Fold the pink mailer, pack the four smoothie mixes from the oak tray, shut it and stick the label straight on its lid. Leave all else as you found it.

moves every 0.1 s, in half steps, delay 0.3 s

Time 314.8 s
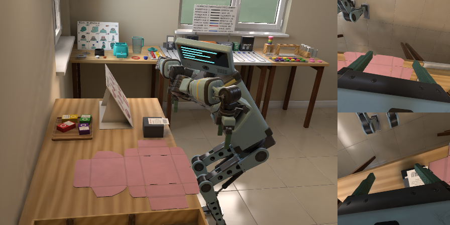C523 R519689710500600500507500400110e502646784 L568668579500600500507500400110e525630639

hold
R500496500 L500496500
R500488500e498500496 L500488500e498502492
R500476500e500496496 L503476501e496500488
R502466499e502486495 L502468499e499488489
R502458499e504476495 L502458499e502478492
R500448500e505470497 L500448500e505472493
R500450500501500502500e505470497 L500450500e505472493
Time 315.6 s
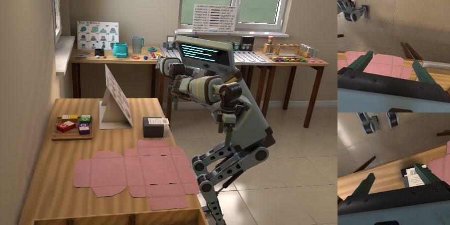C523 R520683710500600500507500400110e502644783 L568663579500600500507500400110e524629638

R500456500e505468497 L500458500499500503500e504470495
R500460500500500500500e504468500 L500462500e504470498
R500464500e504470503 L500464500e504470498
R498462501e504468500 L500460500e504470498
R498462501e504468500 L500462500e504468498
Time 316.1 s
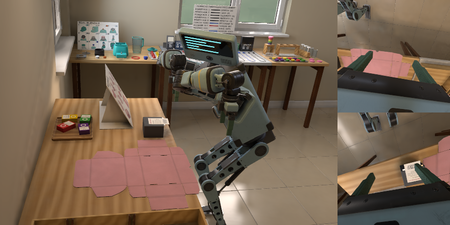C523 R520670710499600501507501400110e504635782 L568650579499600499507499400110e525621636

R500458500e506464499 L500458500e504464500
R502456499e506464499 L500456500e504464500
R502456499e506464499 L500458500e504464500
R500458500e507462501 L500458500e504462500
R500458500e507460501 L500458500e505462502
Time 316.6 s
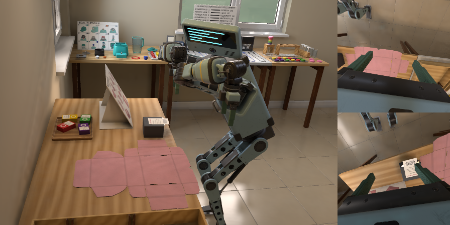C523 R520659710499600500507500400110e505626782 L568638579499600499507500400110e527611636

R500456500e507462501 L500456500e507462501
R500460500e507466501 L500460500e505466502
R500464500e509468500 L500462500e505466502
R500468500e510470502 L500468500e505468504
R500478500e508478502 L498478501e503476505
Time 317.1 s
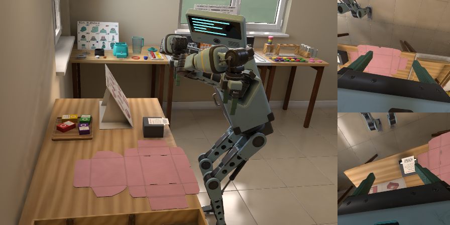C523 R520647710499600500507501400110e508615782 L569626579499600499507499400110e528601637

R497492499e504496500 L497490499501500497500e501492502
R497500499499500498500e500506500 Le496506497
Re499506498
hold
hold
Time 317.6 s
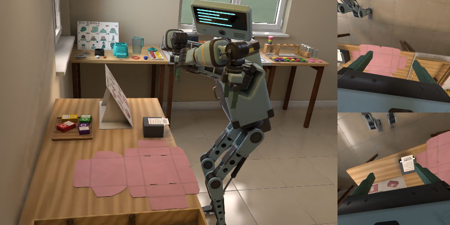C523 R519642710500600500507500400110e509612782 L568622579501600500507500400110e529597637

R501498502
hold
R500500500 B500503500
B500506501
B500510501
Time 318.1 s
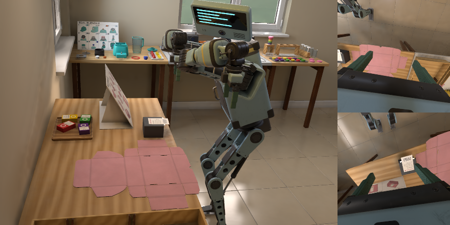C523 R519642710500600500507500400110e509612782 L568621579500600500507500400110e529597637

B499513502
B499516502
B500519503
L500500500 B500522503
B499524503
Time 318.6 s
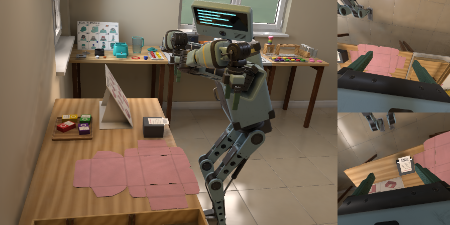C523 R520642704500600500508500400110e509612776 L570621573500600500507500400110e530597631

B499527503
B499530504
B499532504
B499533504
B499534505
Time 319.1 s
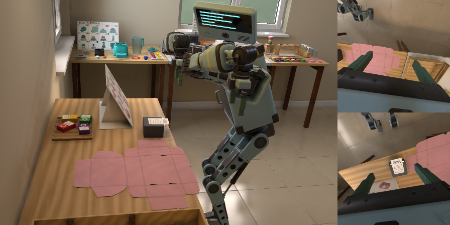C523 R522642689500600500509500400110e510612761 L573621558500600500508500400110e533597616

B499536505
B499537505
B499538505
B498538505
B498538505
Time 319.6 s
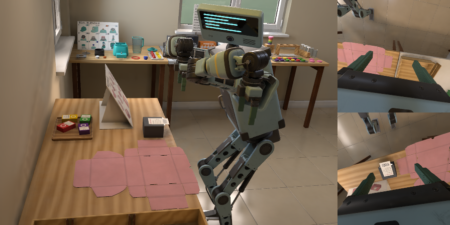C523 R525642668500600500511500401110e512612739 L579621538500600500510500401110e537597595

B499538505
B499538505
B499537505
B499536505
B499535504
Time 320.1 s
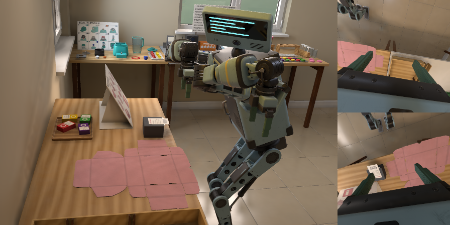C523 R529642645500600500513500401110e515612716 L585621517500600500512500401110e542597572

B499533504
B499531504
B499529504
B499527504
B499524503
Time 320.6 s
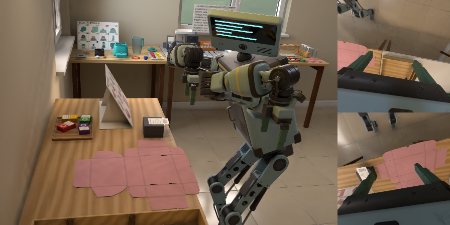C523 R533642625500600500514500401110e517612696 L591621497500600500514500401110e547597552

B499521503
B500519502
B500516502
B500512502
B500509501
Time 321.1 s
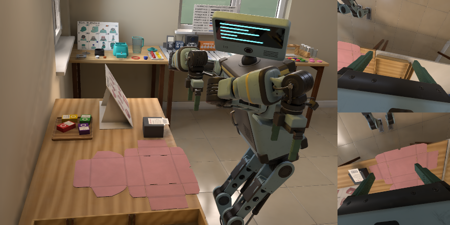C523 R536642611500600500515500401110e519612682 L595621484500600500515500401110e551597539

B500506501
hold
hold
hold
R473524517e495488532 L531454472475500484495e505462522
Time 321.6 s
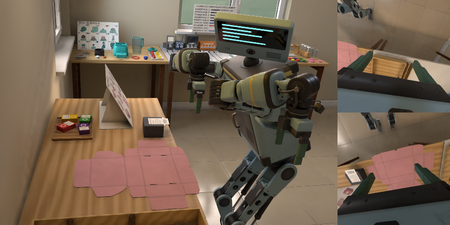C523 R536642606500600500516500401110e520612677 L597621479500600500516500401110e552597534

R442548531e491480559 L560408443449500468491e508440536
R427564541e488504563 L567382444442498463500e503462528
R425574542500498500480 L561374454443498460496
R422582541 L554368462445498461500
R422582541501500502461 L548364475448496462496
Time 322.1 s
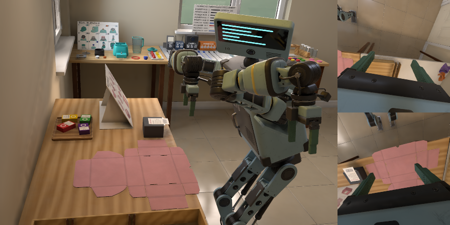C523 R526651612500600500516500401110e518611687 L607605471518594471513469406101e553589539

R423580543 L542358489450494461500
R423578543498500501470 L535356502452494460496
R422578541e501536536 L525356514454494461500
R421578542500500500473 L517356523454492461497
R419576543 L509356534455492463500
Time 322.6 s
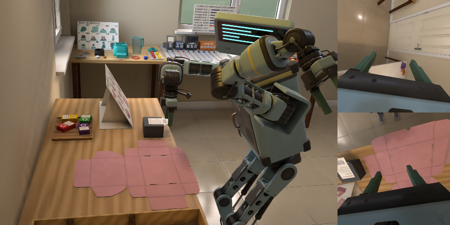C523 R505674624500600500517500401056e516625700 L619567466548558434496426432089e553589540

R421576542501500502473 L503360544458492464496
R421574542 L494362553460490463500
R424572541498500501485 L487368561460490463497
R425570538 L478374569460490463500
R430568535498502501500e502526483 L469378578460488463497
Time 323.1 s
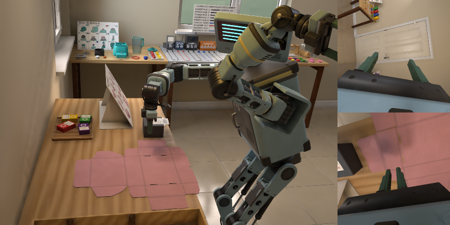C523 R483695636500600501517501401007e517635705 L621529476565509425472411465082e552589542

R443560526 L459384585462488463500
R461548516 L455392590463488465496
R483526507 L448402594463488465500
R496506500 L441410597463488465497
L433418604463488465500
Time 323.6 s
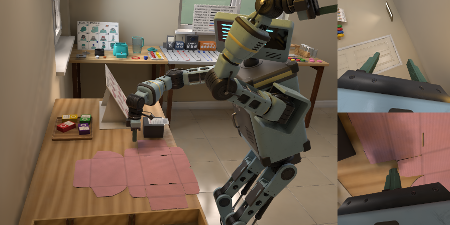C523 R466713645500600500516500401000e518643700 L612496498567461437444417492072e551590543

L429428604464486467497
L422438605464486467500
L418448605464486467497
L413458608467486468500
L412466606467486468497
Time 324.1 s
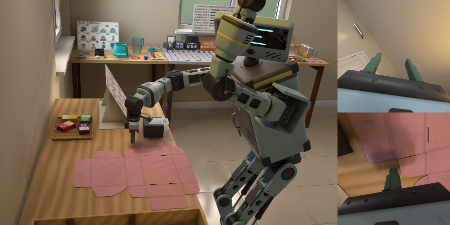C523 R466714645500600500516500401000e518643700 L593475526555424465421439509066e549593544

L406478605465488469500
L401488603466488470497
L397498600468486470500
L396508599467486468497
L393520598467486468500
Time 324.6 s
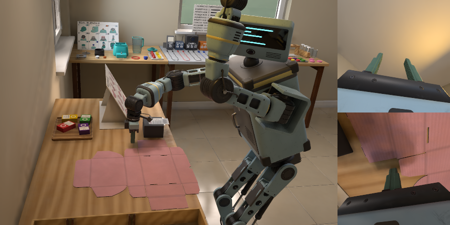C523 R466714645500600500516500401000e518643700 L568467556531405498406469513057e548596544

L394528591468486470497
L393536584468486470500
L394546582466486470497
L392556578466486470500
L395562570469486471497
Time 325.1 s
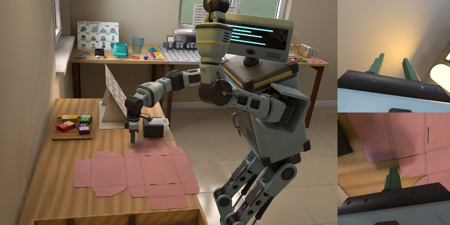C523 R466714645500600500516500401000e518643700 L539474582501405530400501505051e547599543

L394572565468488470500
L399578561468488470497
Re501500502 L405582551469488471500e538466464
R500500500 L406588545471488470497e549450465
L408596536471488470500e556440473
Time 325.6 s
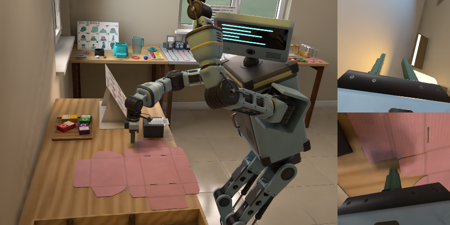C523 R466714645500600500516500401000e518643700 L509492602471422556404527488042e553596533

L411602529471488470497e547442486
L410614523470488469500e538446500
L422610519468490470497e538438512
L422622512470488469500e534440521
L429622506470488469497e531438533
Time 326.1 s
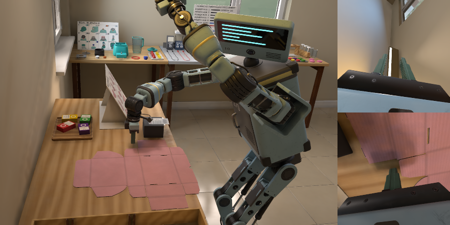C523 R466714645500600500516500401000e518643700 L484520612446452569417545468036e565582528

L436626498470488469500e524442541
L440630489471490468497e514458543
L445634482470490466500e503472539
L452634474469488467497e494484535
L460634467471490468500e491490530
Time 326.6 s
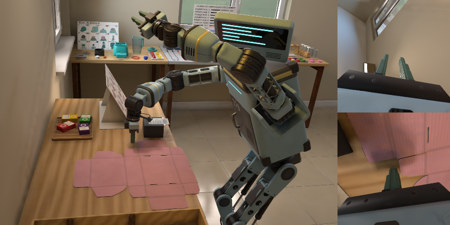C523 R466714645500600500516500401000e518643700 L465555612431491572436554445027e571569536

L468636461473490467497e487494532
L476634456472490465500e488492536
L483636450472490465497e484500534
L491626446473490467500e480512513
L498630437472490465497e476528493
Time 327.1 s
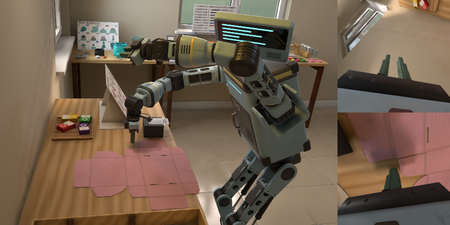C523 R466714645500600500516500401000e518643700 L455592602428533561460553425021e568567545

L503624430475494466500e475534484
L504588448483498477500e481528485
L502534478493500490500
hold
hold
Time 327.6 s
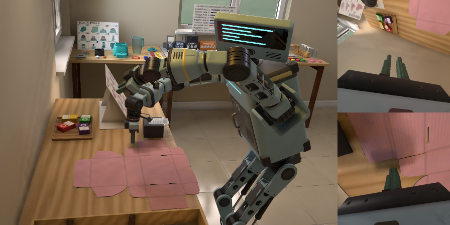C523 R466714645500600500516500401000e518643700 L454624586439564546479543412015e562573543

hold
hold
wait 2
L499500503
L497504504501502502500
L494510506503504505500
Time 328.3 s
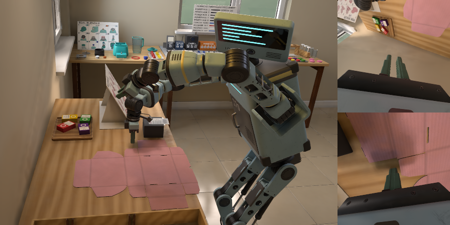C523 R466714645500600500516500401000e518643700 L454625586439566545480542412015e562573544

L492514506503504505500
L490518507504504507500e491514496
L489520508505506509500e490518494
L487526509505506509500e487526489
L484528508506504511500e485528490
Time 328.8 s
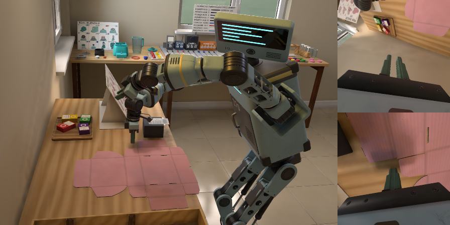C523 R466714645500600500516500401000e518643700 L453628587438562548475543413015e560576542

L482534505505504513500e484532488
L483538502503502514500e486536482
L482540500503500514500e483540484
L481550494502498512500e486544482
L481558490499496512500e482552483
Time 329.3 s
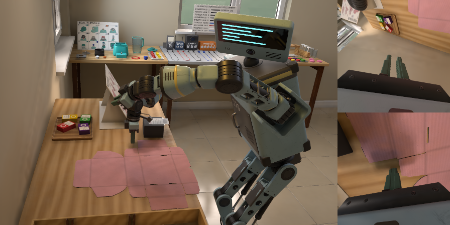C523 R466714645500600500516500401000e518643700 L448636589434553554467543416015e556585539

L483560484498494513500e487552480
L486572478496492509500e488554482
L488572473493490508500e491552482
L494588467488488504500
L499596464485488501500
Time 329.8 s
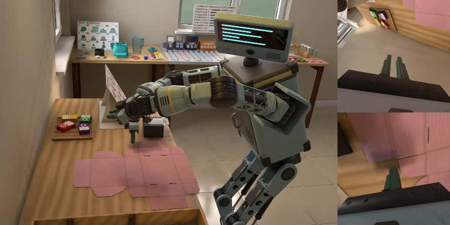C523 R466714645500600500516500401000e518643700 L444652586427545551465539415015e552598534

L506602460483488498500
L513608457480486492500e500564482
L513604452476482488500e500564487
L515600447470478482500e498552496
L516580446470476478500e496542502
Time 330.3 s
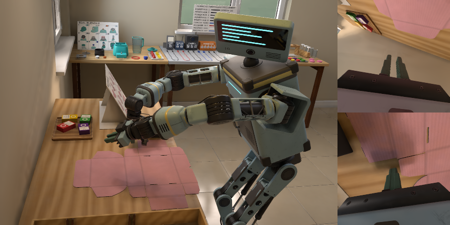C523 R466714645500600500516500401000e518643700 L444679576422551535476527407015e550615530

L523562454472476474500e497534504
L536564461474480468500e497534506
L546564467476484463500e496530509
L556562470478488459500e497530506
L567556473481492456500e499526503
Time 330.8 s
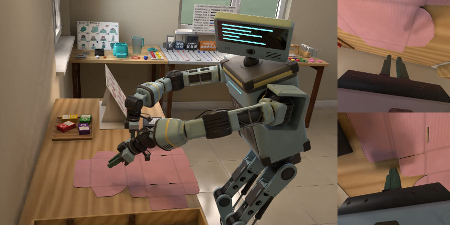C523 R466714645500600500516500401000e518643700 L450701563432573503499503400015e550627530

L572538461487492455500e503514496
L567514451496490459500e509494486
L552496445504488464500e509480486
L543486450507488471500e508476485
L538480457508490477500e511474483
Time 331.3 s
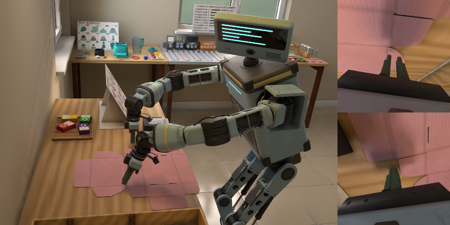C523 R466714645500600500516500401000e518643700 L467713553466593486506487401015e550631529

L535480463509492479500e510480485
L532480471510492481500e509482486
L529482478509494484500e507486487
L525482482509496486500e508486489
L520482487508496489500e507486492
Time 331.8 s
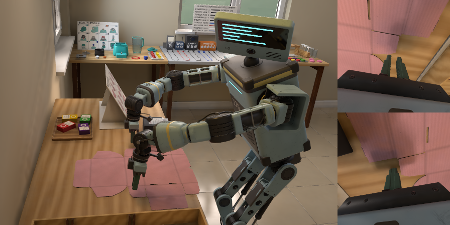C523 R466714645500600500516500401000e518643700 L478708541489599492513493401015e553625524

L516488492509496491500e506492494
L511490494508498494500e504494495
L507492496
L505498497501500497500
hold
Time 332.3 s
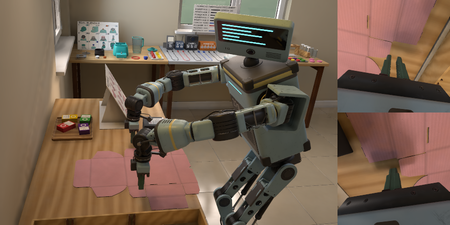C523 R466714645500600500516500401000e518643700 L483704538499600500516500401015e555622522

hold
hold
R497516499 L499520498500500500494
R495534498 L499538498500500500492
R495540498 L498546496
R496530500 L496544497500498500495
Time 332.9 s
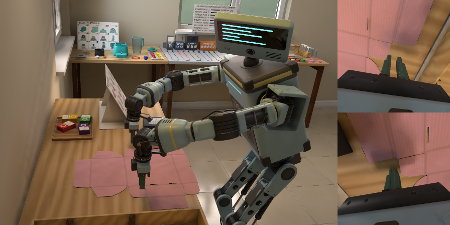C523 R466714645500600500516500401000e518644699 L484704538500600500516500401015e555623522

R500518500 L499544498
L499544498
L496540497
L497532499e496512509
L498516501
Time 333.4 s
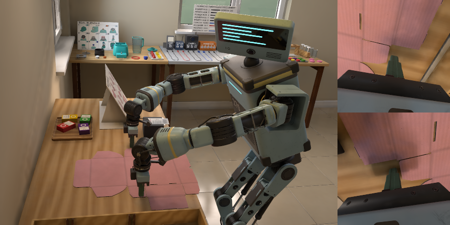C523 R465720645500600500516500401000e519647696 L484716537500600500517500401000e553631525

hold
L500512500500500500500
hold
hold
R505510488 L499510512
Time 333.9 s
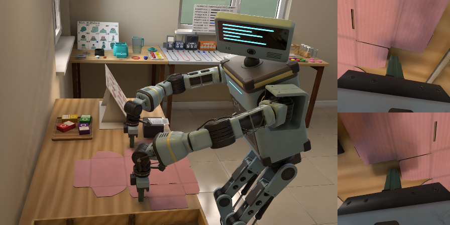C523 R465720645500600500516500401000e519647696 L484720537500600500517500401000e552632526

R507508478 L499508523
R507508476499498498500 L498508526
R503504489 L499506519
R502490495 L499490512
R501472493497500499500 L499474514504500500500
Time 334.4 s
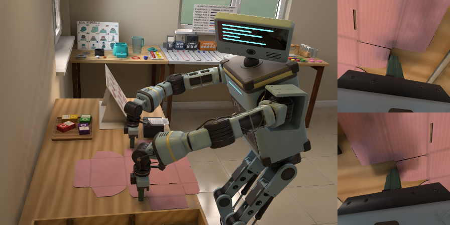C523 R466720643500600501517501401000e519647694 L483720539500600499517499402000e552632526

R501456486496500500500e495474507 L497458515
R507456478495498498500e496474502 L498456522504500500500
R507462471495498498500e497480495 L495460530505500502500
R509466461495500498500 L494466540
R511470444493500499500 L492472557507502501500
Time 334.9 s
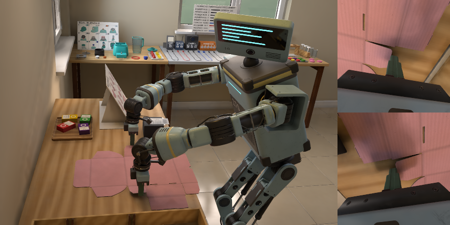C523 R466713642500600500517500401000e518643696 L483713541500600500518500402000e553627525

R513476427493498499500 L489478572509502500500
R515494417492498498500 L487494582509502500500e478492532
R511496426493500499500 L486498571e479494534
R513508432494500501500 L487508568505500502500e479508534
R514524441496500500500 L490526562
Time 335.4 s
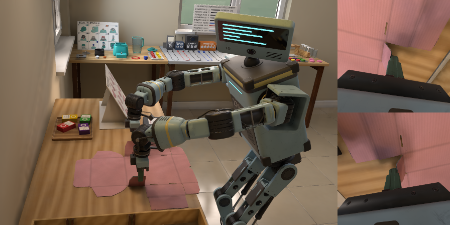C523 R468706627501600496517496402000e518640687 L481706555499600505517505402000e550623529

R508538455497500499500 L492538545504500500500
R503544471497500499500 L495544525
R501548488 L497548511
R501544497 L498544505
R500528500 L500526500
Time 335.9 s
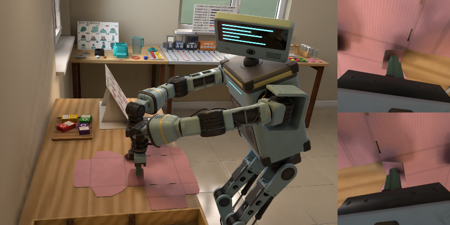C523 R471712613502600492517492402000e522644672 L478713569499600508517508402000e546629537

R499504503 L501504497
R497464515503500501500 L503466485497500499500
R496426531505500502500e472458554 L508428468495500498500e512444471
R507410546507500501500e470448575 L524410460493500499500
R526420557507500501500e475456588 L544420459493500499500
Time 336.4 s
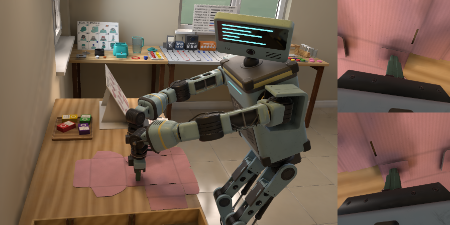C523 R471715614502600492517492402000e523645672 L478715568499600508517508402000e546631537

R548458560504500500500 L567458460495500498500
R569492561504500498500 L582492467497500499500
R582512565504500498500 L597514469
R590512570e506504601 L605510467497500499500e566482433
R598514573502500499500e513502597 L615512466e573490434
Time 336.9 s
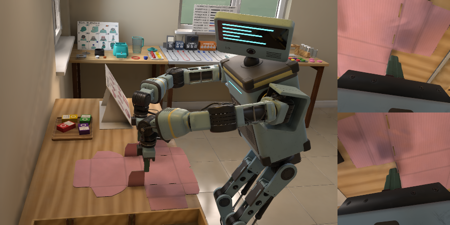C523 R480700629500600497517497401000e517637697 L493700558499600502517503401000e556616521

R599514574504500498500e519506590 L618514466497500499500e583512431
R594524570504500498500e522512579 L610524468e581524439
R587540560e524520566 L600538474499500498500e574538451
R574548545e523524547 L581548482e556538465
R554550528 L558550489499500498500
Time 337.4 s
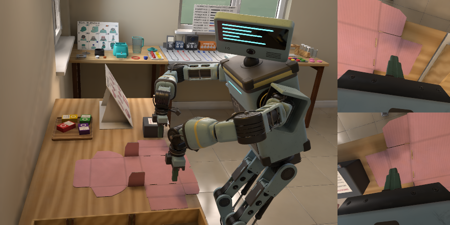C523 R506704648500600500517500401000e521639723 L523704548499600501517501401000e577616502

R531540515 L534538496
R513520507 L512518498
hold
hold
hold
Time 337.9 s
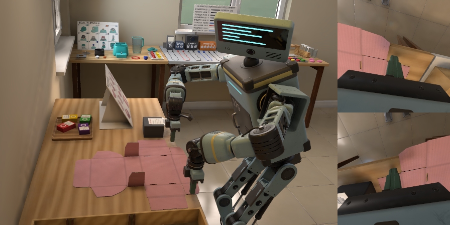C523 R518714655500600500517500401000e525644730 L537714546500600500517500401000e586623497

R503514496 L501516502
R503528494 L502530504e493522504
R503534496 L501532502e496526502
R503528496 L500526500e498520501
R504516486 L498516513e489514506
R504508478 L496508522
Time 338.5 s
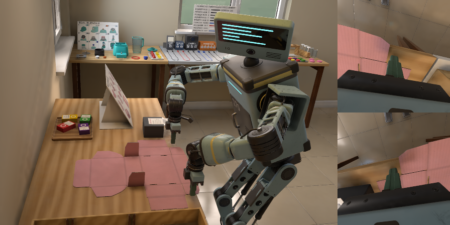C523 R519718654500600500517500401000e525647729 L537719546500600500517500401000e585627498

R505508479 L496508522
R502504490 L497506515
R499490494 L498492513
R500472491 L499474514
R501458486496500500500 L495458516505500502500
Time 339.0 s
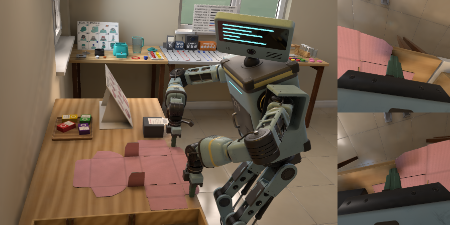C523 R520720651500600501517501401000e525648726 L537720548500600499517499402000e583628499

R505456479493500499500 L496458522
R507460471 L497462529505500502500
R509464461495498498500e488484477 L493464538
R511470444492498498500e485488463 L491470555507500501500
R514478429 L489478572510502502500
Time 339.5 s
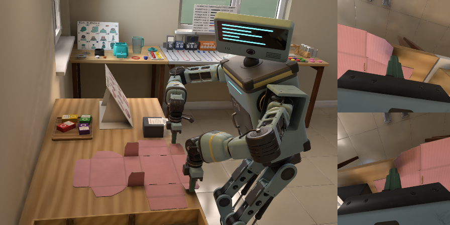C523 R520712650500600500516500401000e523644725 L537712551500600500517500401000e584625498

R515492422492498498500 L486494580510502502500e450496529
R509494427493500499500 L484496572507500501500e451494531
R512508433493500499500 L489508569507500501500e453504532
R513522439 L490524562505500502500
R508536455496500500500 L491538543
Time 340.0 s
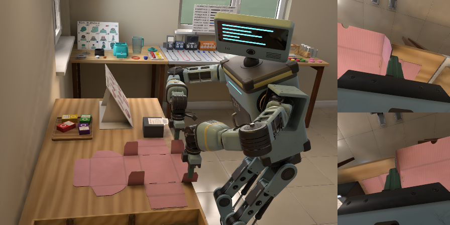C523 R522705634501600495517495402000e519643711 L534706566499600505517505402000e573623504

R504544473 L495544525503500501500
R503548489 L498548513
R503544496 L499544503
R499526498 L500526500
R499504503 L501504497
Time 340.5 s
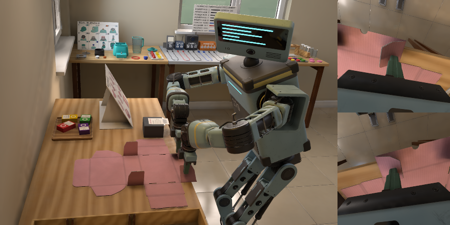C523 R525714622501600492517492402000e520650702 L532714579498600508517508402000e565629511

R497470515502500499500e493476513 L502470487498500501500
R494436526504500500510 L505438475496500500500
R489414526506496503506 L511416469495500498500e528448476
R484414520506486503518 L522414468494500497500e532448476
R471444488500462504500 L553442481495500498500e535466477
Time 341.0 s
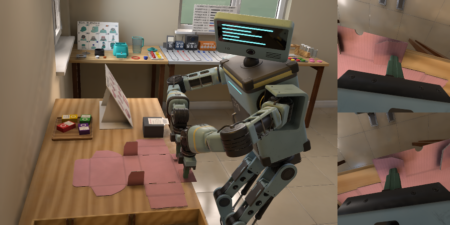C523 R524713623502600493517492402000e519647704 L532714577498600507517508402000e567627509

R459480454495436507531 L581478495495500498500
R454498436493426508500 L574518499495500498500
R452498431491424509526 L549546499
R454506431491422509500e501494447 L524556498497500499500
R458512434491422509526e504498448 L504548498497500499500
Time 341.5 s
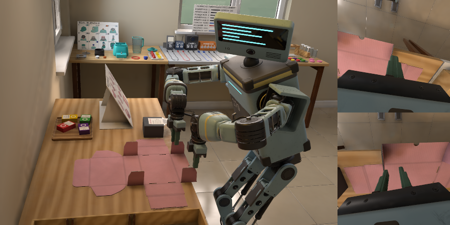C523 R517699620499600493551494414042e517639699 L545699572499600502517502401000e576620503

R466528436491422509500e507510449 L497530499
R477544440491424509527e511524449
R482552441490424510500e516528449
R483554448491428509510
R489562463494452506500
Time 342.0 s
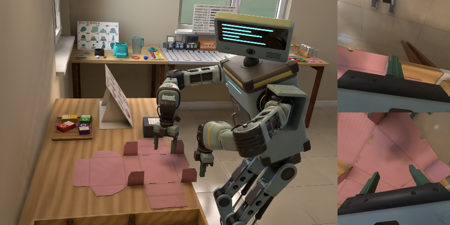C523 R506703602501599484596495471088e519641684 L550711571500600500517500401000e574626504

R494562480495478503500
R498548492
R499532498
R502518499501500502500
R503518501
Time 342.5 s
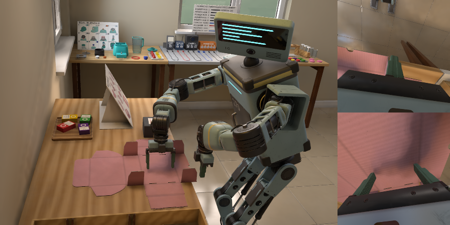C523 R502719592504598479599499517106e523649674 L550711571500600500517500401000e574626504

hold
hold
hold
hold
L496500497
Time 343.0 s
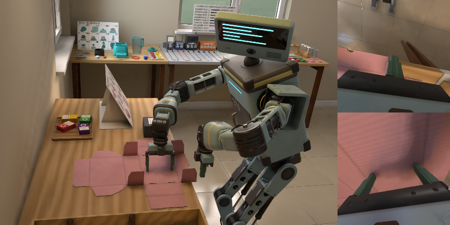C523 R502719591503598480599500516105e524649674 L550711572500600500517500401000e574626504

hold
hold
L497498499
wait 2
L485500506
L473498512500498500500
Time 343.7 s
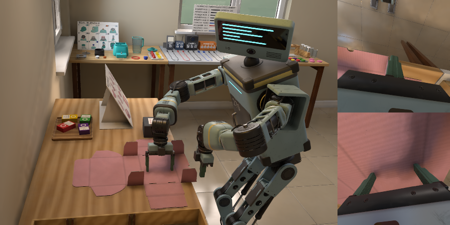C523 R502719591503598480599500516105e524649674 L549710571500600500517500401000e574625504

L469482510
L468466499
L460460492
L450466491
L442474488e490476507
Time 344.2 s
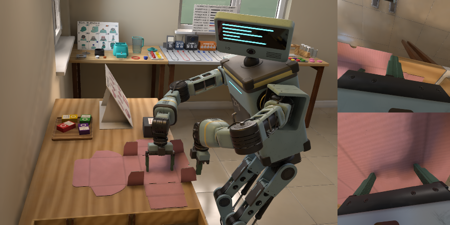C523 R502719591503598479599500516105e524649674 L544706573500600500518500402000e571623506

L439484487
L436494487
L438502486
L442512488500500500500
L446520488
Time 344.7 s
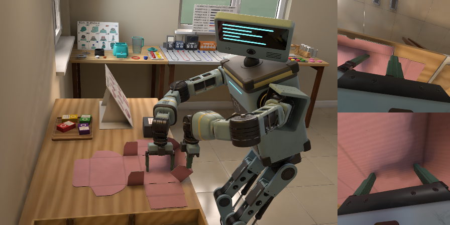C523 R502719591503598479599500516105e523650674 L530699571500600500518500402000e569619508

L460522489
L474520494
L486516496
L494508497
L486480496499500503500
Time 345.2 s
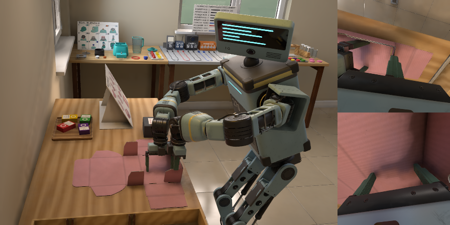C523 R502719591503598479599500516105e523650674 L518702569500600500518500402000e565621512

L469452494498500508500e501470502
R503518501 L435454489497500511500e489472513
L406474485498500513500e476490524
L392490481499500512500e468502533
L387496479499500512500
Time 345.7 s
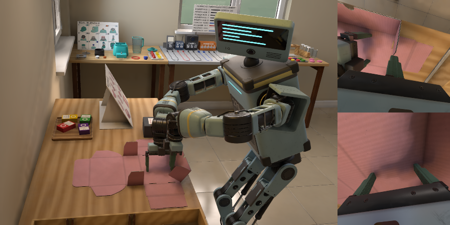C523 R502719591503598480599500516105e523650674 L510694567495600499518500402000e563617513

L388502478498500513500
L387502479498500513500
L387504479498500513500e458518557
L394516480498500513500e461524559
L424546484497500515500e472536545
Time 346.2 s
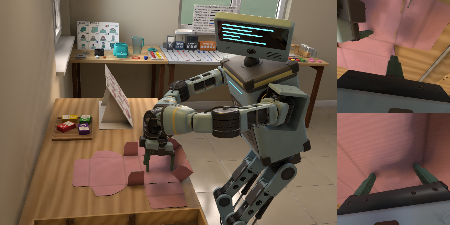C523 R502719591503598480599500516105e524649674 L480692562484599497518500402000e553620524

L458574489496500514500
L482574492497500511500
L498562496499500507500
L513532500500500504500
L527502504499500503500
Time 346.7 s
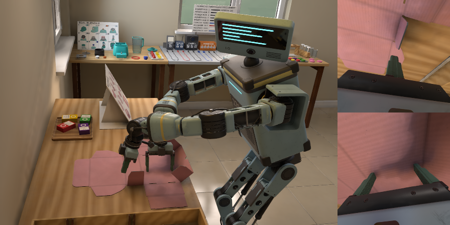C523 R502719591503598480599500516105e523649674 L462705559473596495518500402000e547630535

L532478505499500503500
L535466506500500504500e520462465
L542466507499500503500e523462463
L548468509499500503500e524468464
L553480510499500503500
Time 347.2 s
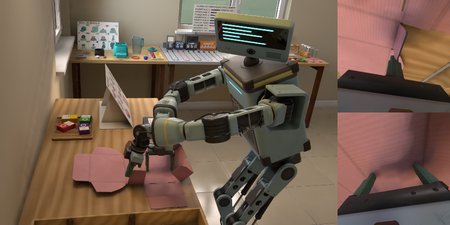C523 R502719591503598480599500517105e523649674 L469704560469595495518500402000e551627528

L558492510
L562510510499500498500
L562518510499500498500
L558528507499500498500
L548536506501500497500
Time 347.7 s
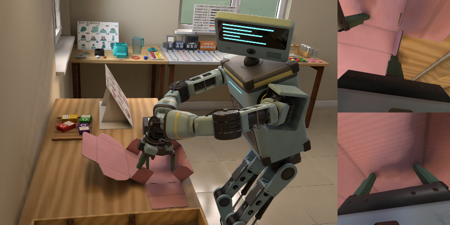C523 R502719591504598479599500517105e524649674 L482697562463593493518500402000e558620518

L536540504501500497500
L523542501e501512497
L511538499
L500534496
hold
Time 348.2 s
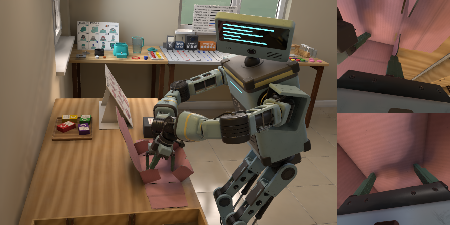C523 R502719591503598479599500517105e524650674 L494699565462592494518500402000e562620514

hold
L501532493
L509534495
L514532497
L512528496
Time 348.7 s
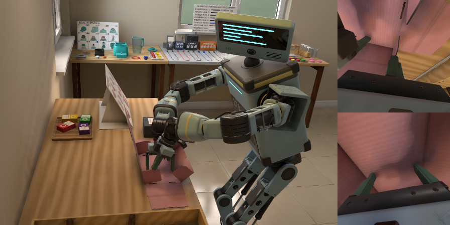C523 R502719591503598479599500517105e523650674 L496700565463593494517500402000e563620513

L505524497500498500500
hold
hold
hold
R498486526504500500496
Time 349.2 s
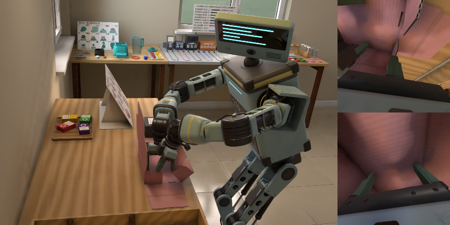C523 R502719591503598479599500517105e523650674 L499702565462592494518500402000e564622512

R496454552510500502491e479462545
R489422565511500503500e474442557 L496512497
R494412574513500502494e476440561
R503418582514500501500e481446567
R516430589514500501494e487450573
R536454597513500500500e493462581
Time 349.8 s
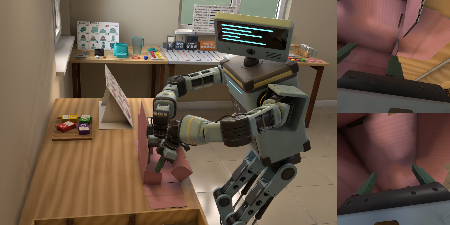C523 R501707603502599486598501517091e518640686 L499703565462592494518500402000e564622512

R551482600513500500500
R546514582512500501500
R530536556509500500500
R500532525
R470518503502500499497
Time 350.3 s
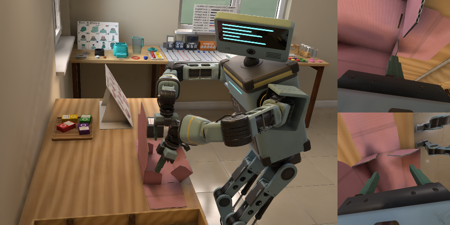C523 R510694627500600497598501518084e517632706 L499703565462592494518500402000e564622512

R456510494500500500497
R450506491500500500500
R445516491
R448522492
R460526492
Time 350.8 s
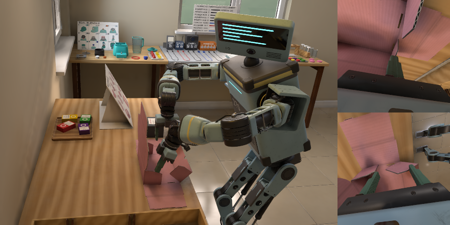C523 R505699631501600500598499518082e517634706 L499703565462592494518501402000e564622512

R472526494499500503490 L499508498
R487522498e499502494 L501486502
R497516499502502504491 L504462498
R502514499 L500458466501500493500
R502512499500500500488 L500476428502500483500e535480472
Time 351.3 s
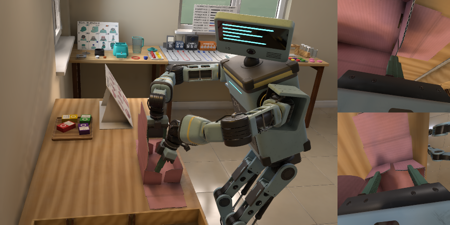C523 R494702629502600499598499518071e517635702 L499702565463593493518500402000e564621512

R501514497 L511498401505500479500e542490468
R499514498 L523512390506502477500
L532524390506502477500
L537532394504500478500
R501518502 L534548407503500476500
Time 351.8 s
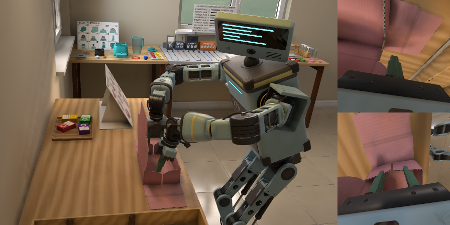C523 R495702629501600500598499518050e517635701 L501696548474596495518500402000e574618504

R500522500500500500505 L528562426503500476500e501524497
L516568453503500480500e488522507
R501524502502500499507 L506558477502500487500e482522509
L500534491
R502528504
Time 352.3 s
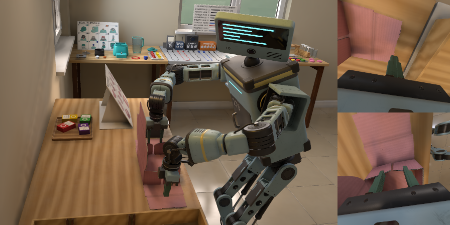C523 R494702629500600499598500518052e517635701 L510708523496600499518500402000e579624501

hold
hold
hold
hold
hold
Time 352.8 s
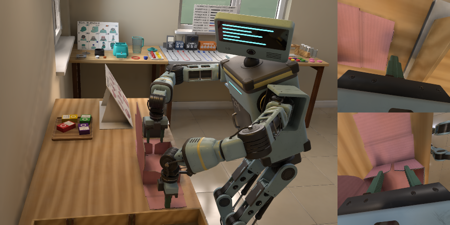C523 R494702628499600499598501518057e517635701 L510714522499600500518500402000e577626502

L497502499
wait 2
L492518498
L489532497
L492534498
L494528501
L495516512
L493508522
L492508520
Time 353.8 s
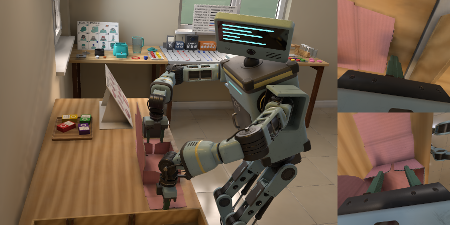C523 R494702628499600499598501518057e517635701 L509720521499600500518500402000e575629503

L496506509502500499500
L498490508507500501500
L497470511514500501500
L495454516518500504500e518482488
L493454524520500503500
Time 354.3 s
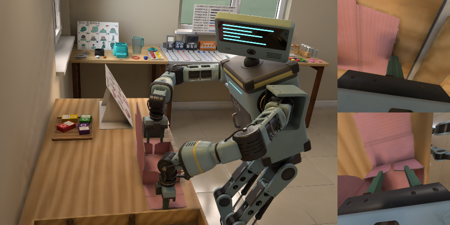C523 R494702628500600499598501518057e517635701 L509720524500600500518500402000e575629504

L491460534520502503500
L489468542521502505500
L487478552522500504500
L487490557522500504500
L488502554522500504500
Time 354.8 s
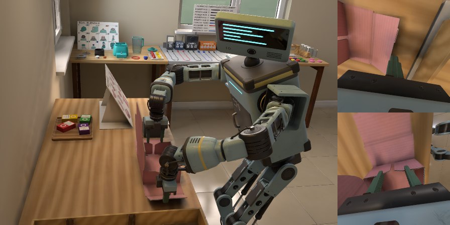C523 R494702628499600499598501518057e517635701 L508709528497599515518515403000e579626501

L489508542520500503512
L495518516513500502500
L498522492505500502532
L502524478
L501520481500500500517
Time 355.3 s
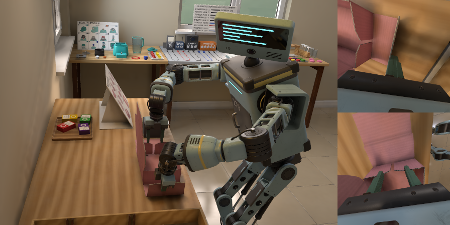C523 R494702628499600499598501518057e517635701 L506708540494594533517533407007e579629501

L498496501497498504500e503490496
R500528504 L492470523498498508500e506476494
L490458537498498510500
L490462541498496510500
L489468547498496510500
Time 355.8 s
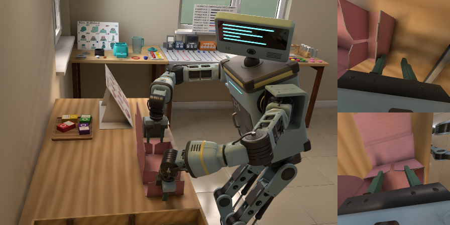C523 R494702628500600499598501518057e517635701 L506709538491594533517534407042e581628500

L488474550498496510500
L487482552498496510500
L486490555498496510500
L487498552498496508500e478490514
L488504550496498509497e476490515
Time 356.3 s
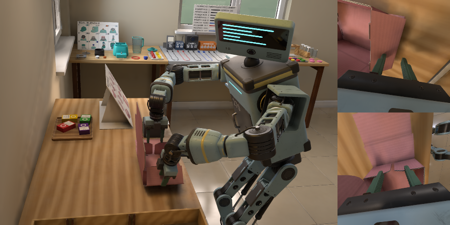C523 R494702628499600499598501518057e517635701 L504700550480593531517534408042e580624500

L490506544495498507500
L491512539494498506496
L492516532486496508500
L493524524478496510494
L496530514472496511500
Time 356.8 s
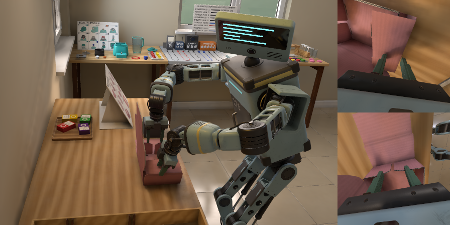C523 R494702628499600499598501518057e517635701 L502699564471592527517532407037e574623504

L498540501468496508494
L499550494468498504500
L499562494471500502497e460516535
L496550493477500503500
L498544492480500501495
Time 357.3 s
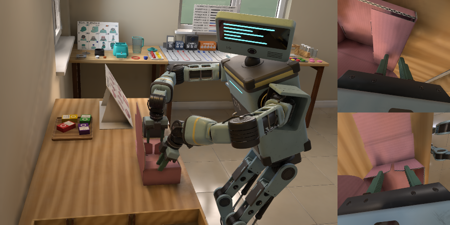C523 R494702628499600499598501518057e517635701 L501701568460592503518511402027e565622511

L499538485488498499500
R500528504504500498497 L501542481494498497490
L501540481
R500528504504500498496 L501542488498500496495
L499542489
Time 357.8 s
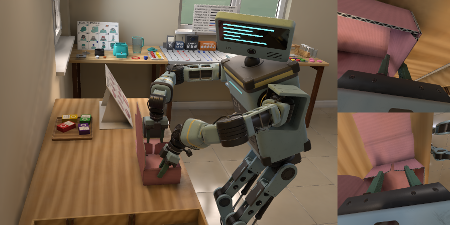C523 R494702628499600499598501518057e517635701 L501711567458590488517495402019e561625515

L500542491
L498540492e489516513
L498544492
L498546492
L497548490497498499505
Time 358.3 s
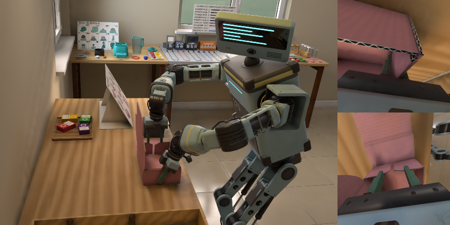C523 R494702628499600499598501518052e517635701 L501717566458590489517495402014e560628516

L495548491
L495546491495500503500
hold
hold
hold
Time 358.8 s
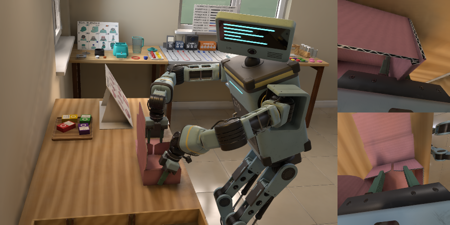C523 R495702628499600499598501518052e517635701 L502718566461592489517496402019e560628517

R502518492 L493534490498498508495
R504508482 L493526490499498507491
R505492484 L493518490499498507500
R503474494 L493508490499498507493
R500462500 L493500490500500509500
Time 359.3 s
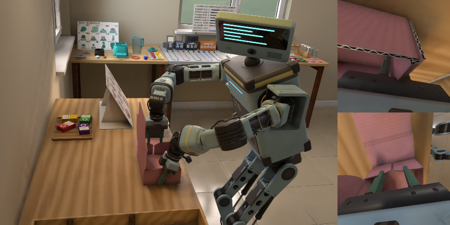C523 R495702627500600500598500518052e517635699 L502718567462592491517497401015e560628516

R499466507500506500489 L494494489500500509500
R496486534500538500500 L499496478
R489506560500570500481e505500556 L504500461e523494479
R487518573499582498500e508504566 L509502452e529492473
R487520573499586498489e512508564 L509502450e531494472
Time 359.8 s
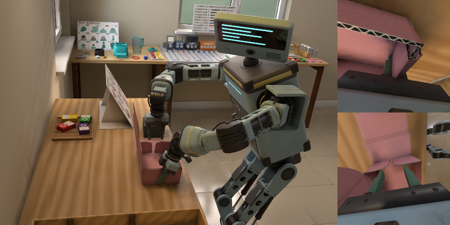C523 R495695627500600500599500512043e516632702 L501717565459591493518500402009e563628513

R486528567501586497500e511514555 L509504452
R483536557502586499490e512518544 L508504455
R481550544500586500500e511528528 L508504464
R477558533500586500492e510532515 L504504473500500500506
R478562523499578498500e506532503 L501512486498500501500
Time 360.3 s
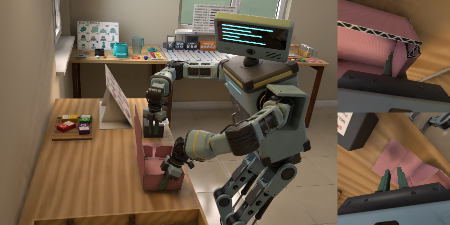C523 R491700646500600500578500438013e519634718 L503717552458591493518500402009e571626506

R482554517500564500500 L500520496496500500500
R489532508500536500500 L502520499
R494510501
R499502498
hold
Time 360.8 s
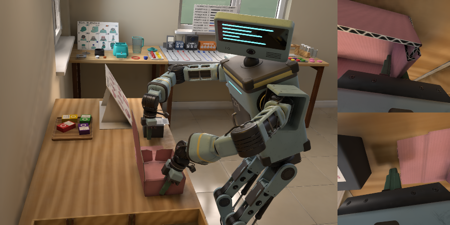C523 R486714654500600500519500402000e521641720 L504717548459591492517499402015e573626505

L501516497
R497504499
R487514493
R478526489500498500500
R484532491
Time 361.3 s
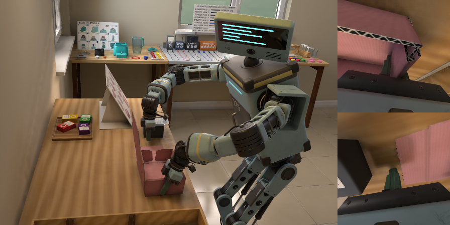C523 R486714654500600500518500402000e521642720 L504717548459591492517499401015e573626505

R492530493
R499520485
R504508478
R504506478
R501504486
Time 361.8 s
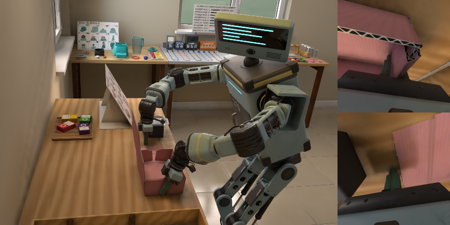C523 R483720652500600500518500402000e521645715 L504717548459591492517499401015e572626505

R501486493492500498500
R502468490486500496500
R503454485483500498500
R504454478480498497500e501482520
R507460467479498495500
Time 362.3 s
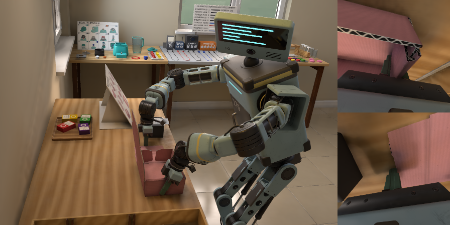C523 R483718650501600497518497402000e521645716 L504717548460591492517499401015e573626505

R509466457479500495500
R511476449479500495500
R513488443479500495500
R511502444479500495500
R508508455480500497512
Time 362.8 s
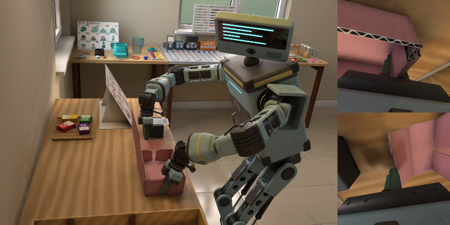C523 R484707644503598481518481404000e521642719 L504717548459591492517499401015e573626505

R502516483487500498500
R497522506495500498532
R496524518
R495518516500500500517
R499496498500502504500
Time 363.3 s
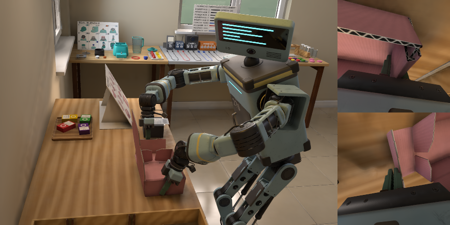C523 R486708634506594467517466408018e522647718 L504717548460591492517499401015e572626505

R504470478500504509500
R507458462498504510500e489476492
R508460455497502511500e488476486
R509466452498502510500
R509470450498504510500
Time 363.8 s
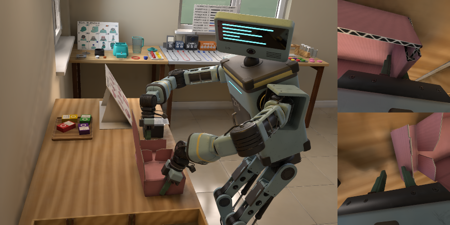C523 R486707634502594466517466408042e521645719 L504717548459591492517499401015e573626505

R510482447498504510500
R511488444498504510500
R509496445498504510500
R508502448498502510497
R508508455500502509500
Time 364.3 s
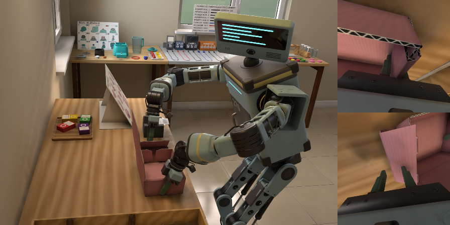C523 R489699621491593464518466408042e519642711 L504717548459591492517499401015e572626505

R507510462505502509500
R505516468511504512500e497492456
R506520472516504517492
R503528485522504520500
R500538496528504519494
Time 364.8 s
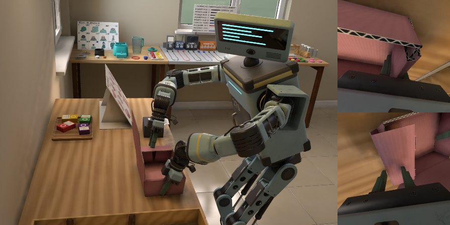C523 R491699608480592466518469406039e518642700 L504717548459591492517499401015e572626505

R498550505529502516500
R498560505527500513497
R497560506522500511500
R496542509516500509495
R497536515511500503500e503506489
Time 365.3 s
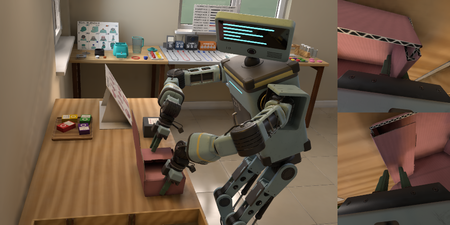C523 R492704606462592488519494402026e518641686 L504717548460591492517499401015e572626505

R496538518506500499490
R495534516504502500492
R496538509504502498496
R495534507
R497532506
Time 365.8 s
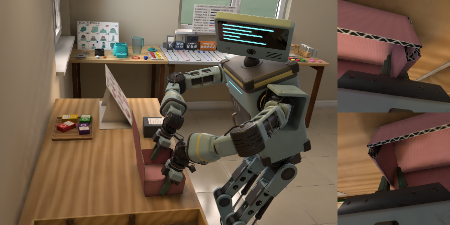C523 R492712607457590496519504402015e519643684 L504717548460591492517499401015e572626505

R497536506
R497542506
R495546507
R495546507504500503505
hold
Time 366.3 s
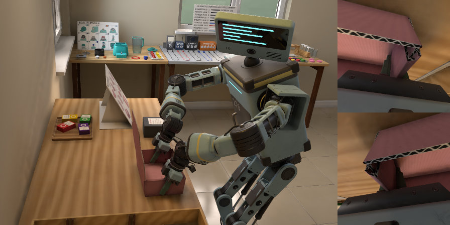C523 R492717608458591496519505402014e520646683 L504717548459591492517499402015e572626505

R492544506
hold
hold
hold
hold
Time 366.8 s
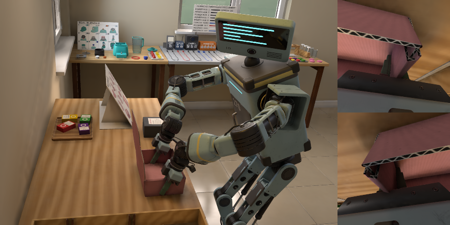C523 R492718608460592496519505402017e520646683 L504717548459591492517499402015e572626505

hold
R491524505498502508504 L494496494501498502511
R491506505495502507508 L492474493503496501515
R494484506492502506500e494486519 L500438496503498496500
R497462504493500504503 L517414502503500489503
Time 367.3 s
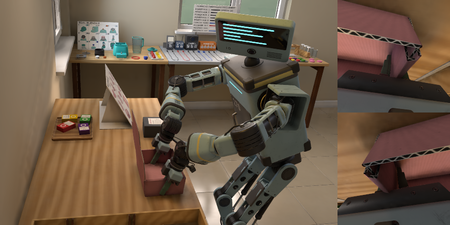C523 R492718608461592496519504402023e520646683 L504717548460592492518499402017e573626505

R509436504496500497500 L523406506502502487500
R520422508502500490503 L522410504502508487500e523448492
R523416508504500486500 L512410493502524492500
R524418515504500486500 L504404482501540497507
R526430545504500486500e491458543 L500396475502550499500
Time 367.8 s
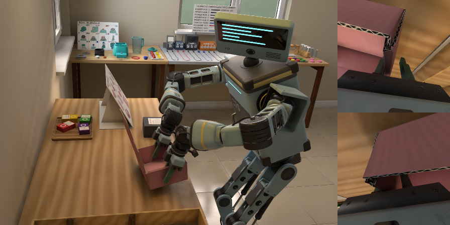C523 R494705609464593493519500402034e518639688 L508695548468594495516501401034e579614502

R528442578502502487500e493462572 L498390474503556501513
R522458613510504488497e498472594 L496380466503558501500
R517472634516506487495e504478597 L494370455504562503505
R495510491501500502500e501504488 L501514502500494500500
Re498514445 L507560505503474496500
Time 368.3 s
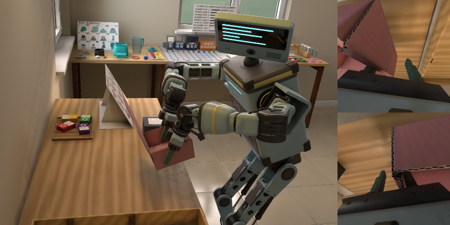C523 R503681616475596486521491403066e516628701 L507668546470595510471501404077e589607498

hold
hold
L501496506502504499496
L502502504502502499500
hold
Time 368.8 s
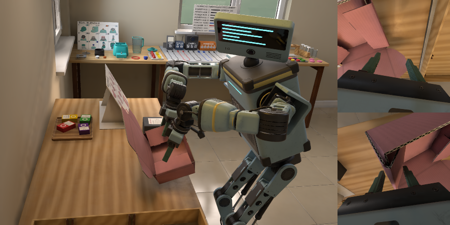C523 R503682615475596486520491403044e516628700 L507670546469595508475500403071e588607498

hold
hold
L501502502
R503502501 L503504496502498499516
R508512507494502506500 L509520475510484497500
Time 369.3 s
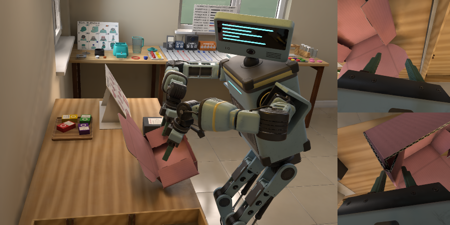C523 R503682615474596487521492403043e516628699 L507670546469595509474501403067e588607498

R517524516488502511500 L517536448520468494527
R522530520484502513500 L521544432525460491500
R522530520482502514500 L520544428525458491508
R519532519482502514500 L517540439521462493500
R518534517484502513500 L514532454518472495500
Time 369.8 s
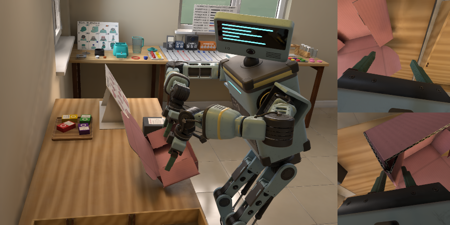C523 R506686618468592480520486403042e517632706 L510676536471594515495514401097e596613495

R518534517485502515500 L508518473510484497500
R517534516485502515500
R516536514484502513500e514536531
R516536514482502514500e516538530
R516536512483502516500
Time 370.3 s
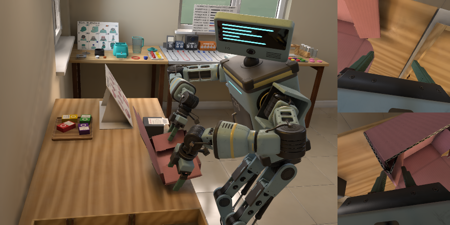C523 R511695623455583467521474406042e520642716 L513683526470593521517527405105e603618492

R514538509484502513500
R499530498487502509500
R483522484492500506500
R472514474499498498500
R469506471502496490500e486480478
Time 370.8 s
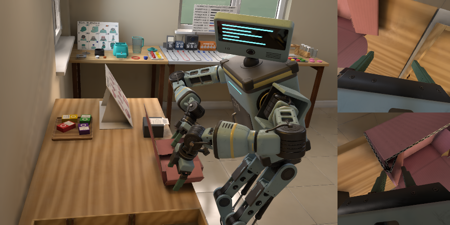C523 R514705625445571456523462410042e525653722 L513683526471593521517527405105e603618492

R466502470502494487500
R466502470503494489500
R465502469503496489500
R466502470503496489500
R465502469503496489500
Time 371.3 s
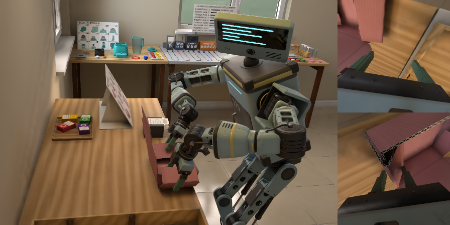C523 R506707617451574454524461411041e522650717 L513683526471593521517527405105e603618492

R465502469502496490500
R468502470503494489500e490478469
R466502470505494488500e490476464
R468502474505494484500e491478466
R474502477504492482500e492482468
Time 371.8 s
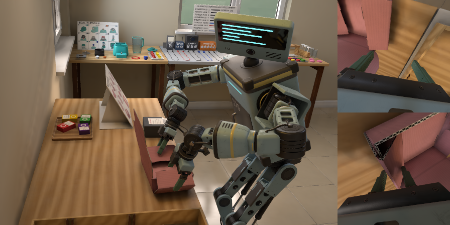C523 R497707609461581455524462411041e520645709 L513683526471593521517527405105e603618492

R483502484502494487500
hold
hold
hold
hold
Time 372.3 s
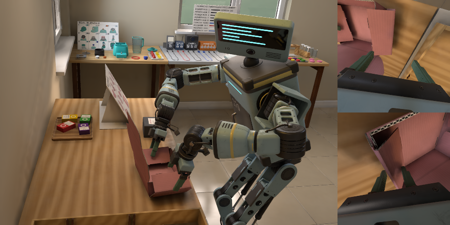C523 R491707604474586456524461411041e518642702 L513683526471593521517527405105e603618492

hold
L503500501
hold
hold
hold
L499500519492530498495e476488506
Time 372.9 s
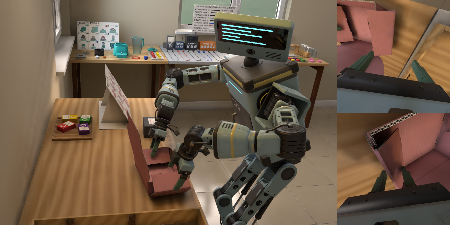C523 R491707604473586456524461411041e518642702 L514683526471593521517527405105e603618492

L499502537485558497489e459482513
R500500500 L498502542482566496500e449486516
L497502540482568496495e449484518
L498506539481568494500
L496498539482568496495
L497504538482568496500
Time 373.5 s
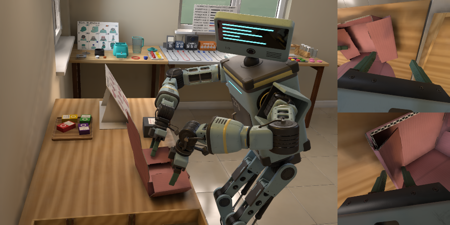C523 R491708604473586456524461411041e518642702 L513684533482596520477516404089e593614495

L497502538482568496494e452486525
L497502538482568496500e449480532
L494504540482566496500
L490516546485552497500
L488532550489536497500
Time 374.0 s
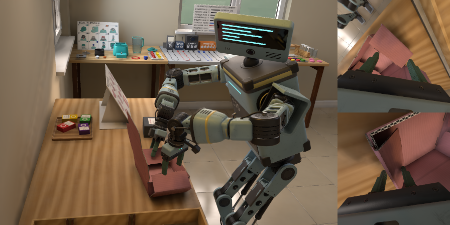C523 R491708604473586456524462411041e518641702 L513684544496599510423503437078e579611502

L488534541495520498500
L491538525498506501497
L496542509
L501540497
L506530481
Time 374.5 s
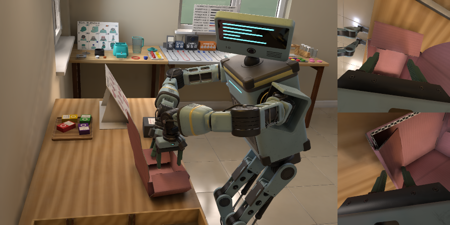C523 R491708604473586456524461411041e518641702 L510690556501600500405500469078e567612510

L510518468e517502484
L512516464
L512518471
L504520482
L502526495500500500492
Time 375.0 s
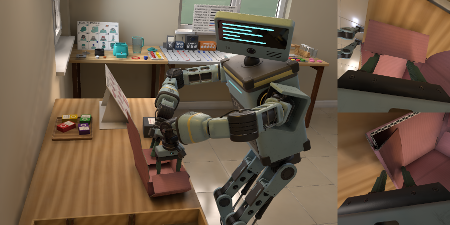C523 R491708604473586456524461411041e518642702 L511699551500600500405500469075e570615508

L502526499
R501502497500500500497 L502522499501500497494
R501502497500500500509 L503522501
L501518502501500497493
R499500498
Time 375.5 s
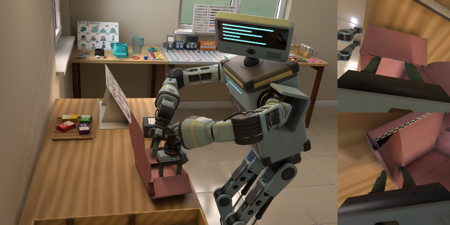C523 R491707605473586456524462411041e518642702 L512702549499600500405499469059e571617507

L499516503
hold
hold
L498520501
L498524501500500500505
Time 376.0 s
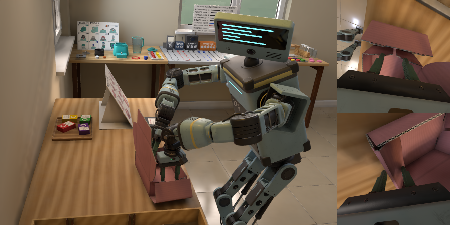C523 R491707605473586456524462411040e518642702 L512702549500600500405500469050e570617507

hold
hold
L500526500
L502526499502500499507
hold
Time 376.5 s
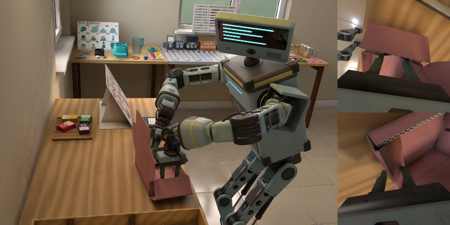C523 R491707605473585456524462411040e518642702 L512702549500600499405500468052e570617507

L502530499
hold
hold
R494504497512498505497
R492506498524494510494
R491508496527494513500
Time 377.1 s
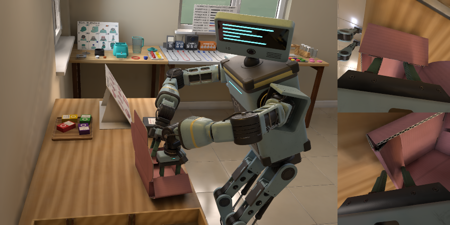C523 R491707605473585456524462411040e518642702 L512702549499600499405499468056e570617507

R490508498528496514495 L502530499501500497496
R491512500528498514500
R492514502527500513495e502484449 L502530499503500496495
R491516505526500511500
R492518506525500509495
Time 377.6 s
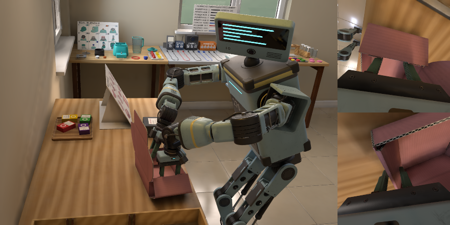C523 R491709605465590474531485406030e517638691 L512702549499600499405499468051e570617507

R492520511516500505500 L501526497
R493518513505500502490
R492522511503500501489
R496524505
R496520505502502499489
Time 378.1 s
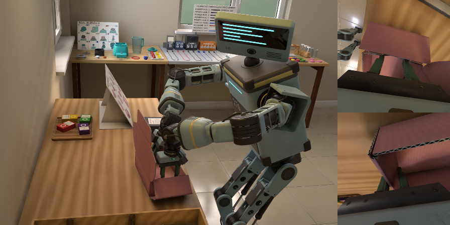C523 R490713607458590491532505405015e518637684 L512702549500600500405500468050e570617507

hold
hold
R494512506
hold
hold
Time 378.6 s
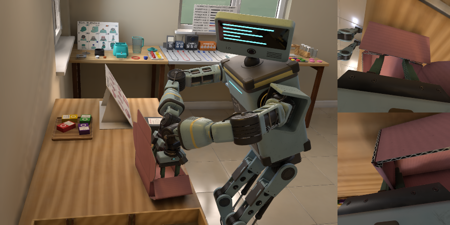C523 R489715607458590489532503405009e518638685 L512702549500600500405500468050e570617507

R494516506
R494524506
R494532506
R494540506
R494548506
R495552507
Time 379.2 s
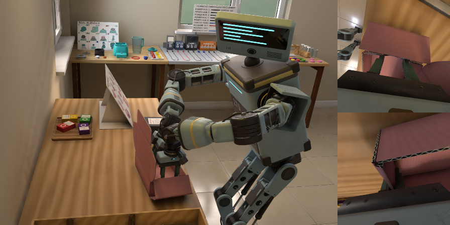C523 R489715607459590489532502405009e518639685 L512702549500600500405500468049e570617508

R495552507e507518478
R495556507
R494554506
hold
hold
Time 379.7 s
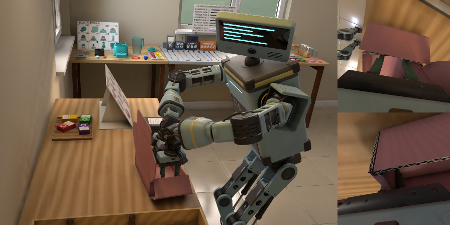C523 R489717607459591489531502405010e519640684 L512702549499600500405499468050e570617508

R494550506
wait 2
R494550506508500502510
hold
R493546504
hold
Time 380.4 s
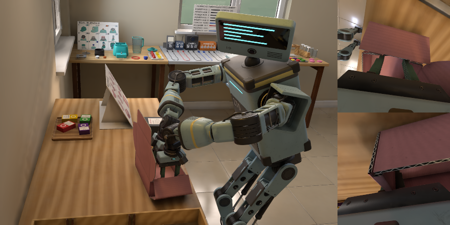C523 R489718607460591490532503405017e519640683 L512702549499600500405500468049e570617508

hold
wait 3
R491530500498502508505
R493520499495502507510
R493510499
R492500498494500506505
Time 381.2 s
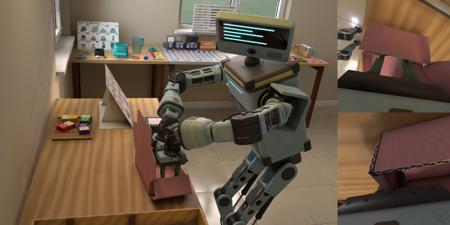C523 R490718608462592492532505405019e519640683 L512702549499600500405500468049e570617507

R494490497493500504500
R495484496495500503500
R497488495496500502500
hold
hold
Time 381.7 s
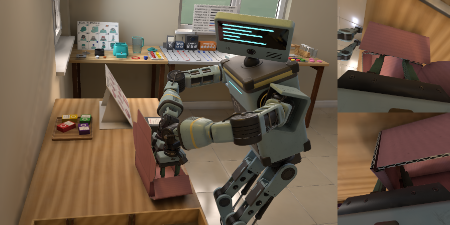C523 R489716607461591488532501405034e518639686 L512702549500600500405500468049e570617507

R499504498
R499506498500500500490
R497514499
R498520501502500499486e501504493 L501520497499500498504
R498522501503500501500 L500498500
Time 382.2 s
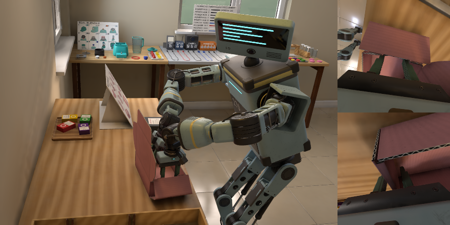C523 R489715607460590487532500405030e518639686 L512702549500600500405500468049e570617507

R496520502503500501500 L503468505500500500504
R496518502 L509434518e513466495
L518418522502496499508e516456496
L524438507509474500500
L527468490519450501509
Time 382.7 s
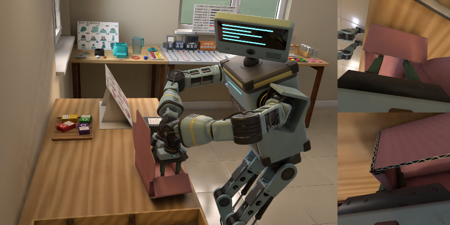C523 R489717607460591488532501405016e518640685 L513694551500600500405500468054e571614507

R498516501 L522488482523436501500
L515498481525432500508
L503506485525430500500e549514474
L494512485525430500509e542512480
L485518485525430500500e534518484
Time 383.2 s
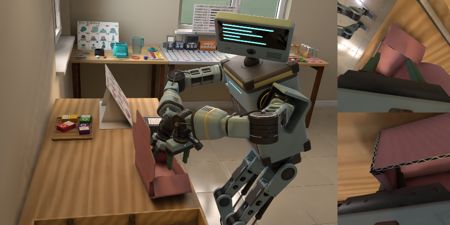C523 R489717607460591488532501405016e518640685 L519684549495599516429507430079e585613499

L479522486526430502508e531522486
L475526486524432503500e524518490
L475526486523430501509
L472526486523430501500
R496514502 L475524486523436501500
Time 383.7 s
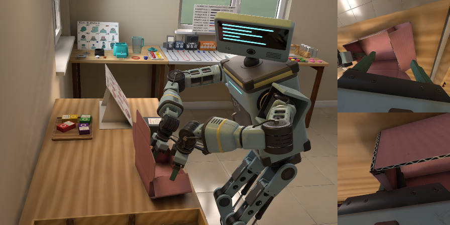C523 R489717607460591488532501405016e518640685 L515689545477593530487528405096e594617495

L485516490514460501500
L495506496505486502500
hold
hold
hold
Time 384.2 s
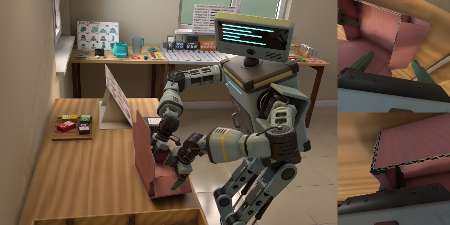C523 R489717607460591488532501405016e518640685 L511693543462587531529542414105e597620493

hold
L497502499
L496504500
hold
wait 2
L499526498
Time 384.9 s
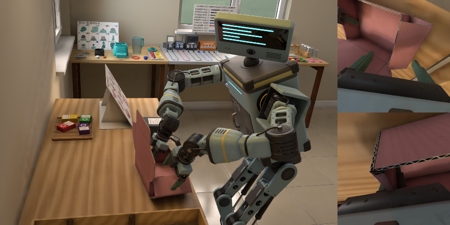C523 R489717607460591488532501405016e518640685 L511694543462587531529542414105e597621493

L499550498e487508505
L498556501
L495544507
L492522520502500499500
L488496538505500502500
L485482549511500503500
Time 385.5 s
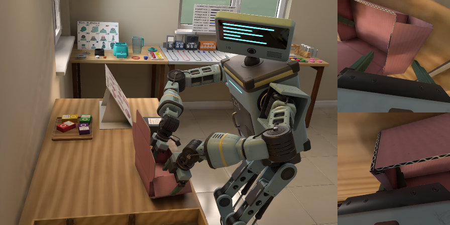C523 R489717607460591488532501405016e519639685 L510703542462588530529542414107e594623494

L486478550518500504487
L489488542515502503500
L494504531507502501467
L496518522501500497500
L499526514498500496472e479498507
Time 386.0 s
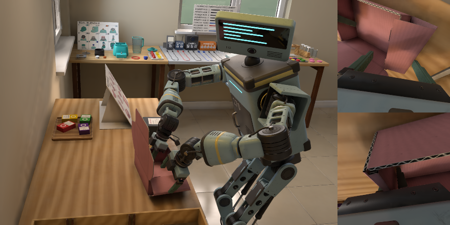C523 R488717608460591488532502405017e519639686 L508698549461586532528544415099e591621495

L501528511497500495500
L501532506493500495481
L502534508482498496500
L502538508474496498495
L501544506470496500500
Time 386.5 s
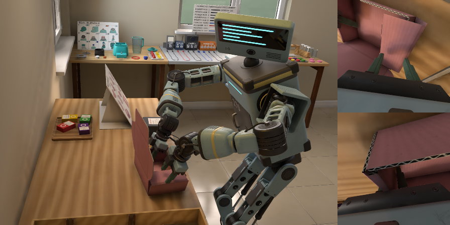C523 R488717609460591488531502405017e518640686 L507698551463590524529536412047e586619497

L504550503469498501492
L504558498471498502500
L504566498477498499496
R496504497500500500500 L494504497500500500500
hold
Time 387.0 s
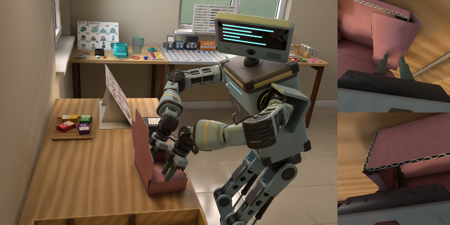C523 R488717608460591488531502405017e518640686 L507700551460592495531509405029e576616503

L495506498509500500504
L501508502
hold
hold
hold
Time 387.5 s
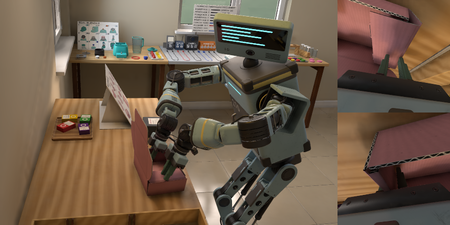C523 R488717608461592489531502405016e518640686 L507699550459591492531505405029e576617503

R499510498499500503497 L501510502490500494497
R498518501499500503493 L501510502476502490500
R497524504499500503500 L501510502474502489500
R499530503500500504497 L500512500474500489503e458506532
L500510500471500488500e457508534
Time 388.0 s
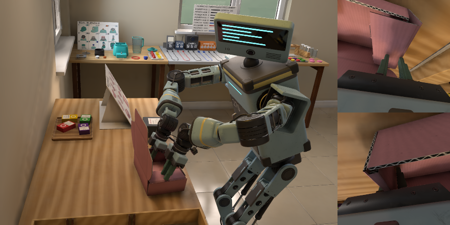C523 R487717609460591489530502405011e518640686 L507699551462591484530496405027e572615506

L500510500474500489509e460504535
L502510495487500493500e482500517
L503510489501500497514
L505508484506500499500
L503508485509500500507
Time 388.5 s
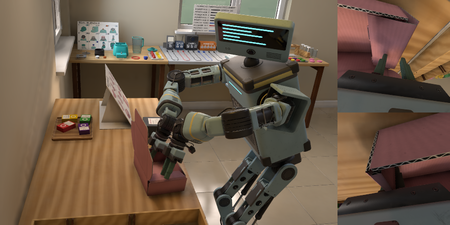C523 R487717609460591489530502405010e518640686 L507699550468588464529473408041e563615514

L503512485517500502500
L502516490528500506500
L502518492533500507500
L501518493535500506500
L501518493535498506500
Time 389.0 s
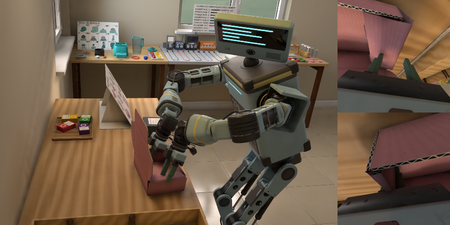C523 R487717609460591489530502405010e518640686 L507700549465591478529489405057e571617506

L501516493533498507500e550514471
L500514496532500505500
L499510498532500505491
L497502504530502502500
L498496508525502500492
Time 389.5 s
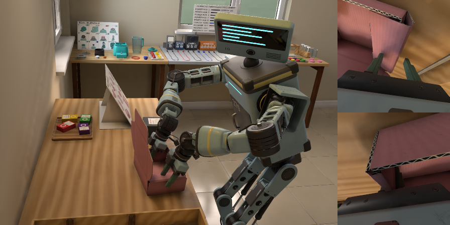C523 R487717609460591489530502405010e518640686 L507703549458590510529524407057e585622498

L495496512512502498500
L491498514503502496500
L491498516498502496500
L491498514497502495500
L493500508
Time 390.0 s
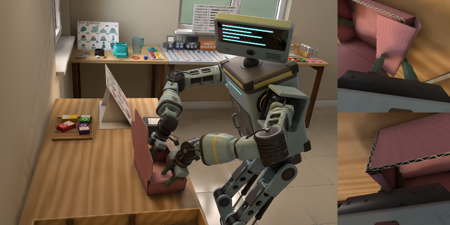C523 R487717609460591489530502405010e518640686 L507702552458587526527540412047e588624496

hold
L497502499
hold
L497502499500500500497
L495504503
L493506504495500498497
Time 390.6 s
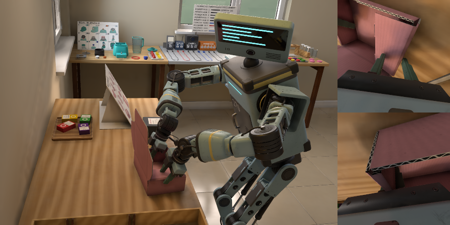C523 R487717609460591489530502405010e518640686 L506702553460588526528538412047e586623497

L495510503480498497500e470488516
L496516500469498496489e458484523
L498520496463498499500
L498522501467498502500
L496518502480498501500
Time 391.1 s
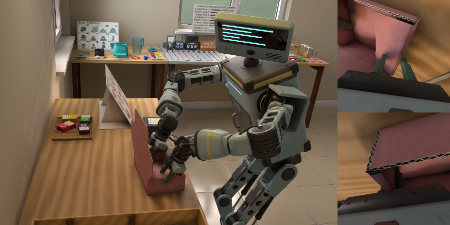C523 R487717609460591489530502405010e518640686 L506703553461591516529528408037e580621500

hold
L498506501500500500500
hold
hold
L499516498490500498495
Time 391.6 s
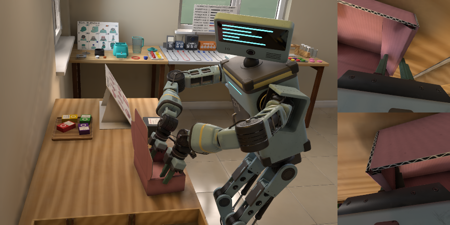C523 R487718609460591489530502405010e518640686 L506705553460592497530510405031e575621504

L499528494480500497500
L501532493482500496495
L501534493487500498494
L502532487493500499500
L504528486497500499490e498504501
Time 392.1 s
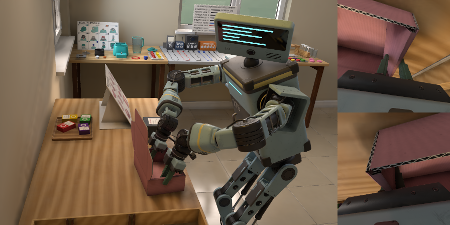C523 R487718609460591489530502405010e518640686 L506708552461591488530500405025e571622506

L504530486496500497490e494508506
L504538486495498496491
L504538486495498496491
L504536486495498496491
L504534486494496494491
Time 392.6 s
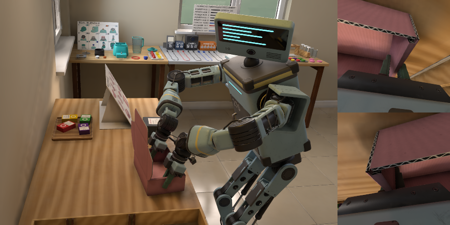C523 R487718609460591489530502405010e518640686 L506712551460590485529497404019e570623507

L504534486494496494491
L503538489494498494492
L502544492494498494493
L502540495493500495495
L502538495494498497495e490522507
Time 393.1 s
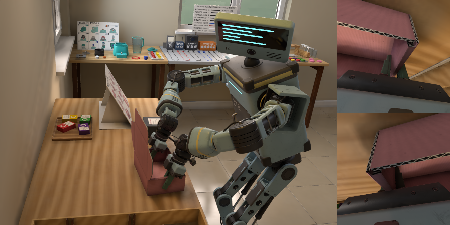C523 R487718609460591489530502405010e518640686 L506714551459590486529498404011e570625507

L502546495494498494495e492532506
L502550495494498494500e490534510
L502548495e486528512
L502548495
hold
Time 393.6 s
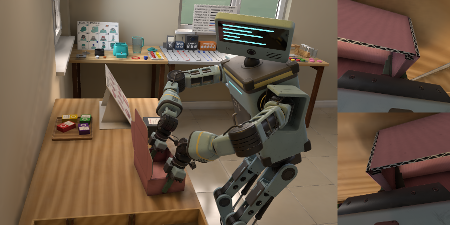C523 R487718609460591489530502405010e518640686 L506717550460591487529499404010e571629506

L502546495492498498507
hold
L502546495492498498510
L499544494493498499505
hold
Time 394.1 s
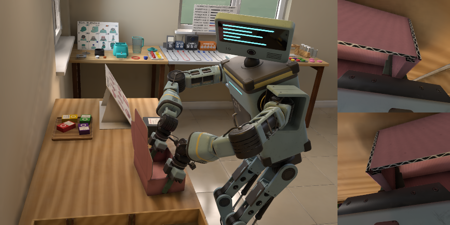C523 R487718609460591489530502405010e518640686 L507718550461591486529498404010e570629506

hold
L494542494492498506504
hold
hold
hold
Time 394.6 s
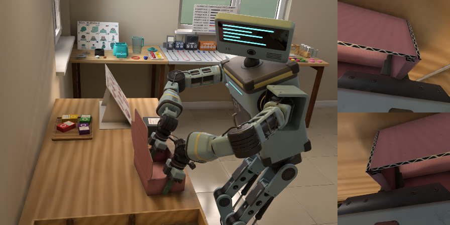C523 R487718609460591489530502405010e518640686 L507718550464592486529497404015e570629507

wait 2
R500524500499498503505 L495532496497496506500
R500518500499498503513 L495520496498496508503
R498512501500500504500 L495510496498498508500
R498506501499500507507 L495500496499498507507
R498496501498500505500 L495490496
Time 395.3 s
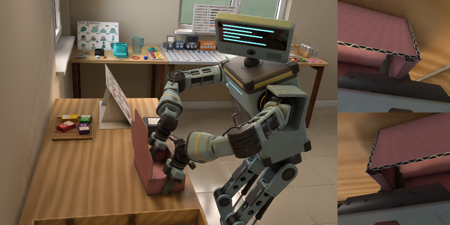C523 R488718609461591488530501405021e518640686 L507718551464592487529498404019e571629506

R500486500497500504507 L496480497499498507507
R502476499 L499474498500500504500
R502476499498500501500e498482505 L502476499501500502500
R500488500e499486503 L500488500
hold
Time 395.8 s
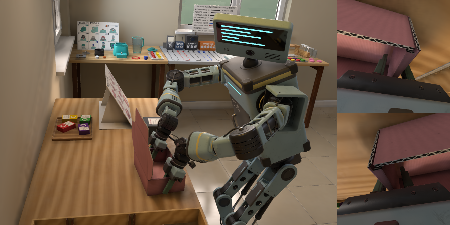C523 R487715609459590488530501405037e517639688 L506715550460591488530500404036e573627504

hold
hold
hold
hold
R502506499 L503504501
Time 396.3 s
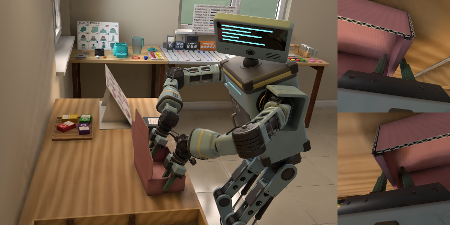C523 R487712609459590487530500405037e517637688 L506712550460591488530501405036e574626504

hold
hold
R500504500
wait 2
R512470505501500493500 L514466504502500492500e505476497
R523438508503500485500 L526430506505500484500e514454492
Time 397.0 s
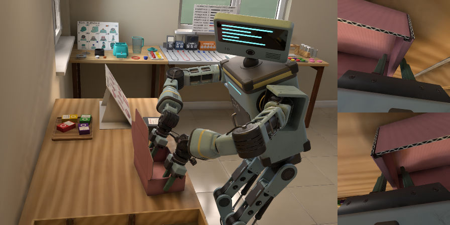C523 R487713609459590487530501405037e517637688 L507712550460591488530501405036e574627504

R524422512505500484500 L528416506505502484500e523452488
R527430517505500484500 L524420503504510486500e524462490
R524448544504504486500 L510412490504526491500e542464480
R524466575504508486500 L497402477505542497506e557466474
R527478597503510489500 L493394470505552502500e561472474
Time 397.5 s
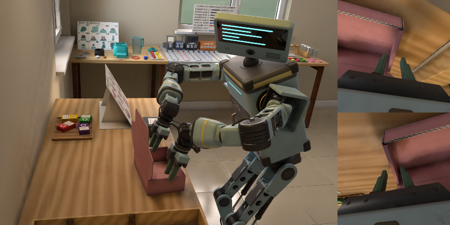C523 R493697611469595490530499405037e516628692 L512695551469595492527501404036e579617502

R529486605503512489503 L490390469504558503513e552482479
R530486607503510489500 L489388472504562503500
R527484606504508491500 L488386473504564503514
R525488607502508492500 L486390474500566504500e506476503
R524486605501508493500 L484388474498564505509e494466510
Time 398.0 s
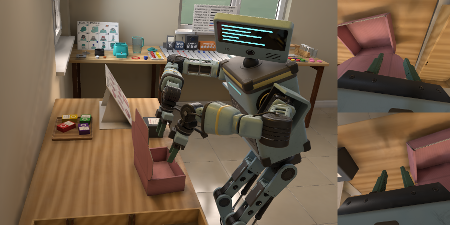C523 R500690636478597494522499402040e518623715 L510665543469594512478505403056e593610496

R522488601502504495500 L483392473496560505500
R519492594e546490586 L481400469495554503500
R515494576 L485420472496542502500
R514494556 L490440478498530501500
R507496530 L495470487
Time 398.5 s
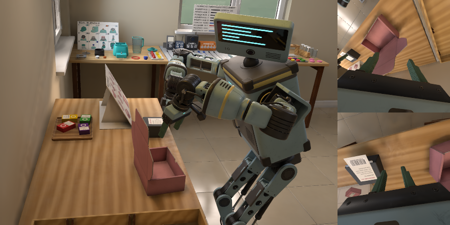C523 R508686667483598496517499401040e528620741 L505632535478594527425501433078e590603499

L497492495498504501500
hold
hold
hold
hold
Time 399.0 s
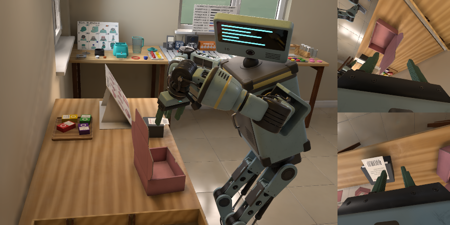C523 R509686672483598496517499401040e533620749 L504626532480594528419500441078e587600501

R500500500
R498498501 L498500501
hold
hold
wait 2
B502497499
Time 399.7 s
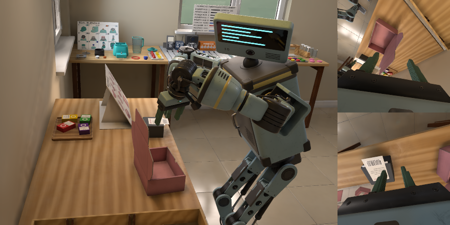C523 R509685672483598497517500401040e533620749 L504626532480594528419500441078e587600501

B505494497
B507491496
R498502501 B509488495
B512484494
B514481492
B515479491
B517477490
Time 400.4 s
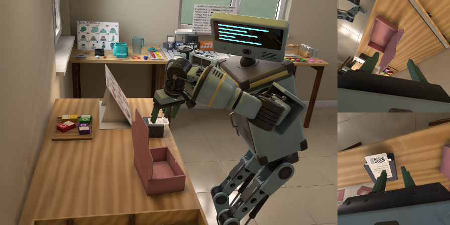C523 R505685677483598497516500401040e530620755 L498626538480594528418500442078e579600507

B519475489
B521472487
B523470487
B524468486
B525466485
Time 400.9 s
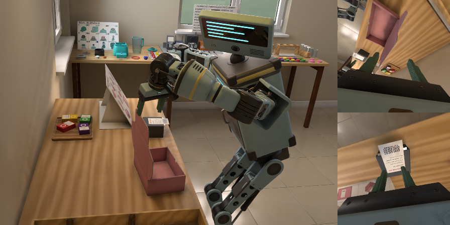C523 R495685693483598498512500401040e523620770 L483626554481594529416500445078e562600520

B526464485
B527463484
B527463484
B528462483
B529461483
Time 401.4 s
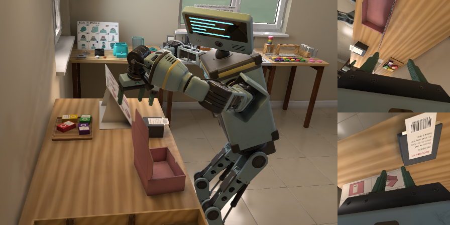C523 R482685717483598498506500400040e514620793 L462626578483594530413500450078e538600541

B529461483
B529461483
B529461483
B528462484
B527463484
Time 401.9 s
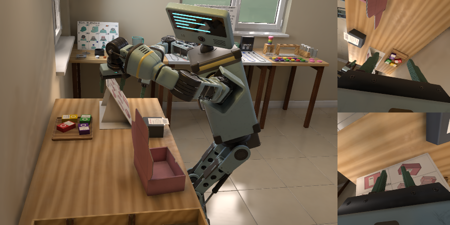C523 R468685745483598500500499400040e505620818 L439626608485594531410500456078e513600565

B526464484
B526465485
B525466486
B524468486
B522471487
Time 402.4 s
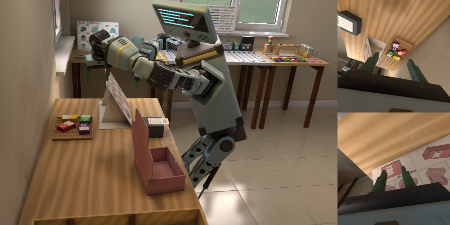C523 R457685772483598501493499400040e499620843 L420626638487594532408500462078e491600590

B520473488
B518475489
B517477490
B515480491
B513483493
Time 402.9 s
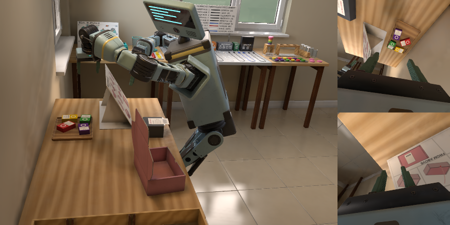C523 R449685795483598501488499401040e495620863 L405626663489594532406500466078e474600611

L501500497 B511485494
B509488495
B506492496
B504495498
hold
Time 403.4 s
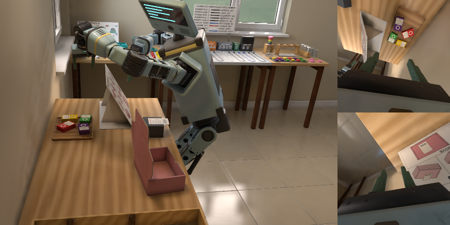C523 R445685809483598502485499401040e493620875 L397626678490594533405500469078e465600623

hold
hold
hold
hold
L500550500
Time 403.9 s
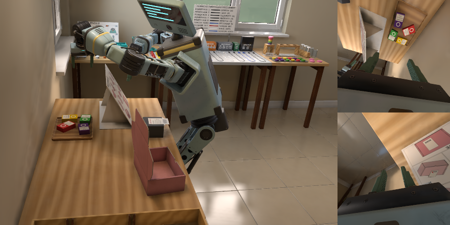C523 R445685811483598502485500401040e492620876 L396626680490594533405500470078e464600625

L501598497500498500500
L501618493e510542476
L502618495e511538478
L504618498e507540483
L501618497
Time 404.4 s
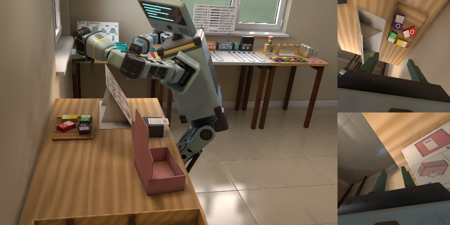C523 R445685811483598502485500401040e492620876 L396640680490594533405500469078e466607621

L500620496
L499616498
L501618497e496534500
L501616497e493532504
L500602500e490528507
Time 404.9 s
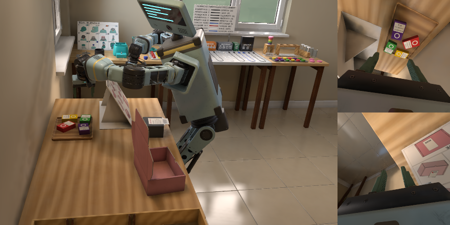C523 R445685811483598502485500401040e492620876 L396673679490594533405500469078e466618618

L502584499
L500544500
hold
L500500500
hold
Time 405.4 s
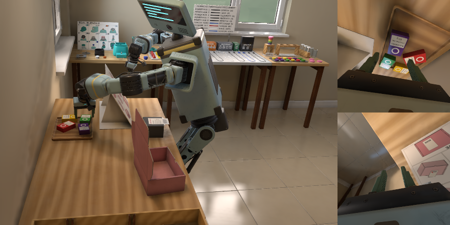C523 R445685811483598502485500401040e492620876 L397701679490594533405501469078e464626620

L500504500
L496522500
L492542502
L493552504
L494552501
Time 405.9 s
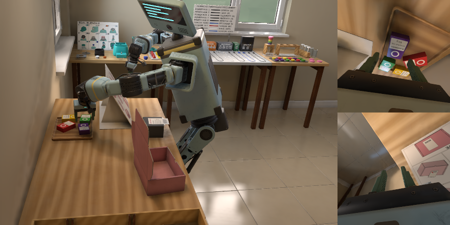C523 R445685811483598502485500401040e492620876 L396702679490594533405500469078e463626620

L497544499498500501500
L500532500498500501460
L500518500500500500460
L500504500500500500460
L500504500500500500460
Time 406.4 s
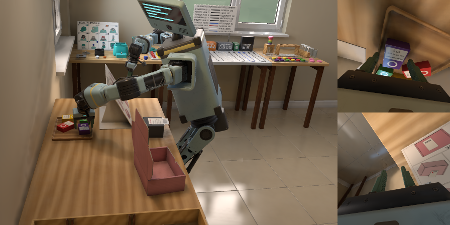C523 R445685811483598502485500401040e492620876 L395715679490594532405500470078e460632623

L501498497500500500490
L503464496500500500490e505478493
L508426494500500500490
L534412475
L565424456500504500500
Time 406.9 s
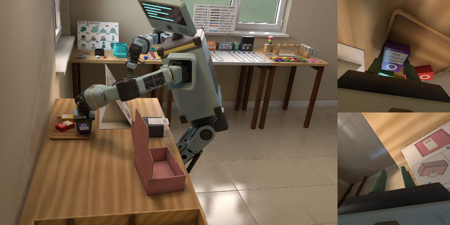C523 R445685811483598502485500401040e492620876 L395715679490594533405501470055e461630623

L584436449
L593446448500504500500
L597452453
L602458457499504498500
L604458458
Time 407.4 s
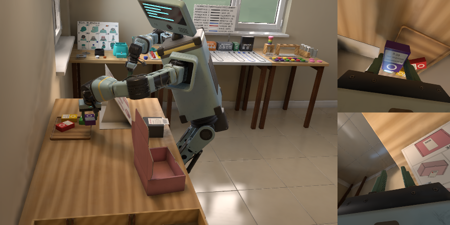C523 R445685811483598502485499401040e492620876 L410695669490594533404499471055e481625608

L606462457e620520474
L606464457502502499500e623528484
L606466457e625532497
L605468455499502498500e625534506
L605474451499502498500e624536515
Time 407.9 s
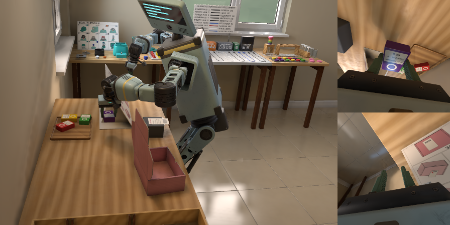C523 R445686811483599502485500401040e492621876 L438683657490594533404499473055e514629599

L605478446e626530532
L604484440e622528541
L600490433e615524550
L593498428501498497500e603518554
L584510419e586500551
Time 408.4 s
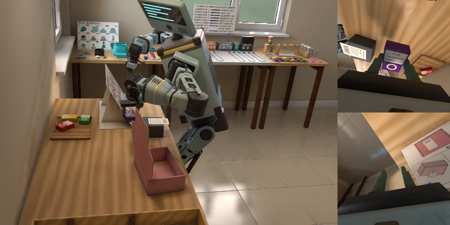C523 R445685811483598502485499401040e492620876 L467675643490594533403499474055e549638605

L573518411e575474544
L559528403500498500500e549482533
L548538399500496500500e526492520
L534550398e508478502
L521554400497498499500e493482490
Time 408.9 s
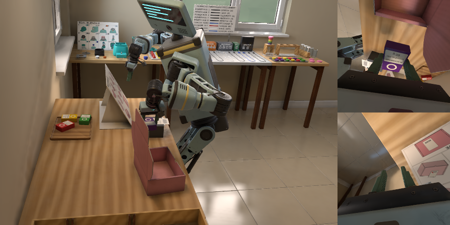C523 R445685811483598502485499401040e492620876 L489677621490594533404500473055e571638618

L513552414497498499500e484498486
L509546432498498501500e482508487
L503528460
hold
hold
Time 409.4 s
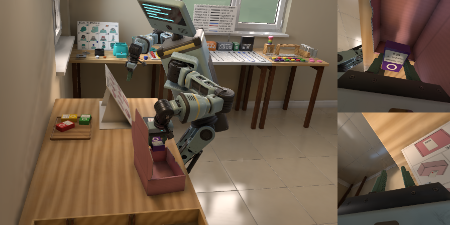C523 R445685811483598502485500401040e492620876 L497691595490594533404500470055e569636616

hold
hold
hold
L499534498
L496570497
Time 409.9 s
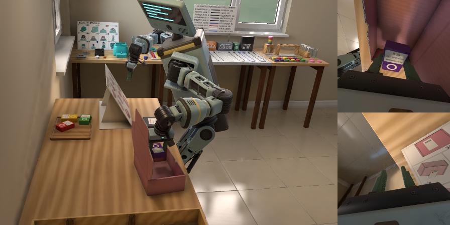C523 R445685811483598502485500401040e492620876 L497693592490594532405500470055e569636616

L496584497e487532498
L496580497
L497564499e487510493
L499546498e487490489
L500524500e491490491
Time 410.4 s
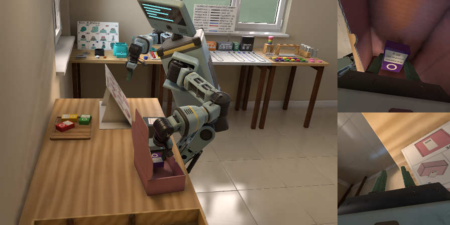C523 R445685811483599502485500401040e492621876 L496710592490594533404500470055e566642615

L500506500
hold
L500502500500498500500
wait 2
L500502500500500500518
hold
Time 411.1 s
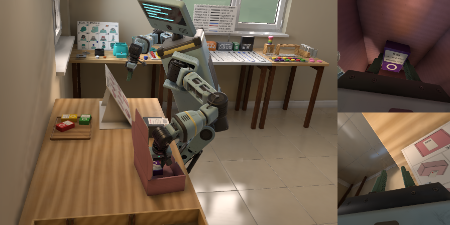C523 R445685811483598502485500401040e492620876 L496716591490594533405500470055e564641614

hold
L500500500
L500494500
L500470500
L502442504
L504418516496504500500
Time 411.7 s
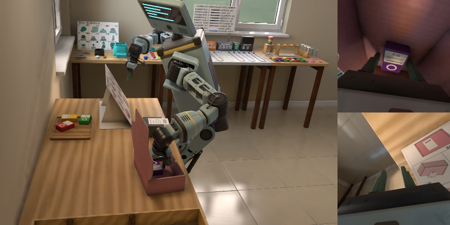C523 R445685811483598502485500401040e492620876 L496716591490594533405500470073e564641614

L504406532494508501500e532464517
L500404550491510500500e531468520
L496410561488512499500e528468519
L489414569486512499500e521468514
L481418574484512500500e507470505
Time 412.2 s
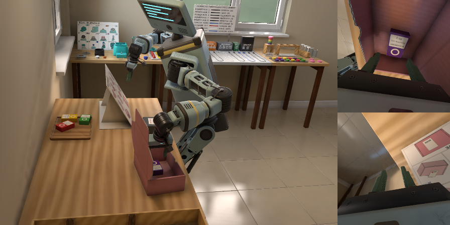C523 R445685811483598502485500401040e492620876 L497697596490595529404498474073e571632617

L470426575484514500500e489472492
L461430575483516498500e469474476
L449434575483518498500e444474459
L438440571486516499500e420474448
L428448568487516498500e393478439
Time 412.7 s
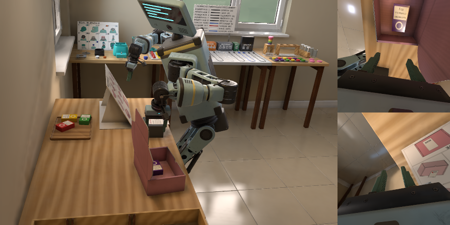C523 R445685811483599502485500401040e492620876 L491674616494599515401496486073e571623616

L421456565487518498500e367484442
L413462562487520498500e346492449
L407468559489520497503e332504461
L402476555492518498500
L399484552494518497500
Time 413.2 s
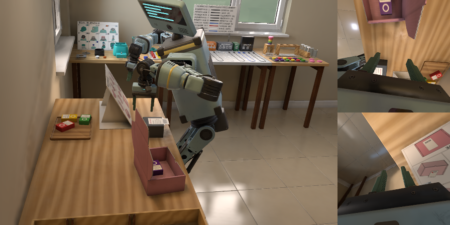C523 R445686811483599502485500401040e492620876 L473659635497600501400497503073e539618601

L398490550495520498500
L397496548496520497500
L395504545496518497500
L395510545497518499500
L395518545500520500500e406512548
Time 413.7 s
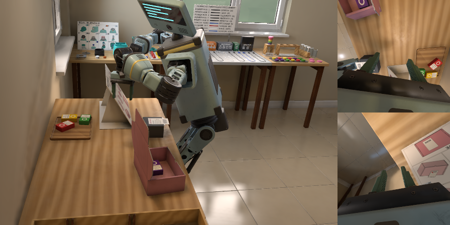C523 R445685811483598502485500401040e492620876 L445654650500600494402501522076e494624603

L396524542502520499500e418494551
L397526541500518500500e427494550
L397532541501518502503e432492555
L399542540503516501500e439498555
L401544539504516503500
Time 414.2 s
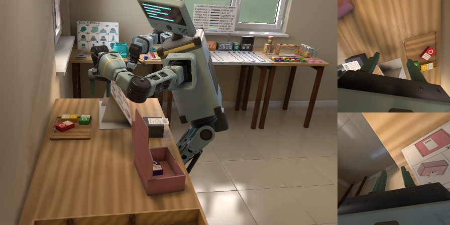C523 R445685811483598502485500401040e492620876 L416658663502600493408504539076e467626617

L405554539504516503500
L407560538504514503500
L413570537504512503500
L420576536505510502500
L431586532505506502500
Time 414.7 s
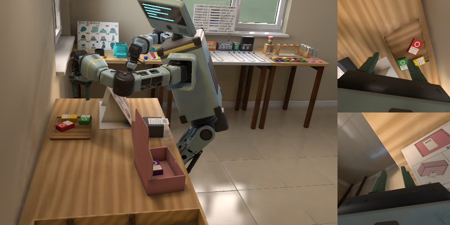C523 R445685811483598502485500401040e492620876 L390671675501600495415503553079e450629635

L442592527504502503500
L459588517502502504500
L475574509502502504500e493524533
L488544499
hold
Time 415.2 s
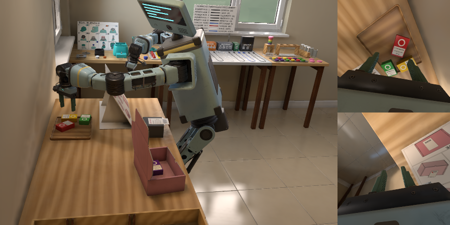C523 R445685811483598502485500401040e492620876 L371693684501600499418502558079e441638655

hold
hold
hold
hold
hold
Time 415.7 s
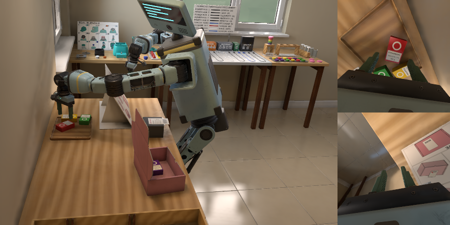C523 R445685811483598502485500401040e492620876 L369701685500600500419500558079e441640657

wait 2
L497522499500504500500
L496544497500506500500
L497554499500506500500
L497550499500504500500
L497542499500502500500
L498532501500502500460
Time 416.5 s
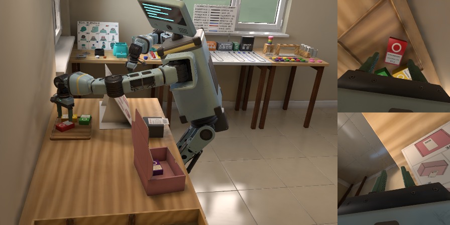C523 R445685811483598502485500401040e492620876 L369707685500600500421500561079e441643660

L500518500500500500460
L500506500500500500460
L500500500501500502460
L500500500500500500490
L500500500500500500490
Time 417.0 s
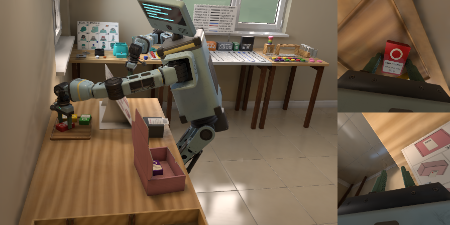C523 R445685811483598502485500401040e492620876 L368716685500600500422500562056e441646663

L500492500500500500490
L502458499500498500500
L505420497500496500500
L519400490500492500500e510454442
L538396482500486500500e518452427
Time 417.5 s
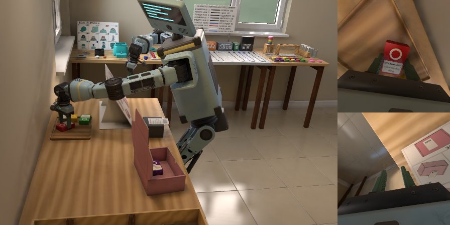C523 R445685811483598502485500401040e492620876 L368714685500600500422500562055e441645661

L557400474500484500500
L570408469499482498500
L580418467501482497500
L588426465501482497500
L594434463499480498500
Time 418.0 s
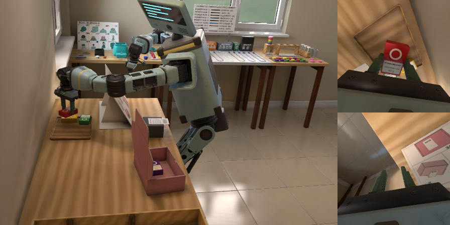C523 R445685811483598502485499401040e492620876 L378688680499600500415499553055e447634641

L598440463499480498500
L602446461501480497500e566476433
L604452461501480497500e571476437
L605458460501480497500e575482442
L607464459499480498500e582484445
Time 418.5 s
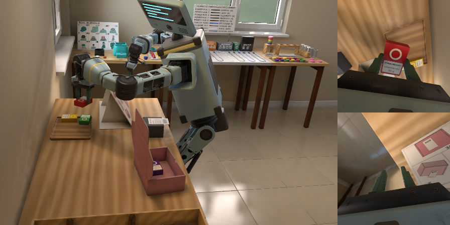C523 R445685811483598502485499401040e492620876 L403669670499600499407499536055e464628620

L608470456499480498500
L607474454502480499500
L608482451502480499500
L607486450501480497500
L606490448501480497500
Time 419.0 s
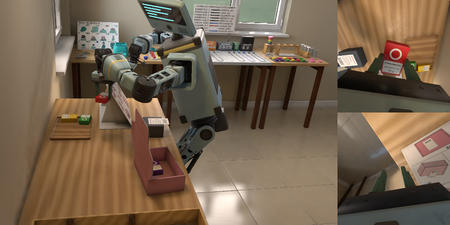C523 R445685811483598502485499401040e492620876 L432658659499600499402499518055e488624605

L604496444499480498500e636498484
L604504440499480498500
L599510436501480497500e661484514
L595516431502480499500e665462537
L590520427500482500500e654472551
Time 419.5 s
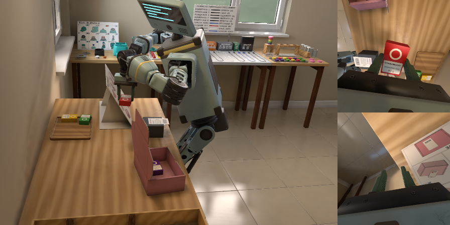C523 R445685811483598502485499401040e492620876 L461656644499600500400499499055e525622599

L583528422500484500500e630496557
L573534416500484500500e605510557
L566540411499484498500e584516551
L559544407499486498500
L549548406500488500500
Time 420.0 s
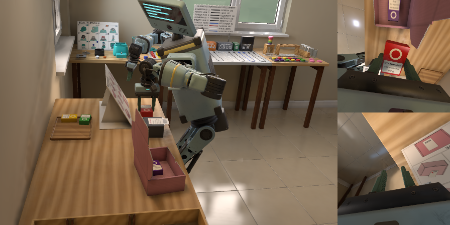C523 R445685811483598502485499401040e492620876 L486662623499600501402500482055e564618612

L541552403498488501500
L530554400e507520505
L522558397e491524491
L514560399e479520482
L508558400e468520474
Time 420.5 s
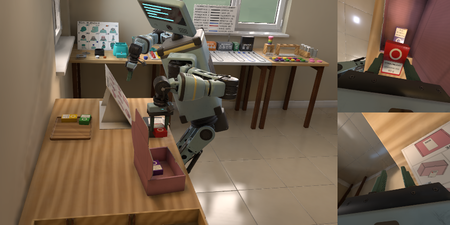C523 R445685811483598502485499401040e492620876 L500675597500600501405500470055e574623620

L504552414e465520473
L502544431
L499526460
hold
hold
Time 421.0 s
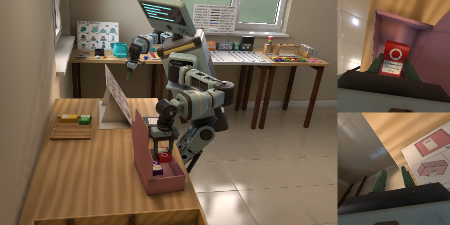C523 R445685811483598502485500401040e492620876 L504691571500600500405500470055e568628614

hold
hold
hold
L497534499
L497570499
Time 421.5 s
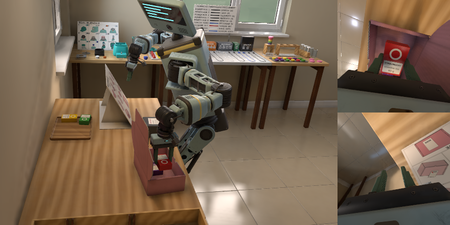C523 R445685811483598502485500401040e492620876 L504693568500600499405500470055e567628614

L500584500e488534495
L500580500e489536497
L498564501501500502500
L498546501
L500524500500500500500
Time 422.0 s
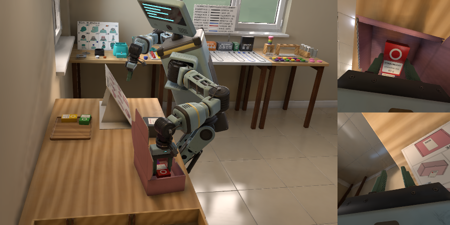C523 R445685811483598502485500401040e492620876 L504710568500600500405500470055e564634613

hold
hold
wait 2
L500500500500500500518
hold
hold
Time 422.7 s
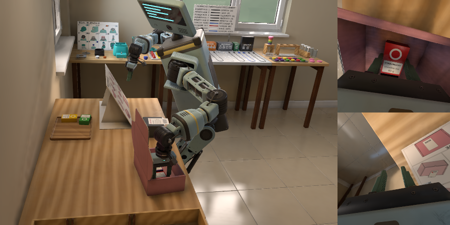C523 R445685811483598502485500401040e492620876 L504716568500600500405500470055e563637612

hold
L500484500
L501454502
L502426508e518474508
L503404514502502499500e522466511
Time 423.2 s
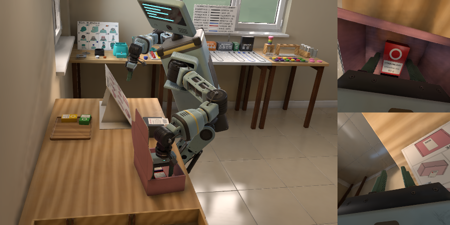C523 R445685811483598502485500401040e492620876 L504715568500600500405500470073e563636612

L502394526e523462513
L503392539504504498500e521462514
L500394550505508497500e518462513
L497398558505508497500e516464512
L495402564506508494500e509466509
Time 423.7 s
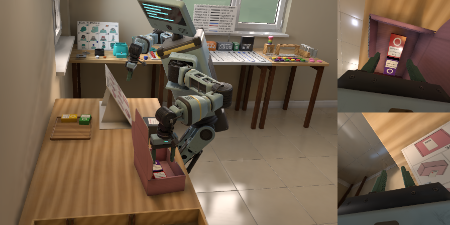C523 R445685811483598502485500401040e492620876 L504689574500600501404501472073e569627615

L491404568506510494500e502468504
L483408575507510496500e496468500
L478412578509510495500e486468494
L470418580510512493500e474470485
L462424582510512493500e466456482
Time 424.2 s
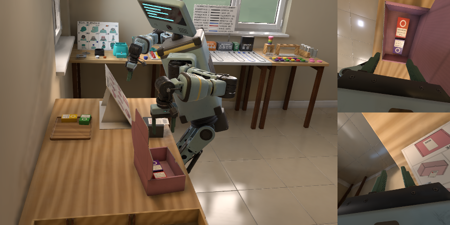C523 R445685811483598502485500401040e492620876 L502662591504600505402505480073e571617617

L454432584511512494500e457440482
L443438585511512494500e442444477
L433446583511512494500e429440477
L423460582511512494500e414450475
L416472581512510496500e398476466
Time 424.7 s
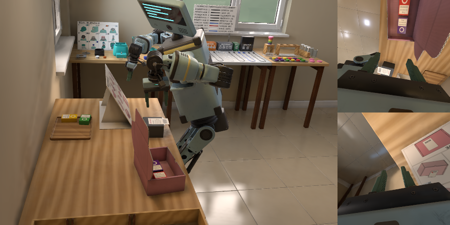C523 R445685811483598502485500401040e492620876 L491641614511599512401512491073e561604613

L410482578512510496500
L404494571511508499500
L401508569509506500500
L417512556507504501500
L446512535507502501500
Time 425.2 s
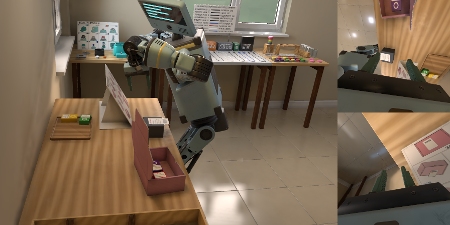C523 R445685811483598502485500401040e492620876 L468634635517597519401517502073e532598604

L466510521
L473508517
L471508518503502501500
L471508518e459534499
L473510517e472506503
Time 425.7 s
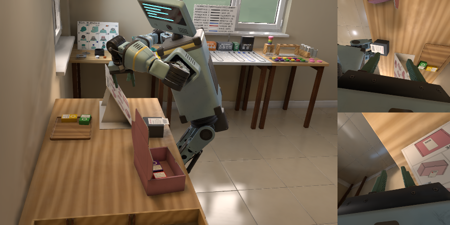C523 R445685811483598502485500401040e492620876 L454637645517596523402517505073e510608601

L468512521503500501500e482468509
L456516528504500503500e484434517
L447524533504500503500
L443528537504500503500
L430538544504500503500
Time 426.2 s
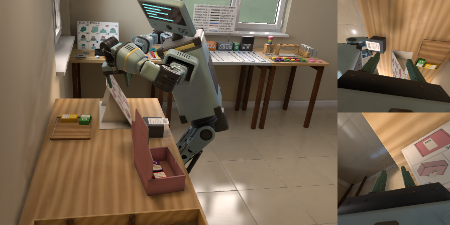C523 R445685811483598502485500401040e492620876 L444640651517595525401516506073e502604603

L419548552505500504500
L415558557506498506500
L416564559506496506497
L420568559506496506500
L423572559505494509500
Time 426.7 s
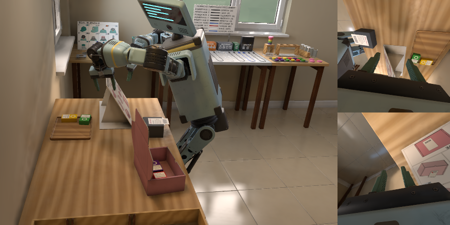C523 R445685811483598502485500401040e492620876 L425652663515595528401513506073e486590615

L428576561503494510500
L434578563502494508500
L439578564502494508500e433534549
L443580567502492508500e438552542
L449582566500492509500e443558542
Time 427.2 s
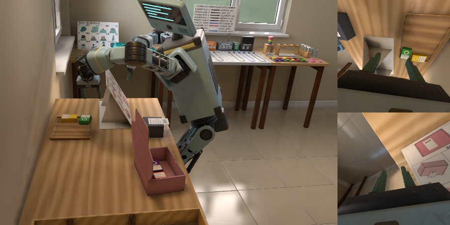C523 R445685811483598502485500401040e492620876 L405672680508595531400508502070e464592630

L456584566500492509500e447558544
L467578561499492507500e458548545
L479568550498494505500
L488540529
L494514510499498503500
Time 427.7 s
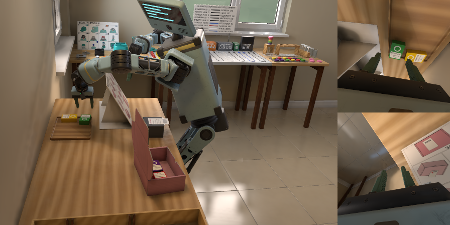C523 R445685811483599502485500401040e492620876 L392695698501595531400502496070e448607643

hold
hold
L499522494
L500544491500502500500
L500554491
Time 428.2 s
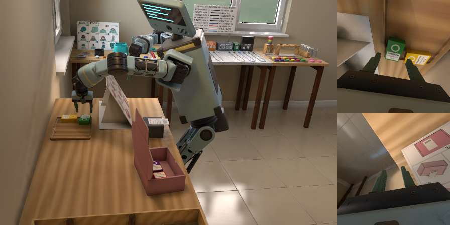C523 R445685811483598502485500401040e492620876 L391700702498595531400500494070e446609646

L499550494
L501542497
L500532500501500502460
L500516500500502500460
L500506500500500500460
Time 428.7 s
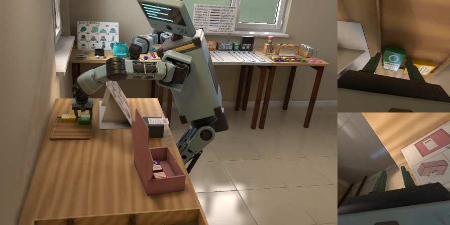C523 R445685811483598502485500401040e492620876 L391713700499595530400500495070e444617647

L500500500500500500460
L502494499500500500490
L502462495500500500490
L504428486500500500490
L519422456500496500500
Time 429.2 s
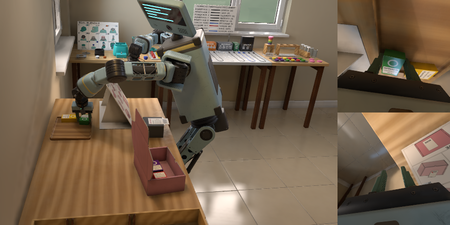C523 R445685811483598502485500401040e492620876 L391714700499595531400500495055e444618648

L542436426500492500500
Re499500498 L558450413500490500500e568458416
L568456416500490500500e578466417
L577460423499492498500e589478416
L585464425499492498500e598498416
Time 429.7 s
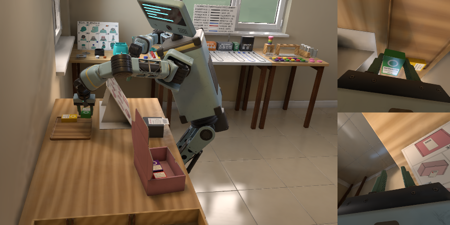C523 R445685811483598502485500401040e492620876 L399697686496595531400499490055e456606632

L591464429499490498500e613514415
L590468436499490498500
L577474450499494498500
L562480463499496498500
L556484468499496498500
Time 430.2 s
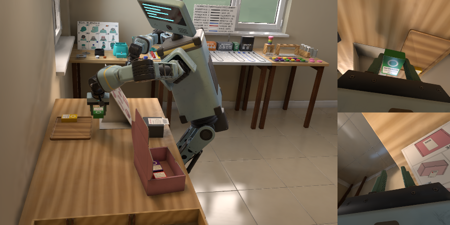C523 R445685811483598502485499401040e492621876 L422687666494595530402499481055e485608608

L560484468500496500500e580644484
L571482462500494500500e581622500
L582482454497494499500
L592480451497494499500
L598478450499494498500e596574526
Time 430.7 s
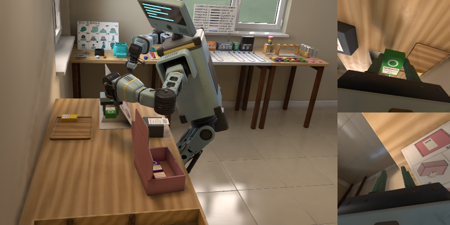C523 R445685811483598502485499401040e492620876 L439681658492595531403499477055e509641601

L602482445500494496500e606530520
L604484444498496496500e620494517
L602486441499496498500e632474522
L600488437e632456531
L595496431501498497500e627442539
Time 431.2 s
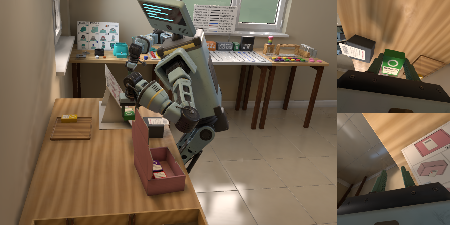C523 R445685811483598502485499401040e492620876 L466676644491595530404499472055e537657607

L586500423499498498500e608452545
L575508412499498498500e578480544
L565516404
L546526399
L529536394500500500500
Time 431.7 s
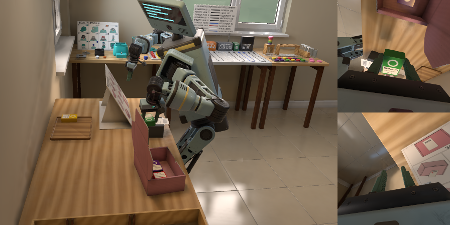C523 R445686811483599502485500401040e492621876 L491675623490595530405500469055e568647618

L513544393
L502548397
L496548412
L498544428497502499500
L498528458
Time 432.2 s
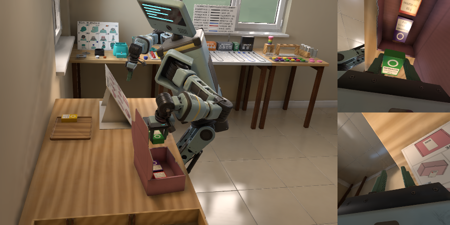C523 R445685811483598502485499401040e492621876 L499686595490595530405500469055e568648618

L499510485
hold
L498498501
L497502499
L497522499
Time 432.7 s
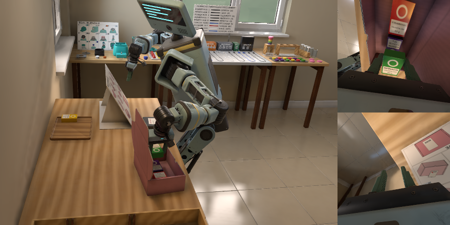C523 R445685811483598502485500401040e492621876 L499692585491595529405500470055e564649616

L500546500
L500556500
L499556498
L500546500
L500534500
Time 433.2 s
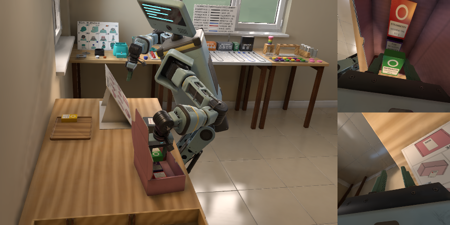C523 R445685811483598502485500401040e492621876 L498700585491595529405500470055e563651616

L500518500
L500506500
L500500500
hold
L500500500501500502518
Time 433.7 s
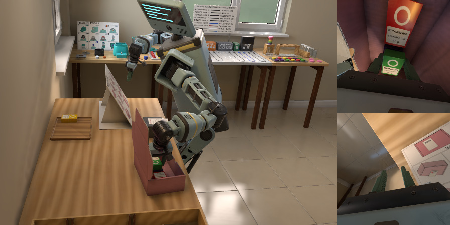C523 R445685811483598502485500401040e492621876 L498709585491595529405500470055e563654617

hold
hold
hold
L500496500
L500472500
L500444504500502500500
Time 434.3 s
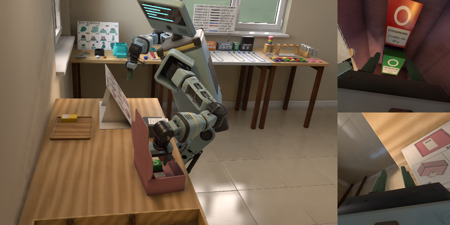C523 R445685811483598502485500401040e492621876 L498709585490595529405500470073e563654617

L496428531497510504500
L492424561496520509500e527482513
L486426580495524512500
L479428588496524514500
L471432590496526514500
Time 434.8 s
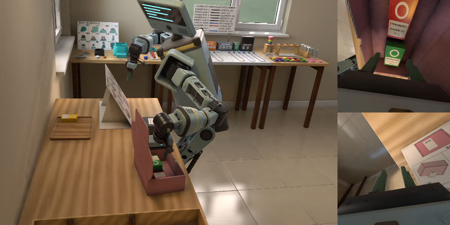C523 R445685811483598502485500401040e492620876 L498696590490595528403497475073e567650618

L464432590494526514500
L454436588492526511500
L447438587493528508500
L440442582492528506500
L432444577490528503500
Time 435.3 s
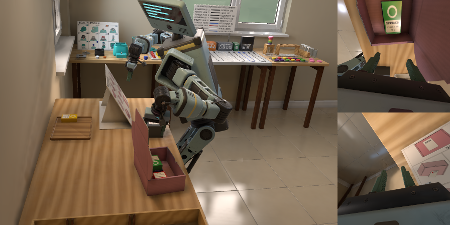C523 R445685811483598502485500401040e492620876 L490676614484595525401483499073e567649618

L428444573490528498500
L423446568488528495500
L418450562489526492500
L416450559491524491500
L415450557491522491500
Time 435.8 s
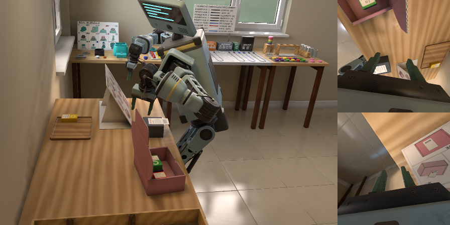C523 R445685811483598502485500401040e492620876 L472660635488597519405483527073e539638602

L414450555494520492500
L422456549496512493500
L434466538498506496500
L461480521
hold
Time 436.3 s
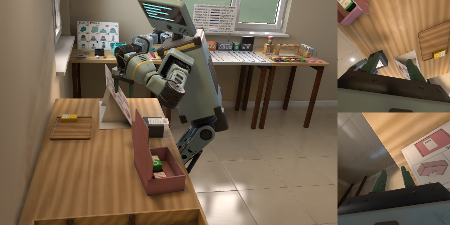C523 R445685811483598502485500401040e492620876 L448646651500599512412494548073e500622601

hold
L502500499
hold
hold
hold
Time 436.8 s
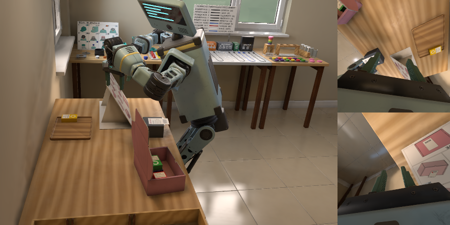C523 R445685811483598502485500401040e492620876 L441642654502599512413496549073e494619603

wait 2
L501500497
L500500496498498501500
hold
L501498497
L500498496
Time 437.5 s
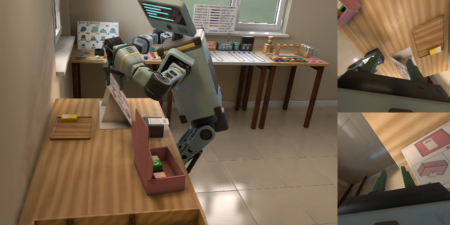C523 R445685811483598502485500401040e492620876 L441642654501599511413495548073e494619603

L500498496
L500498496500498500500
L501498493
L501500493
L501500493e506498499
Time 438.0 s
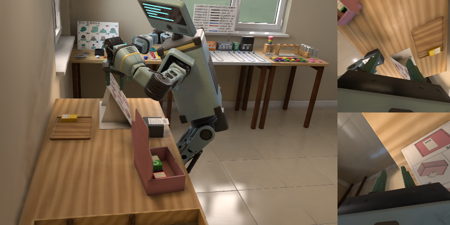C523 R445685811483598502485500401040e492620876 L441642653501599511412495548073e495619603

L501498493500498500500e506498499
L501498493e506500499
L501500493500498500500e504502500
L501500493e504502500
L501500493502498499500e504504500
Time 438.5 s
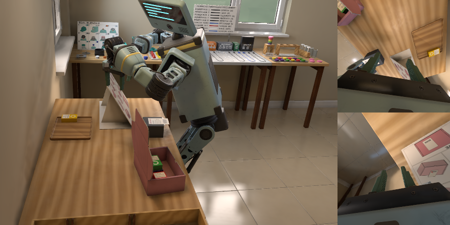C523 R445685811483599502485500401040e492620876 L441642651501599511412495547073e496619602

L501500493e504504500
L501500493e505504497
L499500494501498502500e505504497
L499500494503498501500e505504497
L501500493e505504497
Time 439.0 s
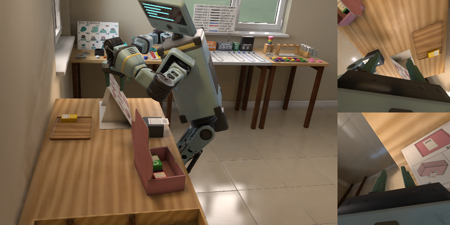C523 R445685811483598502485500401040e492620876 L442642649501599512411495546073e497620602

L502502495502500499500e506504499
L500502496503500501500e506504499
L498502496503500501500e504504500
L500502496e504500500
L500502496502500499500
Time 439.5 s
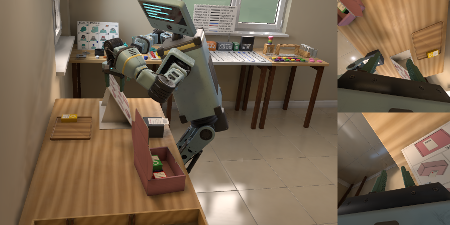C523 R445685811483598502485500401040e492620876 L442642647500599514411494545073e499621601

L498502496504500500500
L497504499
L497502499503500501500
L498502501503502501500e499508498
L498504501504502498500e497510499
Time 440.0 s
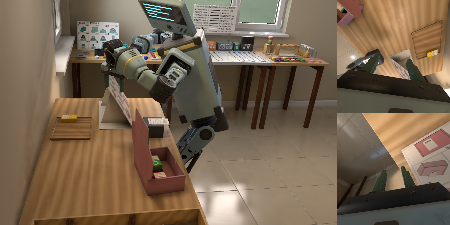C523 R445685811483598502485500401040e492620876 L441643646500599517411492544073e500621601

L496502502504502498500e498500501
L495500503503502501500e500494500
L495502503503504501500e500496500
L497504504e498500501
L496502505502502499500e496498502
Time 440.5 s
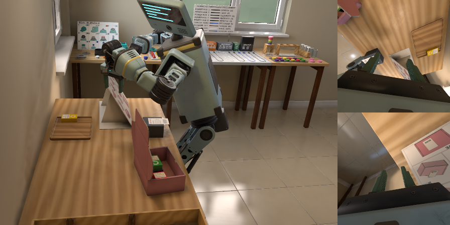C523 R445685811482598502485500401040e492620876 L440643647500598520411491546073e500622601

L496500505502504499500e496498502
L496500505e494498501
L494500506501504502500e494498501
L494498506501504502500e494496501
L496498505500504500500e494494501
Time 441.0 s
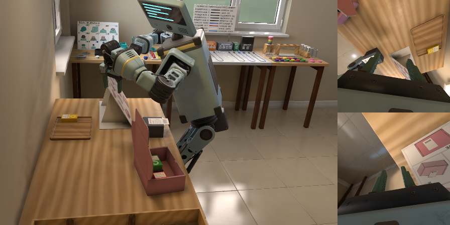C523 R445685811483598502485500401040e492620876 L439644648502598521413491548073e499621601

L496500505500504500500e494494501
L494500506e494496501
L494498506500502500500e494496501
Re501500502 L496496505500504500500e478528505
L495496503498504501500
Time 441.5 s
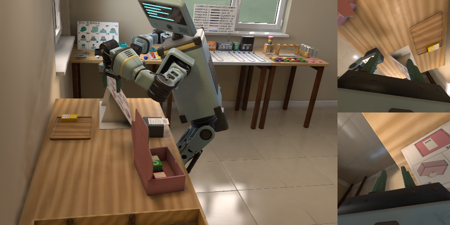C523 R445685811483598502485500401040e492620876 L438643649502598522415490551073e497620602

L495498503498504501500
L495496503e482518505
Re500502500 L495496503500502500500e488510502
L497494504498504501500
L497492504
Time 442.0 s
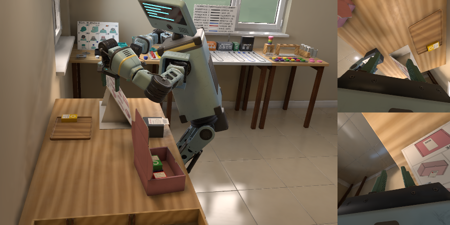C523 R445685811483598502485500401040e492621876 L436642650502598520416490554073e494622603

L496500502498502501500
L496496500498502501500e497494499
L498496501e497492499
L498496501498502501500e499492498
L497498499e497494499
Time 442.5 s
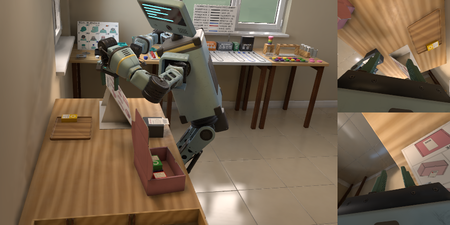C523 R445685811483598502485500401040e492620876 L435641651502598519418491556073e492622603

L497496499e497494499
Re498500501 L498496501e498494501
L498496501498502501500e498494501
Le498498501
L500498500
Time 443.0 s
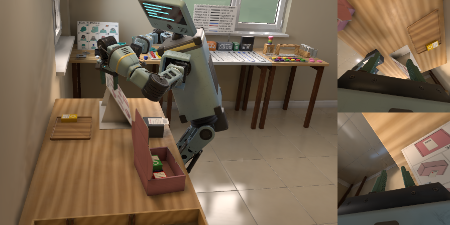C523 R445685811483598502485500401040e492619876 L435640651502598518418491557073e492620604

L499500498
L497498499
L498498501498500501500
hold
hold
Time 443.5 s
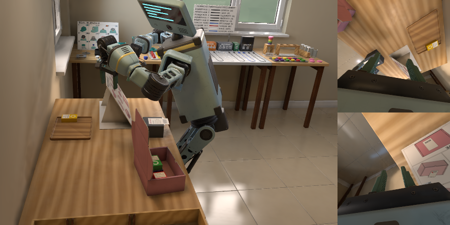C523 R445685811483598502485500401040e492619876 L434639651501598517419491558073e491619604

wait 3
L499500503
L498498505
L498498508
hold
hold
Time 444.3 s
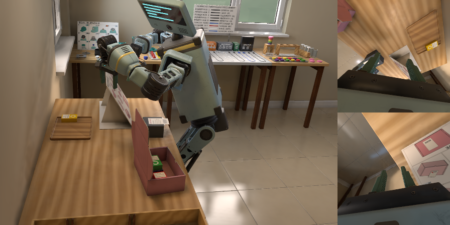C523 R445685811483598502485500401040e492619876 L434639651501599517419491558073e490619604

hold
B499501496
B496503485
B493506470
L502500499 B490510456
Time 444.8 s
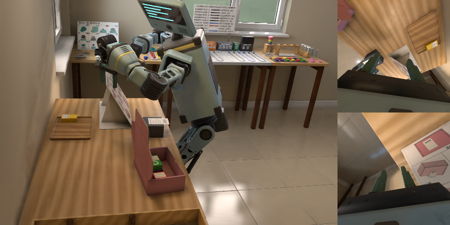C523 R445685812483598502485500401040e493619876 L434639652501599517419491558073e490619604

B488512444
B486514436
B485515432
B484515432
B485514436
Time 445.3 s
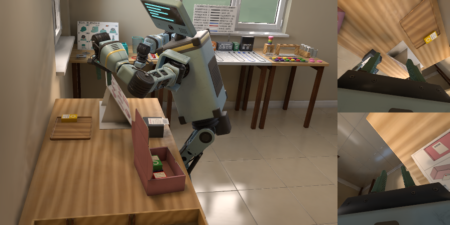C523 R463685821483598505467499406040e522619876 L424639667504599516431491572073e470619609

B487512442
B490510453
B493507467
B497504483
hold
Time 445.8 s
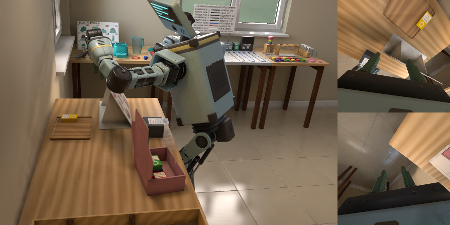C523 R490685828485598509446499416040e559619868 L416639687508599515449491586073e447619621

hold
hold
hold
hold
hold
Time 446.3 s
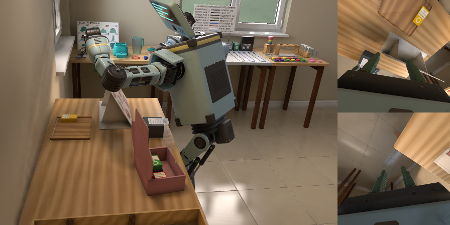C523 R493685829485598509444499417040e563619867 L414639690508599515452491587073e444619623

hold
L473532512496506502500
Re500498500 L444564523496514505500e482494521
L434580526494516506500e478490523
Re500494500 L434582526494516506500e478488527
L437586527494516506500e472490533
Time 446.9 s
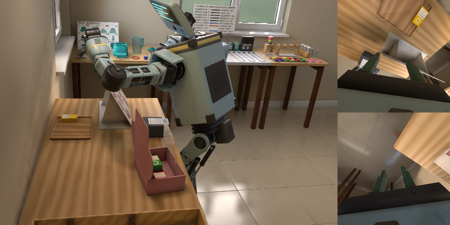C523 R493685829485598509444500417040e563619867 L410644692508599513455492589073e442619625

L434586526495516507503e471494538
L433584527495516507500e468494546
L433584527494514506500e466492555
L431584528494514506500e464490564
L431584528494514506500e465494571
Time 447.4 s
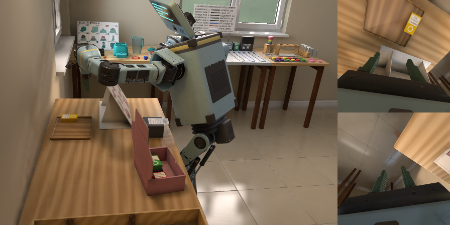C523 R493685829485598509444500417040e563618867 L392667698504600506470496595076e435616635

L434582529496510505500e466500577
L437584527497506504503e470506580
L448574521e478512569
L461562516
L480536509
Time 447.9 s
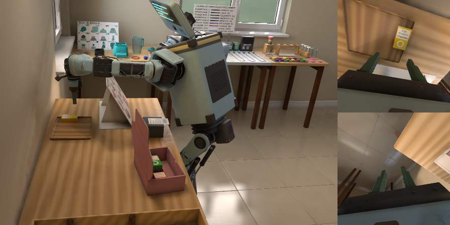C523 R493685829485598509444500417040e563619867 L374690706501600500481500598076e425616656

L495512503501502502500
hold
hold
hold
hold
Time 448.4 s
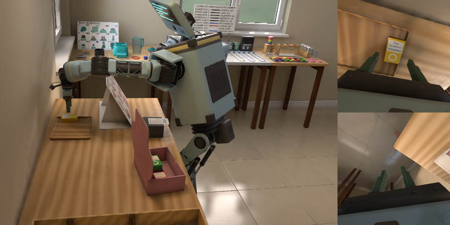C523 R493685829485598509444500417040e563618867 L367701708500600500482500598079e423619663

L499500498
L499500494
L498500492
hold
hold
hold
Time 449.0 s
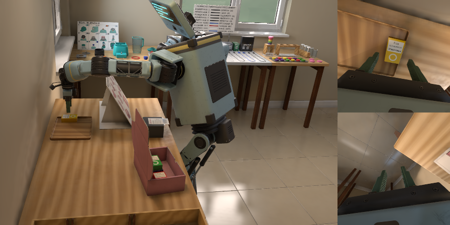C523 R493685829485598509444500417040e563619867 L367701707500600500482500598079e423619662

L501534502500498500500e495506516
L502566504e494518526
L502568504
L501552502500500500460
L500528500500500500460
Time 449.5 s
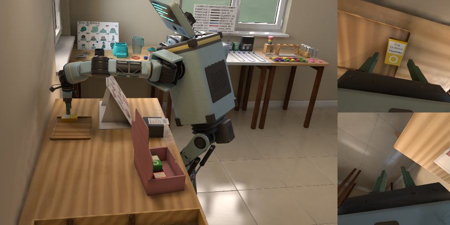C523 R493685829485598509444500417040e563618867 L367708707500600500482500598079e422621665

L500506500500500500460
L500500500500500500460
L500500500500500500490
L500500500500500500490
L500494500500500500490
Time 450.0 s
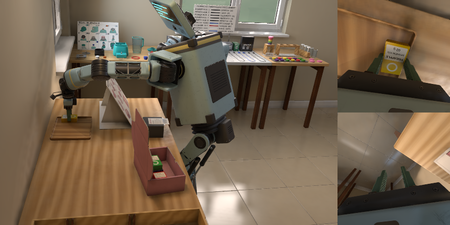C523 R493685829485598509444500417040e563618867 L367715707500600500482500598055e422625667

L500462500
L502424499500498500500
L508396494500492500500
L513386486500488500500
L518382483500484500500
L524382481499482498500
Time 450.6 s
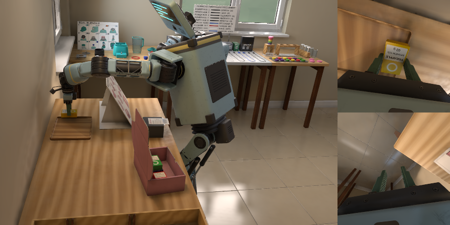C523 R493685829485598509444500417040e563618867 L368701707500600500479500598055e423617662

L529384478497482499500
L532386476497480499500
L539388470499480498500
L543390466499480498500
L549396460500478500500
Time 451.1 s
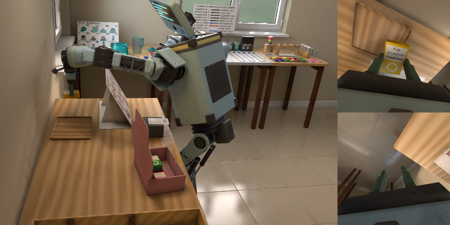C523 R493685829485598509444499417040e563618867 L375669702499600500463500593055e430603650

L556400456500478500500
L563406453499478498500
L570414449499476498500e533508448
Re501508502 L575424444499476498500e533520448
L578432442499478498500
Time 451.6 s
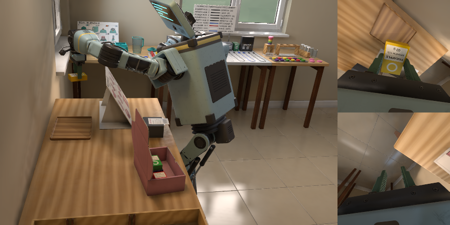C523 R493685829485598509444499417040e563618867 L389640691499600500445499583055e440597635

L573446445499480498500
L561460454497484499500e531508465
L536480474498490496500
L514492492499496498500
hold
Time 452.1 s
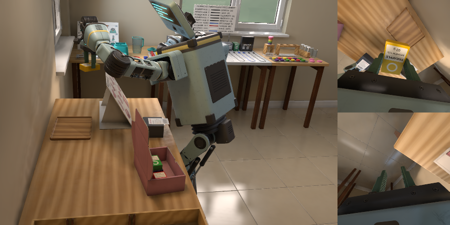C523 R493685829485598509444499417040e564619867 L408624677499600500430499571055e449603622

hold
hold
B498502503
B494505508
B490508513
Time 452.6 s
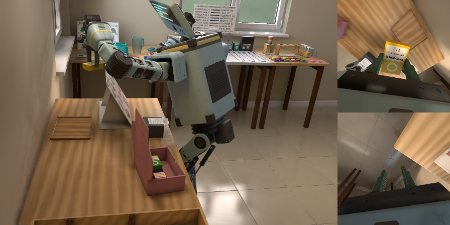C523 R493685829485598509444500417040e563619867 L410623676500600500429500570055e450603621

B485512518
B481516523
B477519528
B473521533
L501500497 B470523537
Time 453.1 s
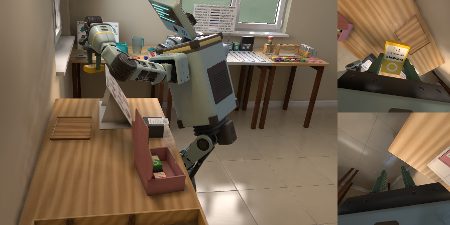C523 R489685818485599508449499414040e558619859 L415623661500600500425500566055e459603608

B467526542
B464528545
B461530547
B458532550
B457533553
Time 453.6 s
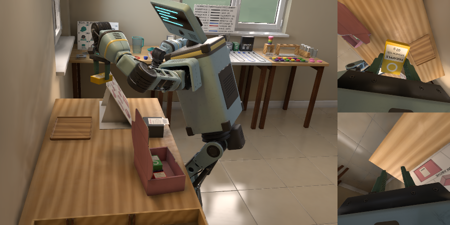C523 R483685787484599506462500408040e545619838 L434623620500600500416500554055e485603574

B455534555
B454535557
B453535557
B453535557
B454535557
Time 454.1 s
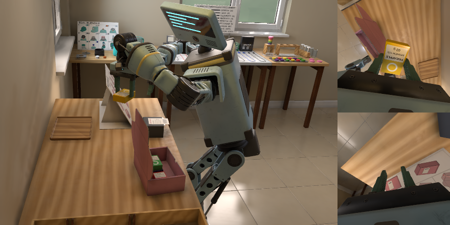C523 R483685743483599503482500402040e533619806 L469623570500600500407500536055e528603535

B454535557
B455535555
B457533552
B458532551
B460530549
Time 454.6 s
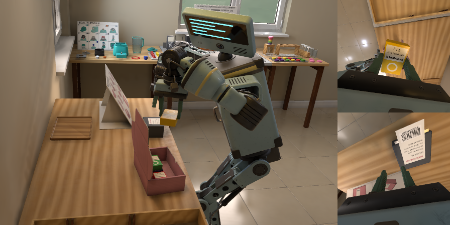C523 R493685698483599499504500400040e528619770 L517623526500600500401500514055e582603505

B463529545
B467527541
B470524538
B473521534
B477518529
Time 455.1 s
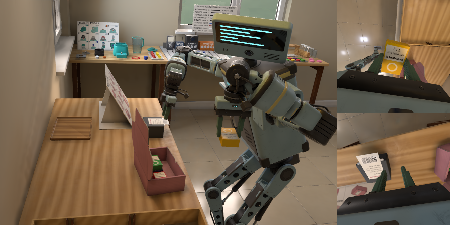C523 R509685663483598496522500402040e530619740 L563623498500600500400500496055e631603489

B481515524
B485513519
B489510514
B493506508
B497502503
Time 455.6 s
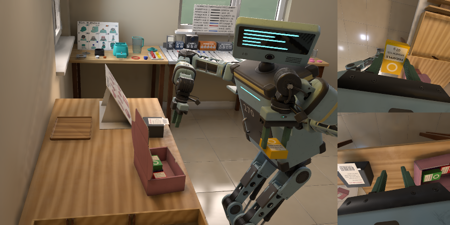C523 R521685644484598494532500405040e533619723 L592623486500600500401500486055e660603484

hold
hold
hold
hold
hold
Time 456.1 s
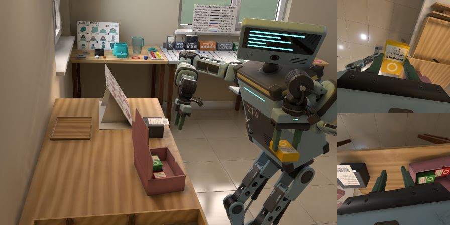C523 R522685641484598494533500406040e534619721 L596623484500600500401500484055e665603484

hold
hold
L514506501
L528514501500498500500
L533516503
L533516503
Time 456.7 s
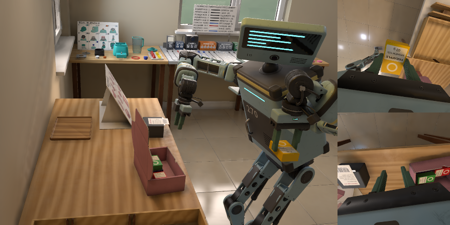C523 R522685641484598494533500406040e534619721 L596623484500600500401500484055e666604484

L531516504
L529518503500498500500
L525522505
L522524507500498500500e523516506
L520524508e532496513
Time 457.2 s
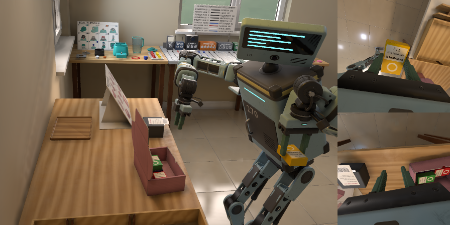C523 R522685641484598494533499406040e534619721 L605628485500600500401500484055e674609485

L520524508e540482520
L522524507502498499500e541468526
L522524507e540466528
L516534514500498500500e538468529
L508568532500496500500
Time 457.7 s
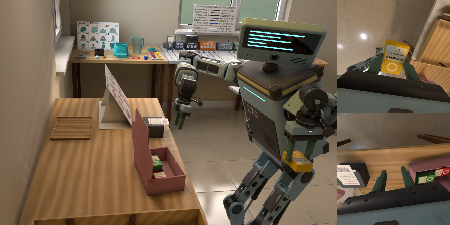C523 R522685641484598494533499406040e534619721 L610635487500600500402500482055e684607489

L491592548500494500500
L466590555
L444580557500496500500e436560453
L431566557e407598441
L425554556500498500500
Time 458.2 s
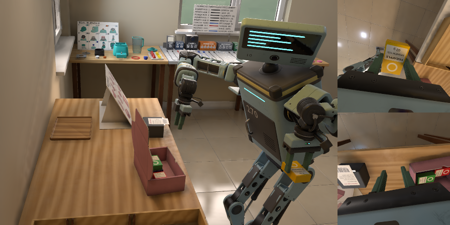C523 R522685641484598494533499406040e534619721 L612652495500600500402500479055e687605491

L423544555501496502500e377622466
L421540556e376612485
L415534557498498501500e372580498
L406534562498498501500e374544506
L403530565501498502500e380514512
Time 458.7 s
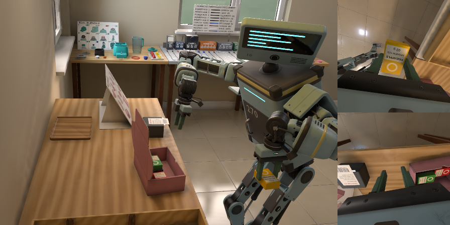C523 R522686641484599494533500406040e534619720 L592668511500600501403500476055e657635480

L402526563501496502500e387492517
L402524563e389490525
L400522563501498502500e391500538
L400520563503498501500e396496544
L400518563503498501500e400494551
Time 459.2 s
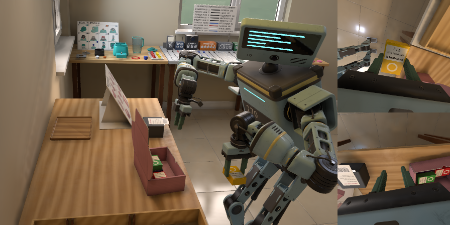C523 R522685641484598494533500406040e534619721 L566677529500600500404500473055e623640484

L400518563501498502500e407502559
L400518563501496502500e411506568
L399520561e417506574
L399522561e423504580
L399524561e427502589
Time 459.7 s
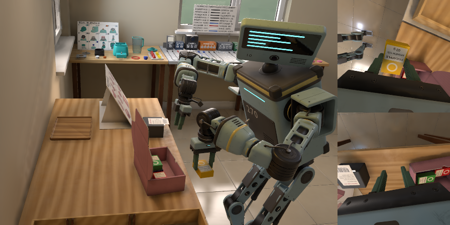C523 R522685641484598494533500406040e534619721 L539682547501600500404501471055e595640500

L402526559e435500594
L414530551e446500590
L428532539e459502581
L455522522e477502551
L483510507
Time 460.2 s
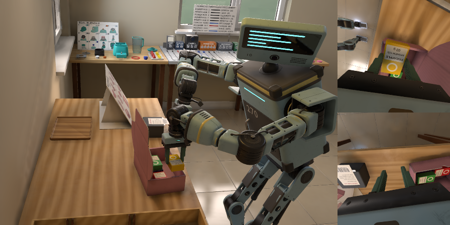C523 R522685641484598494533500406040e534619720 L512689564501600499404501470055e576640525

L498502496503498501500
hold
L500504500
L498522501
L500546500
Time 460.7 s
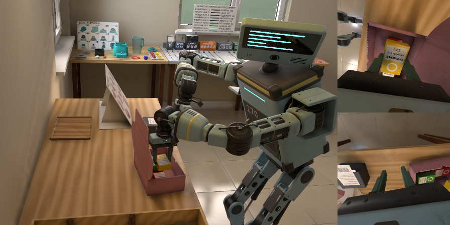C523 R522685641484598494533500406040e534619721 L504692568500600500405500470055e573640532

L500558500
L500556500
L500548500
L500536500
L500520500
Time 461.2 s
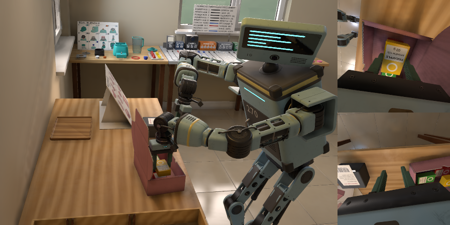C523 R522685641484598494533500406040e534619721 L504702568500600500405500470055e573646534

hold
L500500500
hold
R497498499500498500500 L499500498500500500518
R474476489496474502500
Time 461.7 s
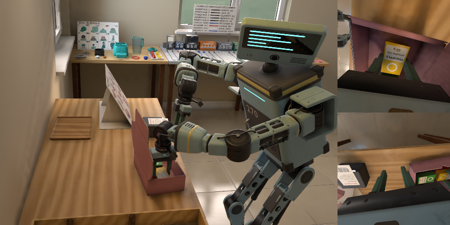C523 R522685641484598494533500406040e534619721 L504709568500600500405500470055e574648535

R444446476493444504503 L500498500
R423434471493432504500 L501474502
R413438469494430506504 L500444500
R408442468492430506500 L503418489503502501500e499458473
R406446469491432505504 L509402479507502501500
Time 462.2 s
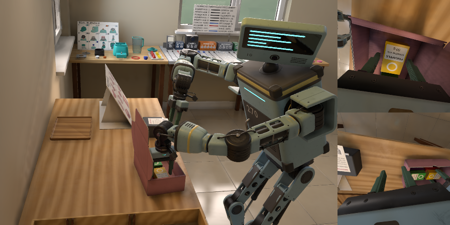C523 R511676637486598485563497422043e534617721 L504707568500600500405500470073e574647534

R405446467491434505500e479488448 L516394466512504501500
R405450467492434506504 L520398457516506500496
R414458467495440507500 L520410453516506500500
R425470470496446505500 L519424456519504501500
R434474470496452505500 L514432458519504501492
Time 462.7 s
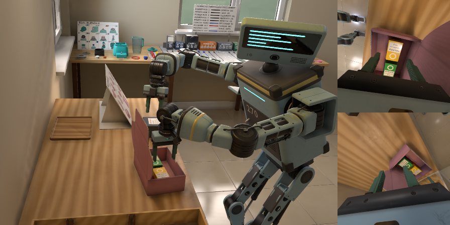C523 R485660628497596471597496476055e529614708 L506680561499600508404501473068e576636523

R446484472496458505500 L505440454517502502500
R456494473496464505500 L497448452515500503500
R462498475497468504500 L491452450516498505495
R477500483499478503500 L473454437514496506500
L452460423513492507500
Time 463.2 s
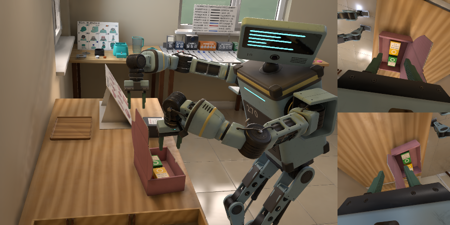C523 R469655620508594467598499521055e525615685 L509662548497597525403503475061e582631513

R496502502 L447476440508494507500
L454494465502496504500
L457504480498496501500
L466506484
L485504492
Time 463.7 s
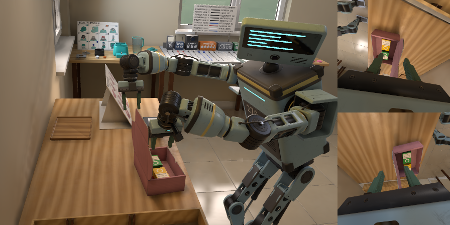C523 R466655618510594468595500530055e525615676 L498654532491594534404501471056e578622519

hold
L499500498
hold
hold
hold
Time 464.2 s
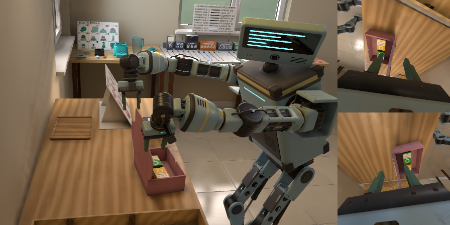C523 R466655618510594468595500530055e525615676 L494654530490594533405501470056e574618527

R503526489500500500497 L498526508500498500496
R507552478500498500490 L498554517500498500489
R507566476 L495566521
R506560477500500500496e499524498 L492560520501500502496
R506554481 L492554520
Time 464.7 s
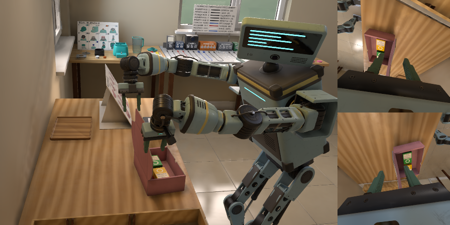C523 R467660616511594468595500531045e524618676 L494660532490594533405501469044e574623525

R506544486500500500460 L495544516500500500460e500518500
R504524491 L498522510e500504500
R501508497 L500508500
L500500500
R501502502500504500500 L501502502500496500500
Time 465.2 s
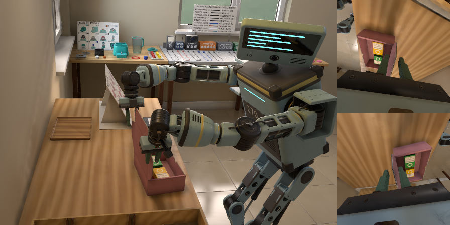C523 R468673611511594468595500531013e524624675 L492673537490594533405500469013e575630524

R507500501500522500500 L506502503500478500500
R513500502500540500500 L512502505499460498500
R517500502498550501500 L516502509499448498500
R521500500500558500500 L517502511499440498500
R521500498499562498500e504482546 L516502514499438498500
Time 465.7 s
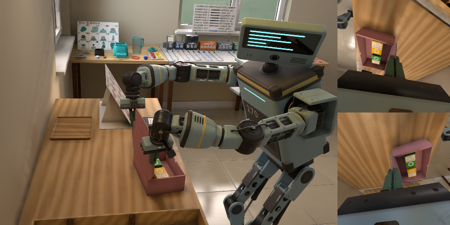C523 R469673612505594467599500515003e524623681 L494673537484594531411500455002e579633518

R520500496499564498500e504476532 L515502515499438498500
R521500493499564498500e503478519 L511502517499436498500
R519500490499562498500 L509502518501436497500
R517500489499562498500 L507502517501436497500
R516502487501564497500 L505502518501436497500e490492507
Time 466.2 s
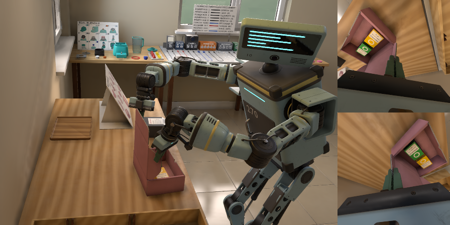C523 R475673611485594469591501458003e525619692 L498673541469594517450499413002e587638508

R515502485501564497500 L502502517501436497500e485492515
R513502482501562497500 L500502518499436498500
R514504484499558503500 L502504517499438503500
R519506490494550510500e500486479 L507508517498448510500
R524512498490536519500e502488504 L516514514495462521500
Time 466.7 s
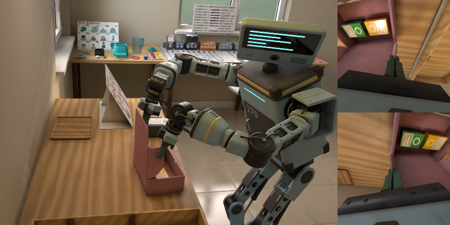C523 R479673607470594482551500414003e525614687 L499673547465594497508500400002e584638511

R529520507489520531500 L528520510492480532500
R533526514488508536500 L535524506488492538500
R533528514487504539500 L534528504487496539500
R531532515487502539500 L531530504487496539500
R528536514486502537500 L529532503487496539500
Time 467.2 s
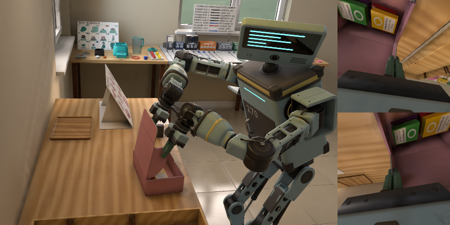C523 R487676606445582484527499404003e525613689 L505677552446582482534502406002e589645508

R525538514486502537500e496546500 L526534502485496540500e532540488
R524540515486504537500e497552490 L525536500485496540500e530542493
R521542514486504537500e499562485 L522538499487496539500e530548500
R517544511487502539500e500568479 L517540498488496541500e529552507
R512536510488502529500e501556481 L512532498489496531500e520540508
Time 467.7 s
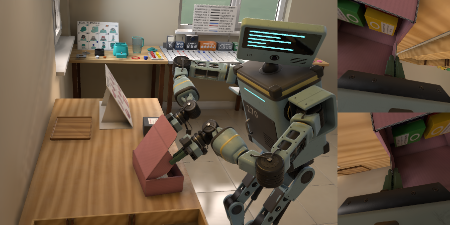C523 R495685608418552475528498404003e524624690 L513685555419552473533503406002e598656504

R506520508493502513500 L507514496494496514500
hold
hold
R500504504499502498528 L498500492500498500528
hold
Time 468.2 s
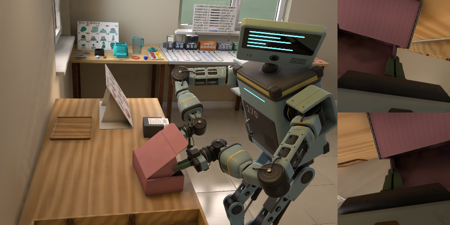C523 R498691609409530472529496404003e524634686 L516692556410531470532504405002e603664505

R499502503499502498500
hold
R504498503503500496500 L504498500500500496500
R529482507516492480500 L527488499500508475500
R554460512532482467500e499424532 L547478500496522454508
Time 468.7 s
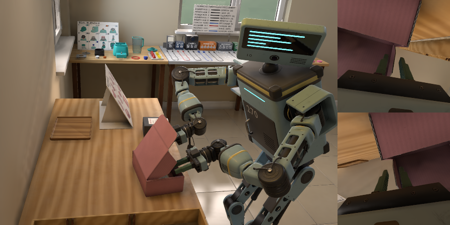C523 R498692610409531473528496404031e524635686 L516692555410531470533504406030e603664504

R557444506549460481500e504398529 L542480494480548458500
R549436494560440502504e510384519 L524488485464572471507
R539436488563432512500e519382515 L512496476461580478500
R535436486561432513503 L510496472462580480507
R531442490553440510500e536390508 L509496475466572482500
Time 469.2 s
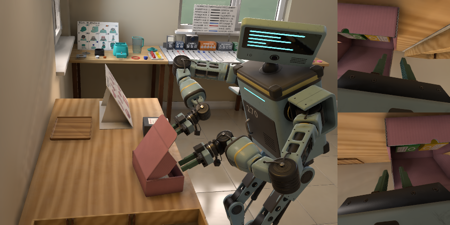C523 R509680611423553464554523419035e525614693 L524688553416553492499483401045e611649492

R528450492548448509500e539398502 L508498477471562484500
R523454492543452509500e544408497 L508498477474556485507
R520462494538456507500e546418493 L507502478476552488500
R515462494533460507500e546426493 L503500485478546489500e485428506
R513466495533464507503 L503500489480544488500e476428515
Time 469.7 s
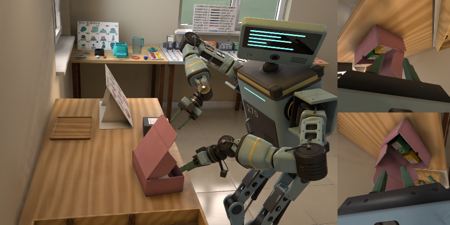C523 R517665608440567456579557478038e535585694 L526687546431569523438461432059e620628484

R507468496531466506515e545442487 L500502487482540487519e478452514
R489466488513470500500e523480517 L485508485491528480500e467488515
R471466479497478490500e500512538 L473516492502516470500e455522517
R459458479488480486507 L462510497507512467517e447534524
R460468480486482487500e492518532 L461518503510508463500e434540533
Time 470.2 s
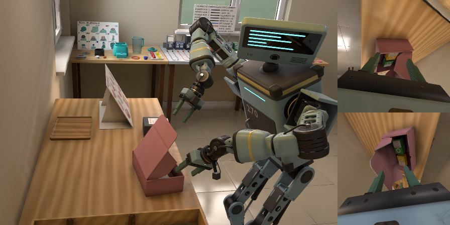C523 R519656606452576456577561521053e546570693 L526688541451581533414462466078e615615487

R466472482488488490500e480536531 L454522511512502462500e418536551
R470480486491490491500e473548530 L451530519512500464500e411536563
R477484492493494495500e484530520 L458534532508500477500e433530556
L475548538e457530539
L489542526e481522519
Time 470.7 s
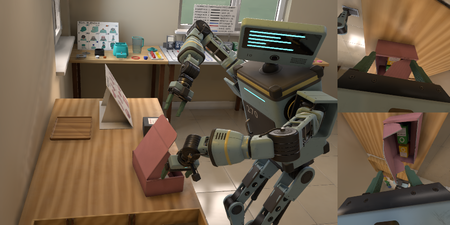C523 R509647600468575442580555526060e542578703 L513693543483588544405496469095e595624499

L498530508e493514508
L500518500
hold
hold
hold
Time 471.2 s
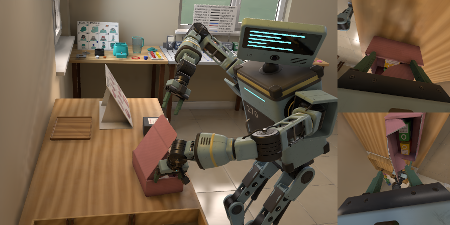C523 R509646600468574441580554526060e541579703 L510701549485588545405500469094e589629505

R488524477499498503495e478526484
R476546459499498503480e456556469
R473556453e453566464
R476546459498500501461e467552468
R488528477e482530480
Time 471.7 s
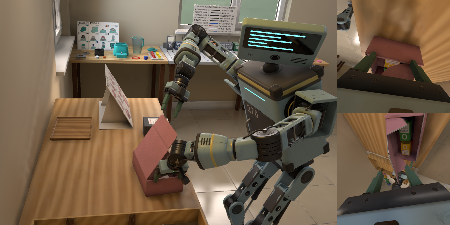C523 R506652596468574440579555526046e536585700 L510701549485588545405500469094e589629504

R496508493
R497498499
R498502501499500503500
R501506502496500514500
R506510503493500524500
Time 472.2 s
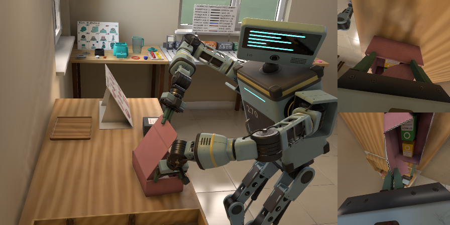C523 R503658590468573440579556526005e532592695 L510701549485588545405500469094e589629504

R509512504489500531500e484556525
R508512502488500536500e477586528 Le501504502
R505514502486500542500e479602525
R505518502484500547500e484618520
R504520503482502551500e490614512
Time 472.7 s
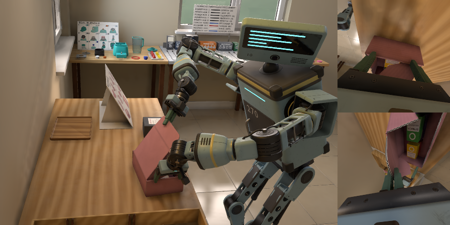C523 R505660591453559435563574521006e529603700 L510701549485588545405500469094e589629504

R501522502483502552500
R498526501483500552500
R496528500483500552500
R493528499483502552500e507582487
R492528498484502554500e508572480
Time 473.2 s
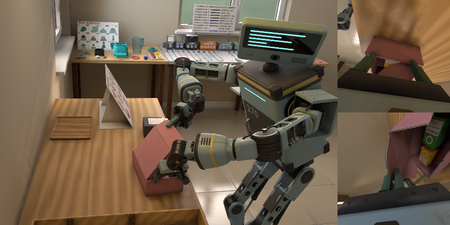C523 R508664592434521428523597507007e527631703 L510701549485588545405500469094e589629504

R489528497484502554500e510566476
R489526497483502552500e510560472
R487526498483502552500e511554465
R492522498487500539518
R497514504495500516500
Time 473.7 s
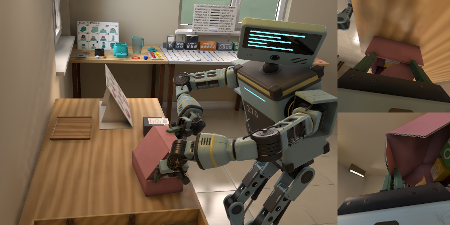C523 R508670592434475429473596491006e529650698 L510701549485588545405500469094e589630504

R506510511502500499525
R512510518503502494500
R520506516508508480508
R528496514513518461500e500492516
R528486501517526448500e499500498
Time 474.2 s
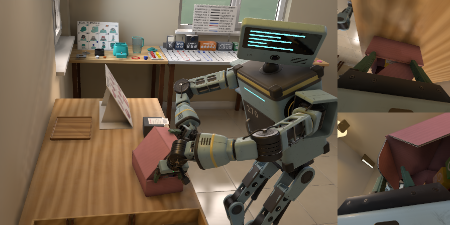C523 R509673594439462431459590486039e531655697 L510701549485588545405500469094e589629504

R520478482520530444500e505526470
R516474471522534443503e511548440
R515474469524536439500e511548406
R515472469525534437503
R510468468527530436500
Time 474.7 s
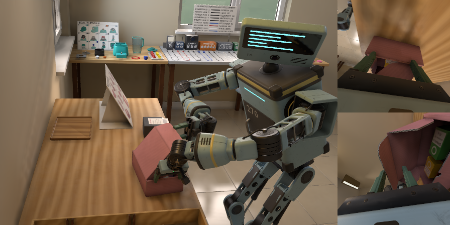C523 R516668592414513450510599509049e532660692 L510701549485588545405500469094e589629504

R501456468526526434507
R488450465525514432500
R477444465523504433503e489418424
R471460468521500437500e484400452
R470488473519500442500e488410468
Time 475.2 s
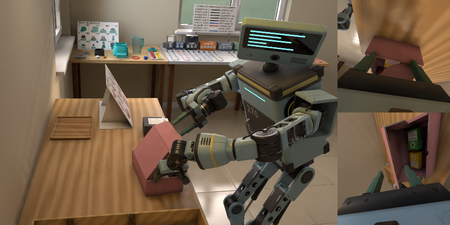C523 R517658584429567477563575521059e532656661 L510701549485588545405500469095e589629504

R469506476518498445500e497424472
R470514478515498451500e503436471
R471520479512500459500e508444468
R473526483512502462503e513452461
R481514490507502476500e512468476
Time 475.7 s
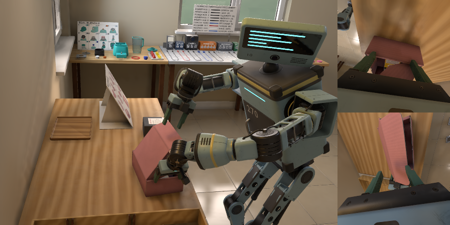C523 R509653576475597492591526531062e530632650 L510701549485588545405500469095e589629504

hold
hold
hold
R496504500500500500500
hold
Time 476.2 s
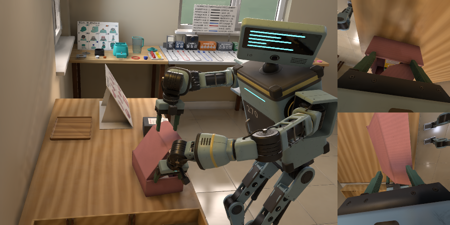C523 R506656574493600498595507531065e532625644 L510701549485588545405500469095e589630504

R497502499
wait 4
R497502499
hold
hold
R498524501
R500546504
R511550508499500503500
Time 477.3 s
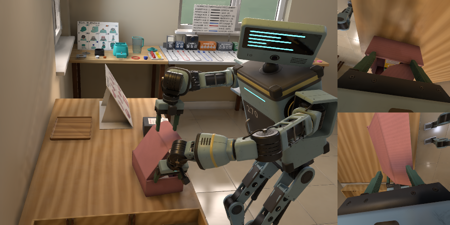C523 R505657574493600498595507531065e532625644 L510701549485588545405500469095e589630504

R523542508498500505500e489528531
R528544510498500505500e488522533
R524548507498500505500e491522530
R512552505498500505500
R500554500498500505500
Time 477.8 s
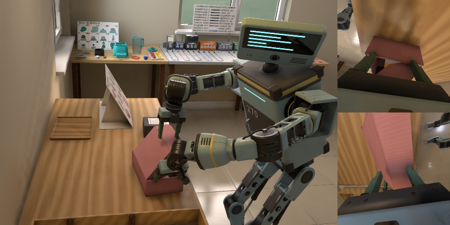C523 R510668576490599497595511531065e530633651 L510701549485588545405500469095e589629504

R486554496498500505500
R478552493498500505500
R473548492
R473546492499500503500
R484546495495500516500
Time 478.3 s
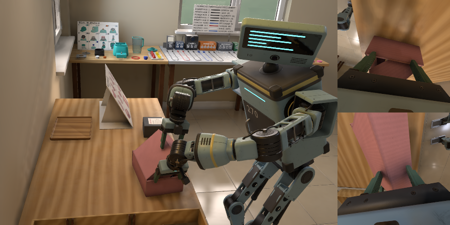C523 R510682576485599495594516531066e530640654 L510701549485588545405500469095e589630504

R500542500491500530500
R506540503489500531500
R505536502492500523505
R506528503499500498500
R508520502509500475510
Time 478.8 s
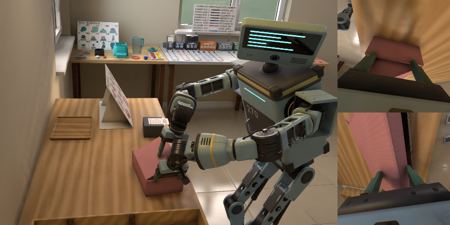C523 R509693576469594490590533529066e530647658 L510701549485588545405500469094e589630504

R506518503512500464500
R511520503513500461510
R512524505513500461500
R511524503511498465500
R507516501507498478500
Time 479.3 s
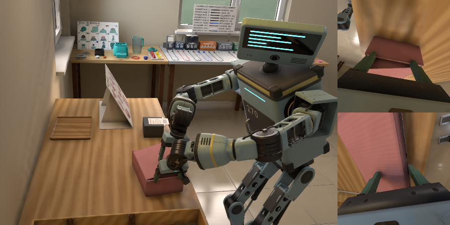C523 R512698577487599496594514530088e532649655 L510701549485588545405500469094e589630504

R503508501502500492500e502494492
Re499496498
hold
R500504504 L504510498499496498500
R494490531498500510500 L514494492496476493500
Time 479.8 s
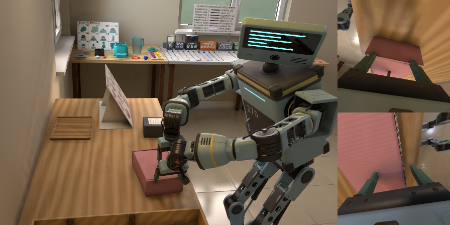C523 R513701577502600500595498531088e533648651 L510701549485588545405500469094e589629504

R487476561493500524500 L525474487494454489497
R480466581487500534500 L529460491494446489500e532434474
R478468591487500539491 L534464496494446489488e526430484
R474474596486500542500 L535472502493444488500
R470476597483498545483 L535474506495442487487
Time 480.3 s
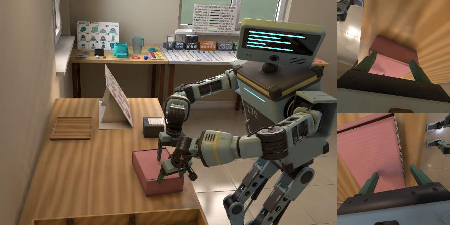C523 R510696588485599495594516531088e528649667 L514696547479590538418504444091e594621500

R470474600482498548500 L536476512495440487500e511448503
R470470600483498550491 L536476517495440487487e503456510
R470470600483496552500 L536478517495440487500e499472507
R469468598482496551491e551492634 L534478518493440488488e497476511
R468470601481496549500e567488630 L534482518493440488500e490470519
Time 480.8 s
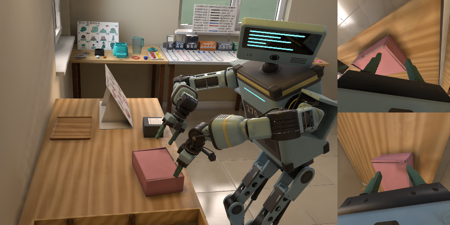C523 R502688616444580480576559526060e530648704 L524689549473594519460507408053e598605500

R467466599481494549500e579484623 L533482514493442488500e487462527
R472476596485494540500e580480607 L534498509494442485500e483474527
R476474590488496533500 L529504503495442487500e482482526
R481480576492498520500 L518508500497462490500e487488518
R486486559498498508500 L506504499498486496500e493498508
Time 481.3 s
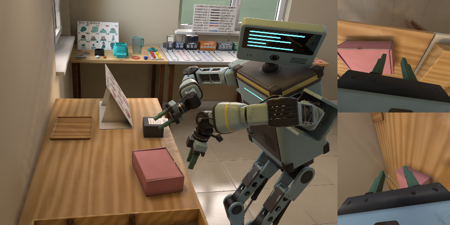C523 R494679644417543465540590516051e549644738 L533684553479598499516502401041e596597505

R491494534
hold
hold
hold
R500500500
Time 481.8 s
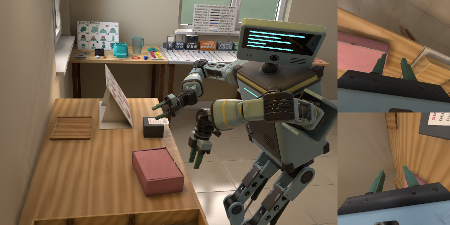C523 R491676657414534463531594514051e559638749 L536685553483598494533500406041e594596507

B498502492
B494505477
B489510460
B486514447
B484515440
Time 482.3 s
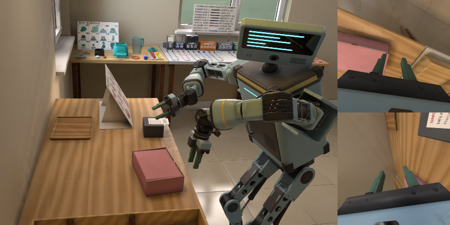C523 R493676661413534466532594513051e564638751 L534685556483598495530500405041e592596508

B484515440
B486513448
B490510462
B495505479
hold
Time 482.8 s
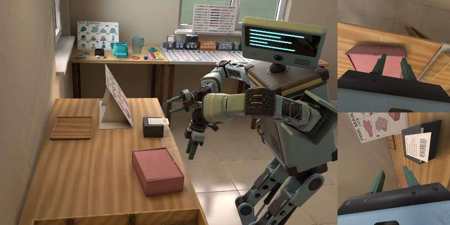C523 R514676686407534485534594506051e602638759 L533685574483598498509500400041e578596516

hold
hold
hold
hold
R504530503
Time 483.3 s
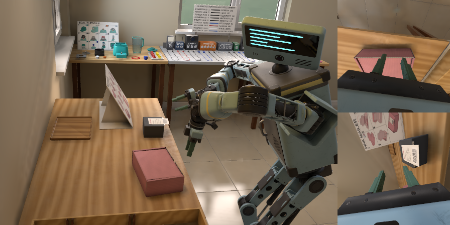C523 R518676690407534488534594504051e609638759 L532685578483598499505500400041e575596518

R505562504501502502500
R505570504500502500500
R503560501
R500534500
R500512500
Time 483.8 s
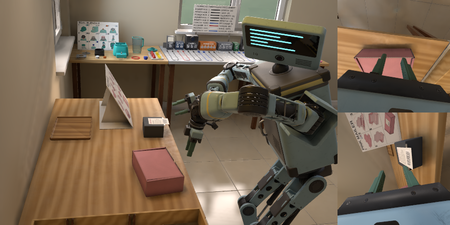C523 R519686690407534489534594504051e608643758 L532685578483598499505500400041e575596517

hold
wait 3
R500498500
hold
hold
hold
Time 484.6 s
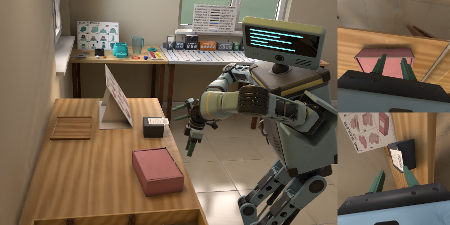C523 R519691690407534489534594504051e608645758 L532685578483598499505500400041e575596517

R494524501 L481476503497524504500
R485546501500502500497 L459454508494548506494
R470544500 L446452513492556506500
R460530497499500498496 L440460516493558508489e492498515
R461512496 L434466517493558508500e491502516
R471500497 L432470516493558508489e484510522
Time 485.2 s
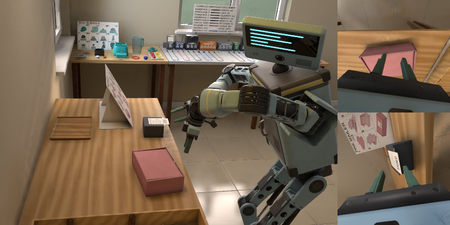C523 R517697690407534490534594504048e605649755 L526679579480598500482497402035e575595518

R486498499 L433474515492558506500
R496498500500500500460 L431474514493556508488
R500500500500500500460 L431482512492558506500
R500500500500500500469 L433488511492558506500
L441500509495556507500e479526529
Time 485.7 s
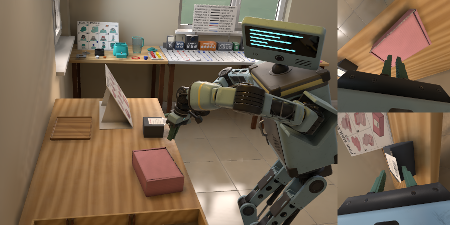C523 R509699690407535489534594504039e601650753 L508670583475597506434488426006e571599524

R502496499 L453510505495550507500
R512474501 L473508501496530505500
R521450498499500503500e513472516
R516434483498498508500e506476511 L500498500499502503500
R507436458498494513500e490492498
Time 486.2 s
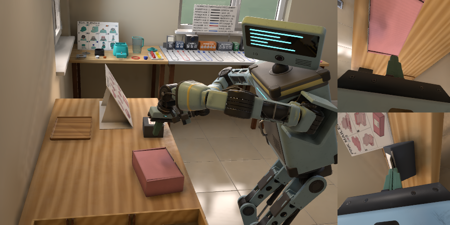C523 R509698690407535489534594504000e602649754 L492669586475596513407480468000e566606530

R495458428496490518500
R490482405496488522500
R490496396496488522500
R492498396495490521500e448556441
R492500396494492519500e449552434
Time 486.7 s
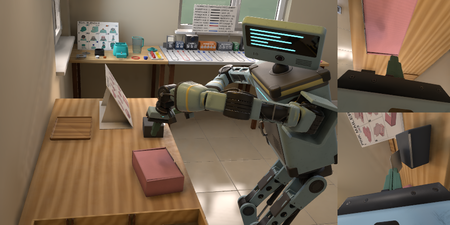C523 R511684678404523483523597503000e597651751 L492669586474596513407479470000e566606530

R493502397496492518500e454550431
R495502396499492514500e458546430
R495502396499492512500e459542424
R493500397499494507500e460536421
R495502398e462532416
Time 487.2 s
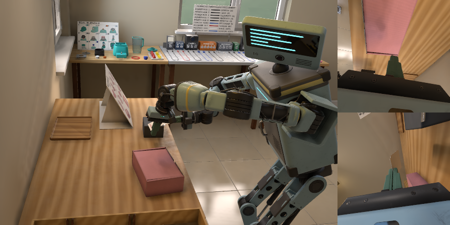C523 R509684649403505474505600501000e584666732 L492669586474596513407479470000e566606530

R495502398e466526411
R495502398500498500500e470520410
R495504398e476516408
R496506400500498500500e480514407
R495506401e485512408
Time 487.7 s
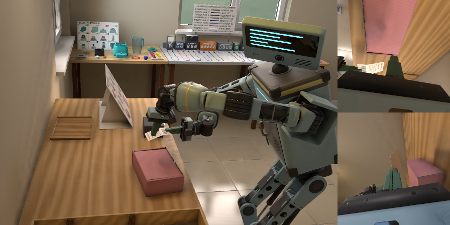C523 R507684617404500470500600500000e574674708 L492669586474596513407479470000e566606530

R495510405e492510409
R495510423e498504424
R498514442499498498500
R499512469
hold
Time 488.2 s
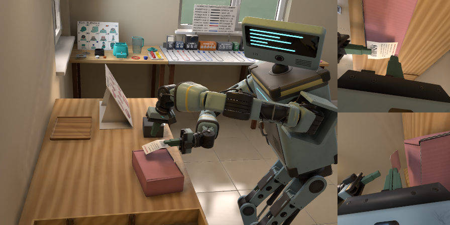C523 R505686593405500470500600500000e570677683 L492669586474596513407479470000e566606530

R501500502500500500500
hold
R500502500 L499504498503500501500
R503512496 L494528494511502503500
R508526494501502497500 L488554490521506505500
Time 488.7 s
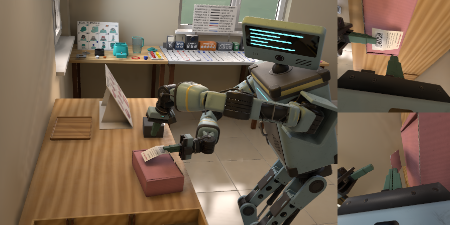C523 R505688587405500469500600500000e571677679 L492669586474596513407479470000e566606530

R509536495506502481500 L485566490524506507500
R506534499511500469500 L484564488525506509500
R504520500508500477500 L488566490525506509500e511560465
L488566490525506509500e510558472
L492562493
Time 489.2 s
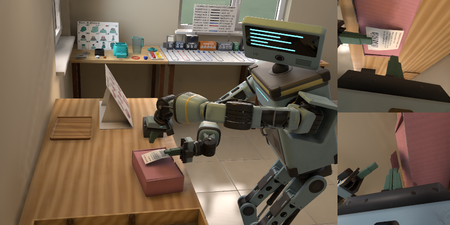C523 R506694587405510470510599503000e572679678 L489681584471591528407480470000e567618522

L497558495505500502500
L498544501
L500530500
L500512500
hold
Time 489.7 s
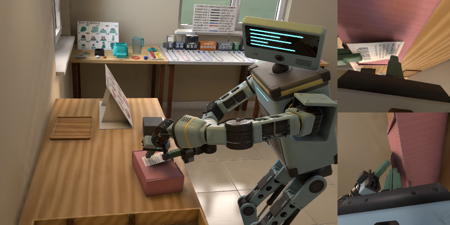C523 R507696587406517470516599505000e572678678 L487698582468585542407480470000e568630519

hold
R500496500499498498510
R500494500
R500496500500500500500
R503500501
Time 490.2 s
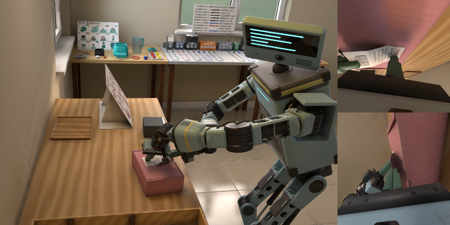C523 R507696587406517470516598505001e572678678 L487699582467584543407479470000e568631519

R514498504
R528494510e501502515
R534494513e502502517
R532492517500500500512e503504519 L503506501
R516486534e499500537 L513488502
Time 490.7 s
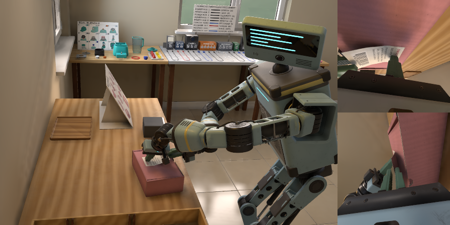C523 R509694587406517470517598505010e572678680 L487699582467584543407479470000e568631519

R497476558500500500519e495490559 L526472506
R489466576e495480575 L539480513
R486464584500500500516e499476582 L545504517
R487468582e501476579 L531524511
R489470572500500500508e504476571 L511528503
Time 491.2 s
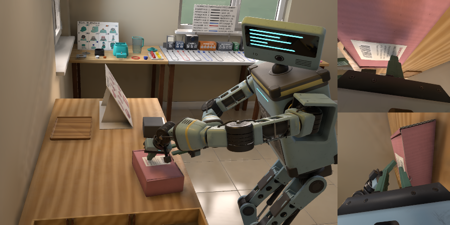C523 R514690598406518470517598505039e571677693 L491696583467584542407479470000e570627516

R489476560e506478558 L502522499
R492480545e506482542
R494490523e502492521
Re500498504 L502506499
L511488503
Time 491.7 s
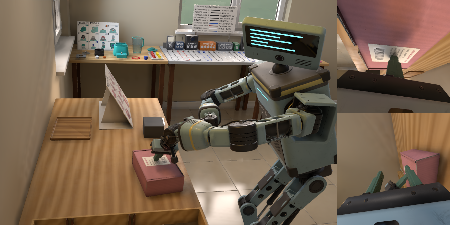C523 R511681618406518470517598505060e573670711 L497699585467584543407479470000e571628515

R500500500 L524470507
L539480513
L546504514e508480489
L530524509
L508528502
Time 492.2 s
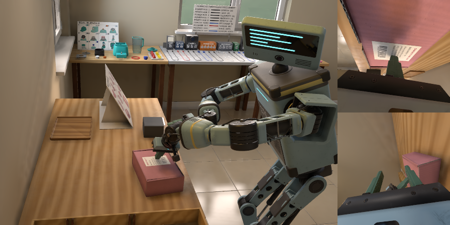C523 R511681619406518470517598505060e573670712 L500696586468585542407479470000e572624512

L503524501
hold
hold
hold
hold
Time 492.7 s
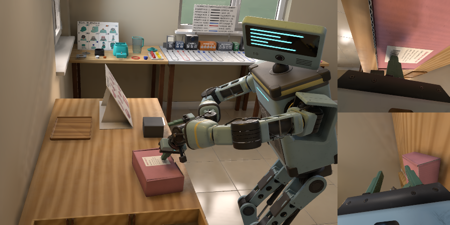C523 R511681619406518470517598505060e573670712 L505700588467584543407479470000e573624512

hold
R504490525500500500508 L504476498
R513478550501500502516 L510444493499500498515
R517472561 L521430480
R519474560500500500520 L536442465500502500533e536462456
R513478550 L545456453
R509484538 L553468447500500500523
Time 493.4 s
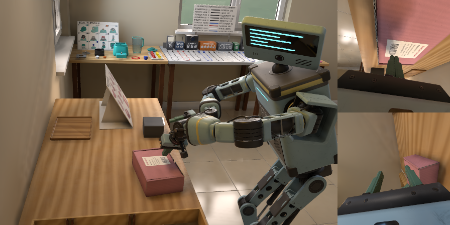C523 R513677628406517470516598506060e576667721 L508690586468585542407480470014e575619508

R506492520 L557474442
L557474442500500500523
R500500500 L554476444
L552478445499502498515e564494454
Re496494500 L544480456
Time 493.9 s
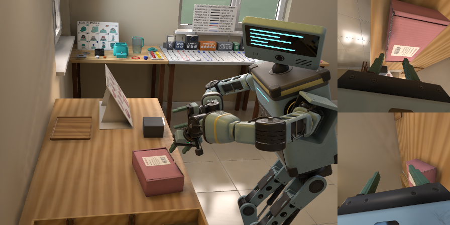C523 R516673637406518470517598506080e580664729 L522681571467584542407479470065e591614492

L534486466500500500500
L517494482
L506498494
L500500500
hold
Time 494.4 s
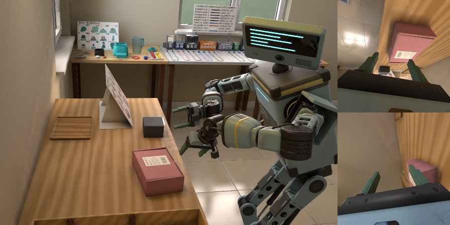C523 R516673637406518470517598506080e579663729 L533676560467584542407479470080e605614483

hold
hold
hold
hold
hold
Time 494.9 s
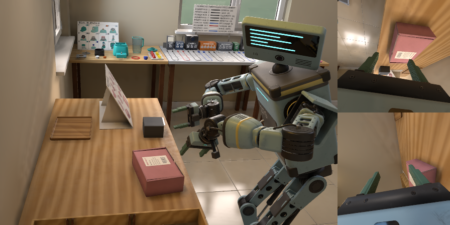C523 R516673637406518470517598506080e579663729 L533676560468585542407479470080e605614483

hold
hold
hold
hold
hold
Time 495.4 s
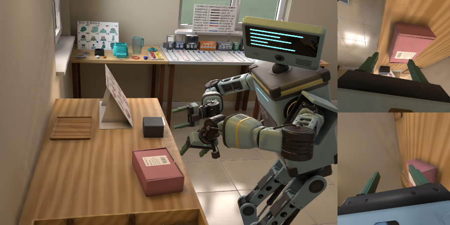C523 R516673637406518470517598506080e579663729 L533676560468585542407479470080e605614483

done
